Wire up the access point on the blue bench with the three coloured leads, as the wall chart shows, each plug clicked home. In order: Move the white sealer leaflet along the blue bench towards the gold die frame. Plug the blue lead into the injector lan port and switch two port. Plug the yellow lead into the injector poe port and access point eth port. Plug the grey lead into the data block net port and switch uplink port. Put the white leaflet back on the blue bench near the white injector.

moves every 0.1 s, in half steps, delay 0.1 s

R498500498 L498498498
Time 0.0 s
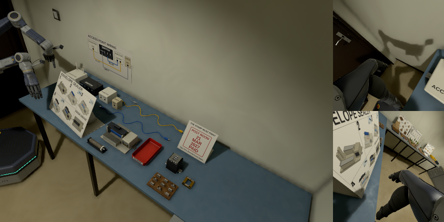C540 R304739553500600501558501419096t515488623i521606624m504606625r487607622l472604602e218721586 L287744660504600499551497414096t515512623i521394624m504394625r487393622l472396602e235662667

R498496498 L498494498
R498486498e502486500 L498486498e502490498
R498472498e502472500 L498474498e502476498
R498462498e502462500 L498462498e502466498
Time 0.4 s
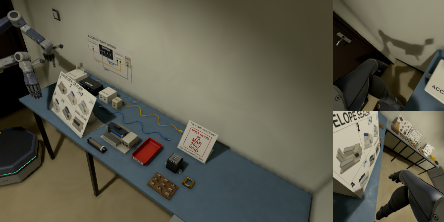C540 R304736553500600500558500419096t515488623i521606624m504606625r487607622l472604602e218720586 L287742660504600499551497414096t515512623i521394624m504394625r487393622l472396602e234661667

R498454498e504458501 L498452498e500460500
R498448498e506452503 L498444498e500456500
R498452498e504454502 L498450498e500458498
R498458498e504460501 L498458498e502462498
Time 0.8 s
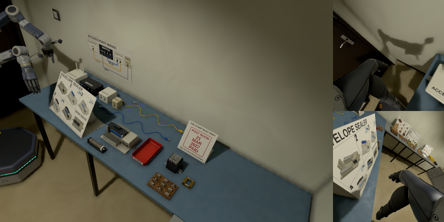C540 R304726553500600501558501419096t515488623i521606624m504606625r487607622l472604602e219710586 L287731660504600499551497414096t515512623i521394624m504394625r487393622l472396602e234652667

R500462498e502462498 L498462498e502464498
R500462498e502460498 L498460498e504462499
R498456498e502456500 L498456498e502460498
R498456498e502458500 L498456498e502460498
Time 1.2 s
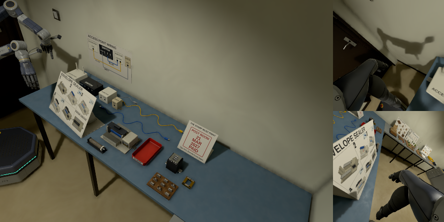C540 R304717553500600500558500419096t515488623i521606624m504606625r487607622l472604602e219701586 L287722660503600499551497414096t515512623i521394624m504394625r487393622l472396602e234643667

R498458498e502458500 L498456498e502460498
R499460496e502460500 L498458498e502462498
R498462498e502462500 L498462498e502464498
R498462498e502462500 L498462498e502466498
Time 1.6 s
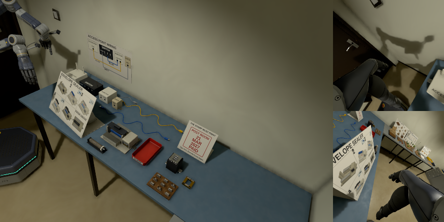C540 R304708553500600501558500419096t515488623i521606624m504606625r487607622l472604602e219692586 L287713660504600499551497414096t515512623i521394624m504394625r487393622l472396602e234634667

R498462498e502462500 L498460498e502466498
R498462498e502462500 L498460498e502466498
R498466498e502464498 L498466498e504468499
R498476498e499470496 L499476496e506472499
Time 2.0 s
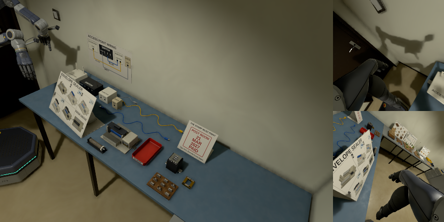C540 R304700553500600501558501419096t515488623i521606624m504606625r487607622l472604602e219684586 L287705660504600499551497414096t515512623i521394624m504394625r487393622l472396602e234626667

R499488496 L499488496
hold
hold
hold
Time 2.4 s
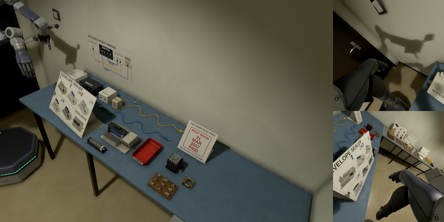C540 R304698553500600501558501419096t515488623i521606624m504606625r487607622l472604602e218680586 L287703660504600499551497414096t515512623i521394624m504394625r487393622l472396602e235622667

hold
L498496498
Li499500500m500504500
Li498500500m500524497r500516501l500505502
Li496500500m501550480r500544493l502529507
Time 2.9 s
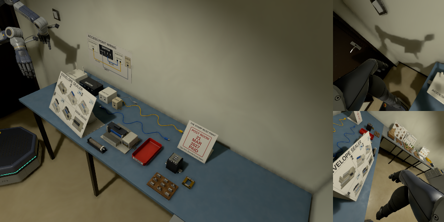C540 R304698553500600501558500419096t515488623i521606624m504606625r487607622l472604602e218680586 L287703660504600499551497414096t515512623i521394624m504397625r487394622l472396602e234622667

Li495500500m502554456r502562465l506558491
Lm502533457r503547448l507558463
Lm501512474r502519458l505532455
Lr501503482l501507468
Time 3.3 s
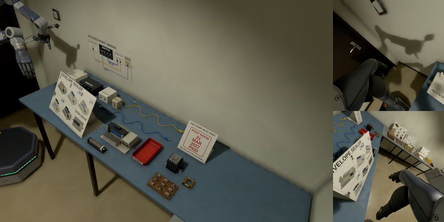C540 R304698553500600501558501419096t515488623i521606624m504606625r487607622l472604602e218680586 L287703660504600499551497414072t515512623i515396624m506455581r490460579l479461582e234622667

Lm500501495l500500490
Rt500502501i500498501m500498500r500498500l500498501 Lt500498501i500502501r500500495l500499495
R503492504502496500500t500510501i500490501m500489500r500489500l500492504 L495498493502504500500t500490501i500511501
R510484513506490503500t500511501i500489501m500488500r500488500l500492504 L490498485504512502500t500488501i500512501
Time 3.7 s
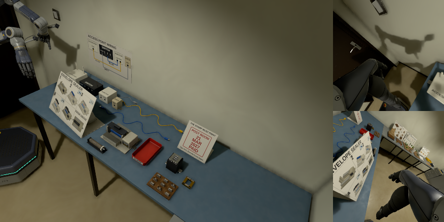C540 R304698553500600501559501419096t515489624i521604625m504605625r487605622l472603603e218680586 L287703660504600499551497414069t515511623i515398625m506456575r490460568l479461561e234622667

R519472525509484507500t500513500i500488500m500488500r500489500 L483498474506520503500t500487501i500512496
R526464534513478510500t500512500i500489500m500488500r500488500l501494503 L480498467509526505500i500510489
R522466531511478507500t500513500i500489500m500488500r500488500l501487503 L482498469507524505500i501512483
R515476522507484505500t500514500i500488500m500488500r500488500l500482502 L485498476505518505500t500499497i501510486
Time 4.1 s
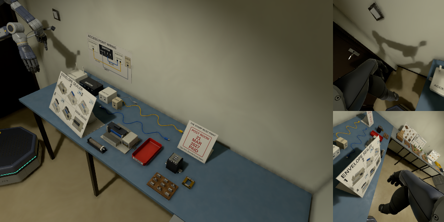C540 R309692560494600508569510428067t515506624i521587626m504588625r488588622l472594608e223673589 L283703655501600504536503407045t515496626i515417618m506456574r490460566l478461560e235620666

R509486511506492503500t500512500i500489500m500488500r500488500l500486501 L490498485504510502500t500495493i501510493
Rt500501500i500499500m500499500r500494500l500496500 Lt500490485i501510498
Rt501512498i500494499m500496499r500495500l500497500 Lt500489484i500505500
Rt500502500i500495500m500495500r500497500l500497500 Lt501490488i501505500
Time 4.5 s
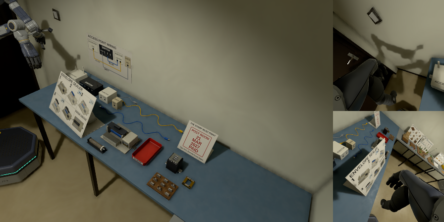C540 R311689562491599510572513432047t515517624i521578626m504578625r488576622l473578609e227669590 L282703653500600506530506405029t516488615i517430608m506456574r490460566l478461560e235619665

R498498498t500503500i500495500m500495500r500497500 Lt501491495
Rt500503500i500498500m500499500 Lt501490498
Rt501518496i500491498m500497499 Lt500497499i500504499
R497498496t500501500i500498500m500499500 L497498496t500503500i499500500
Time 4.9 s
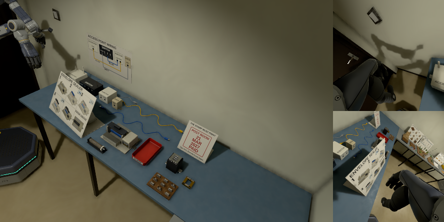C540 R311689562491599510572513432034t515523624i521572625m504574625r488573622l472575609e227669590 L282703653499600506531506405016t517476606i518433608m506456574r490460566l478461560e235619665

Rt499494501i500502500 Lt501498500
Ri500505501
hold
Lt500496499i501505498m500500499
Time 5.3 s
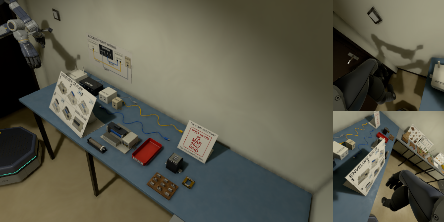C540 R310689562492599510572513432035t515522624i521572625m504572625r488573622l472575609e226669590 L282703653499600506531506405015t517474606i517433608m506456574r490460566l478461560e235619665

Lt499499500i500502500m500501500
R502496500502498498500 Lt500499500i500499500m500500501
R507492507504496497500 Lm500500501
R516486514507494493500
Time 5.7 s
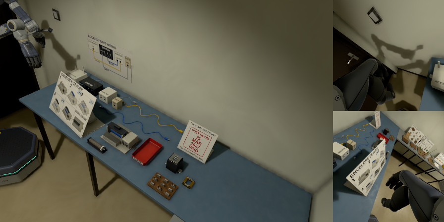C540 R311689563492599511573513433036t515521624i521572625m504572625r488573622l472575609e227668590 L282703653499600506531506405012t517472606i517434607m506457574r490460566l478461560e235619665

R523478523509492491500e517502496
R528470534511490489500e525506493 Lt500501500
R533464541514486486500e527506493
R538458547516482482500e529504494
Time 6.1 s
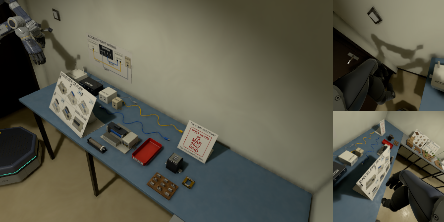C540 R317683569498598518578512439036t515521624i521572625m504572625r488573622l472575609e230668589 L282703653500600506531506405013t517472606i517433607m506457575r490460566l478461560e235619665

R539448555519480480500e535504490
R539442561519476480500e538504489
R536438567519472480500e542504487
R531434573517470480500e544506483
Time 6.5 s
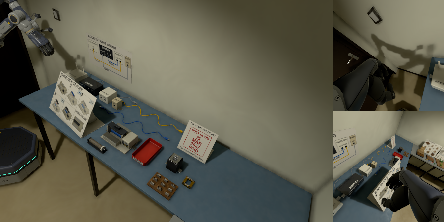C540 R326672583508595531589507454036t515521624i521572625m504572625r488573622l472575609e236669588 L282703653500600506531506405013t517473606i517433607m506457575r490460566l478461560e235619665

R525432576517466480500e547508480
R516434581515462480500e547508478
R506438583512460481500e547508476
R498446582510458483500e550508472
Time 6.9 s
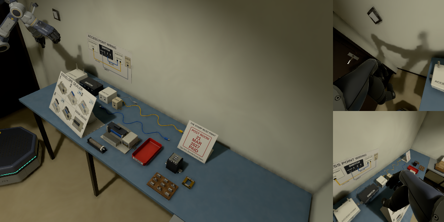C540 R331657601512590543598497480036t515521624i521572625m504572625r488573622l472575609e246670584 L282703653500600506531506405013t517473606i517433607m506457575r490460566l478461560e235619665

R488458581508456487500e552506468
R478472578505454491500e553506464
R471486573501454494500e551506462
R466502564498454500500e552504458
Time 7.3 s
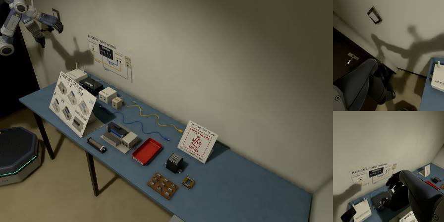C540 R328650619504587548599489512036t515521624i521572625m504572625r488573622l472575609e257672577 L282703653500600506531506405013t517473606i517433607m506457575r490460566l478461560e235619665

R461516555496454503500e550504456
R458530545493456507500e546506453
R458544533490460513500e544504453
R459554521490462519500e543502451
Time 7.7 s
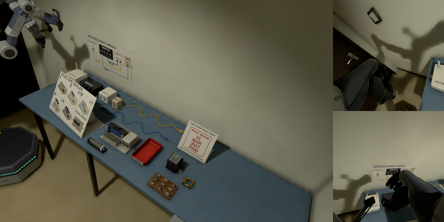C540 R319654631486590541589494544036t515521624i521572625m504572625r488573622l472575609e267673568 L282703653500600506531506405013t517473606i517433607m506457575r490460566l478461560e235619665

R461560509489466521500e541500451
R464562497489470525500e537500450
R465562488489472527500e532498452
R468560480488476529500e528498453
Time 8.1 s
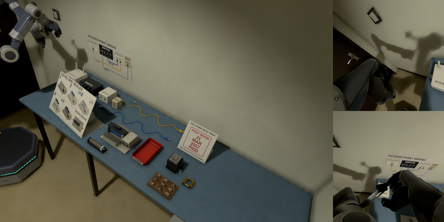C540 R311668632462589527575513565036t515521624i521572625m504572625r488573622l472575609e276673558 L282703653500600506531506405013t517473606i517433607m506457575r490460566l478461560e235619665

R473558472490480529500e526498453
R478554469492484529500e522500454
R480546467492488529500e519498460
R482540465493492527500e517498464
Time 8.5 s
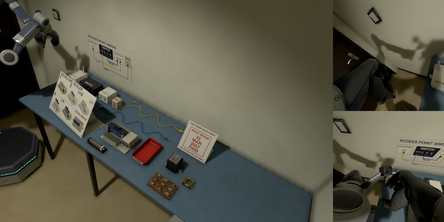C540 R305680627441580513561533573036t515521624i521572625m504572625r488573622l472575609e281673547 L282703653500600506531506405013t517473606i517433607m506457575r490460566l478461560e235619665

R486534468495494526500e514496466
R490528470497494524500e512494469
R492522471497496520500e509496475
R493518475496498518500e506496481
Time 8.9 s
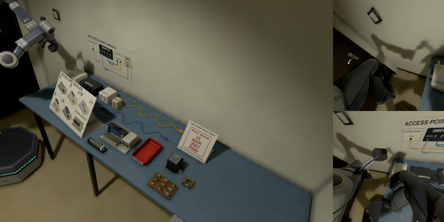C540 R301687620427568507549546574036t515521624i521572625m504572625r488573622l472575609e284673539 L282703652499600506531506405013t517473606i517433607m506457575r490460566l478461560e235619665

R494514481498500514500e506496485
R496508485499500510500e503496488
R495506489499500506500e503498494
R497502494499500504500e502496496
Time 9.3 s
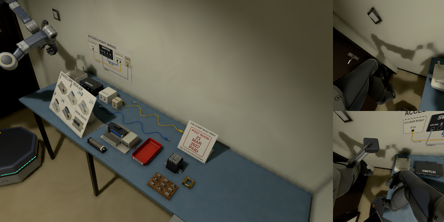C540 R300689616420560506544551573036t515521624i521572625m504572625r488573622l472575609e285673535 L282703652499600506531506405013t517473606i517433607m506457575r490460566l478461560e235619665

Re502496502
R498498498
hold
hold
hold
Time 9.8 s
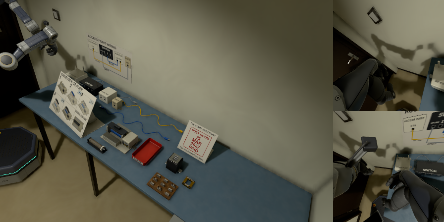C540 R300690616420559506544552573036t515521624i521572625m504572625r488573622l472575609e285673535 L282703652499600506531506405013t517473606i517433607m506457575r490460566l478461560e235619665

L498500498498502500500
L497502496496504501500
L497504494495508505500
L495508491493512509500
L495510489489516511500
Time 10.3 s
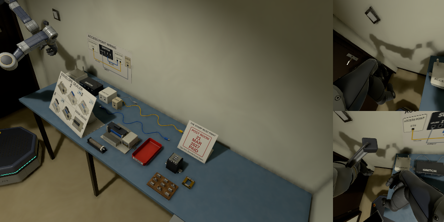C540 R300690616420559506544552573036t515521624i521572625m504572625r488573622l472575609e285673535 L281703652498600503527504404013t517473606i517433607m506457575r490460566l478461560e235619666

L493512489486518512500
L492514487484522514500e494522517
L492514485480526514500e491526521
L492514483478528515500e489524521
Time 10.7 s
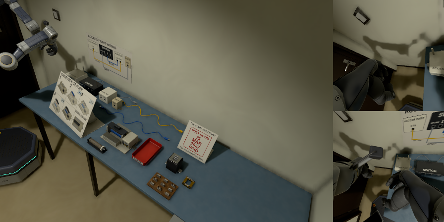C540 R300690616420559506544552573036t515521624i521572625m504572625r488573622l472575609e285673535 L280706649488599494514496401013t517473606i517433607m506457575r490460566l478461560e234622668

L490512481478532515500e489528521
L490512481476536515500e487532523
L492512481474540515500e485534524
L492510481472544513500e483536524
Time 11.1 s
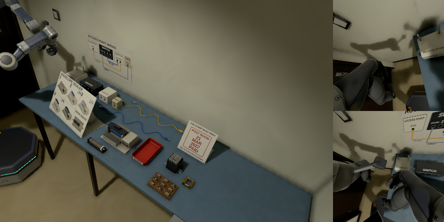C540 R300690616420559506544552573036t515521624i521572625m504572625r488573622l472575609e285673535 L278709645474595482491479403013t517473606i517433607m506457575r490460566l478461560e231628673

L492506483470546510500e479538526
L492504485471548508500e477542525
L494502487471550506500e475544525
L493498489469554502500e475542521
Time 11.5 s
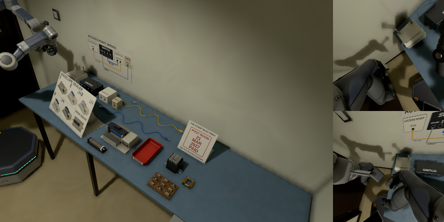C540 R300690616420559506544552573036t515521624i521572625m504572625r488573622l472575609e285673535 L276711641458587474462457418013t517473606i517433607m506457575r490460566l478461560e226636679

L497496494472556498500e469542522
L498494498472556494500e469544520
L500490502475556491500e467544518
L501486508478556485500e466546516
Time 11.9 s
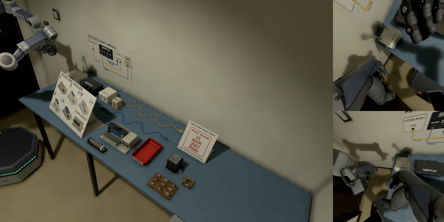C540 R300690616420559506544552573036t515521624i521572625m504572625r488573622l472575609e285673535 L275710640447581476434443451013t517473606i517433607m506457575r490460566l478461560e219645684

L502486512480556481500e460552515
L504486517483556478500e465548510
L505486523487556474500e463548507
L508482529489554472500e463546505
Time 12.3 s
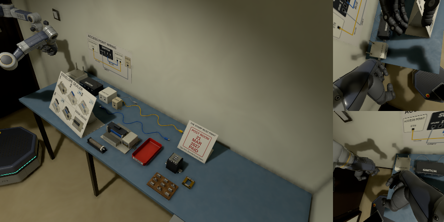C540 R300690616420559506544552573036t515521624i521572625m504572625r488573622l472575609e285673535 L277707643450585485415449492013t517473606i517433607m506457575r490460566l478461560e211655687

L508482535494550469500e461544503
L507482539498546467500e462542501
L507480541502544466500e464542497
L506480545507542465500e464542495
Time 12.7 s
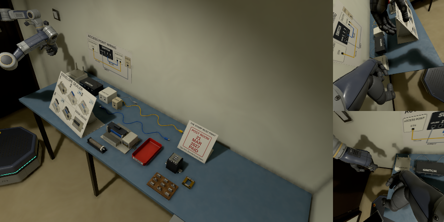C540 R300690616420559506544552573036t515521624i521572625m504572625r488573622l472575609e285673535 L279704652467594497409469528013t517473606i517433607m506457575r490460566l478461560e201665688

L506480549511538463500e465540493
L506480551512534465500e467536492
L504478551514532466500e471534490
L500480550518528468500e473534489
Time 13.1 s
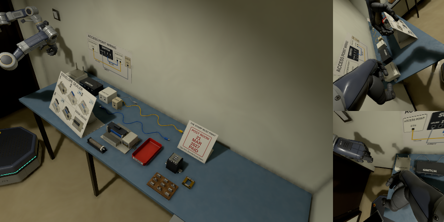C540 R300690616420559506544552573036t515521624i521572625m504572625r488573622l472575609e285673535 L282700663494599509415490552013t517473606i517433607m506457575r490460566l478461560e193673687

L497480552520524470500e473530489
L498480550520520470500e475526489
L496480548522518473500e479526487
L492482545521516476500e483524488
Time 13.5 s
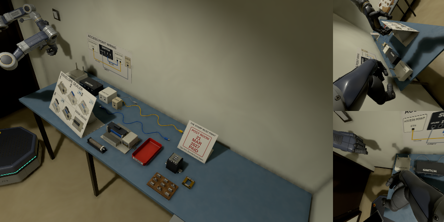C540 R300690616420559506544552573036t515521624i521572625m504572625r488573622l472575609e285673535 L283696676521596521426501567013t517473606i517433607m506457575r490460566l478461560e186680685

L490484543519512480500e483520488
L491484537518510482500e485516490
L492486533516508484500e489514491
L491488527514506488500e491514493
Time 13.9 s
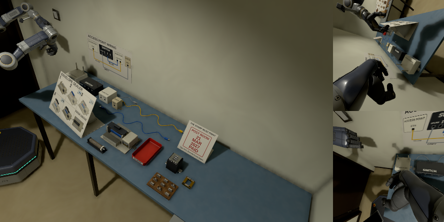C540 R300690616420559506544552573036t515521624i521572625m504572625r488573622l472575609e285673535 L282692686538587532433502574013t517473606i517433607m506457575r490460566l478461560e182685682

L491490521513504490500e493510493
L494490515511504491500e497508496
L495492511507502495500
L495496505504502499500
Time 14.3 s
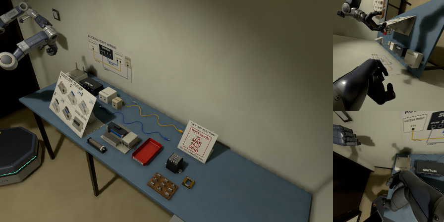C540 R300690616420559506544552573036t515521624i521572625m504572625r488573622l472575609e285673535 L281690692547580538436501577013t517473606i517433607m506457575r490460566l478461560e180687680

hold
hold
hold
B501497500
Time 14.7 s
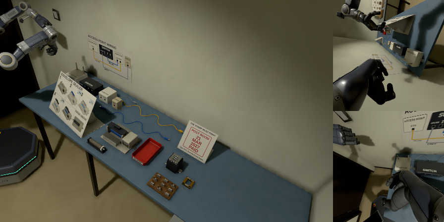C540 R300690616420559506544552573036t515521624i521572625m504572625r488573622l472575609e285673535 L281689693547579539437500578013t517473606i517433607m506457575r490460566l478461560e180688680

B504489500
B507477501
B511465502
B515455502
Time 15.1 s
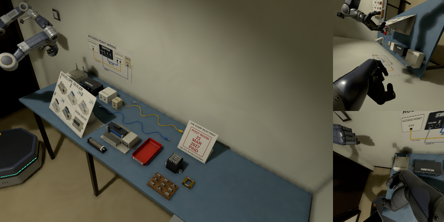C540 R304690612420560505544552573036t515521624i521572625m504572625r488573622l472575609e289673531 L284690689548579539437500577013t517473606i517433607m506457575r490460566l478461560e183687676

B517447501
B519442502
B519440502
B519441502
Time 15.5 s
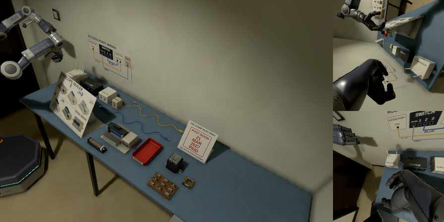C540 R320690591420559505543552574036t515521624i521572625m504572625r488573622l472575609e303673513 L300689668547579539436499577013t517473606i517433607m506457575r490460566l478461560e196687658

B518444502
B517449502
B514457502
B510467501
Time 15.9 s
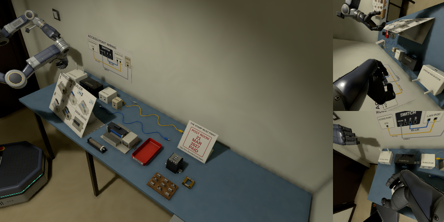C540 R334690572420559505543552574036t515521624i521572625m504572625r488573622l472575609e319673493 L314689649547579540436499577013t517473606i517433607m506457575r490460566l478461560e211688637

B507479501
B504491500
B505496500
B513494501
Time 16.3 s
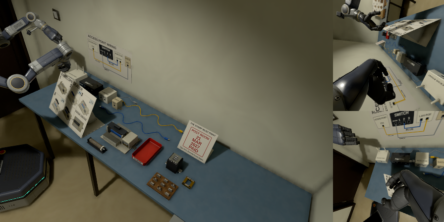C540 R340690565420559505543552574036t515521624i521572625m504572625r488573622l472575609e325673485 L319689642547579540436499577013t517473606i517433607m506457575r490460566l478461560e217688629

B525489502
L513500494500500500500 B535484502
L515502490 B542479502
B547477502
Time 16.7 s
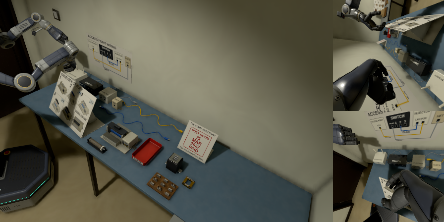C540 R351690566420560504543552574036t515521624i521572625m504572625r488573622l472575609e336673485 L330689643547579540435500576013t517473606i517433607m506457575r490460566l478461560e228687628

B549476502
B547477503
B544479503
B538482502
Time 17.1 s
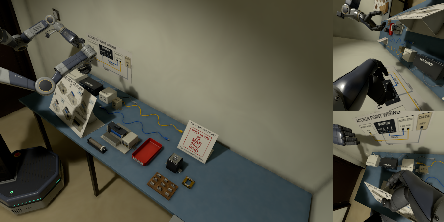C540 R375690564420559504542552575036t515521624i521572625m504572625r488573622l472575609e359673483 L354690641546579540435500576013t517473606i517433607m506457575r490460566l478461560e250688625

B530486501
B520491501
B509496501
hold
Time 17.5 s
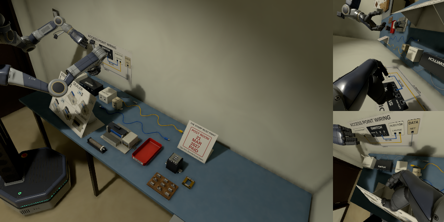C540 R388690564419559503541552575036t515521624i521572625m504572625r488573622l472575609e374673482 L366690640546579540434500575013t517473606i517433607m506457575r490460566l478461560e264688624

hold
hold
hold
hold
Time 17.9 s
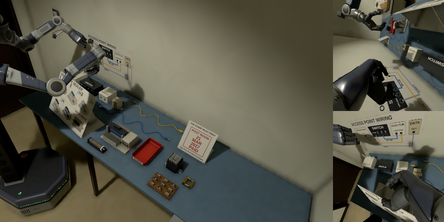C540 R386689564420560503542552575036t515521624i521572625m504572625r488573622l472575609e375673482 L364689641547579540434500575013t517473606i517433607m506457575r490460566l478461560e264688624

hold
hold
hold
hold
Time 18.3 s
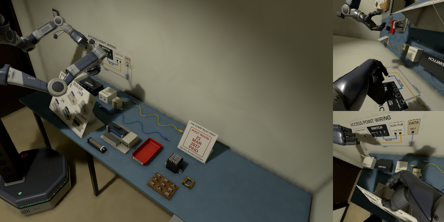C540 R387690564420559503541552575036t515521624i521572625m504572625r488573622l472575609e375673483 L365690640546579540434500575013t517473606i517433607m506457575r490460566l478461560e264688624

R489514491
R482534482
R471558474
R462576469
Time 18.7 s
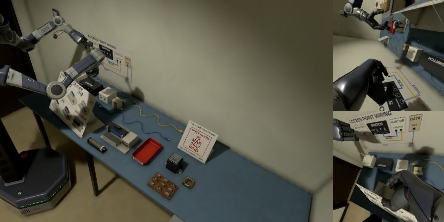C540 R384695562420560503542552575036t515521624i521572625m504572625r488573622l472575609e374677480 L365690641546579540434500575013t517473606i517433607m506457575r490460566l478461560e264688624

R455582470
R457578472
R463568475
R470556480e475534473
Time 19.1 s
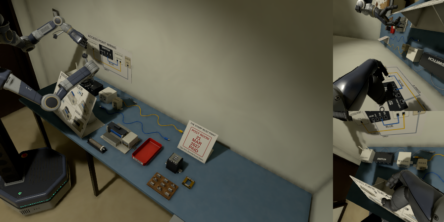C540 R375712556420559503542552575036t515521624i521572625m504572625r488573622l472575609e366691473 L365689640546579540434500575013t517473606i517433607m506457575r490460566l478461560e264688624

R480540485
R485524488
R491510493
R496502498
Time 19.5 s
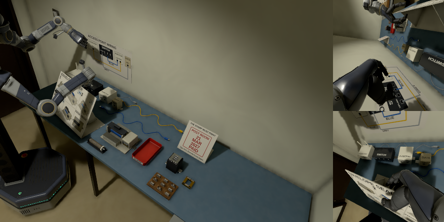C540 R371720554420559503542552575036t515521624i521572625m504572625r488573622l472575609e362697468 L365690640546579540434500575013t517473606i517433607m506457575r490460566l478461560e264688624

hold
hold
Rt500505500i500496500m500496500r500495500l500496500
Ri500495500m500495500
Rt500505500i500495500m500495500r500495500l500495500
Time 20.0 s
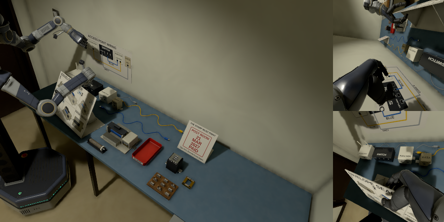C540 R371720554420559503542552575035t515522624i521572625m504572625r488572622l472574609e362697468 L365690641546579540434500575013t517473606i517433607m506457575r490460566l478461560e264688624

Rt500504500i500495500m500495500r500495500l500495500
Rt500504500i500495500m500495500r500495500l500495500
Rt500504500i500495500m500495500r500495500l500494500
Rt500504500i500495500m500495500r500495500l500494500
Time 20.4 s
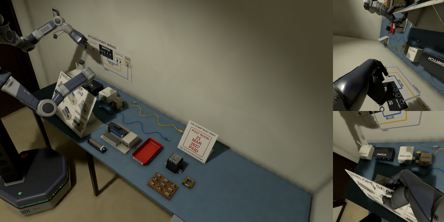C540 R371720554420559503541552575022t515528624i521565625m504565625r488565622l472567609e362697468 L365690640546579540434500575013t517473606i517433607m506457575r490460566l478461560e264688624

Rt500504500i500495500m500495500r500495500l500494500
Rt500504500i500495500m500495500r500494500l500494500
Rt500504500i500495500m500495500r500494500l500494500
Rt500504500i500494500m500495500r500494500l500494500
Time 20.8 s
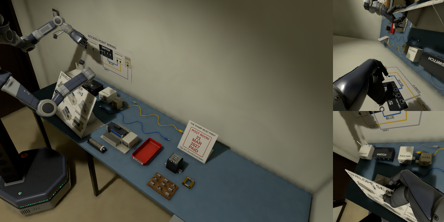C540 R371720554420559503541552575011t515533624i521559626m504558625r488558622l472560609e362697468 L365690640546579540434500575013t517473606i517433607m506457575r490460566l478461560e264688624

Rt500504500i500494500m500495500r500494500l501495500
Rt500504500i500499499m500495500
Rt500505500
Rt501507498i500494498m500498499r500496500l500496500
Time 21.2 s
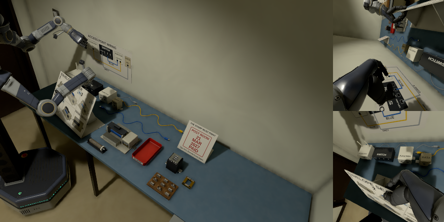C540 R372720554420559503542552575001t515537625i521554626m504553626r488551622l473553610e362697468 L365690641546579540434500575013t517473606i517433607m506457575r490460566l478461560e264688624

Rt502521491i499485495m500495496
Rt505534482i498478491m501490494r501494497
Rt505537479i497478489m501490494r501493496
Rt505537479i497477489m501490495
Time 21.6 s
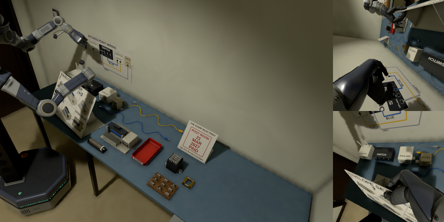C540 R371720554420559503542552575000t516539624i521552626m504551625r487549622l472549610e362697468 L365690640546579540434500575013t517473606i517433607m506457575r490460566l478461560e264688624

hold
R499498496r502494497
R497494494
R495490491
R491478489
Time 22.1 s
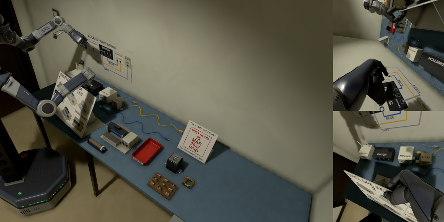C540 R371720553420560503542552575000t516539624i522552626m505551625r487549622l472549610e361698468 L365690641546579540434500575013t517473606i517433607m506457575r490460566l478461560e264688624

R490468487
R492450487
R493434491
R497420494
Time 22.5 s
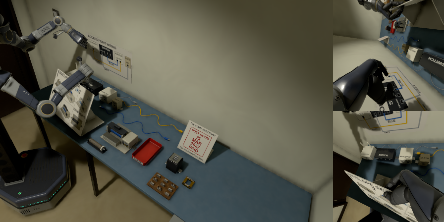C540 R369712551420560504542552575000t516539624i522552626m505551625r487549622l472549610e362697467 L365689640546579540434500575013t517473606i517433607m506457575r490460566l478461560e264688624

R499410496
R498400498e534452514
R500400498500502502500e534448514
R504412499500508500500e529456512
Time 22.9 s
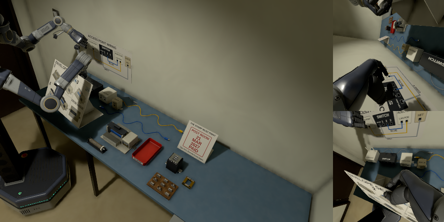C540 R369692551420560504542552575000t516539624i522552626m505551625r487549622l473549610e368690469 L365689641546579540434500575013t517473606i517433607m506457575r490460566l478461560e264688624

R508432499500514500500e525462497
R514454498500524502500e519470480
R523474497500532502500e509486475
R524486499500536500500e501500480
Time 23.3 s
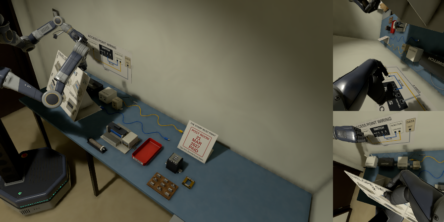C540 R372679552421560515552552568000t516539624i522552626m505551625r487549622l473549610e373682468 L365690641546579540434500575013t517473606i517433607m506457575r490460566l478461560e264688624

R524492501500540500500
R524494501500540502500
R524494499500538502500
R522494501500536500500
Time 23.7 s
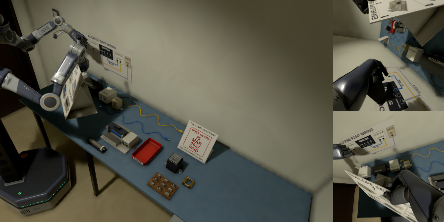C540 R378678553429559537569552550000t516539624i522552626m505551625r487549622l473549610e372683464 L365689640546579540434500575013t517473606i517433607m506457575r490460566l478461560e264688624

R518494500498532500500
R512494500500524500500
R506496497500514500500
R502498496500506500500
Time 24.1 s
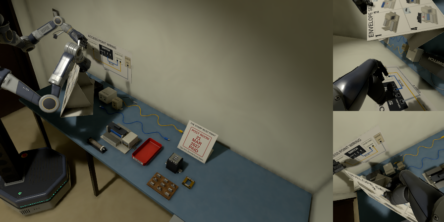C540 R382677555438560551578552534000t516539624i522552626m505551625r487549622l473549610e372684463 L365690640546579540434500575013t517473606i517433607m506457575r490460566l478461560e264688624

hold
hold
R498498498500500502500
B502496499
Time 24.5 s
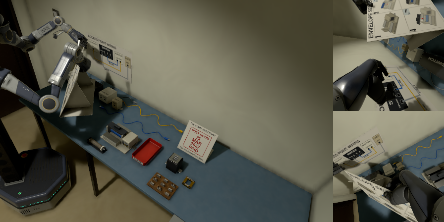C540 R383677555439560552579552533000t516539624i522552626m505551625r487549622l473549610e371684462 L365690640546579540434500575013t517473606i517433607m506457575r490460566l478461560e264688624

B506489498
B511481496
Rt504538478r502493496 B516473495
B520465493
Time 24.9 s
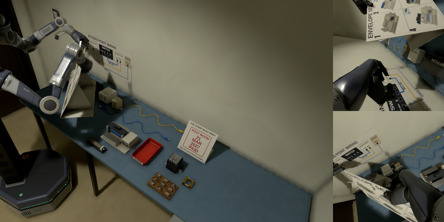C540 R387677550440560553579552532000t516539624i522552626m505551625r487549622l473549610e375684459 L371690636547579540435501576013t517473606i517433607m506457575r490460566l478461560e269688621

B523459492
B526454491
Rr501494497 B528449490
B530445489
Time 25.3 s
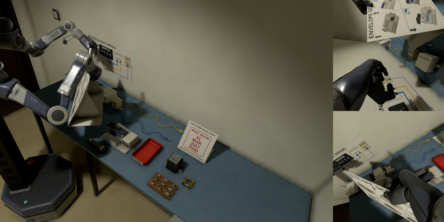C540 R406677533441559554580552530000t516539624i522552626m505551625r488549622l473549610e389684443 L391690619548579539437500578013t517473606i517433607m506457575r490460566l478461560e287688609

B532442488
B533440488
B534439488
B534440488
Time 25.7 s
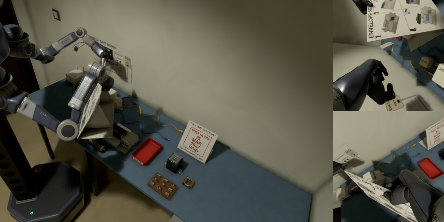C540 R429677509443559556581552527000t516539624i522552626m505551625r488549622l473549610e409684421 L417690596549579537440500580013t517473606i517433607m506457575r490460566l478461560e312688589

Rm500491496 B533442488
B531444489
B529447490
B526452491
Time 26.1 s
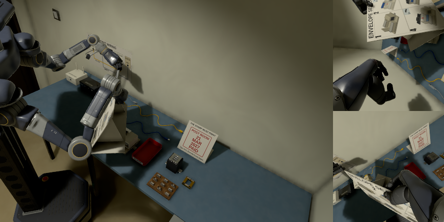C540 R451677485445559558582552525000t516539624i522552626m504551625r488549622l473549610e428684397 L443690572550579535442500582013t517473606i517433607m506457575r490460566l478461560e337688569

B523458491
B520464493
B517471494
B512479496
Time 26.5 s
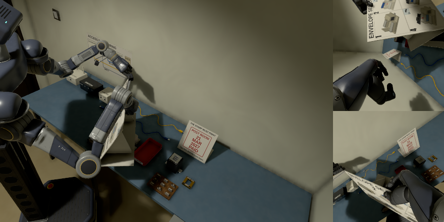C540 R466677467446559560582552523000t516539624i522552626m504551625r488549622l473549610e442684379 L460689554551579534444500583013t517473606i517433607m506457575r490460566l478461560e355688553

B508487497
B504494499
B504496499
B509494498
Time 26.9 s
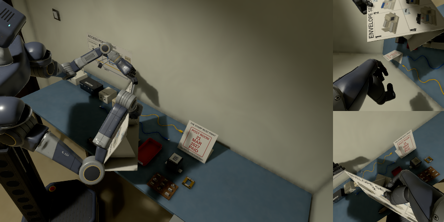C540 R470677462447559560583552522000t516539624i522552626m504551625r488549622l473549610e447684372 L465689549551579534445500584013t517473606i517433607m506457575r490460566l478461560e362688547

B518489496
B526483495
B533478493
B540474492
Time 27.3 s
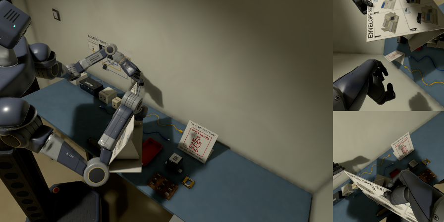C540 R480677458447560561583552521000t516539624i522552626m504551625r488549622l473549610e454684369 L475690545552579533446501584013t517473606i517433607m506457575r490460566l478461560e371688545

B545471490
B548469490
B551467489
B554465489
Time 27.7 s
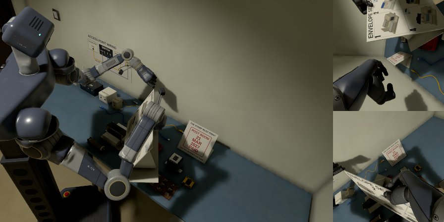C540 R503677446449559562583552518000t516539624i522552626m504551625r488549622l473549610e473684358 L501690533553579531449500586013t517473606i517433607m506457575r490460566l478461560e396688536

B555464488
B554465488
B553466489
B551467490
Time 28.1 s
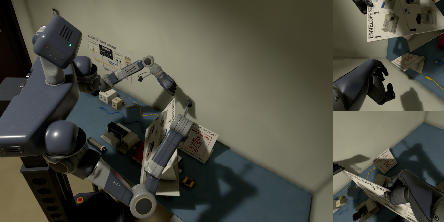C540 R531677430451559564584552515000t516539624i522552626m504551625r488549622l473549610e497684344 L532690518554579530452500588013t517473606i517433607m506457575r490460566l478461560e426688525

B547469490
B542473491
B536477492
B530481494
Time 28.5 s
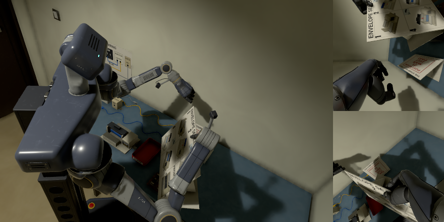C540 R553677417453559566584552513000t516539624i522552626m504551625r488549622l473549610e518684331 L557690504555579528454500589013t517473606i517433607m506457575r490460566l478461560e452688514

Ri497477488m501491495r500495497 B523485495
B515490497
B507495498
hold
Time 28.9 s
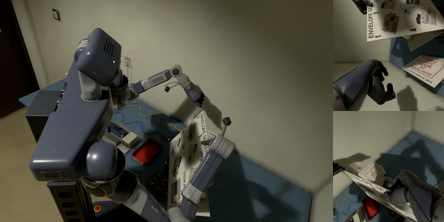C540 R563677410454559566584552512000t515539624i521552626m504551625r487549621l473549610e528684325 L568690498555579527455500590013t517473606i517433607m506457575r490460566l478461560e465688508

hold
hold
hold
hold
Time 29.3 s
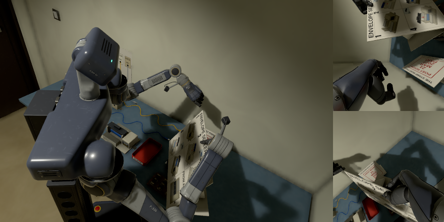C540 R562677411454560566585552512000t515539624i521552626m504551625r487549621l473549610e528684324 L567689498555579527455500590013t517473606i517433607m506457575r490460566l478461560e465688508

hold
hold
hold
hold
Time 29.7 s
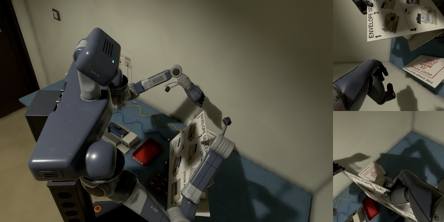C540 R563677411454559566585552512000t515539624i521552626m504551625r487549621l473549610e528684324 L567690498555579527456500590013t517473606i517433607m506457575r490460566l478461560e466688508

R509500495500504500500
R528502489500508500500
R548502484500512502500
R565504478500516500500
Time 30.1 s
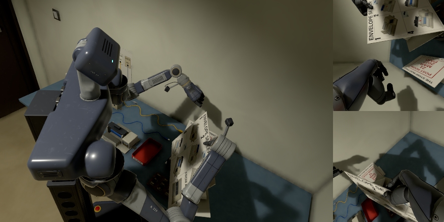C540 R567678410457560568585552508000t515539624i521552626m504551625r487549621l473549610e528684324 L567690498555579527456500590013t517473606i517433607m506457575r490460566l478461560e465688508

R582508474500522500500
R594510472500526500500
R599508470500526500500e516474504
R601508470500528500500e517470506
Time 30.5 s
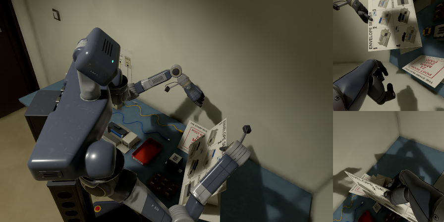C540 R586680405468559574585552495000t515539624i521552626m504551625r487549621l473549610e530681325 L567690498555579527456500590013t517473606i517433607m506457575r490460566l478461560e465688508

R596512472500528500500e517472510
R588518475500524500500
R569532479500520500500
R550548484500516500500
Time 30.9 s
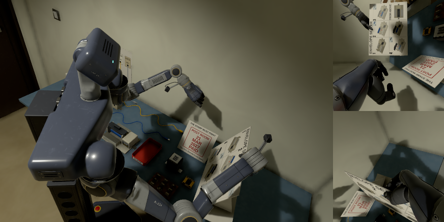C540 R608684400482560578583552479000t515539624i521552626m504551625r487549621l473549610e534675327 L567690498555579527456500590013t517473606i517433607m506457575r490460566l478461560e465688508

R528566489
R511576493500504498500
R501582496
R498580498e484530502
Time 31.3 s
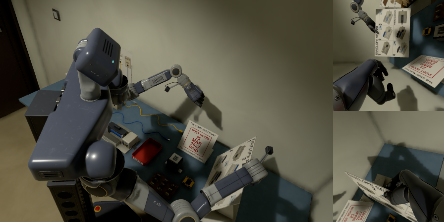C540 R614699398487560579582552475000t515539624i521552626m504551625r487549621l473549610e532680329 L567690498555579527456500590013t517473606i517433607m506457575r490460566l478461560e465688508

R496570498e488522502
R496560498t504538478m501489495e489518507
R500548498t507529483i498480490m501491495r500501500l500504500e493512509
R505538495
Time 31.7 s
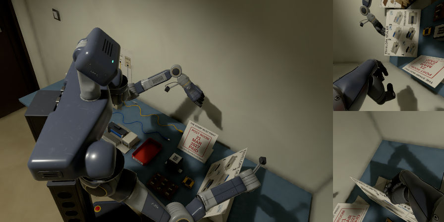C540 R614714398487560579582552475000t513547621i521550625m505550625r488545619l473549610e529685329 L567689498555579527456500590013t517473606i517433607m506457575r490460566l478461560e465688508

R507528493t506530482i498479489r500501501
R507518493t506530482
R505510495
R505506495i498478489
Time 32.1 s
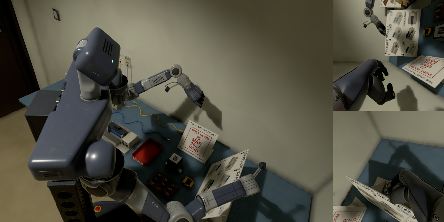C540 R616720397487559579581552475000t514547622i521551625m506550625r488546620l472553610e528686331 L567690498555579527456500590013t517473606i517433607m506457575r490460566l478461560e465688508

hold
hold
Rt505527484i498480490m499492495
Rt503519489i498485493m498494497r500502500
Rt503514492i499488495m498496498
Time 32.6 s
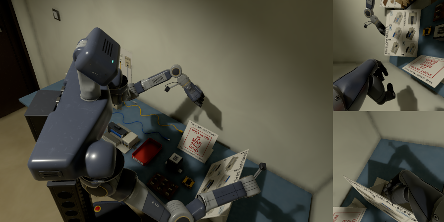C540 R617720396487560579582552474000t514547622i521551626m505550625r488546620l472553610e529686331 L567690498555579527456500590013t517473606i517433607m506457575r490460566l478461560e465688508

Rt501504496i499497498m499503500r499508502l499505500
Rt500484502i499512502m499516502r499518502l499515501
Rt500471503i500525502m498526503r500522502l499520500
Rt500472503i501521502m500519501r501515500l501516499
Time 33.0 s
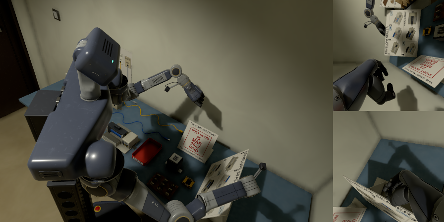C540 R617720396487560579582552474002t514541621i523555626m503559626r487559622l471563610e529686331 L567690498555579527456500590013t517473606i517433607m506457575r490460566l478461560e465688508

Rt500479501i499516500m501511499r500510500l501510499
Rt501488500i499506499r500506499
Rt501493501
Rt501497501i499500499r500502500
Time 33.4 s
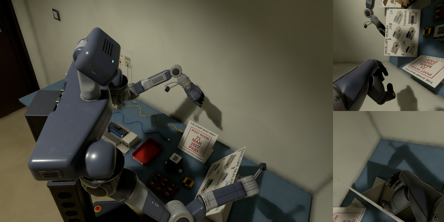C540 R617720396487560579581552474045t514515623i522575626m503575626r488573621l472576609e529686331 L567690498555579527456500590013t517473606i517433607m506457575r490460566l478461560e465688508

Rt501500501m500499500
Rt501502501
Rt501504501
Rt501504501
R499494496t501504501
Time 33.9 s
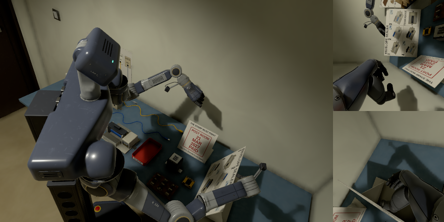C540 R617720396487560579581552474043t516516625i521575626m504574626r488575622l472577609e529686331 L567689498555579527456500590013t517473606i517433607m506457575r490460566l478461560e465688508

R503486494t500502500
R507474489
R510466485t500500499
R513460479t500499499
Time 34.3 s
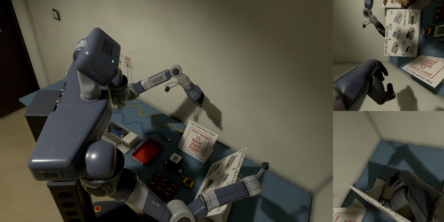C540 R618717395487560579582552474039t516520625i521575626m504574626r488575622l472577609e530685331 L567690498555579527456500590013t517473606i517433607m506457575r490460566l478461560e465688508

R515452478
R519444474t499499500i500499500
R522436473
R509434473
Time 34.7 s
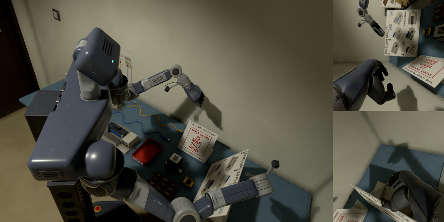C540 R623706390487560579581552474040t516519624i521574626m504574626r488575622l472577609e533679330 L567689498555579527456500590013t517473606i517433607m506457575r490460566l478461560e465688508

R487440476
R452456484e485514460
R418474492e466540449
R395486499e455556454
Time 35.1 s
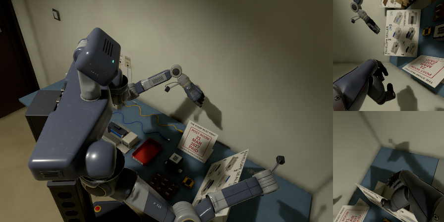C540 R617695386487560579582552474040t515519625i521574626m504574626r488575622l472577609e533676325 L567690498555579527456500590013t517473606i517433607m506457575r490460566l478461560e465688508

R385490501e448560461
R387494504e451554472
R399494503e456544480
R423496502e467530488
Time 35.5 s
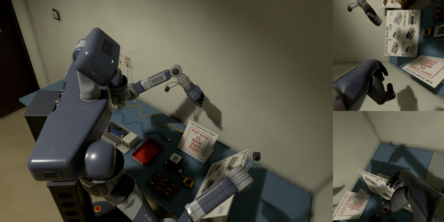C540 R594693387488560579582551474040t515519625i521574626m504574626r488575622l472577609e522688316 L567689498555579527456500590013t517473606i517433607m506457575r490460566l478461560e465688508

R449498502e481518494
R474500501
hold
hold
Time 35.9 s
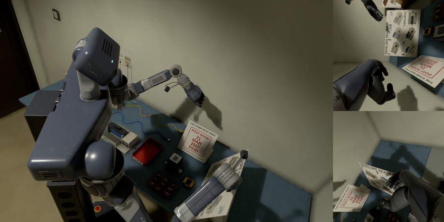C540 R585692387487560579582552474040t515519625i521574626m504574626r488575622l472577609e517693314 L567690498555579527456500590013t517473606i517433607m506457575r490460566l478461560e466688508

hold
Ri500501500
Rt500497501i499505501m501496498r500499500
Rt500487502i498515502m501482487r500486494l501495499
Rt500477500i496523500m502472469r501470476l504477491
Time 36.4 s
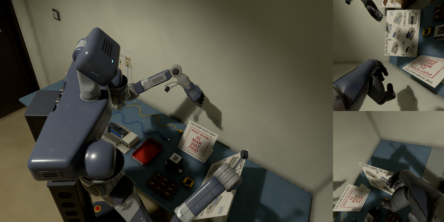C540 R585692387487560579582552474043t515517625i521577626m504571624r488574622l472576609e517693314 L567689498555579527456500590013t517473606i517433607m506457575r490460566l478461560e466688508

Rt500474498i495524497m502477460r502468457l507463470
Rt500481497i496516496m502488468r500483456l505471456
Rr501495472l502488463
Rm500498493r500500487l500499483
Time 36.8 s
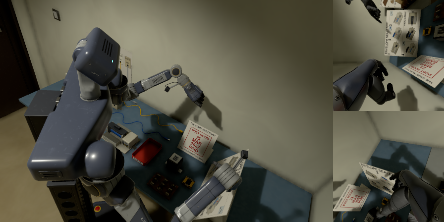C540 R585692387487560579582552474069t515489624i516604624m506544581r489540574l479538571e517693314 L567689498555579527456500590013t517473606i517433607m506457575r490460566l478461560e465688508

Rm500500495r501500495l501500497
Rl501500498
Rl500501497
Rm500500499
Rl500500499
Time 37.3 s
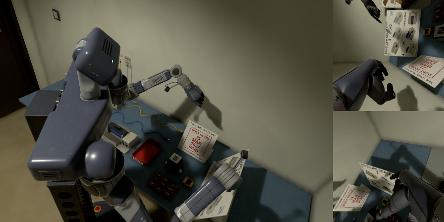C540 R585692387487560579582552474072t515488623i515605623m506543575r490540566l479539560e517693314 L567689498555579527456500590013t517473606i517433607m506457575r490460566l478461560e465688508

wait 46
Rt500503501i500498501
R501498494494496497500t500514501i500485501 L496500498500498500500
R505498489486492496500t500516500i500482497 L494504497500494500500
R514498484475486493500t500513498i500486495 L490508497500488500500
R519500476465480490500t500509493i501488484 L488512497500484500500
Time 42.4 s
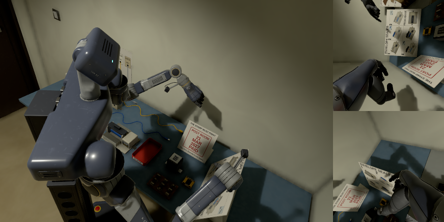C540 R585692386486564576583549474052t515500624i515591624m506543574r490540566l479539560e518692314 L567690498555579528454500589013t517473606i517433607m506457575r490460566l478461560e465688508

R524502471455472486500t500511486i501489486 L484518496500476500500
R526504467448468483500t500510485i501490490 L482528498500468500500
R528508467444466481500t501511489i501490497e533440496 L482538496500458500500
R528512467444466481500t501511495i500495499e529444498 L485548494500450500500
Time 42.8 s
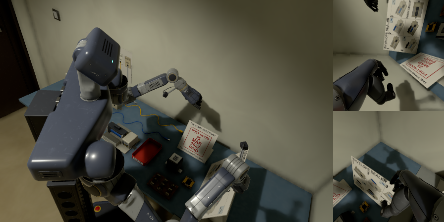C540 R591694379481586548592533478030t516514611i516576608m506543574r490540566l479539560e526681313 L564695498548579537439500579013t517473606i517433607m506457575r490460566l478461560e461694504

R526516467444466481500t501510499i500495500 L487554494502444500500
R526520469444466483500t500502500i500496500 L487560494502440500500
R526520469444468483500t500499500 L489562495502436498500
R524522469444468481500t500499500i500498500 L488562497502436500500
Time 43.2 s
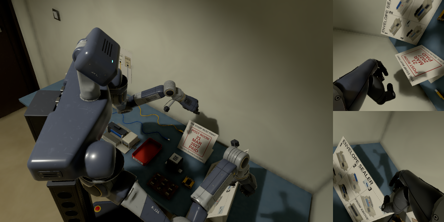C540 R597698371487599503599514494016t517525607i517568608m506543574r490540566l479539560e531671313 L560707498529579554412500548013t517473606i517433607m506457575r490460566l478461560e459704494

R522524471444466481500t501503500e506480499 L486562496500436500500
R522522471446466481500t500501500i500498500e504482497 L486562498500438500500
R518520472452470484500t500504498i501495498m500500498r500500498l500500498e502488496 L488556500502446500500
R513518477461476487500t500501499i500499499m500501500r499500500l500500499e501492496 L492546501502454500500
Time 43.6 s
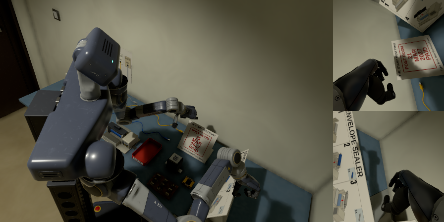C540 R604703362505592460599502516015t517525607i517566608m506543574r490540566l479539560e532667313 L557720498502579561400500502013t517473606i517433607m506457575r490460566l478461560e462712481

R510514483471484490500t501502500i500502500m500500501 L494532499502466500500
R505508489481490494500t500500501m500500501r500500501l500500501 L494520499502480500500
R501504496492494497500 L496510499500490500500
hold
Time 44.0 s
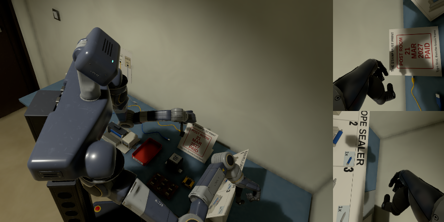C540 R607706358518579442596500529013t517527606i518566607m506543574r490540566l478539559e532665312 L555728498486579560403500476013t517473606i517433607m506457575r490460566l478461560e466713477

hold
hold
hold
L498500502
L498500504
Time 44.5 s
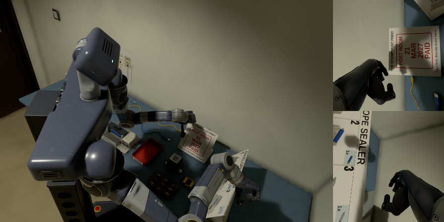C540 R607706358519579442595500530013t517527606i518567607m506543574r490540566l478539560e532665312 L555729498485579560403500475013t517473606i517433607m506457575r490460566l478461560e466713477

hold
hold
hold
B499501503
B497504510
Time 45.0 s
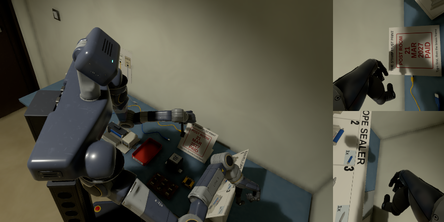C540 R607706358518579442595500530013t517527606i518567607m506543574r490540566l478539560e532665312 L555729498485579560403500475013t517473606i517433607m506457575r490460566l478461560e466713477

B493509521
B489514533
B486518544
B483521553
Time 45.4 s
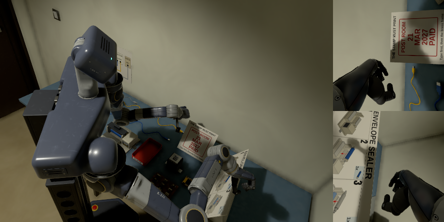C540 R606707374523579443593500537013t517527606i518567607m506543574r490540566l478539560e534665321 L543729510480579559405500467013t517473606i517433607m506457575r490460566l478461560e457713482

B480524561
B477527567
B476528572
B475529576
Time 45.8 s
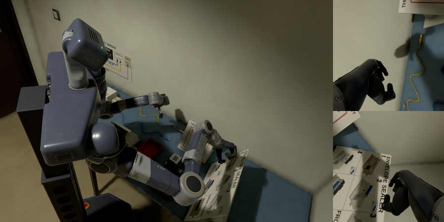C540 R595706415533579449584500554013t517527606i518567607m506543574r490540566l478539560e535665347 L508729537469579553413500450013t517473606i517433607m506457575r490460566l478461560e431713492

B474530578
R498498498 B473531578
B474530576
B476528573
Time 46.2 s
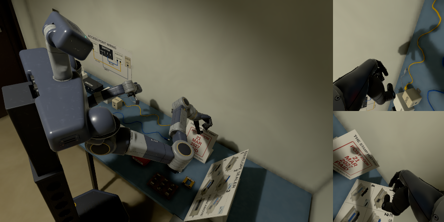C540 R572706463544579458569500572013t517527606i518567607m506543574r490540566l478539560e530665382 L459729560458579545427500431013t517473606i517433607m506457575r490460566l478461560e395713498

B478526568
B480524561
B482521553
B486518543
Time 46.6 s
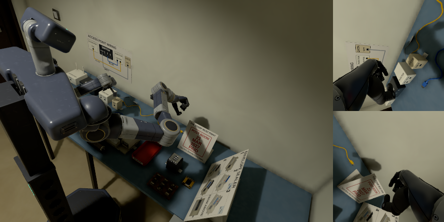C540 R545706497552579467553500585013t517527606i518567607m506543574r490540566l478539560e519665410 L414729570450579535442500418013t517473606i517433607m506457575r490460566l478461560e363713497

B490514533
B493509522
B496504511
hold
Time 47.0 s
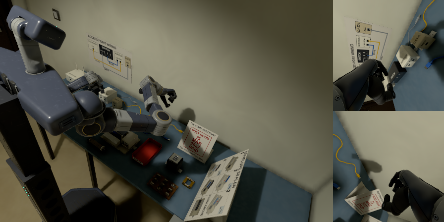C540 R530706510555579472546500589013t517527606i518567607m506543574r490540566l478539560e511665424 L393729572447579531450500413013t517473606i517433607m506457575r490460566l478461560e347713493

hold
hold
hold
hold
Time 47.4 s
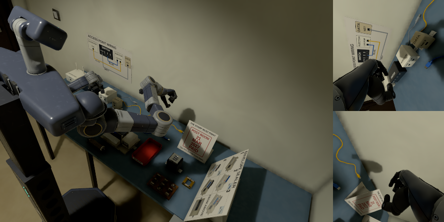C540 R531706510554579472546500589013t517527606i518567607m506543574r490540566l478539560e510665425 L394729572447579531450500413013t517473606i517433607m506457575r490460566l478461560e346713493

hold
hold
hold
R500500498 L500500498
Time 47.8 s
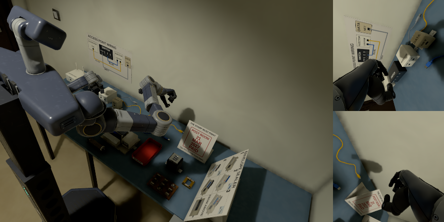C540 R530706510555579472546500589013t517527606i518567607m506543574r490540566l478539560e510665424 L393729572447579531450500413013t517473606i517433607m506457575r490460566l478461560e346713493

R498510498e500510502 L498510498e501510504
R498524498e500526502 L498524498e499524504
R498538498e498540502 L498538498e502536502
R500548498e498546502 L498548500e502542498
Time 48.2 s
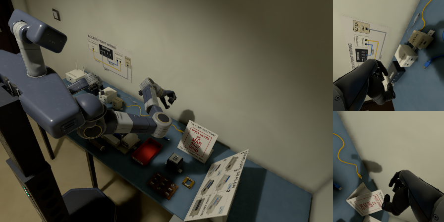C540 R530710510555579472545500589013t517527606i518567607m506543574r490540566l478539560e510668424 L393733572447579531450500413013t517473606i517433607m506457575r490460566l478461560e346716493

R498548498e498546502 L500548498e502544498
R498544498e498544502 L500544498e500542500
R498540498e500542502 L498538498e500540502
R498540498e500542502 L498538498e499540504
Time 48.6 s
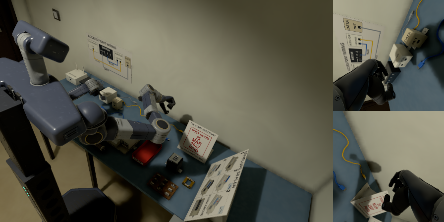C540 R530721510555579472546500589013t517527606i518567607m506543574r490540566l478539560e510678424 L394743572447579531450500413013t517473606i517433607m506457575r490460566l478461560e346725492

R498538498e500540502 L498538498e499540504
R500540498e500542502 L500540498e499540504
R500538498e500542502 L500538498e501540504
R498528498e500536502 L500530498e501538508
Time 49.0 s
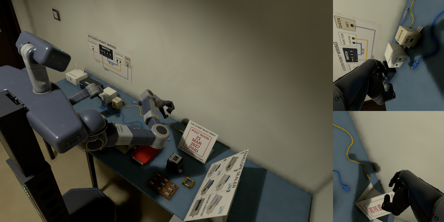C540 R530730510555579472545500589013t517527606i518567607m506543574r490540566l478539560e510687424 L394752572447579531450500413013t517473606i517433607m506457575r490460566l478461560e346734492

R498514498e501522504 L498514498e499524510
hold
hold
R498498498
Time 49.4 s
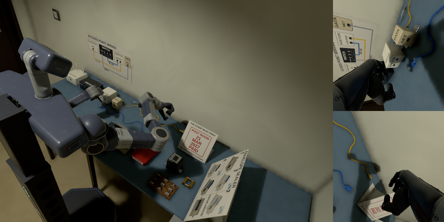C540 R530733510555579472546500589013t517527606i518567607m506543574r490540566l478539560e510692424 L394755572447579531450500413013t517473606i517433607m506457575r490460566l478461560e346740493

hold
hold
R500510498 L502504500
R501522496 L506506501
R501544492 L514512504
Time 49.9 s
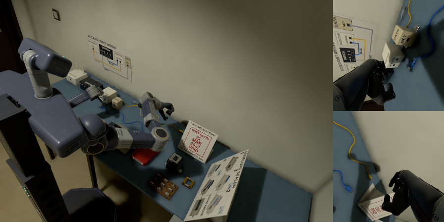C540 R530733510555579472545500589013t517527606i518567607m506543574r490540566l478539560e510692424 L394755572447579531450500413013t517473606i517433607m506457575r490460566l478461560e346740493

R503568488 L519520506500498500500
R504590486e489538489 L525530507
R504604486e485542490 L529536508500498500500
R504602486e483542494 L525540507
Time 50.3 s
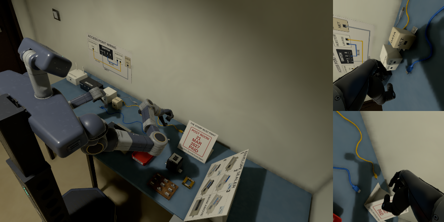C540 R531748508554579472546500589013t517527606i518567607m506543574r490540566l478539560e509699422 L398760573446579530451500413013t517473606i517433607m506457575r490460566l478461560e348739496

R502590488e482538496 L519540506500498500500
R499566492 L514532504
R499544494 L508524501
R501522496 L502514500
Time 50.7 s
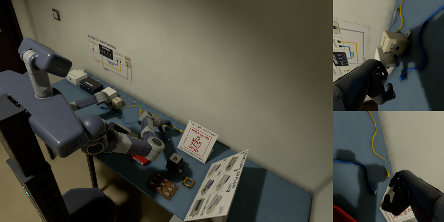C540 R532767506554579472546500589013t517527606i518567607m506543574r490540566l478539560e505707421 L403768575445579529452499412013t517473606i517433607m506457575r490460566l478461560e351738498

hold
hold
hold
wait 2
Re484526496
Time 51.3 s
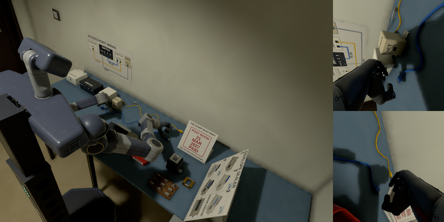C540 R532770506555579472546500589013t517527606i518567607m506543574r490540566l478539560e504709421 L403770575446579529452500412013t517473606i517433607m506457575r490460566l478461560e351738498

R498498500e471550490
Re463556489
Re461552493 L500498498
Re458548495
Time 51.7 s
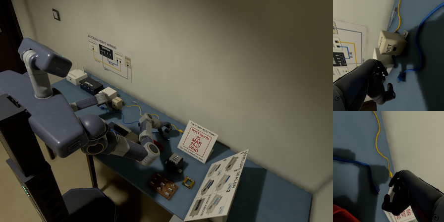C540 R532770506554579472546500589013t517527606i518567607m506543574r490540566l478539560e499717419 L403770575446579529452500412013t517473606i517433607m506457575r490460566l478461560e351738498

Re458544499
Re455540502
Re455538504
Re455534506
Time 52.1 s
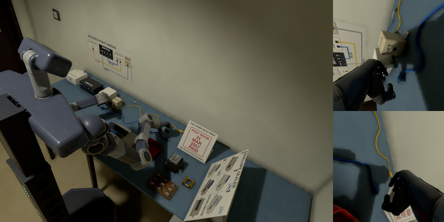C540 R532770506554579472546500589013t517527606i518567607m506543574r490540566l478539560e490727418 L403770575446579529452500412013t517473606i517433607m506457575r490460566l478461560e351738498

Re455530508
Re454526510
Re456522511
Re458518513
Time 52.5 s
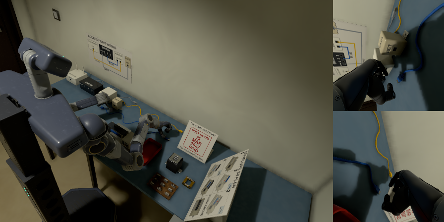C540 R532770506554579472546500589013t517527606i518567607m506543574r490540566l478539560e480734420 L403770575446579529452500412013t517473606i517433607m506457575r490460566l478461560e351738498

Re460516513
hold
Re489504505
hold
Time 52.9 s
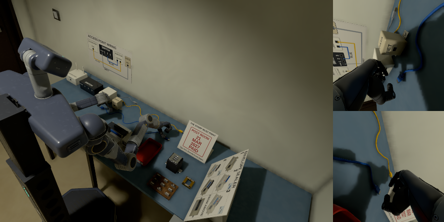C540 R532770506554579472546500589013t517527606i518567607m506543574r490540566l478539560e472737422 L403770575446579529452500412013t517473606i517433607m506457575r490460566l478461560e351738498

R498500498
hold
L498500498
R498510498500502500500 L500510498500502500500
R496526499498506500500 L502526496500504500500
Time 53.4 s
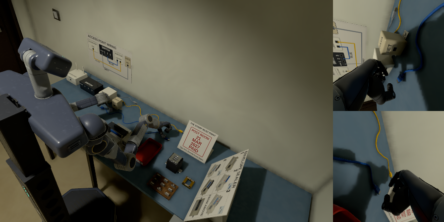C540 R532770506555579472546500589013t517527606i518567607m506543574r490540566l478539560e472737422 L403770575446579529452500412013t517473606i517433607m506457575r490460566l478461560e351738498

R494540501498506500500 L502538496502504500500
R494546501500504498500 L502544498502504498500
R498538498 L500538498
R498522498500502500500 L498522498
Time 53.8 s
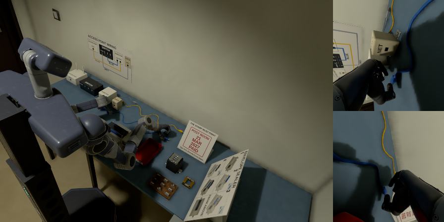C540 R531778506554578469549500587013t517527606i518567607m506543574r490540566l478539560e471737423 L404778575447579531450500414013t517473606i517433607m506457575r490460566l478461560e351740495

R498508498 L498508498500500500500
hold
R500500498 L500500498
hold
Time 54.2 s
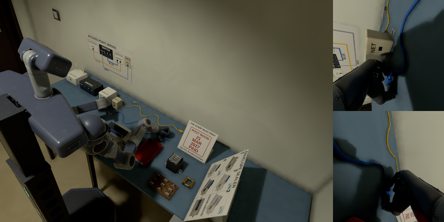C540 R531781506554578469550500587013t517527606i518567607m506543574r490540566l478539560e470737423 L404781575447579531450500414013t517473606i517433607m506457575r490460566l478461560e351740494

Rt500503500i500498501 Lt500498500i500502500
Rt500505500i500496501 Lt500495500i500505500
Ri500495500
Ri501495500 Li500505500
Ri501495500 Li501505500
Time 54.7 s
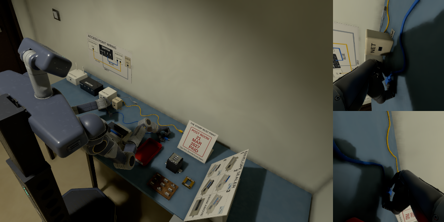C540 R531781506554578469550500587007t517531607i518563608m506543574r490540566l478539560e470737424 L404781575447579531450500414007t517469606i518437608m506457574r490460566l478461560e351740494

Rt500501500i500495500 Lt500499500i501505500
Rt500502500i500495500 Lt500498500i501505500
Rt500499499i500499499 Lt500501500i500501500
Rt501503498i501496498m500500499r500500499l501500499 Lt500497498i500503498m500500498r500500499l501500499
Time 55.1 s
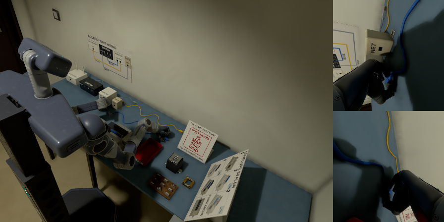C540 R531781506554578469550500587004t517532607i518559608m506543574r490540566l478539560e470737424 L404781575447579531450500414004t517468606i519441608m506457574r490460566l478461560e351740494

Rt501507496i501493495m500500497r500500497l501500497 Lt501493496i501506496m500500497r500500497l501500497
Rt501506497i501494497 Lt501492496i501507496m500500497
Rt500502499i500497498m500500497r500500497l501500497 Lt501497499i501504498m500500497r500500497l501500497
Ri501497498m500500497r500500497l501501497 Lt500499499i500503498m500500497r500500497l501500498
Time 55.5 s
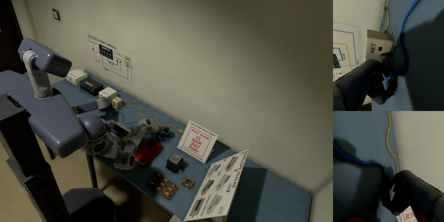C540 R531781506554578469550500587003t518533606i518558608m506543572r490540563l479539557e470737423 L404781575447579531450500414003t518467606i518442608m506457572r490460564l479461557e351740494

R500496498m500500497 L500494498m500500497l500500498
R500490498m500500497r500500497l500500498 L500488498m500500497r500500497l500500498
R498480498m500500497r500500497l500500498 L498478500m500500497l500500498
R498468498502498500500 L498468500
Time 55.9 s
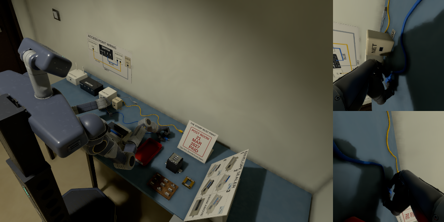C540 R531781506554578469550501587002t518534606i519559608m507543568r490540560l479540554e470737423 L404780575447579531449500414003t518467606i518441607m506456568r490460560l479461554e351740494

R499456492502494500500m500500497r500501498l500501499 L498452498m500500497r500499498l500499498e496490518
R498446486500490500500 L498438498
R497436479500486500500 L498422498
R495428475500482500500m500501499r499502499l500501499 L500410498m500499499r500499499l500499499
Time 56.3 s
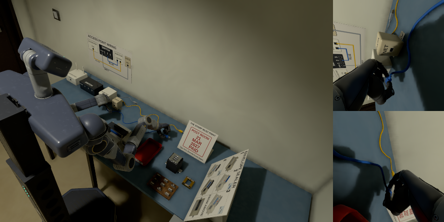C540 R531772505555579472546500589003t518534606i519559608m507543565r491541558l479540552e470738421 L404771575447579531449500414003t518467606i518441607m506456564r490459558l479460552e350739497

R496426469500480500500i500496498 L502410496500506500500
R496426469500478500500t500503498i501495497m500501499 L507416493500514500500t500498499r499499499
R496430465498478500500i501494497r500501499 L514426488500524502500t500499499r499499499e491484525
R497434463498478500500t500505498i501493497 L520436484500534502500e483486520
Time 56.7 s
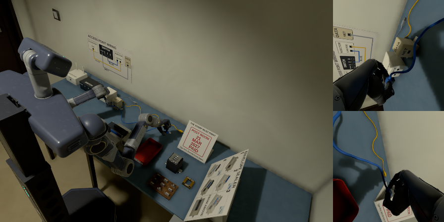C540 R530756499559579481532500595003t518534606i518559608m507544563r490542557l478541552e469740415 L405752574449579534445501416003t518467606i518441607m506456563r490458557l478459551e350736502

R495438463500478500500t500505497i501492496 L522444483500544500500r500499500e478490511
R495440461500478502500t501506497i502491495 L527450481500550500500t500498499i501504498e477490507
R495442461500478502500 L527452481500550500500t500497499e477488509
R497442461500478500500t500506497 L527452481500550500500t500496498i501505497r500499499e476484513
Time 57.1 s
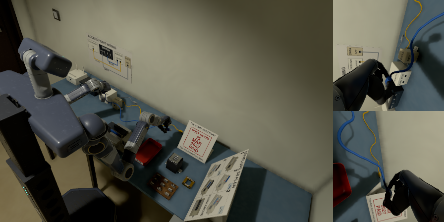C540 R529742492561579491515500599003t518534606i518559608m507545563r490543556l478541551e470741411 L410740572461579548422500438003t518467606i518441607m506455563r490458557l478459551e346733505

R496446465500480500500 L524456483500548498500t500495498i501506497e478482517
R496450469500482500500 L522460485500542498500t500494497i501507496m500499499
R497464475498486502500i501492495 L516470488500532500500i502508496
R498476482498492502500t500505498i501493496l500501499 L509480491498520500500t500496498i501506497l500499500
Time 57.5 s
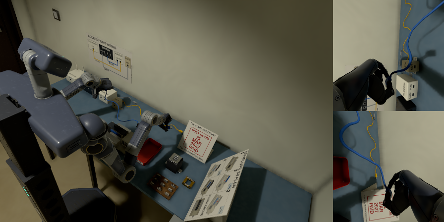C540 R528731485562578501500500600003t518534606i519558608m507545563r490543556l478541551e472740409 L417730568481578559405500469003t518466606i518441607m506455563r490457556l478459551e341730508

R499488490500496500500t500501499i500496498m500501499 L505490495498510500500t499499499i500503498
R501494496
Rm500500501l500499501 Lm500501501
Ll501501500
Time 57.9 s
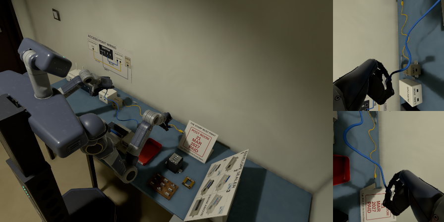C540 R528727483562578503495500600003t518534606i519559608m506545562r490543556l478542551e474739408 L419727567487579560402500478004t518466606i518441607m506455563r490457556l478458551e340728510

hold
hold
hold
hold
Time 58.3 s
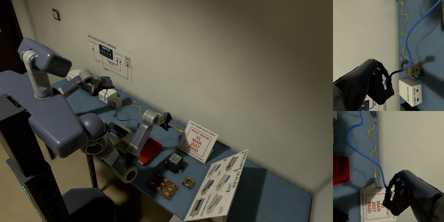C540 R528727483562578503495500600003t518534606i519559608m506545564r490543556l478541551e474739408 L418728567486579560402500478003t518466606i518441607m506455563r490457556l478459551e340728510

hold
hold
B499501500
B495508503
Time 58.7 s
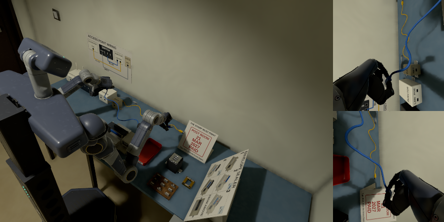C540 R528728483562578503495500600003t518534606i519559608m506545564r490543556l478541551e474739408 L418728567486579560402500478003t518466606i518441607m506455563r490457556l478459551e340728510

B487521507
R492496501500500500500 B480532510
R484492502 L484498502 B477535511
B480530510
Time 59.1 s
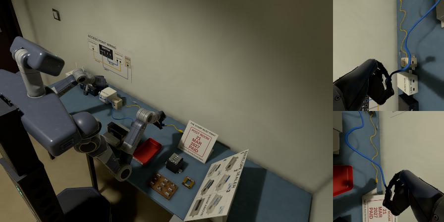C540 R515728487561579504493500600003t518534606i519559608m506545564r490543556l478541551e465739411 L404728569485579560403500476003t518466606i518441607m506455563r490457556l478459551e329728510

B488519506
B496510503
B500513504
B500527508
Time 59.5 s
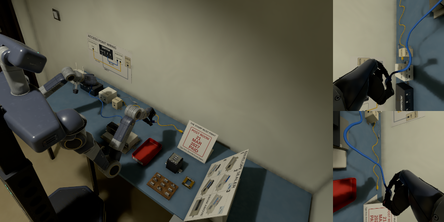C540 R504728491562579505492500600003t518534606i519559608m506545564r490543556l478541551e454739414 L392727570484579560403500474003t517466606i518441607m506455563r490457556l478459551e316728510

L488500502500500498500 B499543512
B498553515
B497557516
B497554515
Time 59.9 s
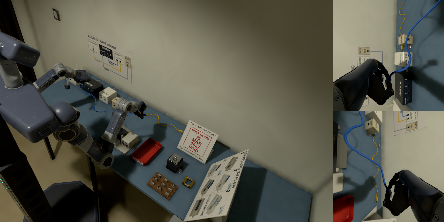C540 R485727507561579507488500599003t518534606i519559608m506545564r490543556l478541551e441739426 L369728582482579559404500471003t517466606i518441607m506455563r490457556l478459551e299728517

B498546513
B499534510
Rt499501499i501496497l501500500 B500519506
B502509503
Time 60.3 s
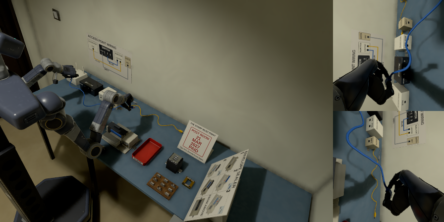C540 R466727521561578509484501599003t518534606i519559608m506545564r490543556l478541551e423739440 L348728592480579558405501467003t517466606i518441607m506455563r490457556l478459551e279728525

B508513504
L502498498 B515525508
B520535511
B520536511
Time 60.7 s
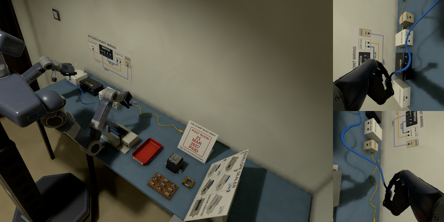C540 R463728529560579511482499598003t518533606i519559607m506545564r490543556l478541551e419739448 L343727599478578559406500466003t517466606i518441607m506455563r490457556l478459551e273728531

B516528509
B508514504
hold
hold
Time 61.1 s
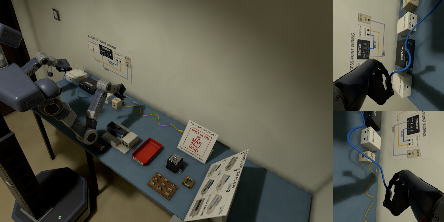C540 R452728545561578511480501598003t518534606i519559607m506545564r490543556l478541551e412739462 L331728612478579557407501464003t517466606i518441607m506455563r490457556l478459551e264728541

hold
hold
hold
hold
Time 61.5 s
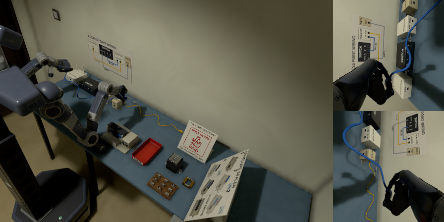C540 R454728543560579512480500598003t518534606i519559607m506545564r490543556l478541551e412739461 L333727610478579558407500464003t517466606i518441607m506455563r490457556l478459551e264728541

hold
hold
hold
hold
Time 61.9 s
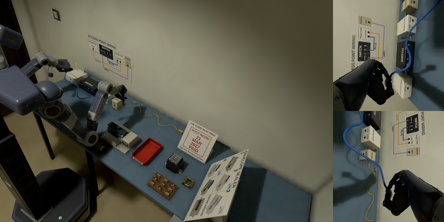C540 R454728543561579512480500598003t518534606i519559607m506545564r490543556l478541551e412739461 L333727610478579558407500464003t517466606i518441607m506455563r490457556l478459551e264728541

R487504504500496500500 L502504498500504500500
R474508511500492500500 L507508495500510500500
R459516519500486500500 L511516491500516500500
R444524527500482500500 L515524490500524498500
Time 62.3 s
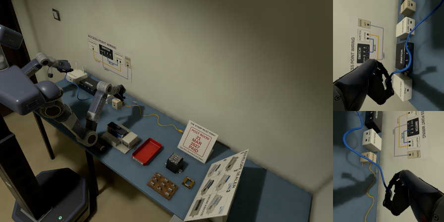C540 R451729545560579514477500597003t518534606i519559607m506545564r490543556l478541551e411740461 L334729609481579559405500469003t517466606i518441607m506455563r490457556l478459551e264729540

R427532535502476502500 L522532487498530498500
R414536541502472502500 L526536485498536500500
R410538545500470502500 L526538485500538500500
R410538545500470502500 L526538485500538498500i501504498
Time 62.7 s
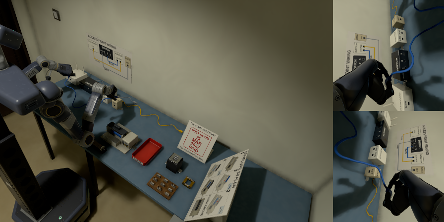C540 R434736554556579525459500591003t518534606i519559607m506545564r490543556l478541551e406742460 L340736607495579561400500492003t517466606i518441607m506455563r490457556l478459551e262730536

R410538545502470502500 L528538485498538498500t500498499i501505498
R410540545502468502500 L528540485498538498500t500499499i501504498
R412538545502468502500 L528538485498538500500t500498499i501505498
R412538543502470500500t499502499i500494497m500500499 L528538485498538500500t500497498i501506497m500499499
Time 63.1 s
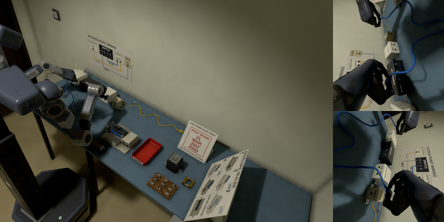C540 R414745565547580537439499579003t517533606i519559607m506545564r490543556l478541551e403743461 L347745604514580559402502520003t517466606i519441607m506455563r490457556l478459551e261731535

R412538543502470500500t500503499i501493497 L528538485500538498500t500499499i501504498
R414538543502470502500t500504498i502493496 L528538487500536498500t500498499
R425532539502474502500t500505497i502492495 L526532489500532500500t500499499
R438526530502478502500t500507497i501491495 L519526490500528500500m500501501e509488523
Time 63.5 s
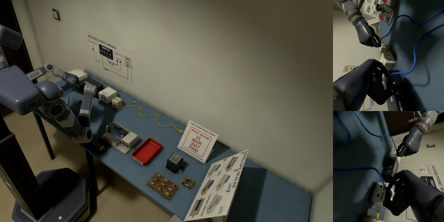C540 R395754575537580547423498564003t517534606i519558608m507545563r490543556l478541551e403742465 L354754601529580553411502546003t517466606i519441608m506455563r490457556l478459551e262730538

R457518521502484502500t500506497 L513518492498520500500e506490519
R472510513502490502500t500505498i501492496l500501499 L509512493498512500500e506494513
R485504504t500504498i501493496 L505504495500506500500
R496500499500498500500t500501499i501496497 L502500496
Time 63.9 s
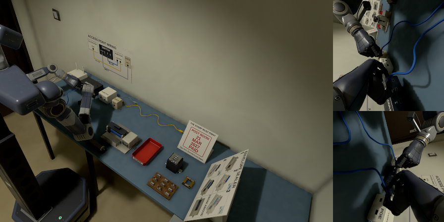C540 R386758580531580551417497556003t517534606i518558608m507545563r490543556l478542551e404740469 L356758600536580548418503557003t517466606i519441607m506455563r490457556l478459551e264728541

hold
Rl501499501
hold
hold
R504508502 L504508502
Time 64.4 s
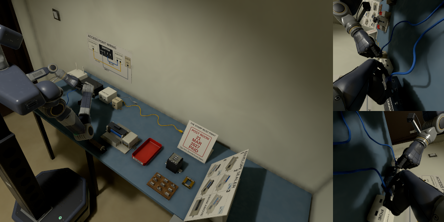C540 R386758580531580551417498555003t517534606i518559607m507545563r490543556l478541551e404740470 L357758600536580548418503558003t517466606i519441607m506456563r490457556l478459551e264728541

R507520509 L507522509
R514538518 L514538516
R519550525 L519550523
R523552527 L519552527
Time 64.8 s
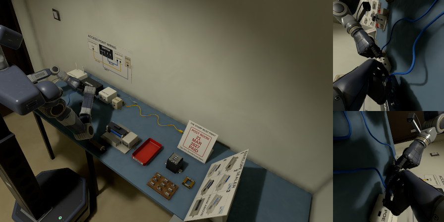C540 R388764583531580551417498555003t517534606i518559607m507545563r490543556l478541551e404740471 L359764603536580547418503558003t517466606i519441607m506456563r490457556l478459551e266728542

R523544527t500502499i501495497 L519546529i500504498
R519530523t500503499i501494497 L517530526502500498500t500498499i500505498
R516514518t500504498i501493496 L513514522t500499499i500503498
R513504512t500501499i501496498l500501500 L508504515
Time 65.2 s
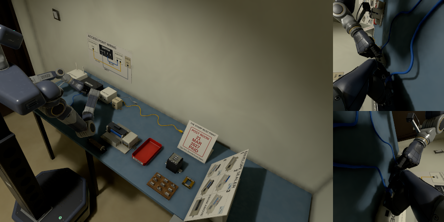C540 R392773589531580551417498555003t517534606i518559607m507545563r490543556l478541551e406738474 L363773609537580548419503558003t517466606i518441608m506456563r490457556l478459551e273728546

R509500505 L505500509
R504500501
Rm500500501
hold
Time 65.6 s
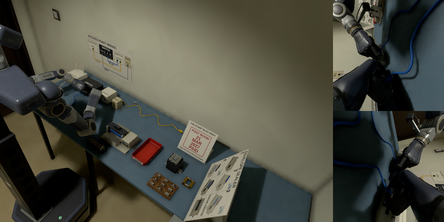C540 R394773591531580551417497555003t517534606i519559608m507545563r490543556l478542551e407737476 L364773612537580548419503558003t518466606i518441607m506456563r490457556l478459551e275727547

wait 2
R500502500 L502500498500502500500
R500504502500498500500 L504502499
R500502502 L506502501500502500500
R500500502 L506500501
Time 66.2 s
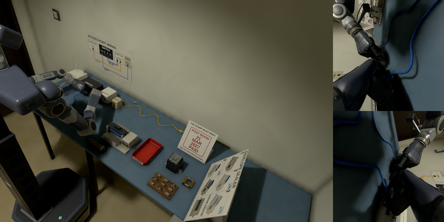C540 R394774592531580551416498555003t517534606i519559608m506545564r490543556l478542551e407737476 L364774612537580547419503559003t518466606i518441607m506456563r490457556l478459551e275727548

R500502502 L504500501
R501500504 L504500501
L504498501
R502498502 L504498501
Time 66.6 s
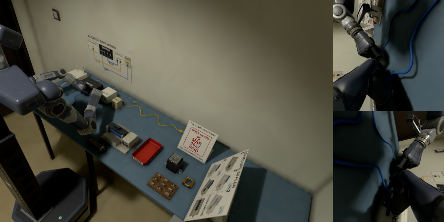C540 R394774593531580551416498554003t517534606i519559607m506545564r490543556l478542551e407736478 L365775612538580547419503559003t518466606i518441607m506456563r490457556l478459551e277726549

R502500502 L504498502i501504498
Lt500498499i501505498
Rt499502499i500495497 Lt499497499i501506498
Rt500503499i501494497m500500499 Lt499496498i501506497m500499499
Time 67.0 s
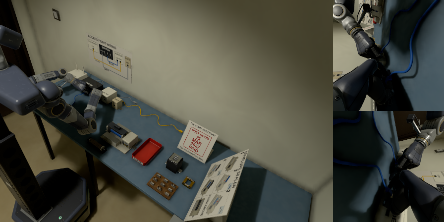C540 R394774593531580551416498554003t518533606i519559607m506545564r490543556l478542551e407736478 L366774612538580547419503559003t519467606i519441607m506456563r490457556l478459551e277726549

Rt499504498i501493496 Lt499494497i501507497
R502498500t500505497i502492496 Lt499493497i501508496l500499500
Rt500506497
Rt500508496i502490494 Lt500492496i502509495
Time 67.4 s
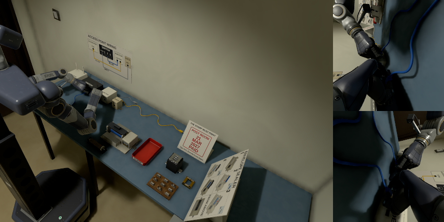C540 R394774593531580551416498554003t518533606i519558607m507545563r490543556l478542551e407736478 L366774612538580547419503559003t518466606i518442607m506455563r490457556l478458551e277726549

R504500501t500514493i502485491 L500500502t500486492i503514491m500501501
R504502499t501516492i503484490 L499502504t500485491i503516490
R504502501t501517491i503482489 L502502502t501483491i503518490
R500502502 L504500501m500500499
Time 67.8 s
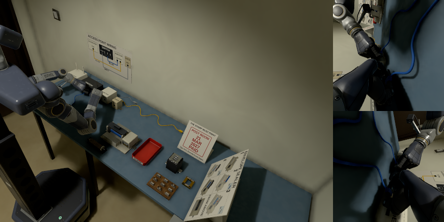C540 R394775593531580551416498554003t517533606i518558607m507545563r490543556l478542551e407736478 L365775613538580547419503559003t518466606i520441607m506455563r490457556l478458551e277726549

R499498504 L504498499
R500496502t501518490 L506496499t501483490
R502494502 L504496501
R504492501 L501494504
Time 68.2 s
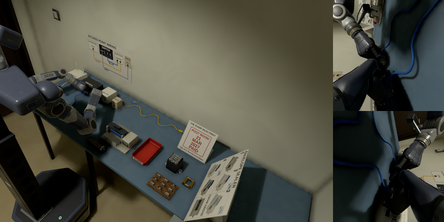C540 R394775593531580551416498554003t518533606i518558608m507545563r490543556l478542551e407735478 L366775612538580547419503559003t518466606i519442608m506455562r490457556l478458551e277726549

L497494506
R506496499
R506498497 L497498506
R506500497502500500500 L497500506
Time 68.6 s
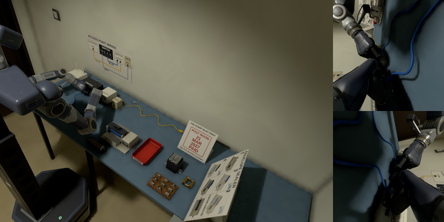C540 R394774593531580551416498554003t517533607i519558608m507545563r490543556l478542551e407735478 L366774612538580547420503559003t518466606i519442608m506455562r490457556l478458551e277726549

R504502501 L499502506e499492508
R504504501 L501502504e501492506
R502500500 L502500502
R502498502 L504498501
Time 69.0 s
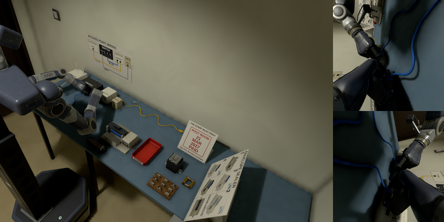C540 R394774593531580552416497554003t517533607i519558608m507545563r490543556l478542551e407736478 L365775613538580547420503559003t518466606i519442608m506455562r490457556l478458551e277725550

hold
hold
L502498502
R502498500
R502496500 L504496502
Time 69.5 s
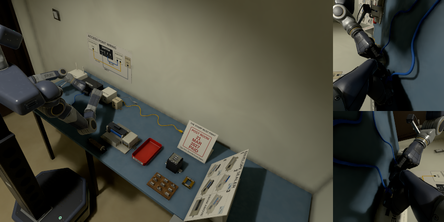C540 R394774593531580552416497554003t517533607i519558608m507545563r490543556l478542551e407735478 L365775613538580547419503559003t518466606i519442608m506455562r490457556l478458551e277725550

L504494502
R502494502
R502492502 L501494504
R504492502499500496500 L503494504503500504500
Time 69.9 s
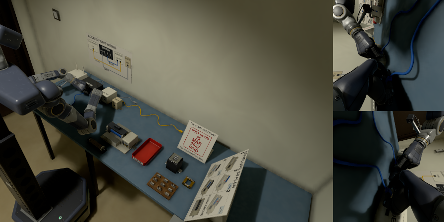C540 R394774593531580552416497554003t518533607i519558608m507545563r490543556l478542551e407735478 L366774613538580547419503559003t518466606i519442608m506455562r490457556l478458551e277725550

R504494502497500494500 L503494506505500507500
R505494505502500500500 L503496506500498498500
R507496505507500509500 L503496508495498489500
L505496509
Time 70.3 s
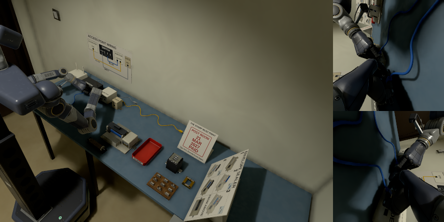C540 R394774593532580551416499554003t518533607i519558608m507545563r490543556l478542551e408735479 L366774613536580548420501559003t518466606i519442608m506455562r490457556l478458551e277725550

R506496503500500500500 L505496509502500500500
R506496503499500496500 L503496506503500504500
L503496506i503518487
hold
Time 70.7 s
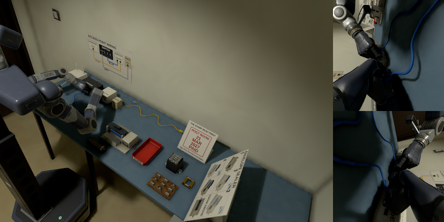C540 R395774594530580552416497554003t518533607i519558608m507545563r490543556l478542551e408735479 L366774613538580547420503560003t518466606i519442608m506455562r490457556l478458551e278725550

hold
hold
hold
hold
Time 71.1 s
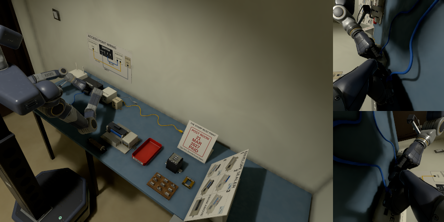C540 R395774594530580552416497554003t518533607i519558608m507545563r490543556l478542551e408735479 L366774613538580547420503560002t518466606i519442608m506455562r490457556l478458551e278725550

hold
hold
hold
hold
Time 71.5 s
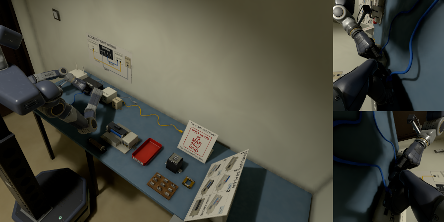C540 R395774594530580552416497554003t518533607i519558608m507545563r490543556l478542551e408735479 L366774613538580547420503560002t518466606i519442608m506455562r490457556l478458551e278725550

hold
hold
R504496502497502496500t501520488i504481487 L503496506505498505500t501482490i504519486
R505494505495502491500t501521487i504480486 L505496507507498509500t501481490i504520485
R505494505501500496500t501521486i504480485 L505496509504498501500t501480489i504521484
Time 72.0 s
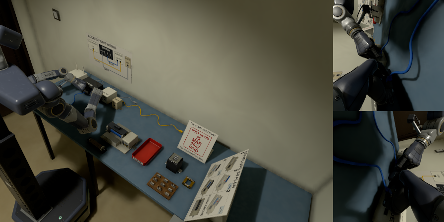C540 R395774594532580551416499554003t518533607i519558608m507545563r490543556l478542551e408734480 L366774613536580548420501560002t518466605i519442608m506455562r490457556l478458551e278724551

R507496505510500503500e509500495 L505496511499498490500
R509498505513500508500e506506487 L504498513500498484500
R511498507516500504500e500508488 L506500513502498486500
R511498509513500496500 L506500515509498493500
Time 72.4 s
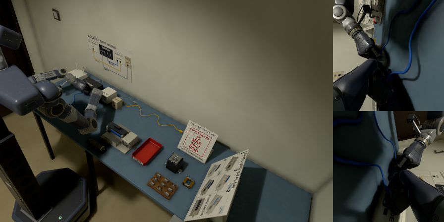C540 R395774594531579554416496554003t518534607i519558608m507545563r490543556l478542551e408735478 L366773613540578548420504559002t519466606i519442608m506455562r490457556l478458551e278726549

R513496512507502489500 L506500515514498498500
R515494512507502489500 L506500515514498498500
R516494514509502491500 L506498515510498497500
R516496514 L506498515506500497500
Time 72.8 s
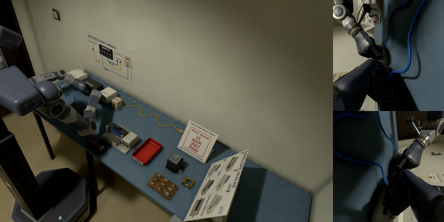C540 R395773595535574558416497554003t519534606i519558608m507545563r490543556l478542551e407736477 L367773615542573554420503560003t519467606i519442608m506455562r490457556l478458551e278728547

R515498512504500499500 L506498515
hold
hold
hold
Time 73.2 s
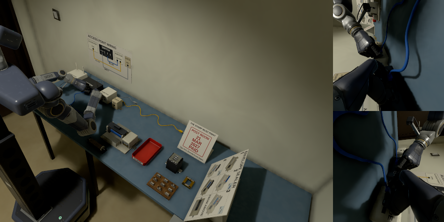C540 R396773596536571560415497553003t519534606i519558608m507545563r490543556l478542551e407736476 L368773617544571556420502560002t518466606i519442608m506455562r490457556l478458551e278728548

R515496510502502498500 L503500504502498498500
R517496512504502497500 L505500507504498497500
R516496514509502495500 L505500509506500497500
R518496514509502495500t501521487i504479486 L505500511506500497500
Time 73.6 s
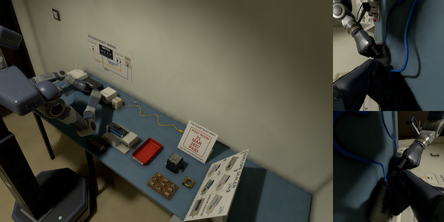C540 R396773596537570561415498553003t519534606i519558608m507545563r490543556l478542551e407736476 L368773617545569557420503559002t518466606i519442608m506455562r490457556l478458551e278728547

hold
R518496514
hold
hold
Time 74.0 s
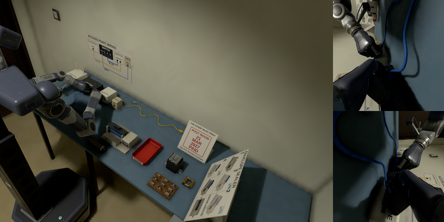C540 R396773596538568563415498553003t520534606i519558608m507545563r490543556l478542551e407737476 L368773617546567559420503560002t518466606i519442608m506455562r490457556l478458551e279729546

R513496510 L503500504506500497500
R509498507 L504500502511500493500
R506498503 L504498502511498493500
R502498500 L504498502511498493500
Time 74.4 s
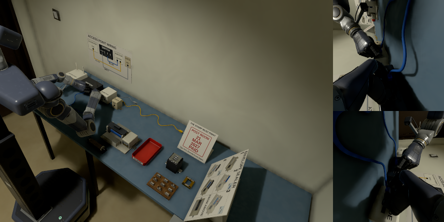C540 R396773596538567563416498554003t520534606i518558608m507545563r490543556l478542551e407737475 L368773617548563562420502560002t518466606i519442608m506455562r490457556l478458551e278730544

R500498498 Le498502498
R497498496 L506496503
L508496503
Rt500518489i504483488m500500499l500500499
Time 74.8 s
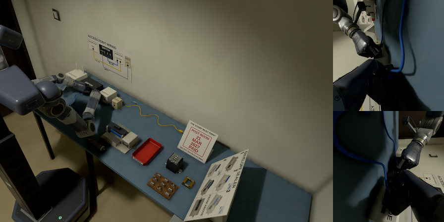C540 R396773596539567563416498554003t520534607i518558609m507545563r490543556l478542551e406738474 L368773617549559564419502559002t518466606i519443607m506455562r490457556l478458551e277732542

hold
Rt500520488i504481487 L506496503
Rt501521486i505480485
Rm500500501
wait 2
L504498499t501483491i503517489m500499500
Lt500488494i502513492r500500499
L504498497t499492497i501509495
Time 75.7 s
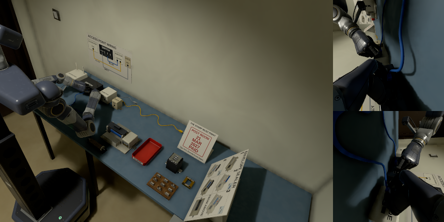C540 R396773596539567563416498554003t520534607i518558609m507545563r490543556l478542550e406738474 L368773617549559564419502559003t518466606i519443607m506455562r490457556l478458551e278732542

Lt499494498i501507496
L504498497498500500500t499496498i501506497
L504498497496500501500t499497499i501505498
L503498494493500505500t499498499i501504498m500501501r500500501
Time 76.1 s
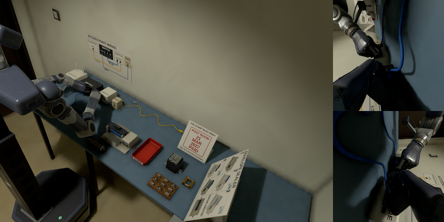C540 R396773596539567563416498554003t520534607i518558609m507545563r490543556l478542550e406738474 L368773617548560564419503559003t518467606i519443607m506454562r490457555l478458551e277732542

L501500490491502509500i500503498m500501502r500501502l501501501
L500500488487502508500t499499499m500501503l501501502
L498502484485500510500m500501503r500501503l501501502
L496502481487500510500i500502499m500500503l500501502
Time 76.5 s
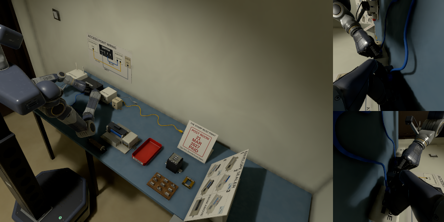C540 R396773596539567563416498554003t520534607i518558609m507545563r490543556l478542550e406738474 L368774616545567559419503559003t517467607i518442608m506456565r490458557l479459552e277730544

L496500481487502508500r500501502l500501502
L498500486m500500502r500501502l500501502
Lm500500502
L499500490500500502500
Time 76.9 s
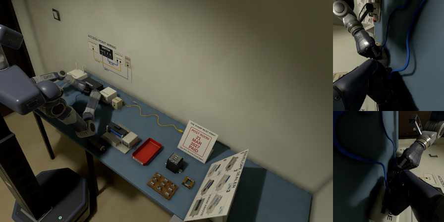C540 R396773596539567563416498554003t520534607i518558609m507545563r490543556l478542550e406738474 L367774615542573554419503559004t517468607i518442608m506456568r490459560l478460555e277728547

Lr500500501l501500501
Lm500500501
L501498494t501497498
L501498496t501495497i501505497m500500499r500500499l500500499
L498496498t501494497i501506497m500500497r500500497l500499498
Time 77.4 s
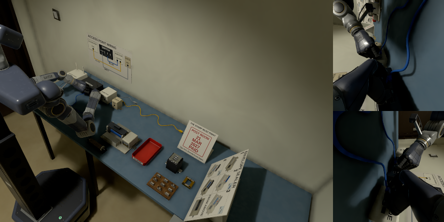C540 R396773596539567563416498554003t520534607i518558609m507545563r490543556l478542550e406738474 L367774614541573554419502559004t517468607i518442608m506456569r490459561l479460556e277728546

L498496500
L498496502500500498500m500500497r500499497l500499498
L500496502497500494500t501495497i501504498m500500497l500499498
L500496502493500489500t500497498i500503499m500499499
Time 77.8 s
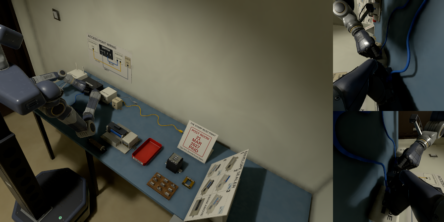C540 R396773596539567563416498554003t520534607i518558609m507545563r490543556l478542550e406738474 L367774615542573554419503559003t517467607i518442608m507456566r490459558l478459553e277728547

L502496502498498498500m500500501r499500501l501500500
L504496501507498509500t500496498i501504498
L504498501510500513500i501505498r499500500e496488514
L502500502510500513500t499495498m500499499r500499499l500500499
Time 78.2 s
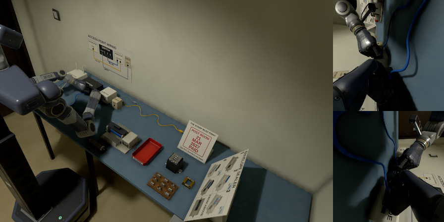C540 R396773596539567563416498554003t520534607i518558609m507545563r490543556l478542550e406738474 L367774615542573553419504558003t518467607i518442608m507456565r490458558l479459553e277728547

L502498502504500502500i501506498m500499498r500499498
L501496504495500491500t499494497
Ll500499499
Lm500500499
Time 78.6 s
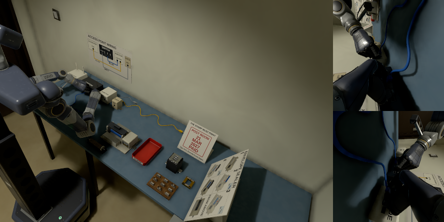C540 R396773596539567563416498554003t520534607i518558609m507545563r490543556l478542550e406738474 L367774615541573555419501559003t518467606i519442608m507455564r490457557l478459552e277727548

hold
hold
L500498498t499497499i500503499
Lt500501500i500501500
Lt500502500i500499500
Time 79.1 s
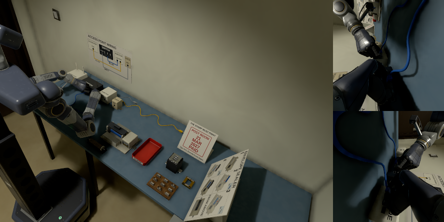C540 R396773596539567563416498554003t520534607i518558609m507545563r490543556l478542550e406738474 L367774616542573554419503559003t518467607i518442608m507455563r490457557l478458551e277727548

L499498496t500503500i500497500
L492500485496500503500t500503500i500497500
L483504474491500507500
L481502473489502509500t500499500i500497500m500501505r500501504l500500502
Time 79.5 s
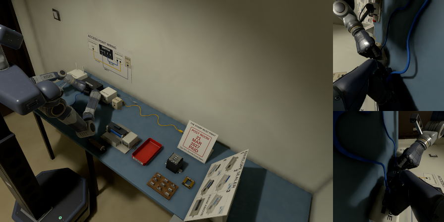C540 R396773596539567563416498554003t520534607i518558609m507545563r490543556l478542550e406738474 L366774614540575552419502559008t518470606i518439608m507455563r490457557l478458551e276728547

L485502478489502507500i499498500m500502507l501502505
L491500489493500505500t499499500m500502508l501503504
Lm500500506r500502504l501502504
Lr500502504l500500503
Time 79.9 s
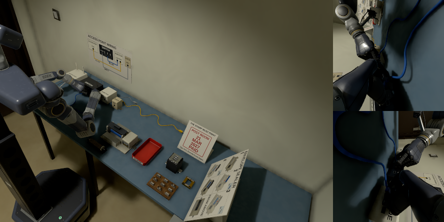C540 R396773596539567563416498554003t520534607i518558609m507545563r490543556l478542550e406738474 L363775610537580548419502559007t518469606i518437608m507457571r490459561l479460555e274727547

Ll500500503
Lm500500501r500500502
Lr500500502
L501498496m500500501l501500501
L501496496
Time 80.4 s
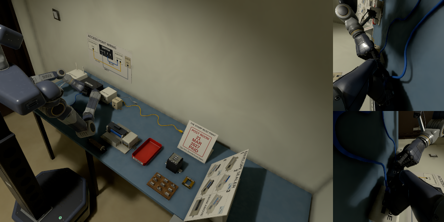C540 R396773596539567563416498554003t520534607i518558609m507545563r490543556l478542550e406738474 L363775610537580547419502559008t518469606i518437608m507457573r490460565l478461559e274727547

hold
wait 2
Lt500495500i501506500
hold
Li501506500
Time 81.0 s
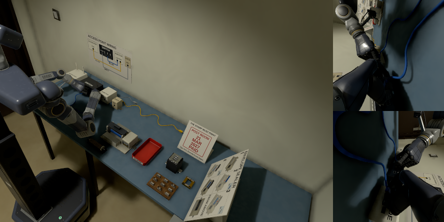C540 R396773596539567563416498554003t520534607i518558609m507545563r490543556l478542550e406738474 L363775610537580547419502559006t517469606i518438608m507457574r490460566l479461559e274727547

Lt500498500i501506500
Li501506500
Lt500498500i500506499
Lt500500499i500503498
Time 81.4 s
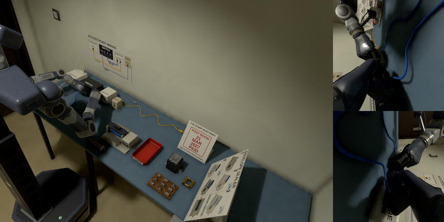C540 R396773596539567563416498554003t520534607i518558609m507545563r490543556l478542550e406738474 L363775610537580547419502559000t518465607i519446609m507457574r490460566l479461559e274727547

L500498498t501496497i501506496m500500498r500499498l500500499
Lt501492496i502508495m500500497r500500497l500500497
Lt501491496i502509495m500500497r500500497
Lm500500497r500500497l501500497
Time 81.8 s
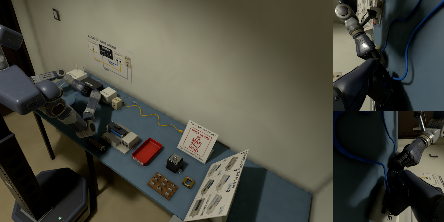C540 R396773596539567563416498554003t520534607i518558609m507545563r490543556l478542550e406738474 L364775610537580548419502559000t518465606i519448608m507457572r490460564l479461558e274727547

Li500509494m500500497r500500497
L500498498t501491495m500500497r500500497l501499498
L504498502m500500497r500500497l500500498
L505498507t500494497i498506496m500500497l500500498
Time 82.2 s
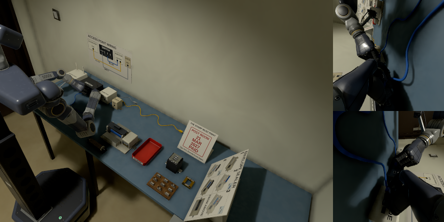C540 R396773596539567563416498554003t520534607i518558609m507545563r490543556l478542550e406738474 L364775610537580548419502559000t518464606i522448608m507456568r490460561l479460555e274727547

L507498511500500498500t500495498i498505497m500500497r500499497l500500498
L508496515t500494498i499506497m500500497l500499498
L510496517t500492497i501507496m500499498
L512496520i501508496m500499498r500499499l500499499
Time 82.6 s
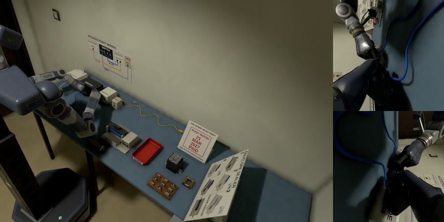C540 R396773596539567563416498554003t520534607i518558609m507545563r490543556l478542550e406738474 L364775611538580547420503559000t518465605i519448607m507456565r490460558l479460552e276727548

L512496518t500491497i502509496m500499499l500499499
L510494517t500490497i502510496r500499499
Lr499499499
Lr499498499
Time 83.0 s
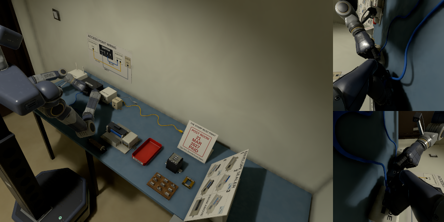C540 R396773596539567563416498554003t519534607i518558609m507545563r490543556l478542550e406738474 L365775612538580546420503560000t518464604i519448607m507455563r490459557l478458551e277726549

hold
hold
R502500500
hold
hold
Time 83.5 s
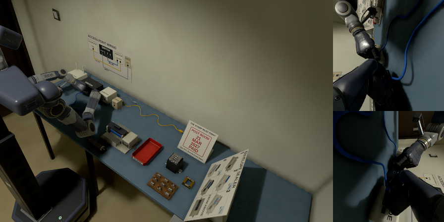C540 R396773596539567563416498554003t520534607i518558609m507545563r490543556l478542550e406738475 L365775612538580547420503560000t519464604i519448607m507455563r490457556l478458551e277726549

hold
R500500498t501514493i503486492 Lt500491498i502508496
Rt500502499i500497499 L506494515t499497500i500501499m500501503r500501502l501501502
R498500498t500499500i500501500 L505494511t499505502i499491501m500501507r500502506l501502506
Rt500497500i500503500 L503494508t499508503i498486501r500502509
R501498496t500496500i499504499 L502494502t498509504i498486502
R501496496t500494501i499507499m500500502r500499501l500499501 L499494496t497510504i498487503m500500502r500501504l500500502
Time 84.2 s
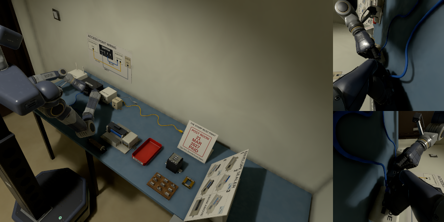C540 R396773596539567563416498554005t519532607i518559609m507545563r490543556l478542550e406738474 L365775613538580547420503559002t520466604i519442605m507456569r490459562l479460556e277726549

R499490494t499495500i499507499m500499505r500500503l501497503 L493490491t495509502i499497500m499500505r500500502l500500502
R493482489498500502500t498498499m500498507r500499504l500499504 L490482485t497505500i500501500
R490468481493502505500i500501500m500499507r500498507l501499506 L490470481t500499499
R491456473487504508500m500500506l501499505 L490458481500496502500t501497499l500500501
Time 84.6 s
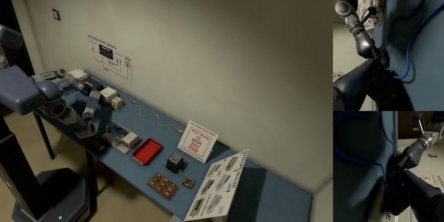C540 R395771595538568563416498554014t518526607i517567608m507544568r490542559l478540553e406738473 L364773611538580547419503559017t516476607i517432608m506457574r490460566l478460558e275727548

R506450467484510512500r500499505l500500503 L494452483500486502500
R525450465484520512500r500500502l500500502 L502450488500476500500
R551460464487532510500r500500502 L513456494500462500500e489500495
R577470463491542507500m500500501 L520464501500450502500e498502498
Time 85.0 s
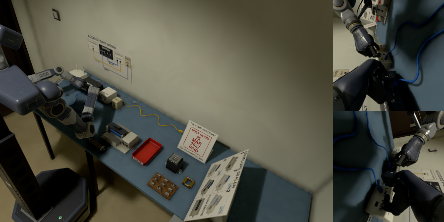C540 R396762588537577552421497561013t517527606i517567608m507544573r490540565l478540558e406739472 L363763608532580551414502551014t517473606i517433608m506457574r490459566l478460559e271728545

R595480464496550501500l501500501 L524472505500444502500e517508496
R603486465498556500500 L529478508500442500500
R607490467498558498500 L531484510502444500500
R609494467498556498500 L529490510502446500500
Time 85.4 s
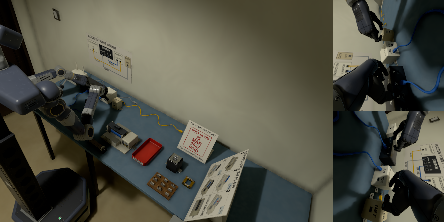C540 R416757579550580533448498585013t517527606i517567608m507543574r490540566l479539559e404740469 L367757610509580559401501513014t517473606i517433608m506457574r490459566l478460559e274729544

R609496467498556498500 L529496510502448500500
R609498467498556498500 L527500511502450502500
R611500468498556498500 L527500511502450502500
R611498468501556496500 L527500513502450502500
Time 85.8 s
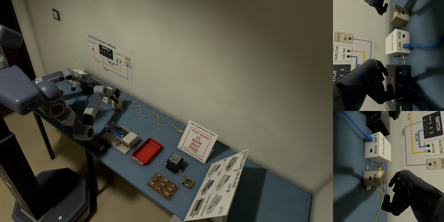C540 R441756571559580508488499599013t517527606i517567608m507544574r490540566l479539559e405740470 L372756613485580559403501475014t517473606i517433608m506457574r490459566l478460559e286731545

R611498468501556496500 L527500513500452502500
R609498469498554498500 L527498511500452500500
R596498472498548498500 L523498511502458500500
R580498476498540498500 L519500508502466500500
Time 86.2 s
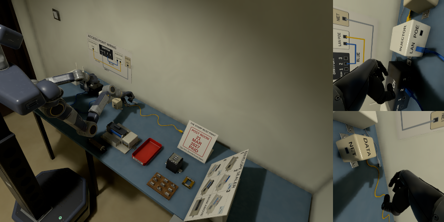C540 R465757563558580482530500596013t517527606i517567608m507544574r490540566l479539559e409736475 L377756616465580549419500442014t517473606i517433608m506457574r490459566l478460559e302727549

R557498483498530498500 L511498505502474500500
R534498488500518498500 L506498503500484500500
R515498494500508498500 L502498500500492500500
hold
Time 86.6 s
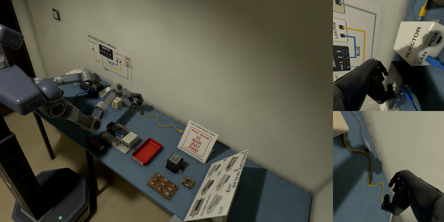C540 R478757559553579469551500586013t517527606i517567608m507544574r490540566l479539559e413732481 L380756617455579542432500427014t517473606i517433608m506457574r490459566l478460559e312722550

hold
hold
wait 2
R496498499 L496500498
hold
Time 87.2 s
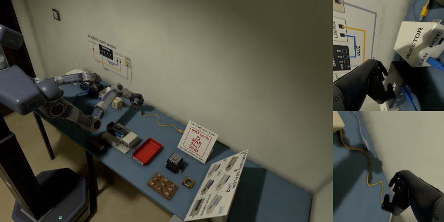C540 R479757559553579468552500585013t517527606i517567608m507544574r490540566l479539559e413732481 L381756617455579541433500426014t517473606i517433608m506457574r490459566l478460559e312722550

L496500499
hold
hold
B499499500
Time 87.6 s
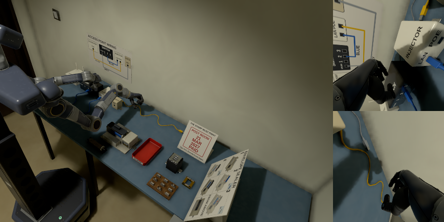C540 R479757559553579468552500586013t517527606i517567608m507544574r490540566l479539559e413732481 L380756617455579541433500426014t517473606i517433608m506457574r490459566l478460559e312722550

B496491501
B490478502
B483465502
B480457502
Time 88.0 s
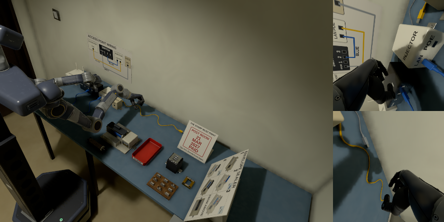C540 R481756555553578468551500586013t517527606i517567608m507544574r490540566l479539559e415732477 L383757613455579541433500425014t517473606i517433608m506457574r490459566l478460559e314722546

B480456502
B483463502
B489476502
B496489501
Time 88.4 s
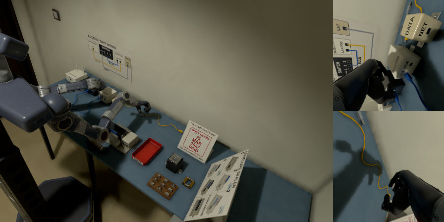C540 R494757538553579469551500586013t517527606i517567608m507544574r490540566l479539559e427732462 L395756596454578541434500425014t517473606i517433608m506457574r490459566l478460559e326722530

B500490501
B502478502
B502462503
B502450503
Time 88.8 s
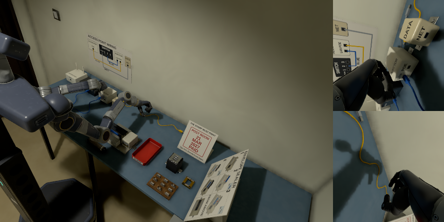C540 R497756538554578469550500586013t517527606i517567608m507544574r490540566l479539559e432731459 L398757595455580540434500425014t517473606i517433608m506457574r490459566l478460559e331722526

B502445503
B502445503
B502451503
B501461503
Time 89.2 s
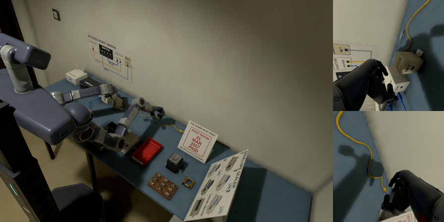C540 R520757527553579470550500587013t517527606i517567608m507544574r490540566l479539559e453732449 L420756583453579541435500424014t517473606i517433608m506457574r490459566l478460559e350722516

B501475502
B501489500
B505491500
B511481501
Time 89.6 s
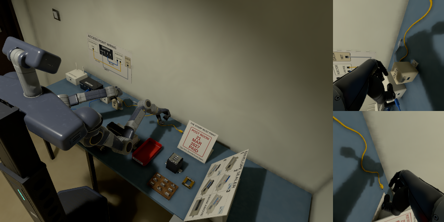C540 R528757524553579470549500587013t517527606i517567608m507544574r490540566l479539559e463732444 L428756579453579540435500424014t517473606i517433608m506457574r490459566l478460559e361722510

B519467503
B524457503
B527453502
B526455502
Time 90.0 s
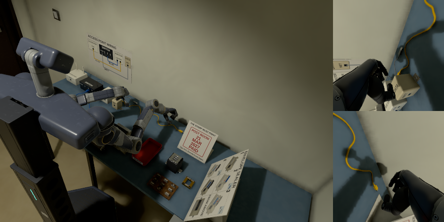C540 R544757526554579470549500587013t517527606i517567608m507544574r490540566l479539559e478731446 L443756581453579540436500424014t517473606i517433608m506457574r490459566l478460559e375722511

B521463502
B514475502
B506489501
hold
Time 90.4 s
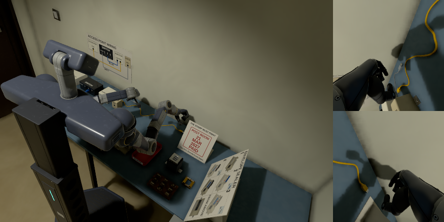C540 R560757527554579470548500588013t517527606i517567608m507544574r490540566l479539559e496732446 L460757582453579539436500423014t517473606i517433608m506457574r490459566l478460559e393722512

hold
hold
hold
hold
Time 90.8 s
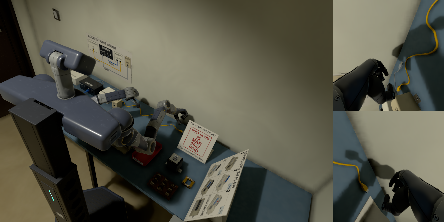C540 R559756527554579470548500588013t517527606i517567608m507544574r490540566l479539559e496732447 L458756582453579540436501423014t517473606i517433608m506457574r490459566l478460559e393722512

hold
hold
hold
hold
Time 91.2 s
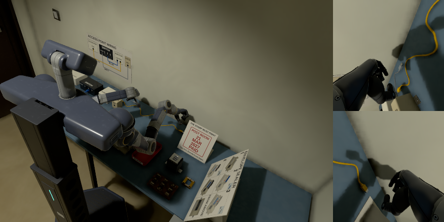C540 R560756527554579470548500588013t517527606i517567608m507544574r490540566l479539559e497732447 L459756582453579540436500423014t517473606i517433608m506457574r490459566l478460559e393722512

R498512500
R498528500500502500500
R494550499500504500500
R492566499500506500500
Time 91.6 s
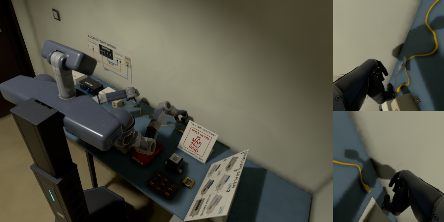C540 R559761527554579470549500587013t517527606i517567608m507544574r490540566l479539559e496732446 L459756582453579540436500423014t517473606i517433608m506457574r490459566l478460559e393722512

R494572499
R494568499500504500500
R496556498
R498540498
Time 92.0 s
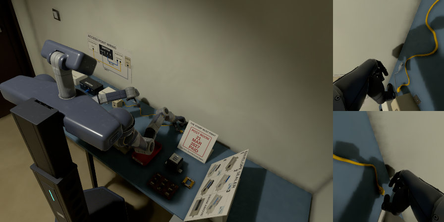C540 R558776528552579467552501585013t517527606i517567608m507544574r490540566l479539559e494732447 L459756582453579540436500423014t517473606i517433608m506457574r490459566l478460559e393722512

R498524498
R498512498
hold
hold
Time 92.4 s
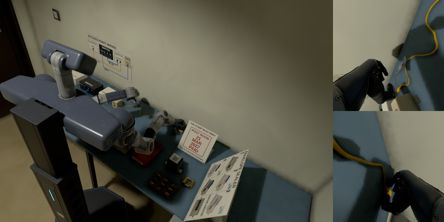C540 R558781528552579468552500585013t517527606i517567608m507544574r490540566l479539559e494732447 L459756582453579540436500423014t517473606i517433608m506457574r490459566l478460559e393722512

hold
hold
hold
R500498498
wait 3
Rt500505500i501495500
hold
Ri500495500
R498498498t500502500i500495500
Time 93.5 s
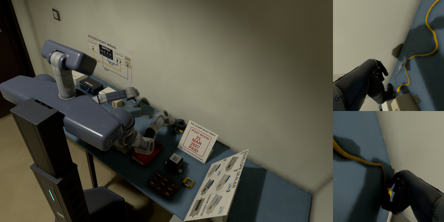C540 R558781528552579468552500585008t517530606i518563608m507544574r490540566l479539559e494732447 L459756582453579540436500423014t517473606i517433608m506457574r490459566l478460559e393722512

Ri500495500
Rt500502500i501495500
Rt500500499i500498499
Rt501503498i501496497m500500498r500500498l500500499
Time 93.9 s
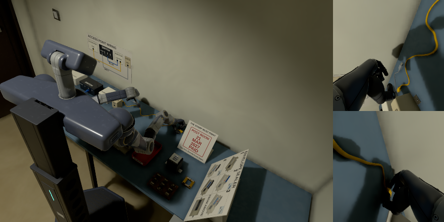C540 R558781528552579468552500585004t517532607i518558609m507544574r490540566l479539559e494732447 L459756582453579540436500423014t517473606i517433608m506457574r490459566l478460559e393722512

Rt501507496i501493495m500500497r500500497l500500497
Rt501505498i501495497m500500497
Rt500502499i501497498m500500497r500500497l501500497
Rm500500497r500500497
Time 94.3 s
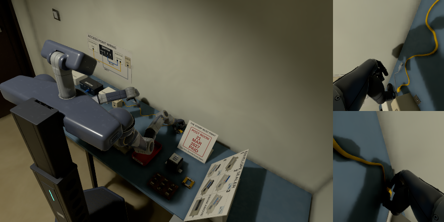C540 R558781527552579468552500585003t518533606i518558608m507544572r490540564l479540557e494732447 L459756582453579540436500423014t517473606i517433608m506457574r490459566l478460559e393722512

R498496498m500500497r500500497l500500498
R498490498m500500497r500500497l500500498
R498480498
R496468498m500500497r500501498l500501498
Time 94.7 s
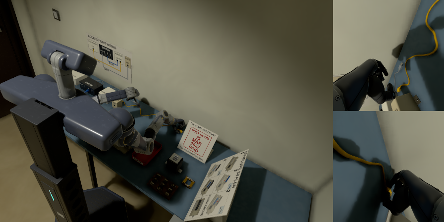C540 R558781527552579468552500585003t518534606i519559608m507544568r490540560l479540554e494733447 L459756582453579540436500423014t517473606i517433608m506457574r490459566l478460559e393722512

R493454493500496500500
R485440488500494500500
R476426483500492500500m500501498r499501499l500501499
R468414480500488500500i500495498
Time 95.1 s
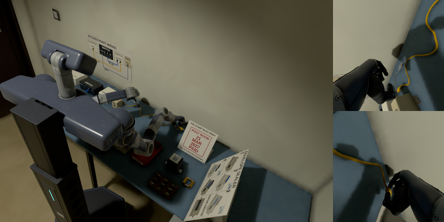C540 R557771526553579469550500586003t518534606i519559608m507544565r490541558l479541553e494734444 L459756582453579539436500423014t517473606i517433608m506457574r490459566l478460559e393722512

R467406476500488500500t500502498i501494497r500501498l500501499
R467406472500488500500t500503498
R474410464498488500500t500504498i502493496r500501499
R485416456498488500500t499505497i501492495m500500499
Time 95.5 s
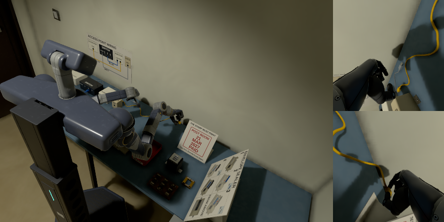C540 R550752522556579475542499591003t518534606i519559608m507545563r490542557l478542551e492737440 L459756582453579539436500423014t517473606i517433608m506457574r490459566l478460559e393722512

R499420443500488500500t500506497i501491495
R511426433500490500500r500501499
R523432428498490502500
R535440428498490502500
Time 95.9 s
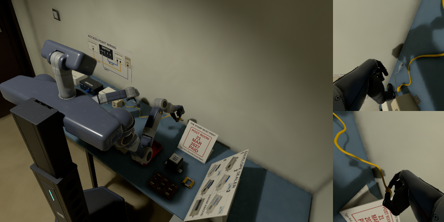C540 R549735510558579480534499594003t518534606i518559608m507545563r490543556l478542551e492738436 L459756582453579539436500423014t517473606i517433608m506457574r490459566l478460559e393722512

R545452433500492500500
R552468442500492500500t500505497i502492496
R548482454500494500500t499502499i501495498l500500499
R536490468500496500500t499501499i500496498
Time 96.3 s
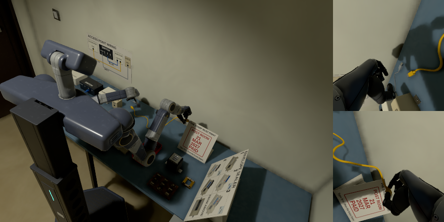C540 R559725496559579484527500596003t518534606i518559608m507545563r490543556l478542551e497738433 L459756582453579540436500423014t517473606i517433608m506457574r490459566l478460559e393722512

R520494482i500496498
R507496493500498500500m500500501r500500501l501500501
R500498498
hold
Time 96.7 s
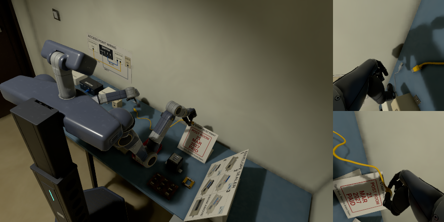C540 R564724492560579485524500597003t518534606i518559608m507545563r490543556l478542551e499737432 L459756582453579540436500423014t517473606i517433608m506457574r490459566l478460559e393722512

hold
hold
hold
R496498499
hold
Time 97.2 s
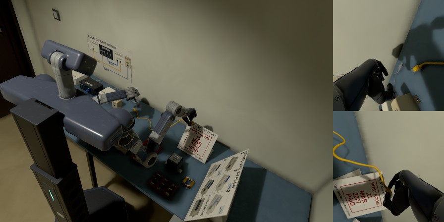C540 R565724492560579485524500597003t518534606i518559608m507545563r490543557l479542551e499737432 L459756582453579540436500423014t517473606i517433608m506457574r490459566l478460559e393722512

hold
hold
L505510495500504500500
L511526489500512500500
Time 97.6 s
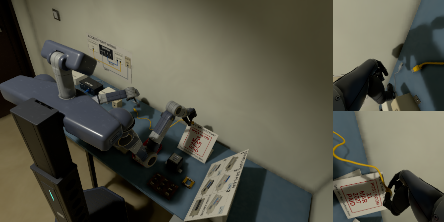C540 R564724492560579485524500597003t518534606i518559608m507545563r490543557l479542551e499737432 L459756582453579540436500423014t517473606i517433608m506457574r490459566l478460559e393722512

L522548485500520500500
L529564481500524500500
L529572479500524500500
L524568483500522500500
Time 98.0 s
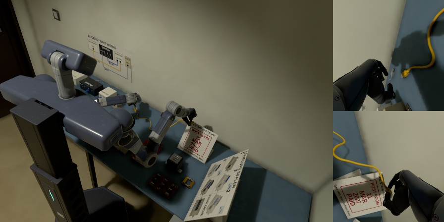C540 R564724492560579485524500597003t518534606i518559608m507545563r490543557l479542551e499737432 L465768579459579546425500434014t517473606i517433608m506457574r490459566l478460559e393725509

L513558490500514498500
L505544495500506498500
L501528496
L498514500
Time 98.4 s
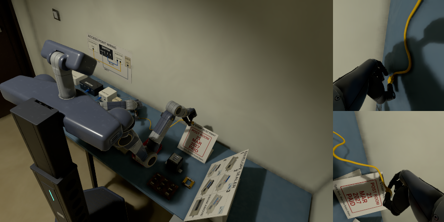C540 R564724492560579485524500597003t518534606i518559608m507545563r490543557l479542551e499737432 L468780577463579549420500440014t517473606i517433608m506457574r490459566l478460559e393727506

hold
hold
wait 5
Lt501497500i501505500
hold
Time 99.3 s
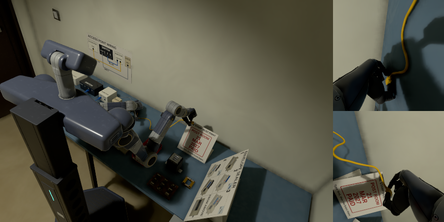C540 R564724492560579485524500597003t518534606i518559608m507545563r490543557l479542551e499737432 L468781577463579549420500440014t517473606i517433608m506457574r490459566l478460559e394727506

Lt500497500i500505500
Lt500497500i501505500
Li501505500
Lt500497500i501506500
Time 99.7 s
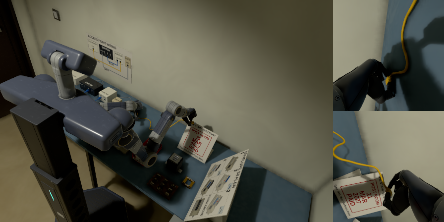C540 R564724492560579485524500597003t518534606i518559608m507545563r490543557l479542551e499737432 L468781577463579549420500440007t518470606i518438608m506456574r490459566l478460559e394727506

Lt500497500i500505500
Lt500500499i500502498
L498498500t501496497i501505496m500500498r500500498l501500499
Lt501492496i501508495m500500497r500500497l501500497
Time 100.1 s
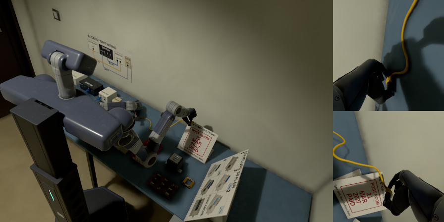C540 R564724492560579485524500597003t518534606i518559608m507545563r490543557l479542551e499737432 L468781577463579549420500440004t517468607i519442609m506456574r490459566l478460559e394727506

Lt501495497i501505497
Lt500498499i501503498m500500497r500500497l501500498
L498496498m500500497r500500497l501500498
L498490498t499499499m500500497l500500498
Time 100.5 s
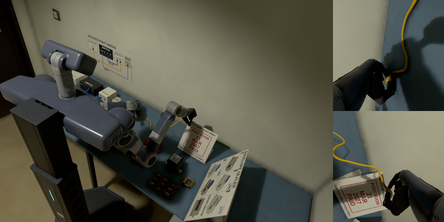C540 R564724492560579485524500597003t518534606i518559608m507545563r490543557l479542551e499737432 L468781577463579549420500440003t518467606i519442608m506456571r490460563l479460556e394727506

L496482498i500504498m500500497r500500497l500500498
R496500499 L494472499
R492500503500496500500 L486460498500502500500m501500497r500499497l500499498
R483500506500492500500 L474448497500504500500
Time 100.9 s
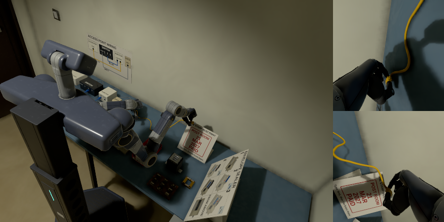C540 R564724492560579485524500597003t518534606i518559608m507545563r490543557l479542551e498737432 L467778577463579549420500440003t518467606i518442608m506456567r490460560l479460554e393727506

R477502509500488500500 L458438495500506500500m500500497e453508504
R470504510500486500500 L445428491500508500500t500498498i501505497m500499498r500499499l500499499e443510501
R466504514500482500500 L435426490500508500500t500497498i501506497r500499499
R464504516500482500500e495506489 L431426491500508500500t500496498i501507497m500499499l500499499
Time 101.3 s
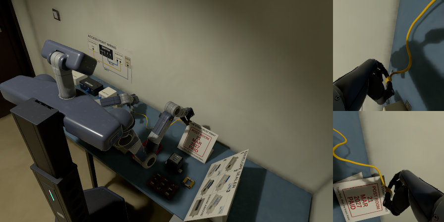C540 R560725494560579490516500599003t518534606i518559608m507545563r490543557l479542551e497738431 L460764576466579551417500444003t518467606i518442608m506456564r490459558l478459552e383730506

R462504517500482500500 L427430491500508502500t500495497i502508496r500499499
R459504519500482500500 L421436490500508502500t500494496i502509495
R457504521500480500500 L417440489500510502500
R455504520500480500500 L415442489498510502500
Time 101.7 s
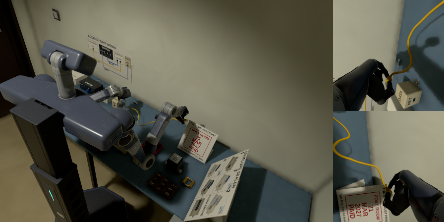C540 R552726499562579498502500600003t518534606i518559608m507545563r490543557l479542551e495739429 L444749574469579554414501450003t518467606i519442608m507455563r490458557l478458551e371733503

R455502520500482500500 L415442489498508500500
R455502520502482502500 L415442489500508500500e453500488
R459502519500482502500 L419444490500508502500
R463502518500484500500 L427450491500508502500
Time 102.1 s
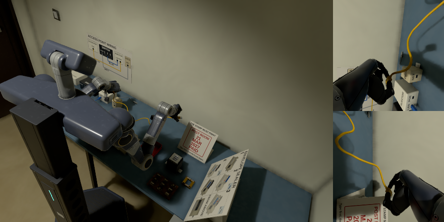C540 R542727504561579508488500599003t518534606i518559608m507545563r490543557l479542551e493740429 L426737572474579556410501456003t518466606i519442608m506455563r490457557l478458551e360735498

R470502514500488500500 L440460492500506500500
R479502509500490500500 L458472495498504500500
R487500504 L476482497t500495497i501508495r500499499
Lt499498499i500505497m500500499l500500499
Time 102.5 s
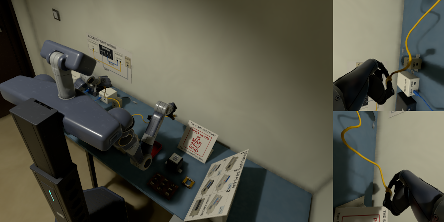C540 R536727508560579513478500598003t518534606i518559608m507545563r490543557l479542551e492741429 L413728571476579557408501461003t518466606i519442608m506455563r490457557l478458551e354734496

Lt499499499
Lm500500501l501500500
Lm500500501r499500501
hold
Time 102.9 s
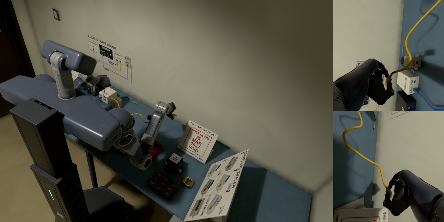C540 R535727508560579514478500597003t518534606i518559608m507545563r490543557l479542551e492741429 L412727571476579556408500461003t518467606i518442608m507455563r490457556l478458551e353734497

hold
R502500496 L500500498
hold
hold
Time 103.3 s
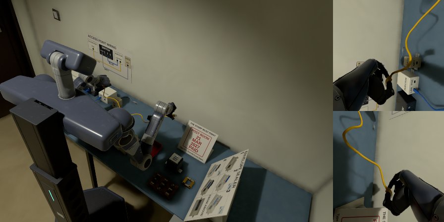C540 R536727508560579514478500597003t518534606i518559608m507545563r490543557l479542551e492741429 L412727571476579556408500461003t518467606i518442608m506455563r489457557l478458551e353734497

L500498498
hold
B500501500
B496508500
Rt500500499i501495497 B490520501
B484534503
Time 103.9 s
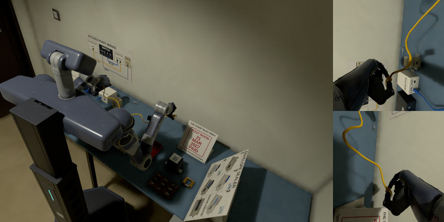C540 R535728508560579514478500597003t518534606i518559608m507545563r490543557l479542551e491741429 L412727571476579556408500461003t518467606i518442608m506455563r489457557l478458551e352734497

B479544504
B477549503
B477548503
B480542503
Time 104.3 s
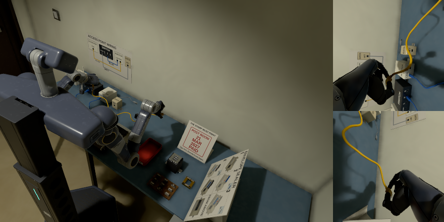C540 R514727510560579514477500597004t518533606i518558608m507545563r490543557l479542551e471741430 L389727571475579556409500460003t518467606i518442608m506455563r489457557l478458551e332734497

B485532502
B492518501
B497509501
B501513501
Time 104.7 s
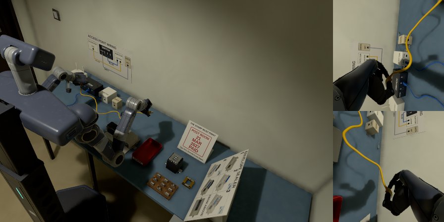C540 R497727511560579514476500597004t518533606i518558608m507545563r490543557l479542551e455741431 L372727572476579556409501459003t518467606i518442608m506455563r489457557l478458551e316734497

R502500498 B502527501
B502542502
B501551503
B502555503
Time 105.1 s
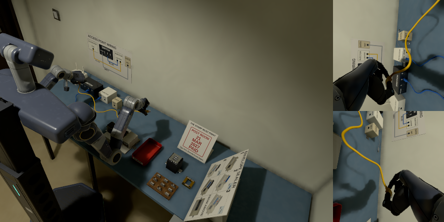C540 R490728516559579515476500597004t518533606i518558608m507545563r490543557l479542551e446741437 L365727576474579556409499459003t518467606i518442608m506455563r489457557l478458551e306734502

B502552502
B502543502
B501530502
B501515501
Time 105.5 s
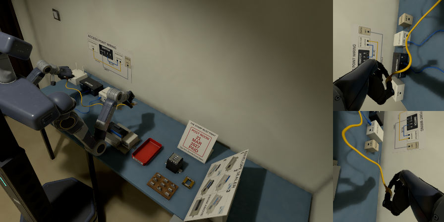C540 R467727528560579515475501597004t518533606i518558608m507545563r490543557l479542551e426741448 L341728588475579556409501458003t518467606i518442608m506455563r489457557l478458551e286734512

B502508500
B508513501
B515525501
B522536502
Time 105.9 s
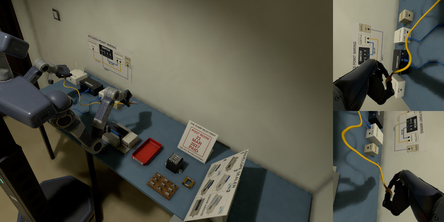C540 R464728531559579516475500597004t518533606i518558608m507545563r490543557l479542551e421741452 L338727590474579556409500458003t518467606i518442608m506455563r489457557l478458551e281734516

B526546503
B529551504
B530553504
B530550503
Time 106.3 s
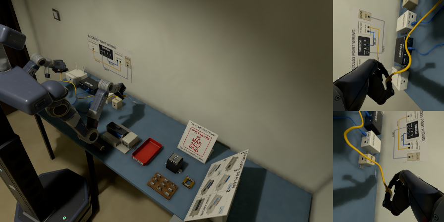C540 R449728552559579516474500596004t518533606i518558608m507545563r490543557l479542551e409741470 L323728610474579555410500457003t518467606i518442608m506455563r489457557l478458551e268734533

B527546502
B522538502
B516528502
B510516502
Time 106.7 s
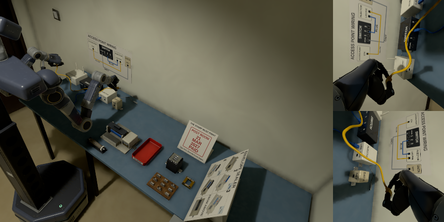C540 R435728572559579516473501596004t518533606i518558608m507545563r490543557l479542551e395741490 L309728629474579555410500456003t518467606i518442608m506455563r489457557l478458551e254734551

hold
hold
hold
hold
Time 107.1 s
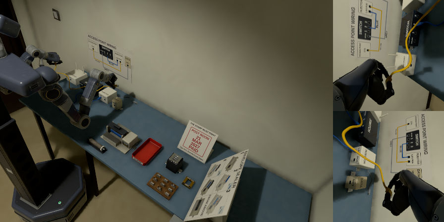C540 R432727575559579517473500596004t518533606i518558608m507545563r490543557l479542551e392741494 L306727632473579555410500456003t518467606i518442608m506455563r489457557l478458551e251734555

L496502503500500500500
hold
hold
hold
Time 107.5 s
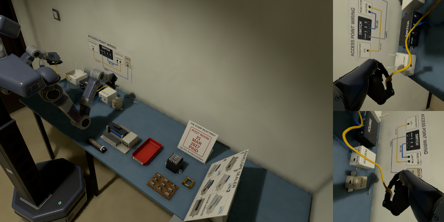C540 R432727575559579517473500596004t518533606i518558608m507545563r490543557l479542551e393741494 L306728632473579555410500456003t518467606i518442608m506455563r489457557l478458551e251734555

hold
hold
hold
R490506499500496500500 L500506498500506500500
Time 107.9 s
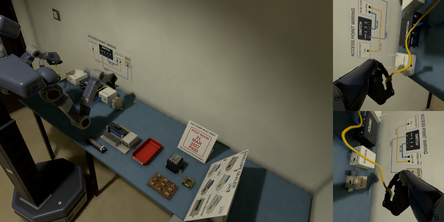C540 R432727575559579517473500596004t518533606i518558608m507545563r490543557l479542551e393741494 L306727632473579555410500456003t518467606i518442608m506455563r489457557l478458551e251734555

R482514498500490500500 L500514498500514500500
R469522494502482502500 L501524496500526500500
R459532493502476502500 L501532496498536498500
R444544493502470502500 L501542496498546498500
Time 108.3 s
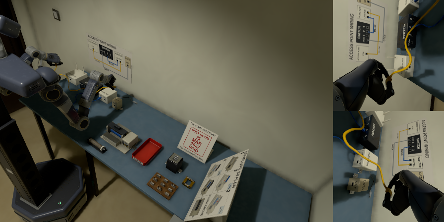C540 R428731575557579521466500594004t518533606i518558608m507545563r490543557l479542551e390742491 L307731632479579558406500466003t518467606i518442608m506455563r489457557l478458551e250735552

R436552494504464502500 L500552498498554498500t498499499i501505497
R433556491504462502500 L502556498500558498500t498498498i501506496
R431556491501462504500 L502556498500558498500t499497498i502507496r500500499
R432556493501460504500 L502554500498558498500t500496498i502508496
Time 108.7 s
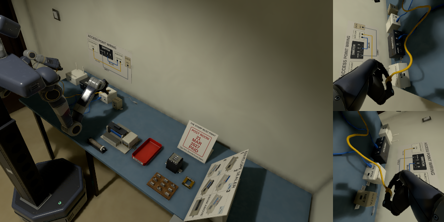C540 R415741575549579536443497582004t518533606i518558608m507545563r490543557l479542551e380746482 L308742632503580560400501504003t517467606i518442608m506455563r489457557l478458551e246736547

R434554494502462502500 L504552501498558498500t500495497i502509495m500500499
R442548495502468502500 L504546501500552498500t500494497
R452540494501472504500 L502538498500542500500
R469526494502480502500 L502526498500530500500t500497498i501507496
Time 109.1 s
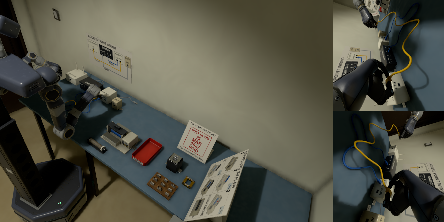C540 R400753574536580549423495564004t518533606i518558608m507545563r490543557l479542551e372747476 L309753632528580553410502544003t517466606i519442608m507455563r490457556l478458551e244733552

R480516495502488502500 L502516500500518500500t500500499i500505497
R490508497 L502506498500510500500
R496502498500498500500 L500500498m500500501
R500500498500498500500
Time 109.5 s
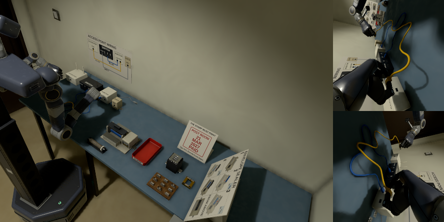C540 R395758574529580553417494555004t518533606i518558608m507545563r490543557l479542551e370747474 L310758632537580548418503558004t517467606i519442608m507455562r490457556l478458551e244730556

hold
hold
R504508502 L504508502
R507522509 L507522507
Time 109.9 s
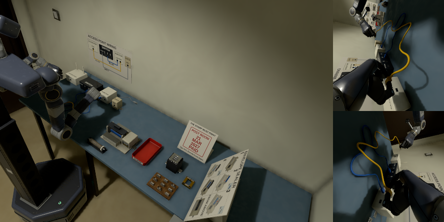C540 R395758574529580553416494554004t518533606i518558608m507545563r490543557l479542551e370747474 L310758632537580548419503558004t517467606i518442608m506455563r490457556l478458551e244730557

R514538518 L514540516
R519552525 L517552524500498500500e514494520
R523554527 L519552529
R521546527500500500500t499502499 L519544529t500498499
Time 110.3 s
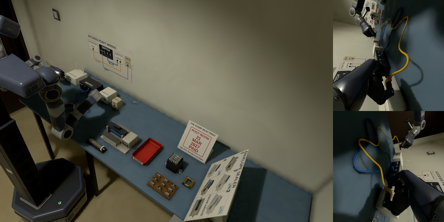C540 R398766578529580553416494555004t518533606i518558608m507545563r490543557l479542551e372747475 L313766636536580548418503558004t517467606i518442608m506455563r490457556l478458551e247730559

R519530523t499503499i501494497 L517528524t500496499i501506497
R518514518t499502499i501495497m500500499r500500499 L514514520t500496498i501507496
R513506512t499501499i501496497l500500499 L508504515t500497498i501506496m500500499
R507502507 L505500509t500499499i501504497
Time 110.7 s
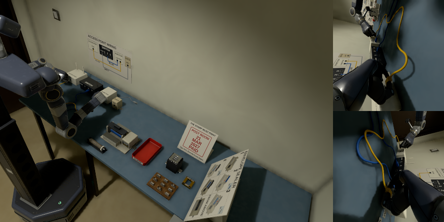C540 R402773584528580553416494555003t518533606i518558608m507545563r490543557l479542551e376747479 L316773642536580548418503557003t517467606i518442608m506455563r490457556l478458551e251728564

hold
Rt500501500i501496498m500500501l500500501 L500498500m500500501
R500498498 L500498498t499499499
hold
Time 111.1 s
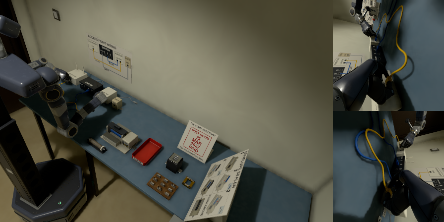C540 R403774585529580553416494555004t518533606i519558607m507545563r490543556l478542551e377747480 L317773643536580548418503557004t517467606i518442607m507455563r490457556l478458551e252727566

hold
hold
R500500498500498500500 L500500500
R500502500500496500500 L502502500
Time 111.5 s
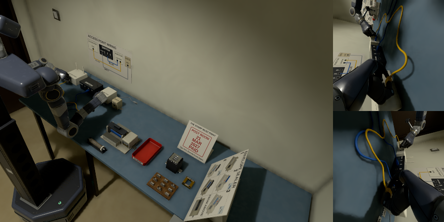C540 R403774585529580553416494554003t518533606i519558608m507545564r490543556l478542552e377747480 L317774643536580548418503557004t517467606i518442607m506455564r490457556l478458551e252727566

R500502502500496500500 L504500501
R501500504 L506500501
R501500504 L506500503
R501500504
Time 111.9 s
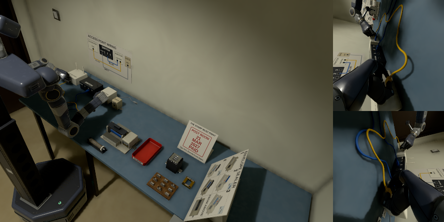C540 R403774586527580553415494553003t518533606i519558608m507545564r490543556l478542552e378746481 L318774644536580548418503557004t517467606i518442607m506455564r490457556l478458551e253726566

L502498500
R502498502 L504498501
L504496502
R502498500
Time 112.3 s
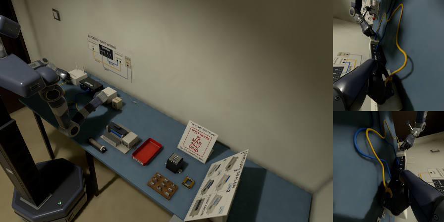C540 R403774587527580553415494553003t518533606i519558607m507545564r490543556l478542552e379746481 L319774644536580548418503557004t517467606i518442607m506455564r490457556l478458551e253726567

hold
hold
R502498500t499502498r499500501 L502498500t500498499i501505498r500500501
R504498502t500505497i501493496 Lt500495497i501508496
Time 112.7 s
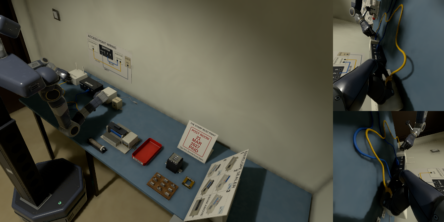C540 R403774587527580553415494553003t518533606i519558607m507545564r490543556l478542552e379746482 L319774645536580548418503557004t517467606i518442607m506455564r490457556l478458551e254726567

R506498503t500506496i501491495 L504496502
R505498505t500508496i502490494r500500499 L503496504t500493496i502510494r500500499
R507498505t500510495i503488493m500500499l500500499 L503496506t500491495i502512493m500500499
Rt500512494i503486492 L503498506t500489494i503514492
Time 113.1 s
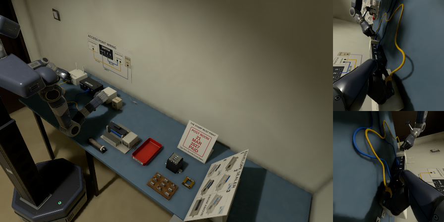C540 R404774587527580553415494552003t519533606i519558607m507545564r490543556l478542552e380746482 L319774645536580548418503557003t518467606i518442607m506455564r490457556l478458551e254725568

Rt500514493i501485491 L503498504t500487493i503515491
R502498502t500515492i499484490 Lt500486492i504517490
Rt501516491 Lt500485491i504517489
L502498500
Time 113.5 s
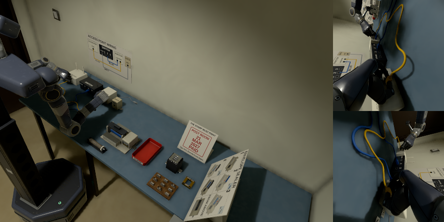C540 R404774588527580553415494553003t518533606i519558608m507545563r490543556l478542551e380746482 L319774646536580548418503557003t518467606i518442608m507455563r490457556l478458551e254725569

Ri503484489
hold
R502498502499500496500t501518489i503481487 L502498502501498504500t501482489i505519487
R504498502493500491500t502519488i504481486 L504496502507498511500t501481489i505520486
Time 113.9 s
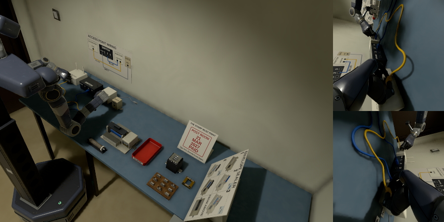C540 R404774588528580553415494553003t518533606i518558608m507545563r490543556l478542551e380746483 L319774646536580548418503557003t518467606i518442608m507455563r490457556l478458551e255725569

R506496503497500494500 L503496504505500505500
R506498503508500503500 L501498506501500494500t501481488
R507500505513500508500 L501498508500500486500
R509500505515500508500 L503498508500500484500
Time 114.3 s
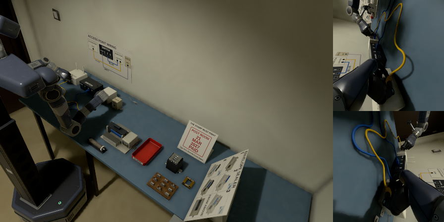C540 R404774588528579554415495552003t519534606i519558608m507545563r490543556l478542551e380746483 L320774646536579549418501557003t518466606i518442608m507455563r490457556l478458551e254725568

R511498505514502502500 L505498511505500489500
R511498507511502493500 L506498513512498498500
R513498510509502491500 L506498513514498500500
R515498512511500491500 L506498513513498496500
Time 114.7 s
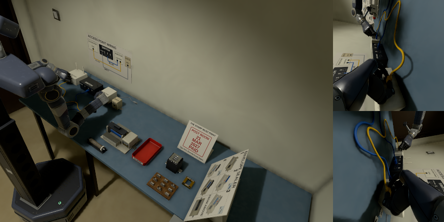C540 R405773588529574560415491552003t520534606i519558608m507545563r490543556l478542551e378746481 L320773647540575553418503557003t520466606i518442608m507455563r490457556l478458551e255727567

R515500512509500495500 L506498515
R517500512 L506498515
L506498515502500500500
hold
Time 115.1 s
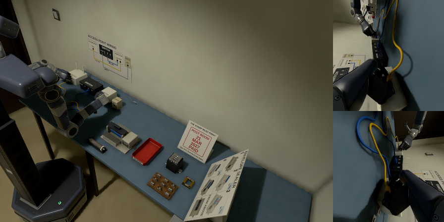C540 R405773589530571563414491551003t520534606i519559608m507545563r490543556l478542551e378746481 L321773648542572556418502558003t520466606i518442608m507455563r490457556l478458551e255728566

hold
Lt498482488
hold
hold
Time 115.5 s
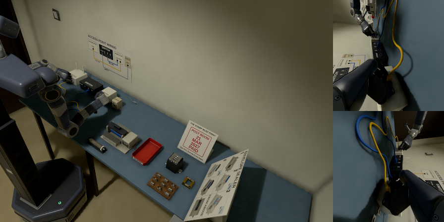C540 R406773590531571563414491551002t520534605i519558608m507545563r490543556l478542551e378746481 L321773648542571556418502558003t520466606i518442608m507455563r490457556l478458551e256727566

R513498508504502499500 L503500508502498498500
R513498508506502497500 L505500511506498497500
R515498508508502497500 L505500511507500495500
R517498510508500497500 L505498511507500495500
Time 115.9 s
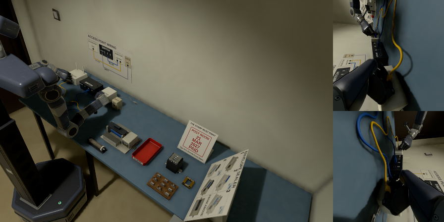C540 R406773590531569565414491551002t520534605i519558608m507545563r490543556l478542551e377746480 L321773649543569558418502558003t519466606i518442608m507455563r490457556l478458551e256728566

Rt499518489
hold
R511500505502502500500
hold
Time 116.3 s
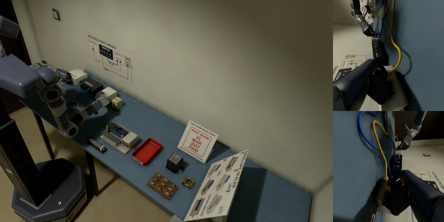C540 R406773591532567567414490550002t520534605i519558608m507545563r490543556l478542551e377746480 L321773649544567559418502558003t519466606i518441608m507455563r490457556l478458551e256728565

Rt499514492i503484490 Lt499486492i504516490
Rt500505498i501494497 L503498508t499495497i501506497
R510498503t500499500i500501500 Lt500501500i500499500
R506498501t500497500i500502500 L501498504t500503500i500498500
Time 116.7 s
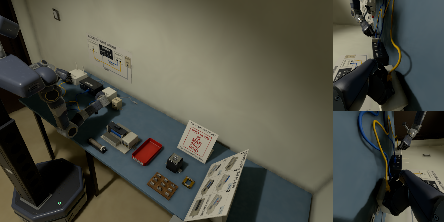C540 R407773591532567567414490550003t520534605i519559608m507545563r490543556l478542551e377747480 L321773649544567559418502558003t520466606i518441608m507455563r490457556l478458551e256728565

R501496496498500500500t500496501i500503500 L499496496t500505502i500497500
R495488489496500501500t500495501i500504500 L494488487498500502500t500505501i499496501e485500494
R490476483494500503500t499496501i499506500m500499505r500498505l501498502 L489478478494500503500t499504500i499493500m500501505r500502503l500502504
R487464476489502505500t498497500m500498507r500499504l500499503 L487462472489496507500i499495500m500501506r500503504l500501503
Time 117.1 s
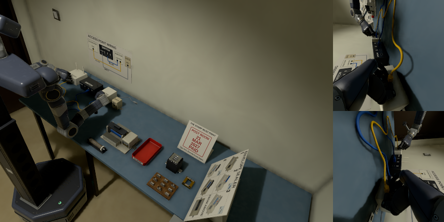C540 R406771590532568566414491551010t520529606i519563608m507545563r490543556l478542551e377747480 L321772648543568559418502558010t519471607i518437608m507455563r490457556l478458551e255729564

R489452474483508506500i499502500m500498508r500498507l501498506 L490452470485492510500t499501500m500500506r500502507l501502506
R506448481481518508500m500500506l501499503 L503446474485482510500t499500500m500500506l501501504
R530448490481528510500t499500500m500501504r500499505l501498503 L521448480485468510500t499500500m500500505r500500504l500500503
R556458501485542508500r500500502l501499503 L542460487487452508500m500501504r500500502l500500502
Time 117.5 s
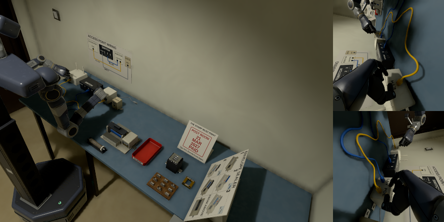C540 R406762585534577554420493560012t518527606i518567608m507543572r490540563l478539556e377747480 L320762643532577555413502548013t518473606i517433608m507456571r490460563l479461557e250729562

R579468512491552505500m499500502r500500502l500500502 L557468495493440505500r500500502
R591478518496558503500 L569476499498436502500
R596484520496562501500m500500501l500501501 L572484501500434500500r500500501l500500501
R602492523496564499500 L576492504502432500500
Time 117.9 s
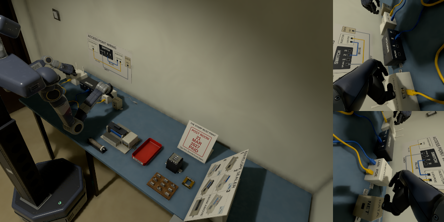C540 R424756587547582532450495586012t517527606i518567608m506543574r490540566l478539558e383745486 L331756642504581559400500506013t518473606i517433608m507457574r490460566l479461559e253732560

R606496526496564499500 L580494506504430501500
R608498524498564500500 L580498506504428502500
R606498524498564500500 L578500508502428502500
R594500522496558499500 L568498507504436501500
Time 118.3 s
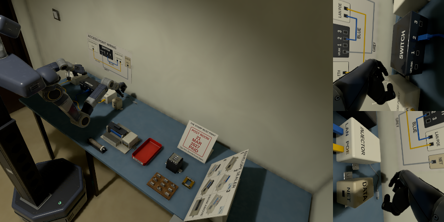C540 R448755592556583504496498600012t517527606i518567608m506543574r490540566l478539559e391741497 L347755644473580554410499456013t518473606i517433608m507457574r490460566l478461560e271732564

R580498518498548500500 L558498505504446501500
R557498511498536498500 L540498503502460500500
R535498507498524498500 L524496499502474500500
R516500504 L510498497
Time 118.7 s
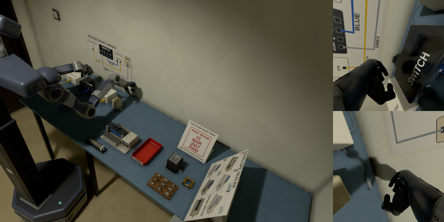C540 R464755595553583484528500596012t517527606i518567608m506543575r490540566l478539559e397733510 L358755645455579542432500427013t518473606i517433608m507457574r490460566l478461560e291724570

R502498500500502500500 L502498498500496500500
hold
R498498498
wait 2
L496500499
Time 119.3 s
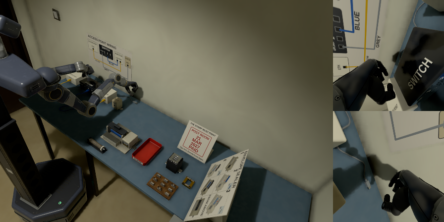C540 R465755595553583482531501595012t517527606i518567608m506543575r490540566l478539559e398731511 L359755645453579540434500424013t518473606i517433608m507457574r490460566l478461560e295722570

hold
L496500499
hold
hold
hold
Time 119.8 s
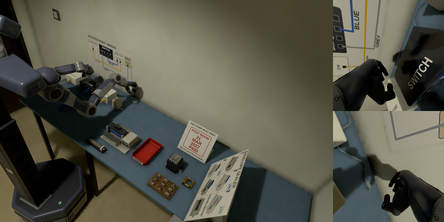C540 R465755595553583482531501595012t517527606i518567608m506543575r490540566l478539559e398731511 L358755645454579540434500425013t518473606i517433608m507457574r490460566l478461560e295722570

R500512502
R501530508500502500500
R500552514
R502566518502502498500
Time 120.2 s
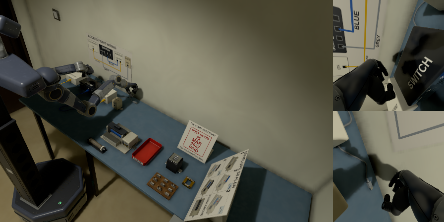C540 R466760596553583482532501595012t517527606i517567608m506543575r490540566l478539559e398731512 L358755645454579540434500425013t518473606i517433608m507457574r490460566l478461560e295722570

R502574516
R500570514
R501558508
R500542502
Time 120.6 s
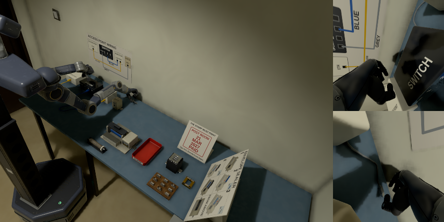C540 R466776600553583482532500595012t517527606i518567608m506543575r490540566l478539559e398730514 L358755645454579540434500425013t518473606i517433608m507457574r490460566l478461560e295722570

R498526498
R498514498
hold
hold
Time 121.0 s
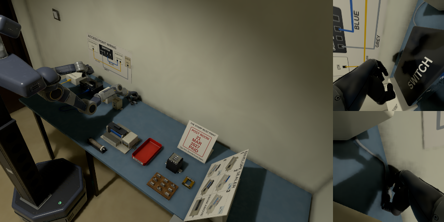C540 R466781600553583482532500595012t517527606i517566608m506543575r490540566l478539559e398730514 L358755645454579540434500425013t518473606i517433608m507457574r490460566l478461560e294722570

hold
hold
hold
R496498499500502500500
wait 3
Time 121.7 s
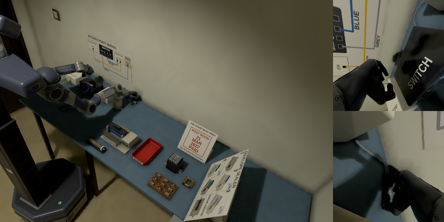C540 R466781600553583482533500594012t517527606i517566608m506543575r490540566l478539559e398729515 L358755645454579540434500425013t518473606i517433608m507457574r490460566l478461560e295722570

Rt500505500i500495500
hold
Ri500495500
Ri500495500
Rt500501500i500495500
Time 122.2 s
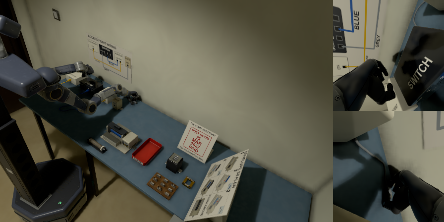C540 R466781600553583482533500594005t517532606i518562608m506543575r490540566l478539559e398729515 L358755645454579540434500425013t518473606i517433608m507457574r490460566l478461560e295722570

Rt500502500i500497500
Rt501501498i501498498m500500499
Rt501505497i501495497m500500497r500500497l500500498
R498498498i501495497l501500497
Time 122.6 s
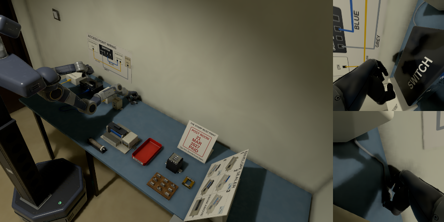C540 R466781600553583482533500594004t517532606i518559607m507543574r490540566l478539559e398729515 L358755645454579540434500425013t518473606i517433608m507457574r490460566l478461560e295722570

Rt500502499i500498499m500500497r500500497
Rt500503499i500496499m500500497r500500497l501501498
Rm500500497l500500498
R498494498m500500497r500500497l500500498
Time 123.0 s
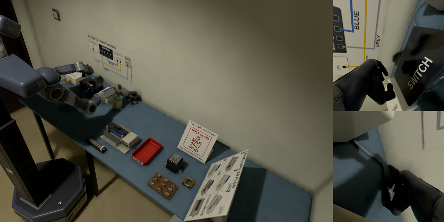C540 R466781600553583482533500594003t517533606i518559607m507543570r490540562l479540556e398729515 L358755645454579540434500425013t518473606i517433608m507457574r490460566l478461560e295722570

R498490498m500500497r500500497l500500498
R498480498
R499466496500498500500m500500497r500501498l500501498
R499450494
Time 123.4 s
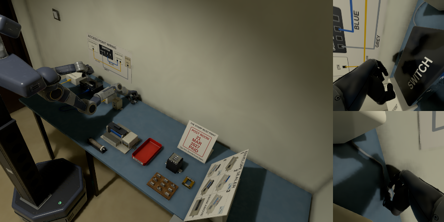C540 R466778600553583482533500594003t517533606i518558608m507543566r490540559l479540553e398730514 L358755645454579540434500425013t518473606i517433608m507457574r490460566l478461560e295722570

R499436490500496500500
R500420484500496500500m500501499r500501499l500501499
R501406480500494500500t501504498e513498490
R503398476500492500500t501505497i501495498m500501499r500501499
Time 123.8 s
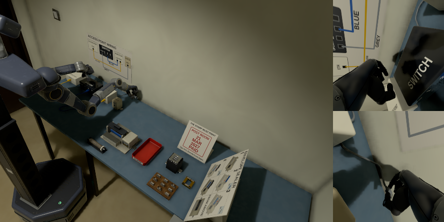C540 R466764598553583484530500595003t517533606i518558608m507544564r490541557l478541552e398731512 L358755645454579540434500425013t518473606i517433608m507457574r490460566l478461560e295722570

R507398473500492500500i501494497m500501499r500501499
R510398469500494500500t500506497i501493497
R514398468500494500500t501507496r499501499
R514404468498494500500t501508496i502492496
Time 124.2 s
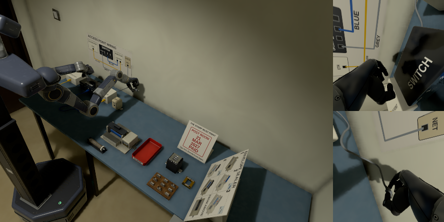C540 R468742592555583487524499597003t518533606i518558608m507545563r490542556l478542551e401730511 L358755645454579540434500425013t518473606i517433608m507457574r490460566l478461560e295722570

R514412470498494500500l500500499
R511428473500496502500t501510495i502490495
R508450481t501508496i501492496
R503470488500498500500t500505497i500495498m500500499
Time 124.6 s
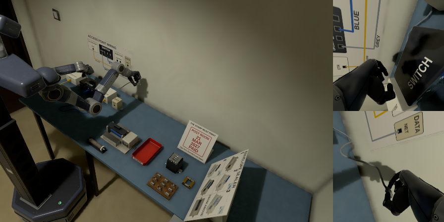C540 R471725586555583489520499598003t518533606i519558608m507545563r489543556l478542551e407726512 L358755645453579540434500425013t518473606i517433608m507457574r490460566l478461560e295722570

Rt500504498
Rm500499500l501500501
Rt501504498m500500501
hold
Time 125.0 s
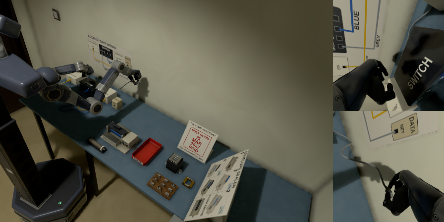C540 R472723585555583489520500598003t517533606i518558608m507545563r489543556l478542551e408724513 L358755645453579540434500425013t518473606i517433608m507457574r490460566l478461560e295722570

B498497500
B493489499
B485477499
B477466498
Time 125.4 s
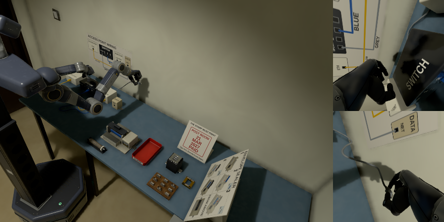C540 R473723583555583489520500598003t518533607i518558608m507545563r489543556l478542551e409724511 L360756643454579540434500425013t518473606i517433608m507457574r490460566l478461560e296722569

B471457497
B468452497
B467451497
B468453497
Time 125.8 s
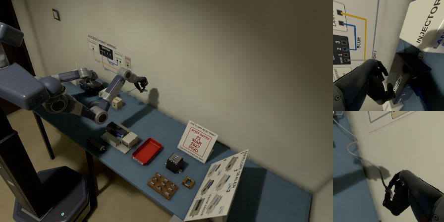C540 R487722561555583489521499598003t518533607i518558608m507545563r489543556l478542551e420725492 L374755622454579541434500425013t518473606i517433608m507457574r490460566l478461560e307722551

B471457497
B476464498
B483474499
B491486499
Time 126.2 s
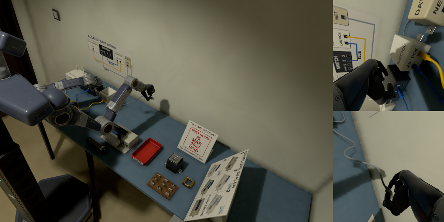C540 R499723541555583489521499598003t518533607i518558608m507545563r489543556l478542551e433724472 L387755603454579542433500426013t518473606i517433608m507457574r490460566l478461560e320722532

B498493499
B500488499
B500474499
B499460498
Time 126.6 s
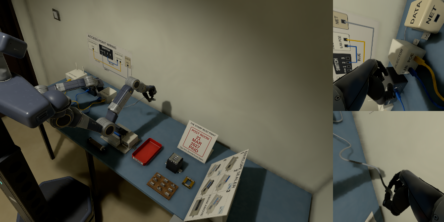C540 R502722540555582488521500598003t518533607i518558608m507545563r489543556l478542551e437724467 L390756601455579541433500426013t518473606i517433608m507457574r490460566l478461560e324722527

B498450497
B498445497
B498444497
B498448497
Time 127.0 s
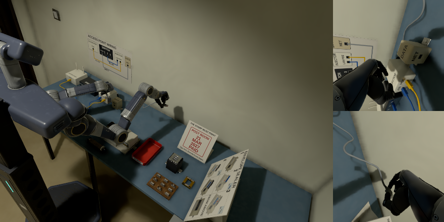C540 R524723526554583488523499597003t518533607i518558608m507545563r489543556l478542551e455724457 L413755589455579542432500426013t518473606i517433608m507457574r490460566l478461560e343722518

B499456497
B499467498
B499479499
B501490500
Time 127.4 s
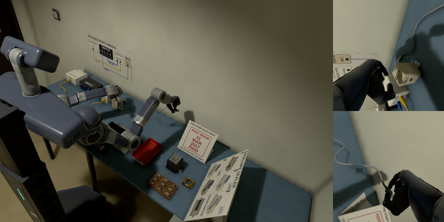C540 R541723517554583487523500597003t518533607i518558608m507545563r489543556l478542551e473724447 L429755581455579542432500427013t518473606i517433608m507457574r490460566l478461560e361722509

B506490499
B513479499
B521465498
B526456498
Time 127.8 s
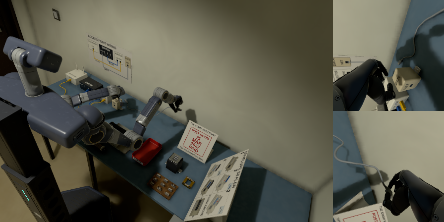C540 R546721518556582487523500597003t518533607i518558608m507545563r489543556l478542551e479724447 L435755581456579542432501427013t518473606i517433608m507457574r490460566l478461560e368722509

B527453497
B525456497
L488496498500500500500 B520465498
L486496498 B513478499
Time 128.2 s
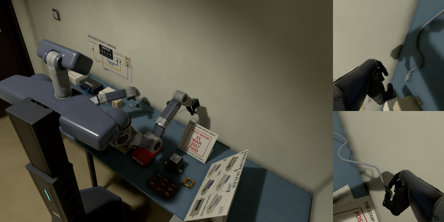C540 R573724517554583487524500597003t518533607i518558608m507545563r489543556l478542551e502724447 L462756582455578543431500428013t518473606i517433608m507457574r490460566l478461560e392722510

hold
hold
hold
hold
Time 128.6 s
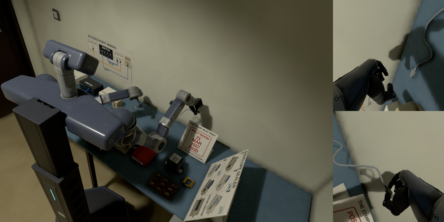C540 R575722517555583487524500597003t518533607i518558608m507545563r489543556l478542551e509725448 L465755582455579542431500428013t518473606i517433608m507457574r490460566l478461560e398722511

hold
hold
hold
hold
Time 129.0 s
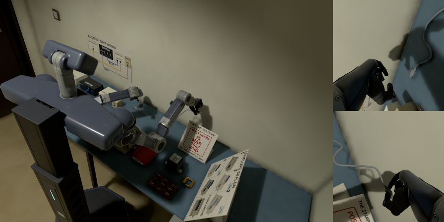C540 R576723517554583487524500597003t518533607i518558608m507545563r489543556l478542551e509724448 L466755582455579543431499428013t518473606i517433608m507457574r490460566l478461560e398722511

hold
hold
hold
L502512498
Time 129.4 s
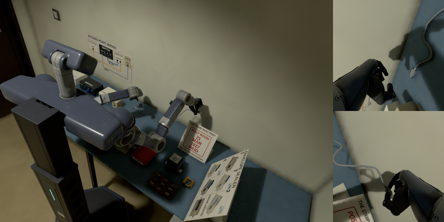C540 R576723517554583487524500597003t518533607i518558608m507545563r489543556l478542551e509724448 L465755582455579543431500428013t518473606i517433608m507457574r490460566l478461560e398722511

L504528499
L508552497
L512570498
L512576498
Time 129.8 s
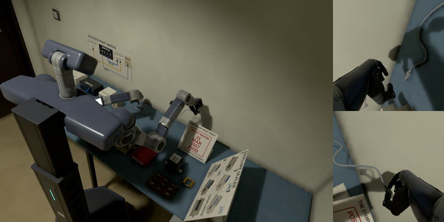C540 R576723517554583487524500597003t518533607i518558608m507545563r489543556l478542551e509724448 L467764582455579542431499428013t518473606i517433608m507457574r490460566l478461560e400722510

L508570497500502498500
L504556499
L500542498
L498526500
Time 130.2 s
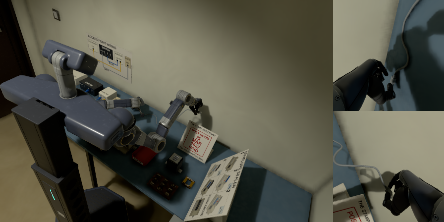C540 R576723517554583487524500597003t518533607i518558608m507545563r489543556l478542551e509724448 L469778582455579543430500428013t518473606i517433608m507457574r490460566l478461560e403723507

L498514500
hold
hold
L496498498
hold
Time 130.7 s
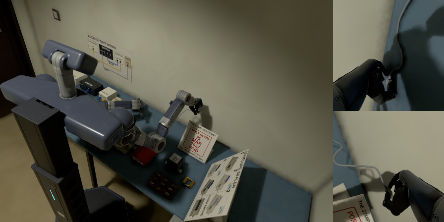C540 R576723517554583487524500597003t518533607i518558608m507545563r489543556l478542551e509724448 L469781582456579543430500428013t518473606i517433608m507457574r490460566l478461560e405722507

Lt500496500i501504500
Lt500495500i501505500
Li501505500
Li500505500
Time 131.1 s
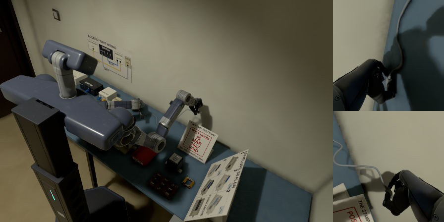C540 R576723517554583487524500597003t518533607i518558608m507545563r489543556l478542551e509724448 L469781582456579543430500428008t518470606i518436608m507457574r490460566l478461560e405722507

Lt500499500i500505500
Lt500499500i500505500
Lt500501499i500501499
Lt501497498i501504497m500500498r500500498l501500498
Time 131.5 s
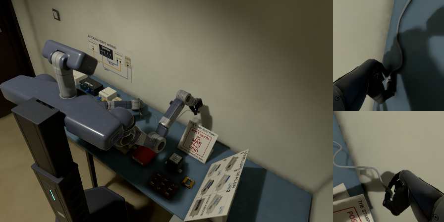C540 R576723517554583487524500597003t518533606i518558608m507545563r489543556l478542551e509724448 L469781582456579543430500428004t517468607i518441608m507457574r490460566l478461560e405722507

Lt501493496i502507495m500500497r500500497
Lt501492496m500500497l501500497
Lt500491496i501508496m500500497r500500497
Lm500500497r500500497l501500498
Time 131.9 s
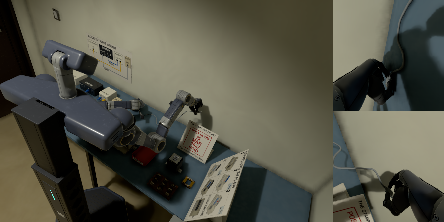C540 R576723517554583487524500597003t518533607i518558608m507545563r489543556l478542551e509724448 L469781582456579543430500428003t518467606i519442607m507457571r490460563l479461557e405722507

Li501509496m500500497l500500498
L498494498m500500497r500500497l500500498
L496486498
R496498498 L494474499m500500497r500499497l500499498
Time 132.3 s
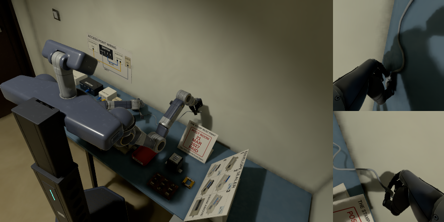C540 R576723517554583487524500597003t518533606i518558608m507545563r489543556l478542551e509724448 L469781582456579543430500428002t518467606i518442608m507457567r490460560l479460555e404722507

R492498497500498500500 L490464499500502500500
R482500496500494500500 L478452495500504500500
R472502494500490500500 L463442493500508500500m500499498r500499498l500499498
R463504491500486500500 L447432489500512500500
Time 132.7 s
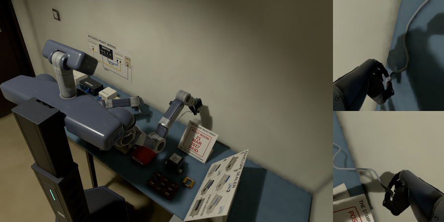C540 R574723517555583488522500597003t518533606i518558608m507545563r489543556l478542551e508725447 L467774582457579544429500429002t518467606i518442608m507457565r490459558l478460553e400724507

R453506490500484500500 L435426488500514500500e430524497
R449508487500482500500 L429424487500514500500t501491495m500499499r499498499
R447506489500482500500 L423428486500514502500
R445506489500482500500 L419434486500516502500
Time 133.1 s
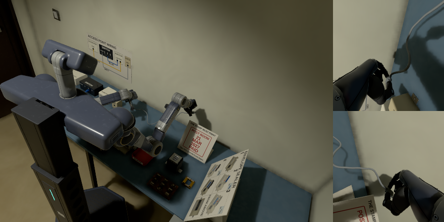C540 R565724515556583494511500599003t518533606i518558608m507545563r489543556l478542551e504730443 L455758580462579548422501437003t518467606i518442608m507455563r490458556l478459551e384731506

R441504488500482500500 L417440485500516500500
R439504486500480502500 L413442485500514500500
R437504486500482502500 L411442485500514502500
R439504486498482500500t500505498 L411442485498514502500
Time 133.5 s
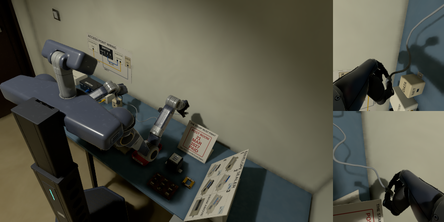C540 R553726513556583503496499600003t518533606i518558608m507545563r489543556l478542551e499735439 L437745577468579552416501446003t518467606i518442608m507455562r490457556l478459551e372736499

R439504488498482500500 L413444485498514502500
R445504489500484502500 L419450486500514500500e461500491
R451504490500484502500 L429456489500512500500
R465502491500488500500 L449466491498510502500
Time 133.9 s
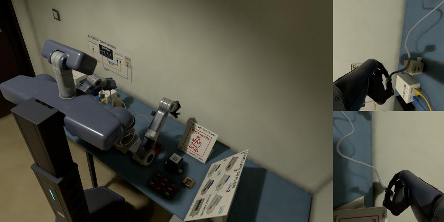C540 R540727511555583510483500599003t518533606i518558608m507545563r489543556l478542551e495738435 L419733574473579556410501456003t518467606i518442608m507455562r490457556l478459551e363737495

R477502493500494500500 L469476494498506502500
L484488496500502500500
R498500498
hold
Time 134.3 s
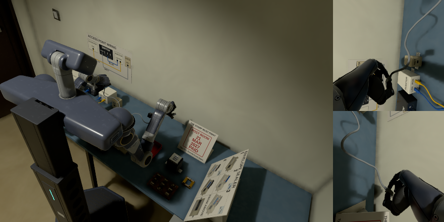C540 R534727510555583513477500597003t518533606i518558608m507545563r489543556l478542551e492740433 L411727572476579557408500461003t518467606i518442608m507455562r490457556l478459551e359737495

hold
hold
hold
R501500496
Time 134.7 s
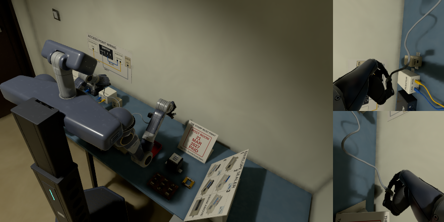C540 R534728510555583513478500597003t518533606i518558608m507545563r489543556l478542551e492740433 L411727573476579557408500461003t518467606i518442608m507455562r490457556l478459551e359737495

L500498498
hold
R500498498
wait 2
B495508499
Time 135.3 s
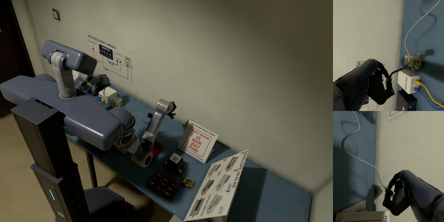C540 R535728510555583513478500597003t518533606i518558608m507545563r489543556l478542551e492740433 L411727572476579557408500461003t518467606i518442608m507455562r490457556l478459551e359737495

B486521498
B478533497
B474539496
B474539496
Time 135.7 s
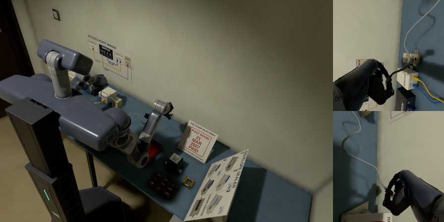C540 R527728508554583512478500598003t518533606i518558608m507545563r489543556l478542551e483740432 L404727571476579557408500461003t518467606i518442608m507455562r490457556l478459551e350737494

B478532497
B486520498
B495509499
B499511500
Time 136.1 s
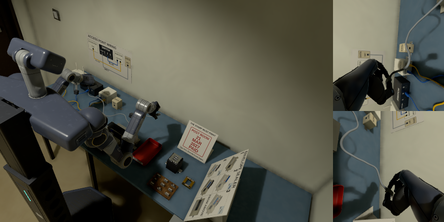C540 R508727505555582512479500598003t518533606i518558608m507545563r489543556l478542551e467740429 L386727569477579557408501462003t518467606i518442608m507455562r490457556l478459551e334737493

B499525499
B496540497
B494551497
B493556498
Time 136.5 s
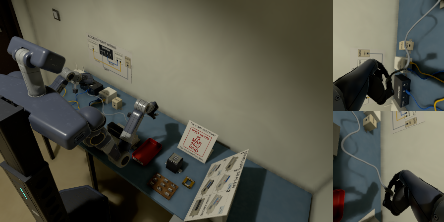C540 R503729508554583511480500598003t518533606i518558608m507545563r489543556l478542551e458740432 L381727573476578557407499463003t518467606i518442608m507455562r490457556l478459551e325737497

B494556497
B495549497
B496538497
B498524499
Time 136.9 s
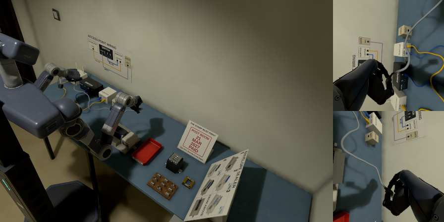C540 R479727517555583511480500598003t518533606i518558608m507545563r489543556l478542551e436740441 L357728582478579557407501463003t518467606i518442608m507455562r490457556l478459551e304737506

B500511499
B503510499
B509521498
R496498503500498500500 B515536498
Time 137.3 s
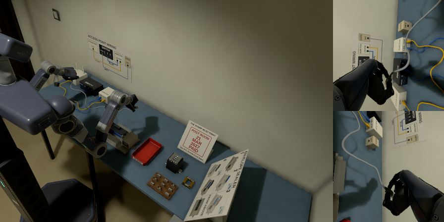C540 R474728519555583511481500598003t518533606i518558608m507545563r489543556l478542551e429740444 L352727585478579558407500464003t518467606i518442608m507455562r490457556l478459551e298737510

B518546497
R485496510 B519550497
B518547497
B514538497
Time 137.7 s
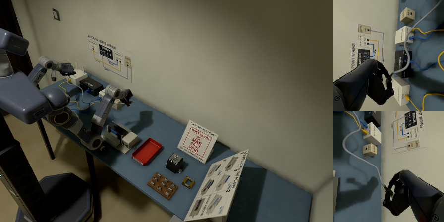C540 R461728534555583511481500598003t518533606i518558608m507545563r489543556l478542551e417740458 L340728602478579557407500464003t518467606i518442608m507455562r490457556l478459551e286737525

B509524498
hold
hold
hold
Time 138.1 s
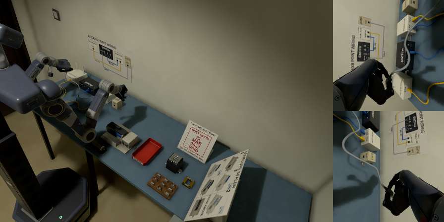C540 R454727543555583510481500598003t518533606i518558608m507545563r489543556l478542551e409740467 L333728611479579557406500465003t518467606i518442608m507455562r490457556l478459551e278737535

hold
Li502508497
hold
hold
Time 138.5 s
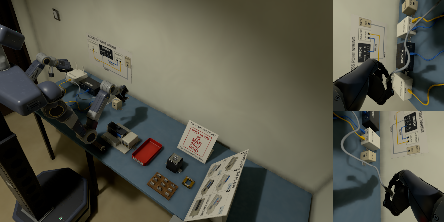C540 R455728542555583511481500598003t518533606i518558608m507545563r489543556l478542551e409740467 L334727609478579558406500465003t518467606i518442608m507455562r490457556l478459551e279737535

hold
hold
hold
hold
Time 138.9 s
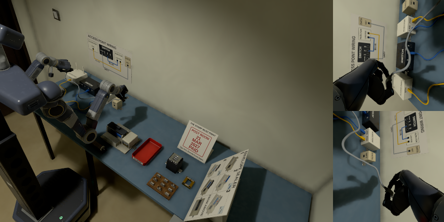C540 R455728542555583511481500598003t518533606i518558608m507545563r489543556l478542551e409740467 L334727610478579558406500465003t517466606i520442608m507455562r490457556l478459551e278737535

hold
hold
hold
R490506503500494500500 L500506498500508500500
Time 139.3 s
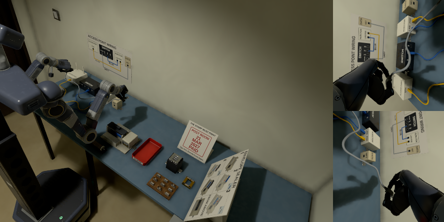C540 R454728542555583511481500598003t518533606i518558608m507545563r489543556l478542551e409740467 L334727610478579558406500465003t517466606i520442608m507455562r490457556l478459551e279737535

R475518507500486500500 L500518498500518500500
R458532515500474502500 L502532500498530500500t502491495i500509495
R443544521502464502500 L504544501498542498500
R428556527502454502500 L504554502500554498500
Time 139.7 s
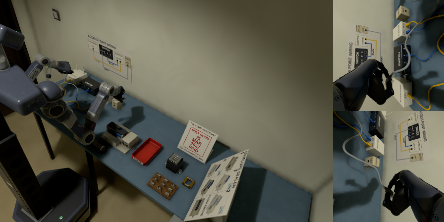C540 R448733545552583518468500595003t518533606i518558608m507545563r489543556l478542551e407741465 L335733610488579560402500481003t518466606i518442608m507455562r490457556l478459551e277738532

R419564532502448502500 L504562502500562498500
R417568534502446502500 L506566503498566498500
R417568532502448502500t500506497i501494497 L507564505498566498500
R426560529502452502500i501493496 L505558505498558498500
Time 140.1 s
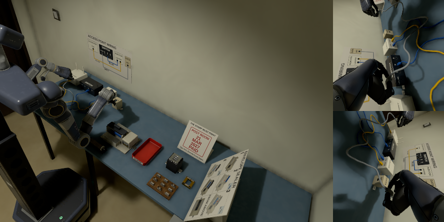C540 R430747553541584537434499575003t518533606i518558608m507545563r489543556l478542551e400744460 L337747611517580558404501527003t518466606i518442608m507455562r490457556l478459551e274738530

R438550524500458502500t500508496i501492496 L506548503498550498500
R455534519500470502500t500509496i502491495m500500499 L504534501500536500500
R472522511502482502500t501510495i502490494 L502520500500524500500
R486510502502490502500t500507497i501493496l500500499 L502508498
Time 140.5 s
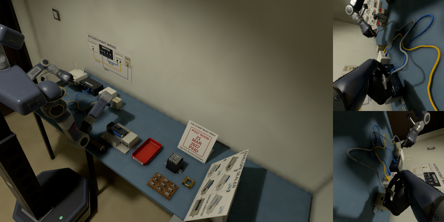C540 R418757559528584546417498555003t517533606i518558608m507545563r489543556l478542551e399744460 L339757612535580548418502557003t518466606i518442608m507455562r490457556l478459551e272734537

Rt500504498i501495498
hold
Rm500500501l501500501
R500500498i501495497
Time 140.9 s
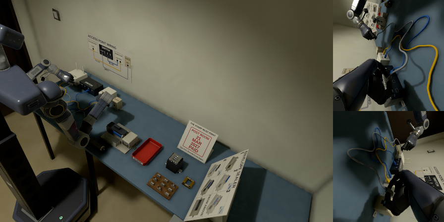C540 R416758559526584548415497553003t517533606i518558609m507545562r489543556l478542551e399744460 L339757612537580547419503559003t518466606i518442608m507455562r490457556l478459551e272733538

R500508500500502498500
R502518500502506496500
R502530500502508496500
R502544500505510495500
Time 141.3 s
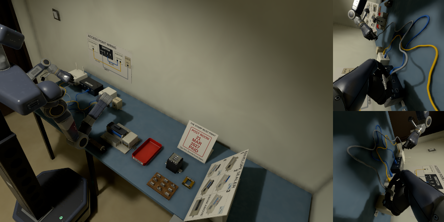C540 R417761559529583548417498555003t517533606i518558608m507545563r489543556l478542551e398745459 L339757612537580547419503559003t518466606i518442608m507455562r490457556l478459551e272733538

R502556502505512493500
R502562500505512493500
R502556500505510495500
R500548500504508497500t501505498i501494497
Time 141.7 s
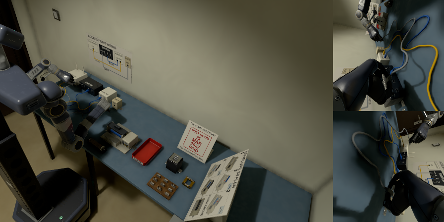C540 R418773560537580547421500562003t517533606i518558608m507545563r489543556l478542551e393746454 L339757612537580547419503559003t518466606i518442608m507455562r490457556l478459551e272733538

R500536498m500500499
R498526498502502498500t501504498i501495497
R500514498m500499500
R500506498t500504498m500500501
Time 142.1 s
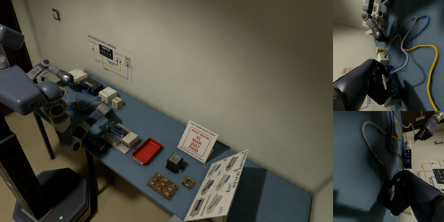C540 R418780560540579547423500564003t518533606i519558608m507545563r489543556l478542551e390747451 L339757612537580547419503559003t518466606i518442608m507455562r490457556l478459551e272733538

R500502498
hold
hold
Rt500502499i500497499
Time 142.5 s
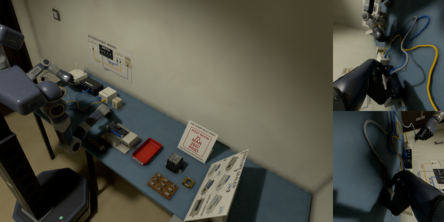C540 R418781560540579547423500564003t518533606i519558608m507545564r489543556l478542551e390747451 L339757612537580547419503559003t518466606i518442608m507455562r490457556l478459551e272733538

Rt501500500i500499500
Rt500498500i500502500
Rt500497501i500503500
Rt500496500i500503500
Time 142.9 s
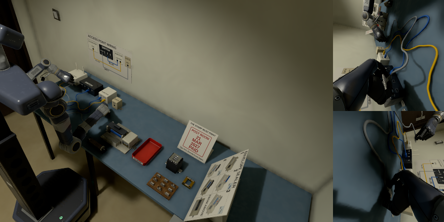C540 R418781560539579547423500564005t518532607i518560608m507545564r489543556l478542551e390747451 L339757612537580547419503559003t518466606i518442608m507455562r490457556l478459551e272733538

hold
hold
Rt500501500
hold
hold
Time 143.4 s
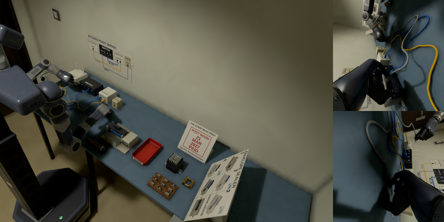C540 R418781560540579547423500564009t518529607i518562608m507545564r489543556l478542551e390747451 L339757612537580547419503559003t518466606i518442608m507455562r490457556l478459551e272733538

hold
hold
R501500496500512500500
R502500496500524500500
R502500496500528500500
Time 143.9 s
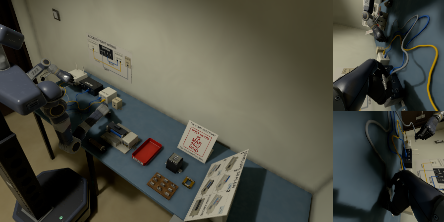C540 R418781560541579546426500567008t518530607i518562608m507545564r489543556l478542551e389747451 L339757612537580547419503559003t518466606i518442608m507455562r490457556l478459551e272733538

R502500496500526500500
R502500496500516500500i500501500 L500500498
hold
Ri500501499
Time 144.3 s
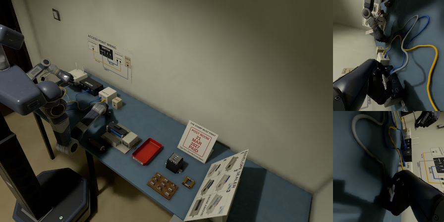C540 R419781560548579538439500579009t518530607i518562608m507545564r489543556l478542551e387747449 L339757612537580547419503559003t518466606i518442608m507455562r490457556l478459551e272733538

hold
Rt500504500i500496500m500498511r501497510l501497508
Rt500505500
Ri500495500
Rt500499500i500499500
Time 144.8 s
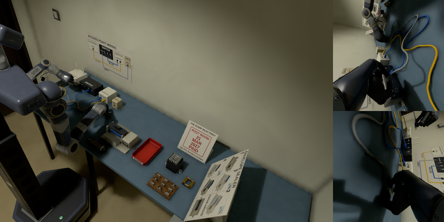C540 R419781559548579538439500579004t518533607i518560608m507543572r490540564l479539558e387747449 L339757612537580547419503559003t518466606i518442608m507455562r490457556l478459551e272733538

Rt500501498i500497498m500501499r500501500
Rt501505496i501494496m500500497r500500497l500500498
Rt501507496i501493496m500500497
Rt501503499i501496499m500500497r500500497l501500497
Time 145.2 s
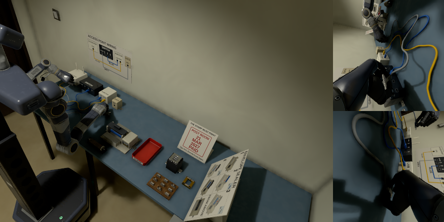C540 R419781560548579538439500579003t518534606i518559607m507543572r490540564l479539558e387747449 L339757612537580547419503559003t518466606i518442608m507455562r490457556l478459551e272733538

Rt500502499i500497499m500500497r500500497l501501497
R500494498m500500497
R500490498m500500497r500500497l500500498
R500482500m500500497r500500497l500500498
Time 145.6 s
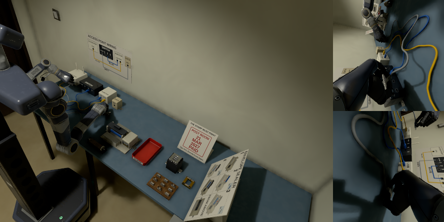C540 R419781559548579538439500579003t518534606i518559607m507543569r491540561l479540555e387747449 L339757612537580547419503559003t518466606i518442608m507455562r490457556l478459551e272733538

R500478500500498500500 L502502500
R502474502500492500500m500500497r499501498l500501498 L504510502
R505474507500486502500 L507520507
R509480511500478502500 L510534513
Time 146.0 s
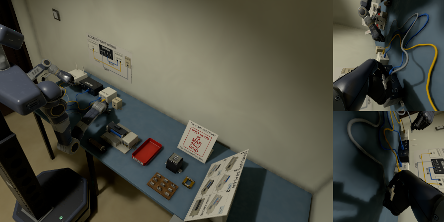C540 R419776560547579540436500576003t518534606i518559607m507543565r490540558l479540552e388747450 L340759612537580547419503559003t518466606i518442608m507455562r490457556l478459551e273733538

R510484515500472502500m500501499r500502499l500501499 L514542518
R510488517499470504500 L516544520
R508490515501472504500 L514538518
R507492509502480502500 L509528511
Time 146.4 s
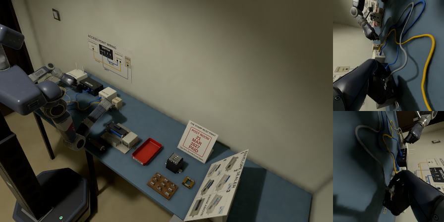C540 R420773564536580548421498562003t518534606i518559607m507544564r490542557l478541551e395746456 L343769617537580547419503559003t518466606i518442608m507455562r490457556l478459551e275732541

R505494505500488502500 L505518505
R502496502500494502500 Lt500492495i502509495
L500500500
hold
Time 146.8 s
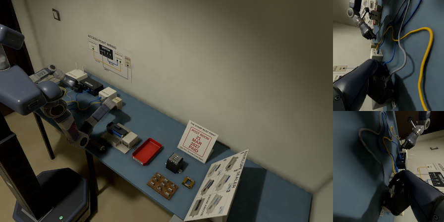C540 R421772566531580551417497555003t518534606i518559607m507544564r490542557l478541551e398745459 L344772618537580547419503559003t518466606i518442608m507455562r490457556l478459551e277732542

hold
R502502500 L502500500t501491495i502510494
R505502505i501496498r500501499 L505500507
R510502513t500504499i501495498m500501499 L508502513t501490495
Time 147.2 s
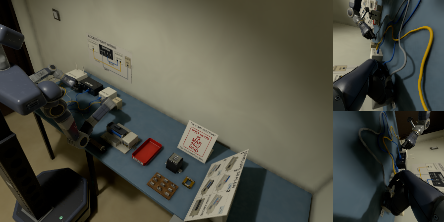C540 R421772566531580551417497555003t518534606i518559607m507544564r490542557l478541551e399744460 L344772619537580547419503559003t518466606i519442608m507455562r490457556l478459551e277731542

R514504518500498498500 L512502518
R512504514 L510502515
R509502507 L507500511
R504500502
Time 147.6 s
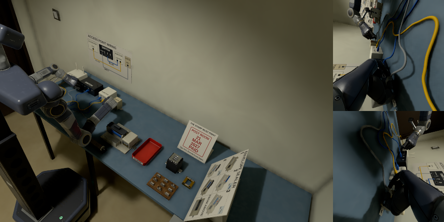C540 R424773570531580551416498554004t518533606i518558608m507545563r490543556l478541551e401743463 L347773623537580547419503559003t518466606i520442608m507455562r490457556l478459551e279729546

L500498498
R500498498
hold
L500500498500502500500
R502500500500498500500
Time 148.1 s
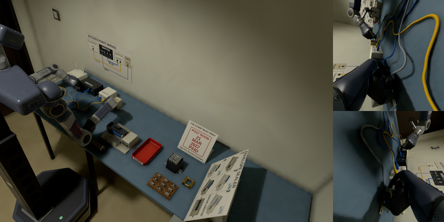C540 R424773570531580551416498554004t518533606i518558608m507545563r490543556l478541551e402743463 L347773623537580547419503559003t518466606i520442608m507455562r490457556l478459551e280729547

R502500502500494500500 L500498500502502500500
R502500502 L502498502
R502500502 L504500502500502500500
R499500504 L506500501
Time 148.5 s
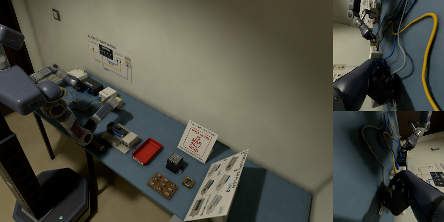C540 R425774571530580552415498552003t518533606i518558608m507545563r490543556l478541551e403743464 L347774624538580547420502560003t518466606i520442608m507455562r490457556l478459551e280728547

R499500504 L504500501
R502500502 L504500501
R502498502 L504498501
R502498502
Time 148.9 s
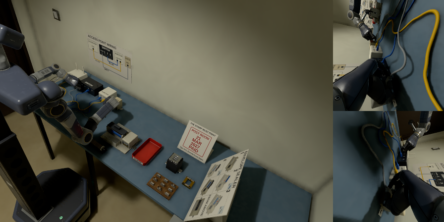C540 R425774572530580552415498552003t518534606i518558608m507545563r490543556l478541551e403742465 L348774624538580547420502560003t518466606i520442608m507455562r490457556l478459551e281727549

L504498501
R502498500
Rt500506497i501494497
Rt500507497i501493497
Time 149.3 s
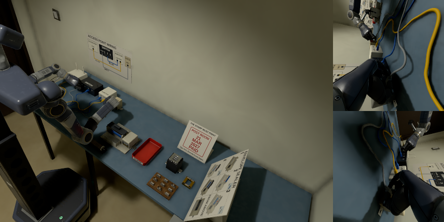C540 R425774572530580552415498552004t518533606i518558608m507545563r490543556l478541551e404742465 L348774625538580547420502560003t518466606i520442608m507455562r490457556l478459551e282727549

Rt500508496i502492496
Rt500511495i502490495 Lt502488494i501512493
R504500501t501517491i503485490m500500501 L502498500t502483491i502516490
Rt501518490i503483489 Lt502483490i502517489
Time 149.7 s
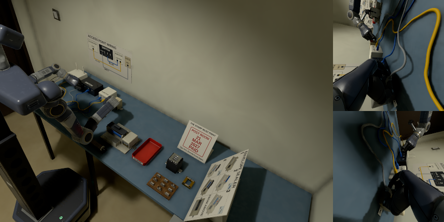C540 R425774572530580552415498552003t518533606i519558608m507545563r490543556l478541551e404742465 L348774625538580547420502560003t518466606i520442608m507455562r490457556l478459551e282727549

R506498503t501519489 L504498502t502481489i502518489
R507498505m500500499 L505498507
R507498507 L505498507
R507498507 L505498507
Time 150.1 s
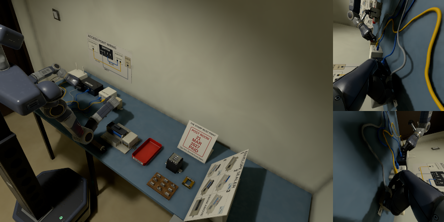C540 R425774573530580552415498552003t518534606i518558608m507545563r490543556l478541551e404742466 L348774625538580547421502561003t519466606i519442608m507455562r490457556l478459551e282726550

hold
hold
hold
R506498503497500494500t502521487i504480487 L504498502503500504500t502479487i503520486e495494505
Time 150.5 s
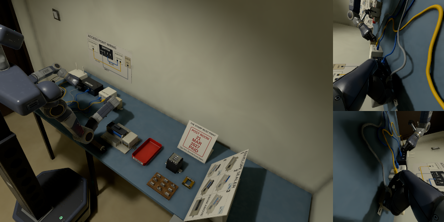C540 R426774573530580552415498552003t518534606i518558608m507545562r490543556l478541551e405741466 L349774626538580547421502561003t519466606i520442608m507455562r490457556l478459551e283726550

R507496505495500491500t502522486 L503498504507500509500t503478486
R507496505501500496500i504480486 L503496506504498501500i504521486
R509498505509500505500 L503496508499498490500
R511500505513502508500 L503500508500500486500
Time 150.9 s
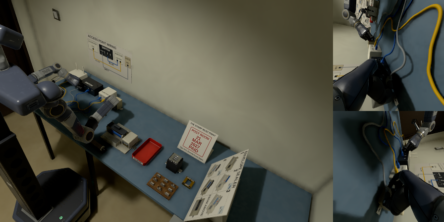C540 R426774573532580551414502552003t519534606i519558608m507545562r490543556l478541551e405741467 L349773626536580548420499561003t519466606i519442608m507455562r490457556l478459551e282726550

R513500508514502504500 L503500510502500486500
R513500510511502495500 L504500513507498491500
R515498510507502489500 L506500513512498498500
R517498512508502487500 L506500515514498498500
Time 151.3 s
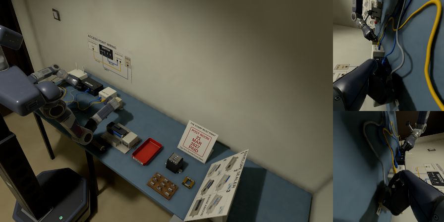C540 R426774574530576557415495552003t519534606i519559608m507545562r490543556l478541551e403742465 L349773626543576549421505561003t520466606i518442609m507455562r490457556l478459551e282726550

R516498514509500491500 L508500517511498495500
R516498514 L508500517506498497500t499479488i505522485
R517500512504502499500 L508500517
hold
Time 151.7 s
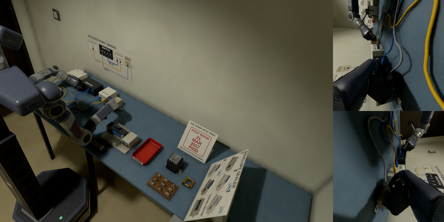C540 R427773575535571561414498551003t520534606i519559608m507545562r490543556l478541551e403742464 L350773627544571555421502561003t522466606i518442609m507455562r490457556l478459551e282728548

hold
hold
hold
R513500508502502498500 L504498513504498499500
R515500508504502497500 L504498515506498497500
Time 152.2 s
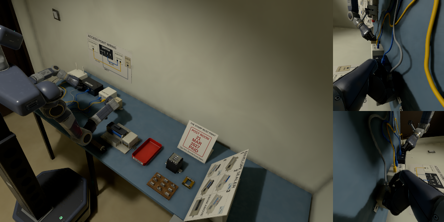C540 R428773576535571561414498552003t520534606i519558608m507545562r490543556l478541551e403743464 L350773628544571555421502561003t521466606i518442609m507455562r490457556l478459551e282728548

R517500510507502495500 L506498517507500495500
R517500512506502497500t500521488i504479486 L508498517507500495500
L508498517504498497500
R517498510502502498500t501522487
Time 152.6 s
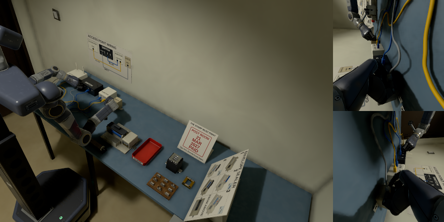C540 R428773576537568564414498551003t520534606i519559608m507545562r490543556l478541551e402743464 L351773629546568558421501561003t521466606i518442609m507455562r490457556l478459551e283728548

R517498510
hold
Rt500517491i503484491 Lt499483490i503517489
Rt500506497i501494497 Lt499494497i501506497
R515498508t500499500i500501500 L503500508t500501500i500499500
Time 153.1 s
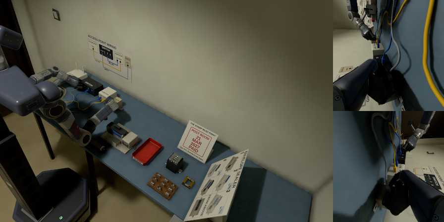C540 R428773576537568564414498551003t520534606i519559608m507545562r490543556l478541551e402743463 L351773629546567558421502561003t521466606i519442609m507455562r489457556l478459551e283729547

R509500505t499497500i500502500 L501500506t500502500i499498500
R506500501t500496502i500503500 L502498502t500504501i499497500
R501498496t500495501i500504500 L500496498t500505502i499496500
R495492489498500502500t498496500i499506500m500499505r500498505l500500503 L497492492498500502500t498507501i499493499m500501505r501502505l500500503
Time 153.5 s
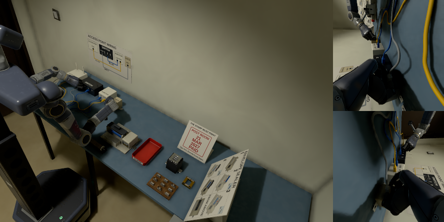C540 R428773576538567564414499551007t520531606i518561608m507545562r490543556l478541551e401743463 L351773629546566559421501561006t521468606i518440609m507455562r489457556l478459551e282729547

R488480482494500503500m500498507r500498504l500499503 L490480483493500505500t497503499m500502507l500501503
R483464474489500507500t498499500m500499508r500498507l500498506 L483464474491500507500m500501508r500502507l501502506
R482444465487500510500m499500506 L476442471487500508500t498499499i500499500m500500506r500500504l501501503
R487428460484500512500t499500500m499500504r500499505l500500503 L469428472482500512500t499499500m500500504r500499503l500500503
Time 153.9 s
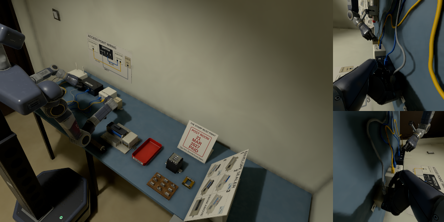C540 R426769573536570562414499552012t518528606i518567608m507543569r490541561l478540555e400744462 L349769626544570556421501561014t519473606i517433608m507457569r490459561l478460555e280730545

R493424459485502510500m500500503r500500502l501500502 L467424478484500512500m500500503r500500502l500500502e472478517
R499430462487502508500r500500502 L468430482487498508500i500501500r500500502e472478517
R504446472491500505500m500500501 L473446489
R505464480l500500501 L483464494496500501500r500501501l501500501
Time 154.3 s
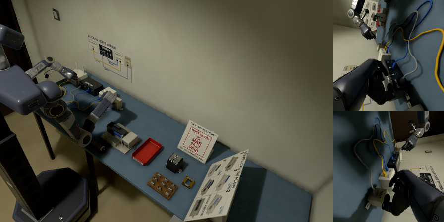C540 R424754564531579554415498552013t517528606i518567608m506544574r490540566l479539559e403743463 L342754621538579548420502560013t518473606i517433608m507457574r490459565l478460558e274727547

R503482488 L492480499r500501501
R501494496500500502500 L496492499
hold
hold
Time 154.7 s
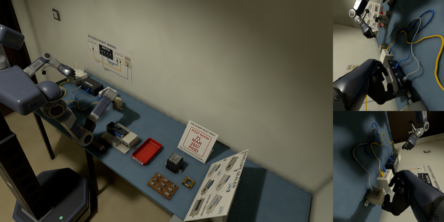C540 R424750562530580552415498552013t517528606i518567608m506543574r490540566l479539560e404742463 L339749621538580547420503560012t518472606i517434608m507457574r490460566l479460559e272726548

R500498498 L500498498
R500490498e504490499 L500490498l500501501e502490502
R500476498e504476499 L500476498e502476502
R500462498e504462501 L501462496e502462502
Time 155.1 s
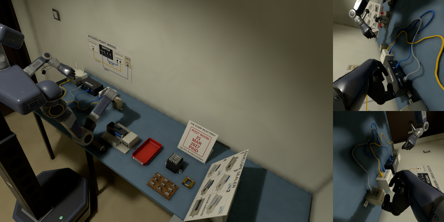C540 R424748562530580552415497552013t517528606i518567608m506543574r490540566l479539560e404742463 L339748621538580547420503560012t518472606i517434608m507457574r490460566l479461560e272725548

R501450496e504456502 L501450496e502456502
R501444496e505454505 L500444498e501454504
R500452498e503456504 L500450498e501454504
R498458498e502458502 L500456498e500456502
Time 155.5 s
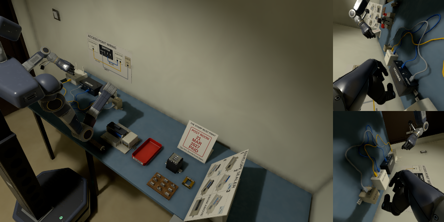C540 R424737562530580552415497552013t517528606i518567608m506543574r490540566l479539560e405733464 L339737621538580547420503560012t518472606i517434608m507457574r490460566l479461560e272716548

R498462498e500460502 L500460498e500458502
R500460498e500460502 L500460498e502460502
R500460498e502458502 L500458498e502458502
R500458498e502458500 L501458496e502458502
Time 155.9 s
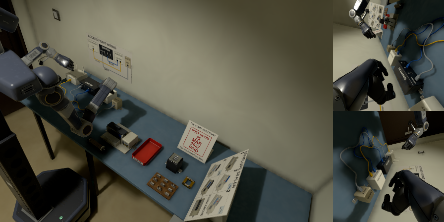C540 R424729562530580552415497552013t517528606i518567608m506543574r490540566l479539560e405724464 L339729621538580547420503560012t518472606i517434608m507457574r490460566l479461560e272707548

R500464498e498460498 L500464498e502460500
R500478498e496468498 L498478498e502468498
hold
hold
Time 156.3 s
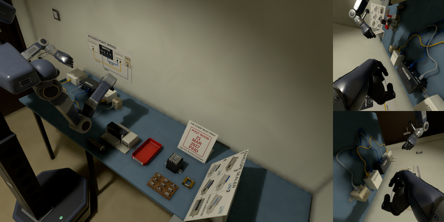C540 R424723562530580552415497552013t517528606i518567608m506543574r490540566l479539560e405716463 L339722621538580547420503560012t518472606i517434608m507457574r490460566l479461560e272699548

hold
hold
hold
Rt500499501i500501501
Rt501494508i499508510m500500508r500500503l500499501
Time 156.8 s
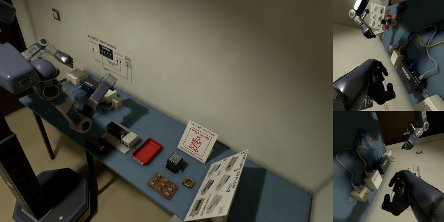C540 R424723562530580552415497552013t517528606i518567608m506543574r490540566l479539560e404715463 L339723621538580547420503560012t518472606i517434608m507457574r490460566l479461560e272699548

Rt501481517i500522517m499512533r499500521l502496511
Rt501472516i501529514m498541547r497523548l499507535
Rt497468508i504528505m498554538r497553551l495539546
Rt498479501i502516500m499545517r498564530l491565529
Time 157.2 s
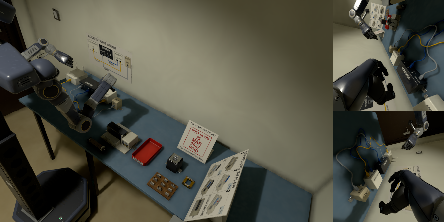C540 R424723562530580552415497552062t518504624i518594625m505567617r489549605l480539586e404715463 L339723621538580547420503560012t518472606i517434608m507457574r490460566l479461560e272699548

Rt497490499i503507499m500524503r500540507l494550509
Rt499497499m500513500r500519498l498527495
Rr500507499l501508497
Rl501505497
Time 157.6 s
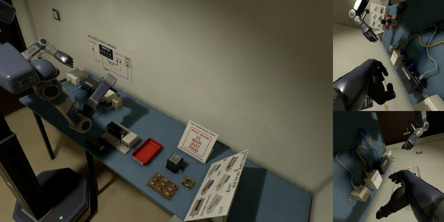C540 R424723562530580552415497552096t515489623i521606624m504604625r487604622l471599605e404715463 L339723621538580547420503560012t518472606i517434608m507457574r490460566l479461560e272699548

Rl500504498
R500498498500502502500t500510501i500495501m500494500r500495500l500497502
R502492500497506506500t500516501i500488501m500488500r500488500l500490504 L496498498
R503484506495514511500t500515501i500487501m500488500l500491504 L490496499502498500500
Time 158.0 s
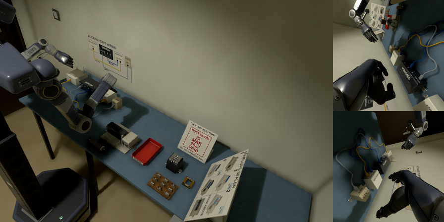C540 R424723562529581552415497553094t515494624i521602625m504603625r487603622l472600604e404715463 L339723621538580547420503560012t518472606i517434608m507457574r490460566l479461560e272699548

R506476515491524521500t499512500i500489500m500488500r500489500l500493503 L484496502502494500500
R508468519490534531500t499513500i500489500m500488500r500489500l500490502 L477496505500494500500
R511460524487542537500t500513500i500489500m500488500r500489500l500484501 L473494507500492500500
R515454528485546542500t500512500i500489500m500488500r500489500 L469494506500490500500
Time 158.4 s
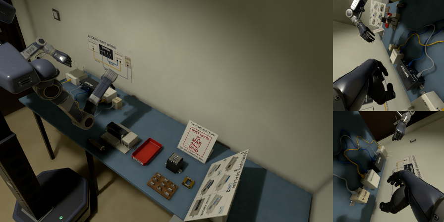C540 R426717566523589540430487570060t515511624i521586626m504586625r487588622l472586609e407713468 L335722622536580548418502557012t518472606i517434608m507457574r490460566l479461560e271699547

R514452530482548544500t500504500i500489500m500488500r500488500l500496500 L467494506500490500500
R514452530482550544500t500502500i500495500m500495500r500494500l500497500 L465494506502490500500
R515452528484552544500t500502500i500495500m500495500r500494500 L465494506502490500500
R515452528484552546500t500501500i500498500m500499500 L467494506500490500500
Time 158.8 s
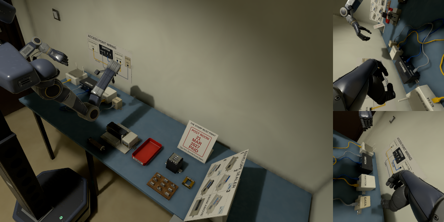C540 R428708572503597523466480592041t515519625i521575626m504575625r487576622l472576609e412707479 L328721624532579552414502551012t518472606i517434608m507457574r490460566l479461560e269700545

R515454526484550546500t501508499i500494499m500497500 L467494508500490500500
R517456528482550544500t500501500i500499500m500499500 L465494508500490502500
R518462531482550544500 L461492507502490502500
R520468533484550544500 L459492509502488500500
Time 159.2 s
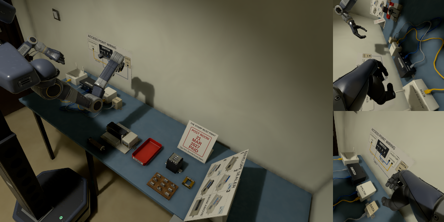C540 R431698579476596513509488599034t515523624i521571625m504572625r487573622l472575609e415699489 L320720626528580554410501544012t518472606i517434608m507457574r490460566l479461560e266700543

R520476537484550544500t500499500 L454492510502486500500
R521482541484550544500 L448490512502486500500
R523488543482552544500 L444490513500484500500e480492495
R523492543482552544500 L442490515500482500500e478492495
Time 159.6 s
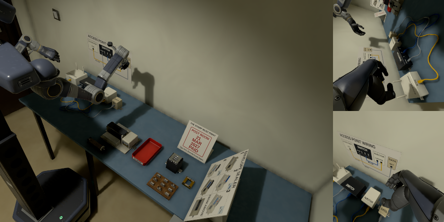C540 R434693588450585516545510589036t515521624i521572626m504572625r487573622l472575609e417690497 L309719629522579557406501534012t518472606i517434608m507457574r490460566l479461560e264701541

R523494543484550544500 L442490513502482502500
R521494541485548542500 L444490511502484502500
R518494535485542536500 L452490512502486500500
R515496526488534529500 L461492509500488500500
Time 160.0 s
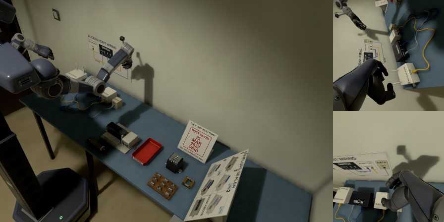C540 R438691598432568527565539565036t515521624i521572626m504572625r487573622l472575609e418680504 L296717633514579560402500522012t518472606i517434608m507457574r490460566l479461560e260700540

R512496518494526519500 L473494505500492500500
R507496511497516512500 L484496502
L492496499502498502500
R502498498500502502500
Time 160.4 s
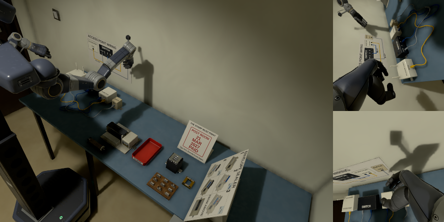C540 R440691603428560536569552551036t515521624i521572626m504572625r487573622l472575609e418674507 L290716635511579561402501517012t518472606i517434608m507457574r490460566l479461560e258699539

R501500494 L502498496
hold
hold
hold
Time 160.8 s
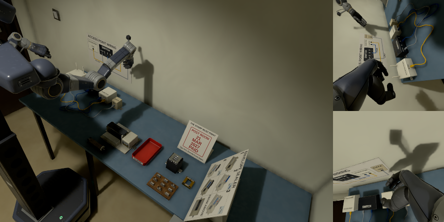C540 R440691603428560536569552551036t515521624i521572626m504572625r487573622l472575609e418674508 L290716635510579561401500517012t518472606i517434608m507457574r490460566l479461560e258699539

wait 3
B499498498
B493491489
L503496494 B483479475
B474468461
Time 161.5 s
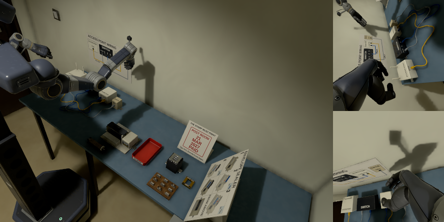C540 R444691598429560537570552549036t515521624i521572626m504572625r487573622l472575609e420674505 L295717634512579560402500519012t518472606i517434608m507457574r490460566l479461560e260699538

B468461452
B466459449
B468461453
B474468461
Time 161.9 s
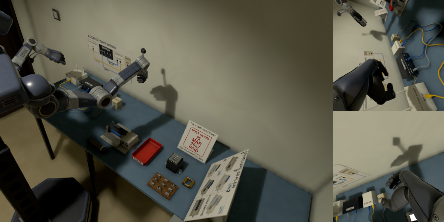C540 R472691557435559548576552539036t515521624i521572626m504572625r487573622l472575609e432674472 L330715613520578559406499533012t518472606i517434608m507457574r490460566l479461560e279699527

B484480475
L493508511498500498500 B494492489
R492502513 B503496493
L497504508 B511492487
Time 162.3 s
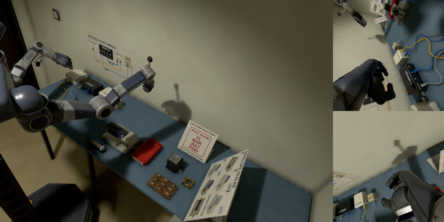C540 R481690539438559551578552534036t515521624i521572626m504572625r487573622l472575609e438673453 L343716604524578557408500539012t518472606i517434608m507457574r490460566l479461560e289699520

B518484478
B523476469
B528469461
B533463453
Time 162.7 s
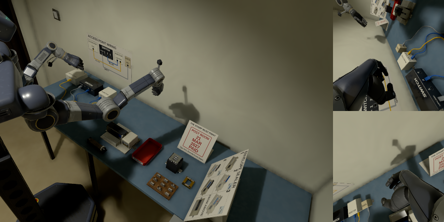C540 R500691530442560556581552528036t515521624i521572626m504572625r487573622l472575609e449673447 L368716605529579555411501546012t518472606i517434608m507457574r490460566l479461560e305699524

B537459447
B540456443
B543453439
B545450436
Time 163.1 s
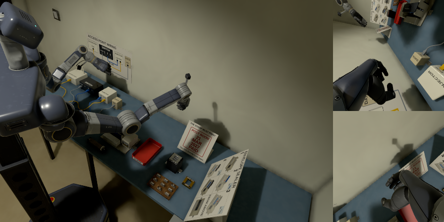C540 R540691501452560564584552514036t515521624i521572626m504572625r487573622l472575609e475673428 L422716597537579549420500560012t518472606i517434608m507457574r490460566l479461560e344699526

B546449434
B545448434
B545449435
B543452438
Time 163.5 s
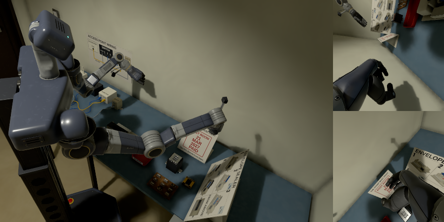C540 R582691457466560573585552497036t515521624i521572626m504572625r487573622l472575609e503674400 L485716575546579541433500575012t518472606i517434608m507457574r490460566l479461560e394699522

B541455441
B537459446
B533463452
B529469459
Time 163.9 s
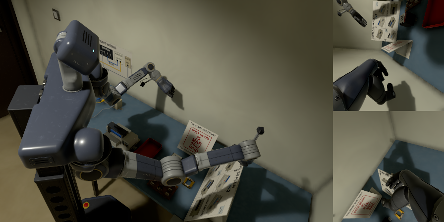C540 R610691413479560578583552483036t515521624i521572626m504572625r487573622l472575609e522674370 L535716546552579532447500585012t518472606i517434608m507457574r490460566l479461560e437699509

B524475467
B518482476
B511488485
B505495493
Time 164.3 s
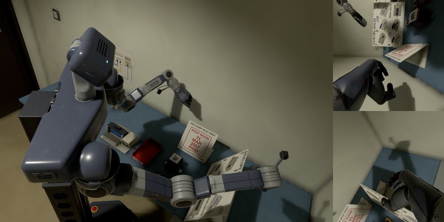C540 R622691387486559579582552475036t515521624i521572626m504572625r487573622l472575609e531674350 L559716527555579528455500589012t518472606i517434608m507457574r490460566l479461560e461699498

hold
hold
hold
hold
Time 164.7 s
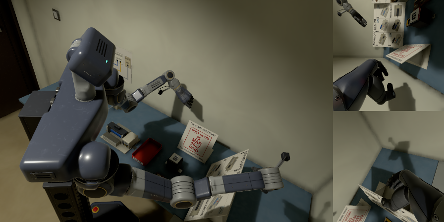C540 R622690387487560579582552474036t515521624i521572626m504572625r487573622l472575609e532674348 L560716526556579527456500590012t518472606i517434608m507457574r490460566l479461560e464699496

hold
hold
hold
hold
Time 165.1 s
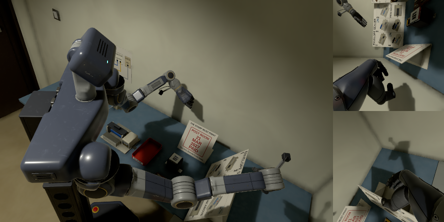C540 R622691386487560579581552474036t515521624i521572626m504572625r487573622l472575609e533673348 L561716526556579527456500590012t518472606i517434608m507457574r490460566l479461560e464699496

hold
R490516501
R483536504500502500500
R474560515
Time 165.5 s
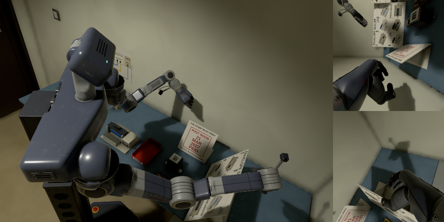C540 R621693387487560579581552474036t515521624i521572626m504572625r487573622l472575609e532675348 L560716526556579527456500590012t518472606i517434608m507457574r490460566l479461560e464699496

R467576524
R464582530
R466576530
R468568528
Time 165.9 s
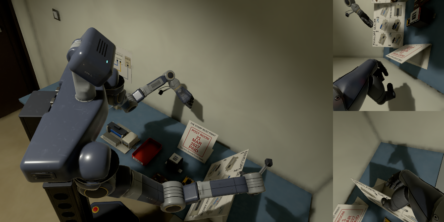C540 R615710393487560579581552474036t515521624i521572626m504572625r487573622l472575609e525687351 L560716526556579527456500590012t518472606i517434608m507457574r490460566l479461560e464699496

R475556523
R482540516
R487524508
R492510503
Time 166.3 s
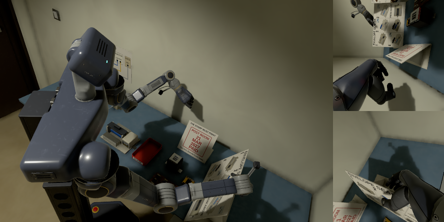C540 R610721397487560579581552474036t515521624i521572626m504572625r487573622l472575609e519695353 L560716526556579527456500590012t518472606i517434608m507457574r490460566l479461560e464699496

hold
hold
Rt500504500i500495500m500496500r500495500l500495500
Rt500505500i500494500m500495500r500494500
Ri500494500m500495500r500494500l500495500
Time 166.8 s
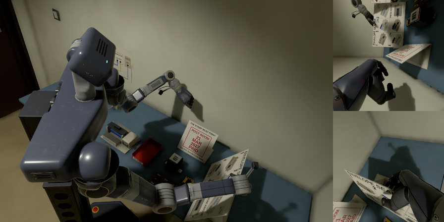C540 R610722398487560579581552474032t515523624i521569626m504570625r487570622l472572609e518696353 L560716526556579527456500590012t518472606i517434608m507457574r490460566l479461560e464699496

Rt500504500i500494500m500495500r500494500l500495500
Rt500504500i500494500m500495500r500494500l500495500
Rt500504500i500494500m500495500r500494500l500495500
Rt500504500i500494500m500495500r500494500l501495500
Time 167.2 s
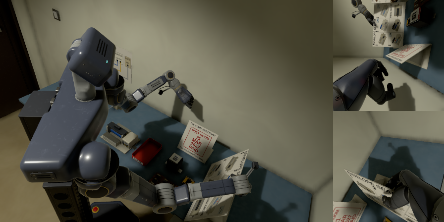C540 R610722398487560579581552474019t515528624i521562626m504564625r487563622l472566609e518696353 L560716526556579527456500590012t518472606i517434608m507457574r490460566l479461560e464699496

Rt500504500i500494500m500495500r500494500l501495500
Rt500505500i500493500m500495500r500494499l500495500
Rt500505500i500493499m500495500r500494499l500495500
Rt500505500i500495499m500495500r500495500l500495500
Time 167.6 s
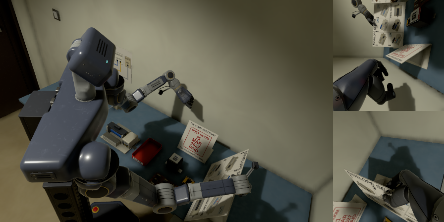C540 R610722398487560579581552474008t515533624i521555626m504557625r487555622l472560609e518696353 L560716526556579527456500590012t518472606i517434608m507457574r490460566l479461560e464699496

Rt500505500i500498499m500495500l500495500
Rm500495500l500496500
Rt501514495i499490496m500497498r500496500l500494500
Rt503527487i498482492m500494496
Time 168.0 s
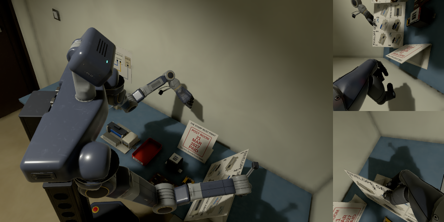C540 R610722398487560579581552474001t515537625i521554626m504552626r487551622l472554609e518696353 L560716526556579527456500590012t518472606i517434608m507457574r490460566l479461560e464699496

R494494499t505536479i497476488m501491494
R492490501i497476488r502493497
R490480503t504535480i496475488m501491495r502492496l500499500
R487468504
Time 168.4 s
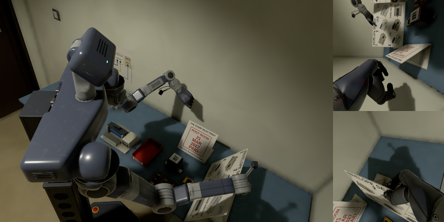C540 R609721398488560579581552473000t516540624i522552626m505552624r487550623l472550609e517696353 L560716526556579527456500590012t518472606i517434608m507457574r490460566l479461560e464699496

R487452504
R490438501
R494422499
R496412498
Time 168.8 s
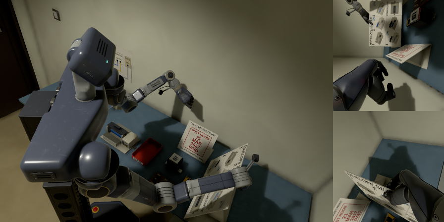C540 R607710399488560579581552473000t516539624i522552626m505551624r487549622l472549609e518695354 L560716526556579527456500590012t518472606i517434608m507457574r490460566l479461560e464699496

R496404498
R494402497
R484410500502496500500
R467424502502492500500
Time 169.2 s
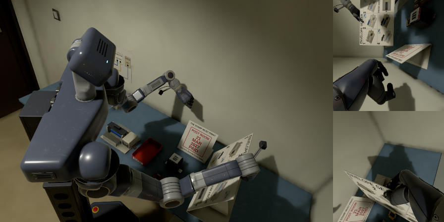C540 R606690400488560579582551474000t516539624i522552626m505551624r487549622l472549609e523688355 L560716526556579527456500590012t518472606i517434608m507457574r490460566l479461560e464699496

R447446507502486502500
R426464511500478502500
R412480513500474500500
R403486514502472500500m500493496
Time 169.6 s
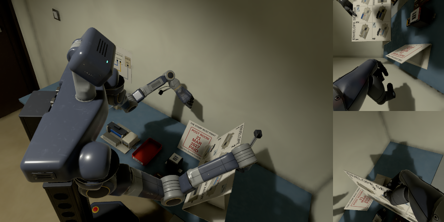C540 R593679402478560577584551484000t516539624i522552626m505551624r487549622l472549609e524687356 L560716526556579527456500590012t518472606i517434608m507457574r490460566l479461560e464699496

R401490516502470502500
R403492516500470502500
R410492513500474502500
R422492510500478502500e486516498
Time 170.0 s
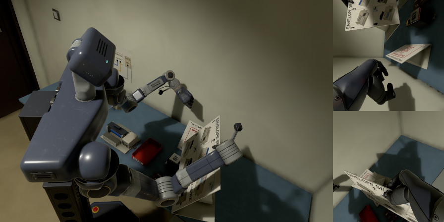C540 R572678406463560571586551501000t516539624i522552626m504551624r487549622l472549609e519693358 L560716526556579527456500590012t518472606i517434608m507457574r490460566l479461560e464699496

R442494509500482502500e496510485
R463496503502488502500e501506478
R482498500502494502500e502502484
hold
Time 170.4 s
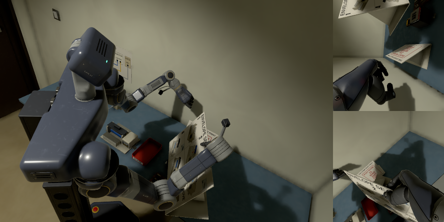C540 R561677407455560567585552510000t516539624i522552626m504551624r487549622l472549609e517695356 L560716526556579527456500590012t518472606i517434608m507457574r490460566l479461560e464699496

hold
R498498498
Ri497475487m500493497r502492496
B496503505
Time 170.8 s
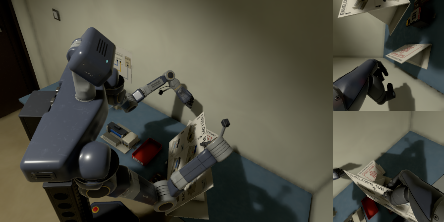C540 R561677408455560567585552511000t516539624i522552626m504551624r487549622l472549609e517695355 L560716526556579527456500590012t518472606i517434608m507457574r490460566l479461560e464699496

B490509513
B483516522
B476522531
B469528540
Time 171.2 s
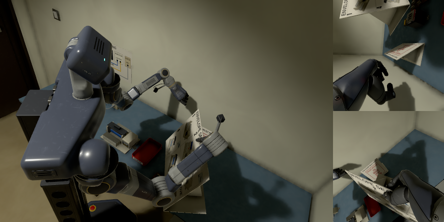C540 R555677416452559565584552515000t516539624i521552626m503551625r488549622l472549609e514695361 L549716535554579530452500588012t518472606i517434608m507457574r490460566l479461560e456699500

B463533547
B458536553
B454539558
B451542562
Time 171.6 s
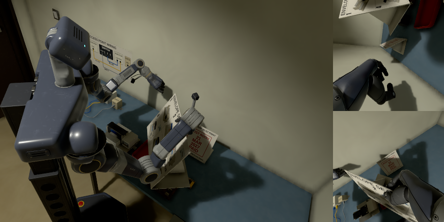C540 R530677447443560556581552527000t516539624i521552626m503551625r488549622l472549609e500696384 L507716563549579537439500579012t518472606i517434608m507457574r490460566l479461560e423699513

B449543565
B447543566
B448544565
B450543563
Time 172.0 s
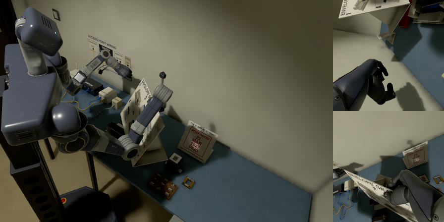C540 R492677479433560544574552543000t516539624i521552626m503551625r488549622l472549609e476695411 L446716589541579546425500566012t518472606i517434608m507457574r490460566l479461560e375699523

B452541561
B455538557
B460534551
B466530544
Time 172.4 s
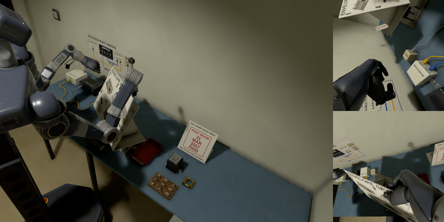C540 R452677502426560531565552555000t516539624i521552626m503551625r488549622l472549609e448695432 L388716601532579553414501551012t518472606i517434608m507457574r490460566l479461560e329699524

Rt504535480m501494497 B472525536
B478519528
B485513519
B493507510
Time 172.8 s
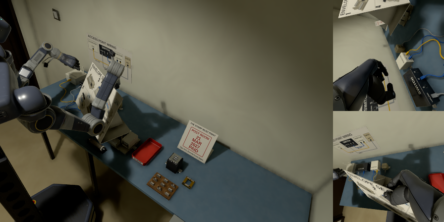C540 R428677511423560524559552562000t516539624i521551626m504551625r488549622l472549609e429695442 L354716603527579556409501542012t518472606i517434608m507457574r490460566l479461560e300699520

B500506507
B506515515
B510530529
B513541541
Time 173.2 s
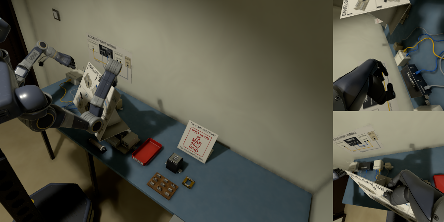C540 R424677517422559521556552564000t516539624i521552626m504551625r488548622l472549609e425695448 L345715606524578557408499539012t518472606i517434608m507457574r490460566l479461560e293699521

B514546545
B513544543
B510536535
B506521522
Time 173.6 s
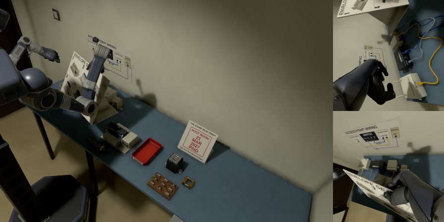C540 R397677547421560510548552571000t516539624i521551626m504551625r488549622l472549609e410695475 L308717625517579559404501526012t518472606i517434608m507457574r490460566l479461560e270699531

hold
hold
hold
hold
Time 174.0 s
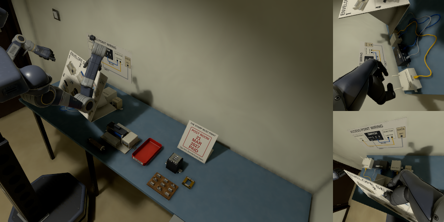C540 R395677548420559509546552572000t516539624i521551626m504551625r488548622l472549609e406696482 L304715624515578560403500524012t518472606i517434608m507457574r490460566l479461560e264699532

Rt503535481m501495498
hold
hold
hold
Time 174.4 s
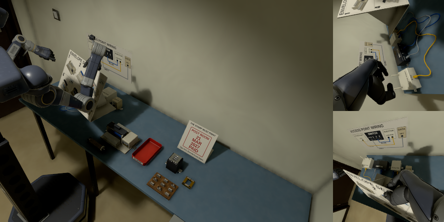C540 R393677550420560508546552572000t515539624i521551626m504551625r488549622l472549609e406695483 L302717626515579560403501524012t518472606i517434608m507457574r490460566l479461560e264699533

hold
hold
R488502498
R472506500500498500500e501506494
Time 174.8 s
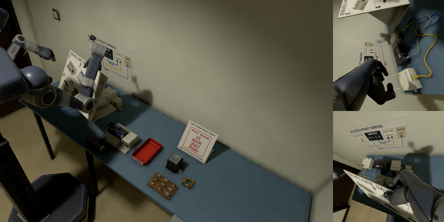C540 R394677549420559509546552572000t515539624i521551626m504551625r488549622l472549609e406695482 L303716625515579560403500524012t518472606i517434608m507457574r490460566l479461560e264699533

R454510500500496500500e499510490
R440516498500496500500e487514490
R428524499500496502500
R423534500500494502500
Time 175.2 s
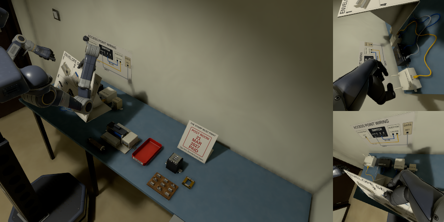C540 R382680550420560507545552573000t515539624i521551626m504551625r488549622l472549609e404698481 L303716625515579560403500524012t518472606i517434608m507457574r490460566l479461560e264699533

R436546500
R452556498498498500500
R474568497498498500500
R490576497
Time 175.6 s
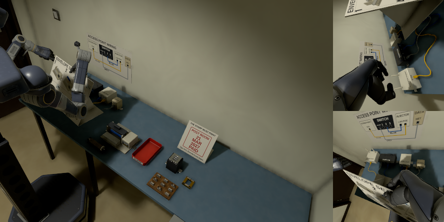C540 R369692551420560504542552574000t515539624i521551626m504551625r488549622l472549609e398704476 L302716625515579560403500524012t518472606i517434608m507457574r490460566l479461560e264699533

R501576496
R502572496
R502562496
R502550498
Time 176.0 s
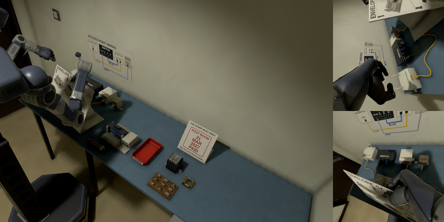C540 R369708551420560503542552574000t515539624i521551626m504551625r488549622l472549609e395710467 L303716625515579560403500524012t518472606i517434608m507457574r490460566l479461560e264699533

R504538501
R508530503
R509522505
R509514505
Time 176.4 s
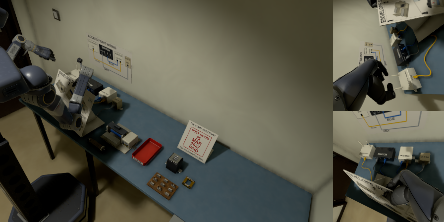C540 R370717552420560503542552574000t515539624i521551626m504551625r488549622l472549609e393713462 L303716625515579560403500524012t518472606i517434608m507457574r490460566l479461560e264699533

R507508505
R504504502
R502502500t504535481m500496498r501492495
hold
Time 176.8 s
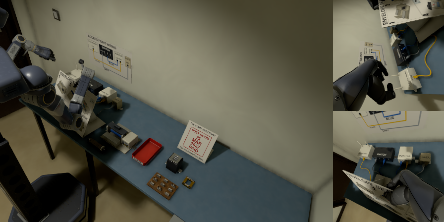C540 R371719553420560503542552574000t515539624i521551626m504551625r488549622l472549609e394713462 L303716625515579560403500524012t518472606i517434608m507457574r490460566l479461560e264699533

hold
Rt503527487i498481490m500497498r502494497
Rt501510497i499493498m500499500r501498499
Rt500499500i500501500m500501500r500501500l500501500
Rt500498500i500502500m500502500r500502500l500503500
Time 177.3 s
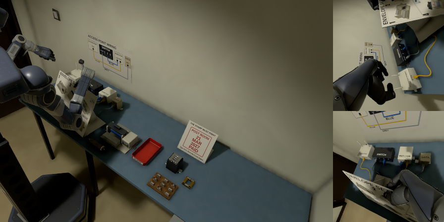C540 R371719553420560503542552574000t515538624i521551626m504551625r487549622l472549609e394713462 L303716625515579560403500524012t518472606i517434608m507457574r490460566l479461560e264699533

R501498496502500500500t500498499i500506501m500504500r500503500l500504500
Rt501498499i500505500m500505500r500504500l500505500
R501500496500500500500t501490499i500515498m500513500r500512500l500514500
Rt500482500i500527499m500515500r500522500l500522500
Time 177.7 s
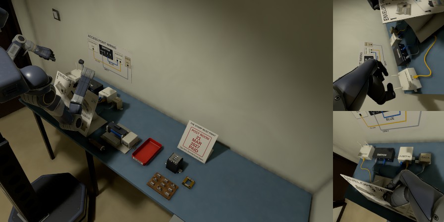C540 R371719553420559504542552575004t515534624i521552626m504555625r487552622l472553609e393713462 L303716625515579560403500524012t518472606i517434608m507457574r490460566l479461560e264699533

Rt500486500i500520499m500514500r501518500l500516500
R500498498t500493501i500511500m500510501r501512500l500510500
Rm500506500l500505500
hold
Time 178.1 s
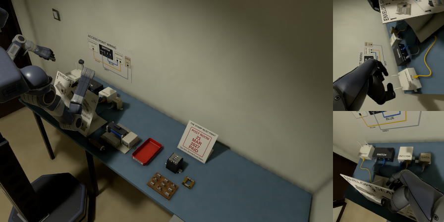C540 R371719553420560504542552574040t515519624i521575626m504572625r488573622l472573609e393713462 L303716625515579560403500524012t518472606i517434608m507457574r490460566l479461560e264699533

Rm500501500
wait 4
R504492499
R510486501
R517474508
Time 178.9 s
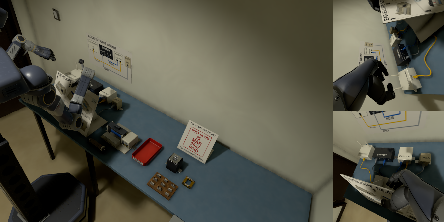C540 R371719553420560504542552574041t515519625i521575625m504575625r488575622l472576609e394713463 L303716625515579560403500524012t518472606i517434608m507457574r490460566l479461560e264699533

R523464511
R530452514
R534442516
R533432512
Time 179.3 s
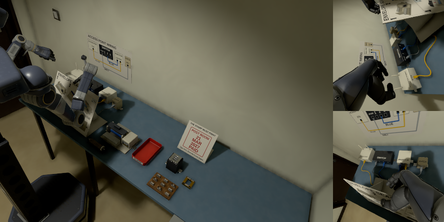C540 R376711556420560504542552574041t515519625i521575625m504575625r488575622l472576609e396709468 L303716625515579560403500524012t518472606i517434608m507457574r490460566l479461560e264699533

R526430501
R506444470
R484462437
R463478407
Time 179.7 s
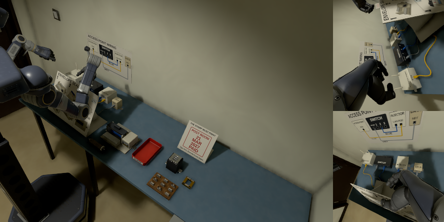C540 R381698556420560504542552574041t515519625i521575625m504575626r488575622l472576609e400704475 L303716625515579560403500524012t518472606i517434608m507457574r490460566l479461560e264699533

R451488391
R448492389
R451494397
R462496421
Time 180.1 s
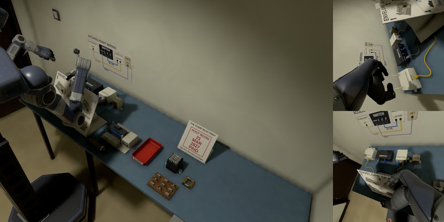C540 R372694535420560505543551574041t515519625i521575625m504575626r488575622l472576609e395712464 L303716625515579560403500524012t518472606i517434608m507457574r490460566l479461560e264699533

R475498446
R487498472
hold
hold
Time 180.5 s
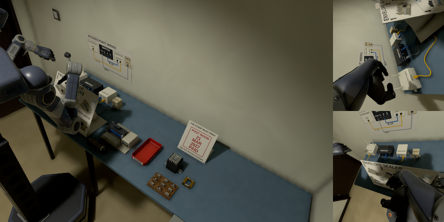C540 R366694523420560504542552574041t515519625i521575625m504575626r488575622l472576609e392715458 L303716625515579560403500524012t518472606i517434608m507457574r490460566l479461560e264699533

hold
hold
hold
hold
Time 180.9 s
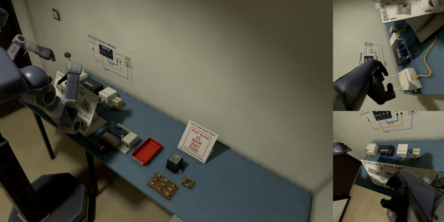C540 R366694523420560504542552574041t515519625i521575625m504575626r488575622l472576609e392715458 L303716625515579560403500524012t518472606i517434608m507457574r490460566l479461560e264699533

hold
hold
hold
hold
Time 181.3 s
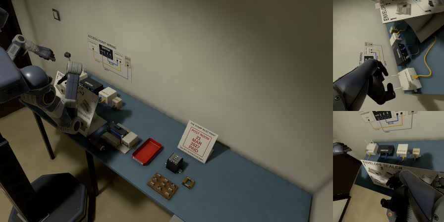C540 R366694523420560504542552574041t515519625i521575625m504575626r488575622l472576609e392715458 L303716625515579560403500524012t518472606i517434608m507457574r490460566l479461560e264699533

hold
hold
hold
hold
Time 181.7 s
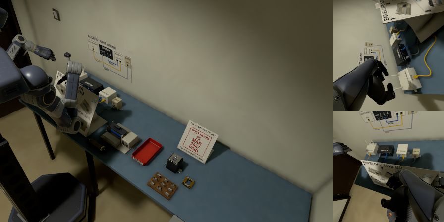C540 R366694523420560504542552574041t515519625i521575625m504575626r488575622l472576609e392715458 L303716625515579560403500524012t518472606i517434608m507457574r490460566l479461560e264699533

done
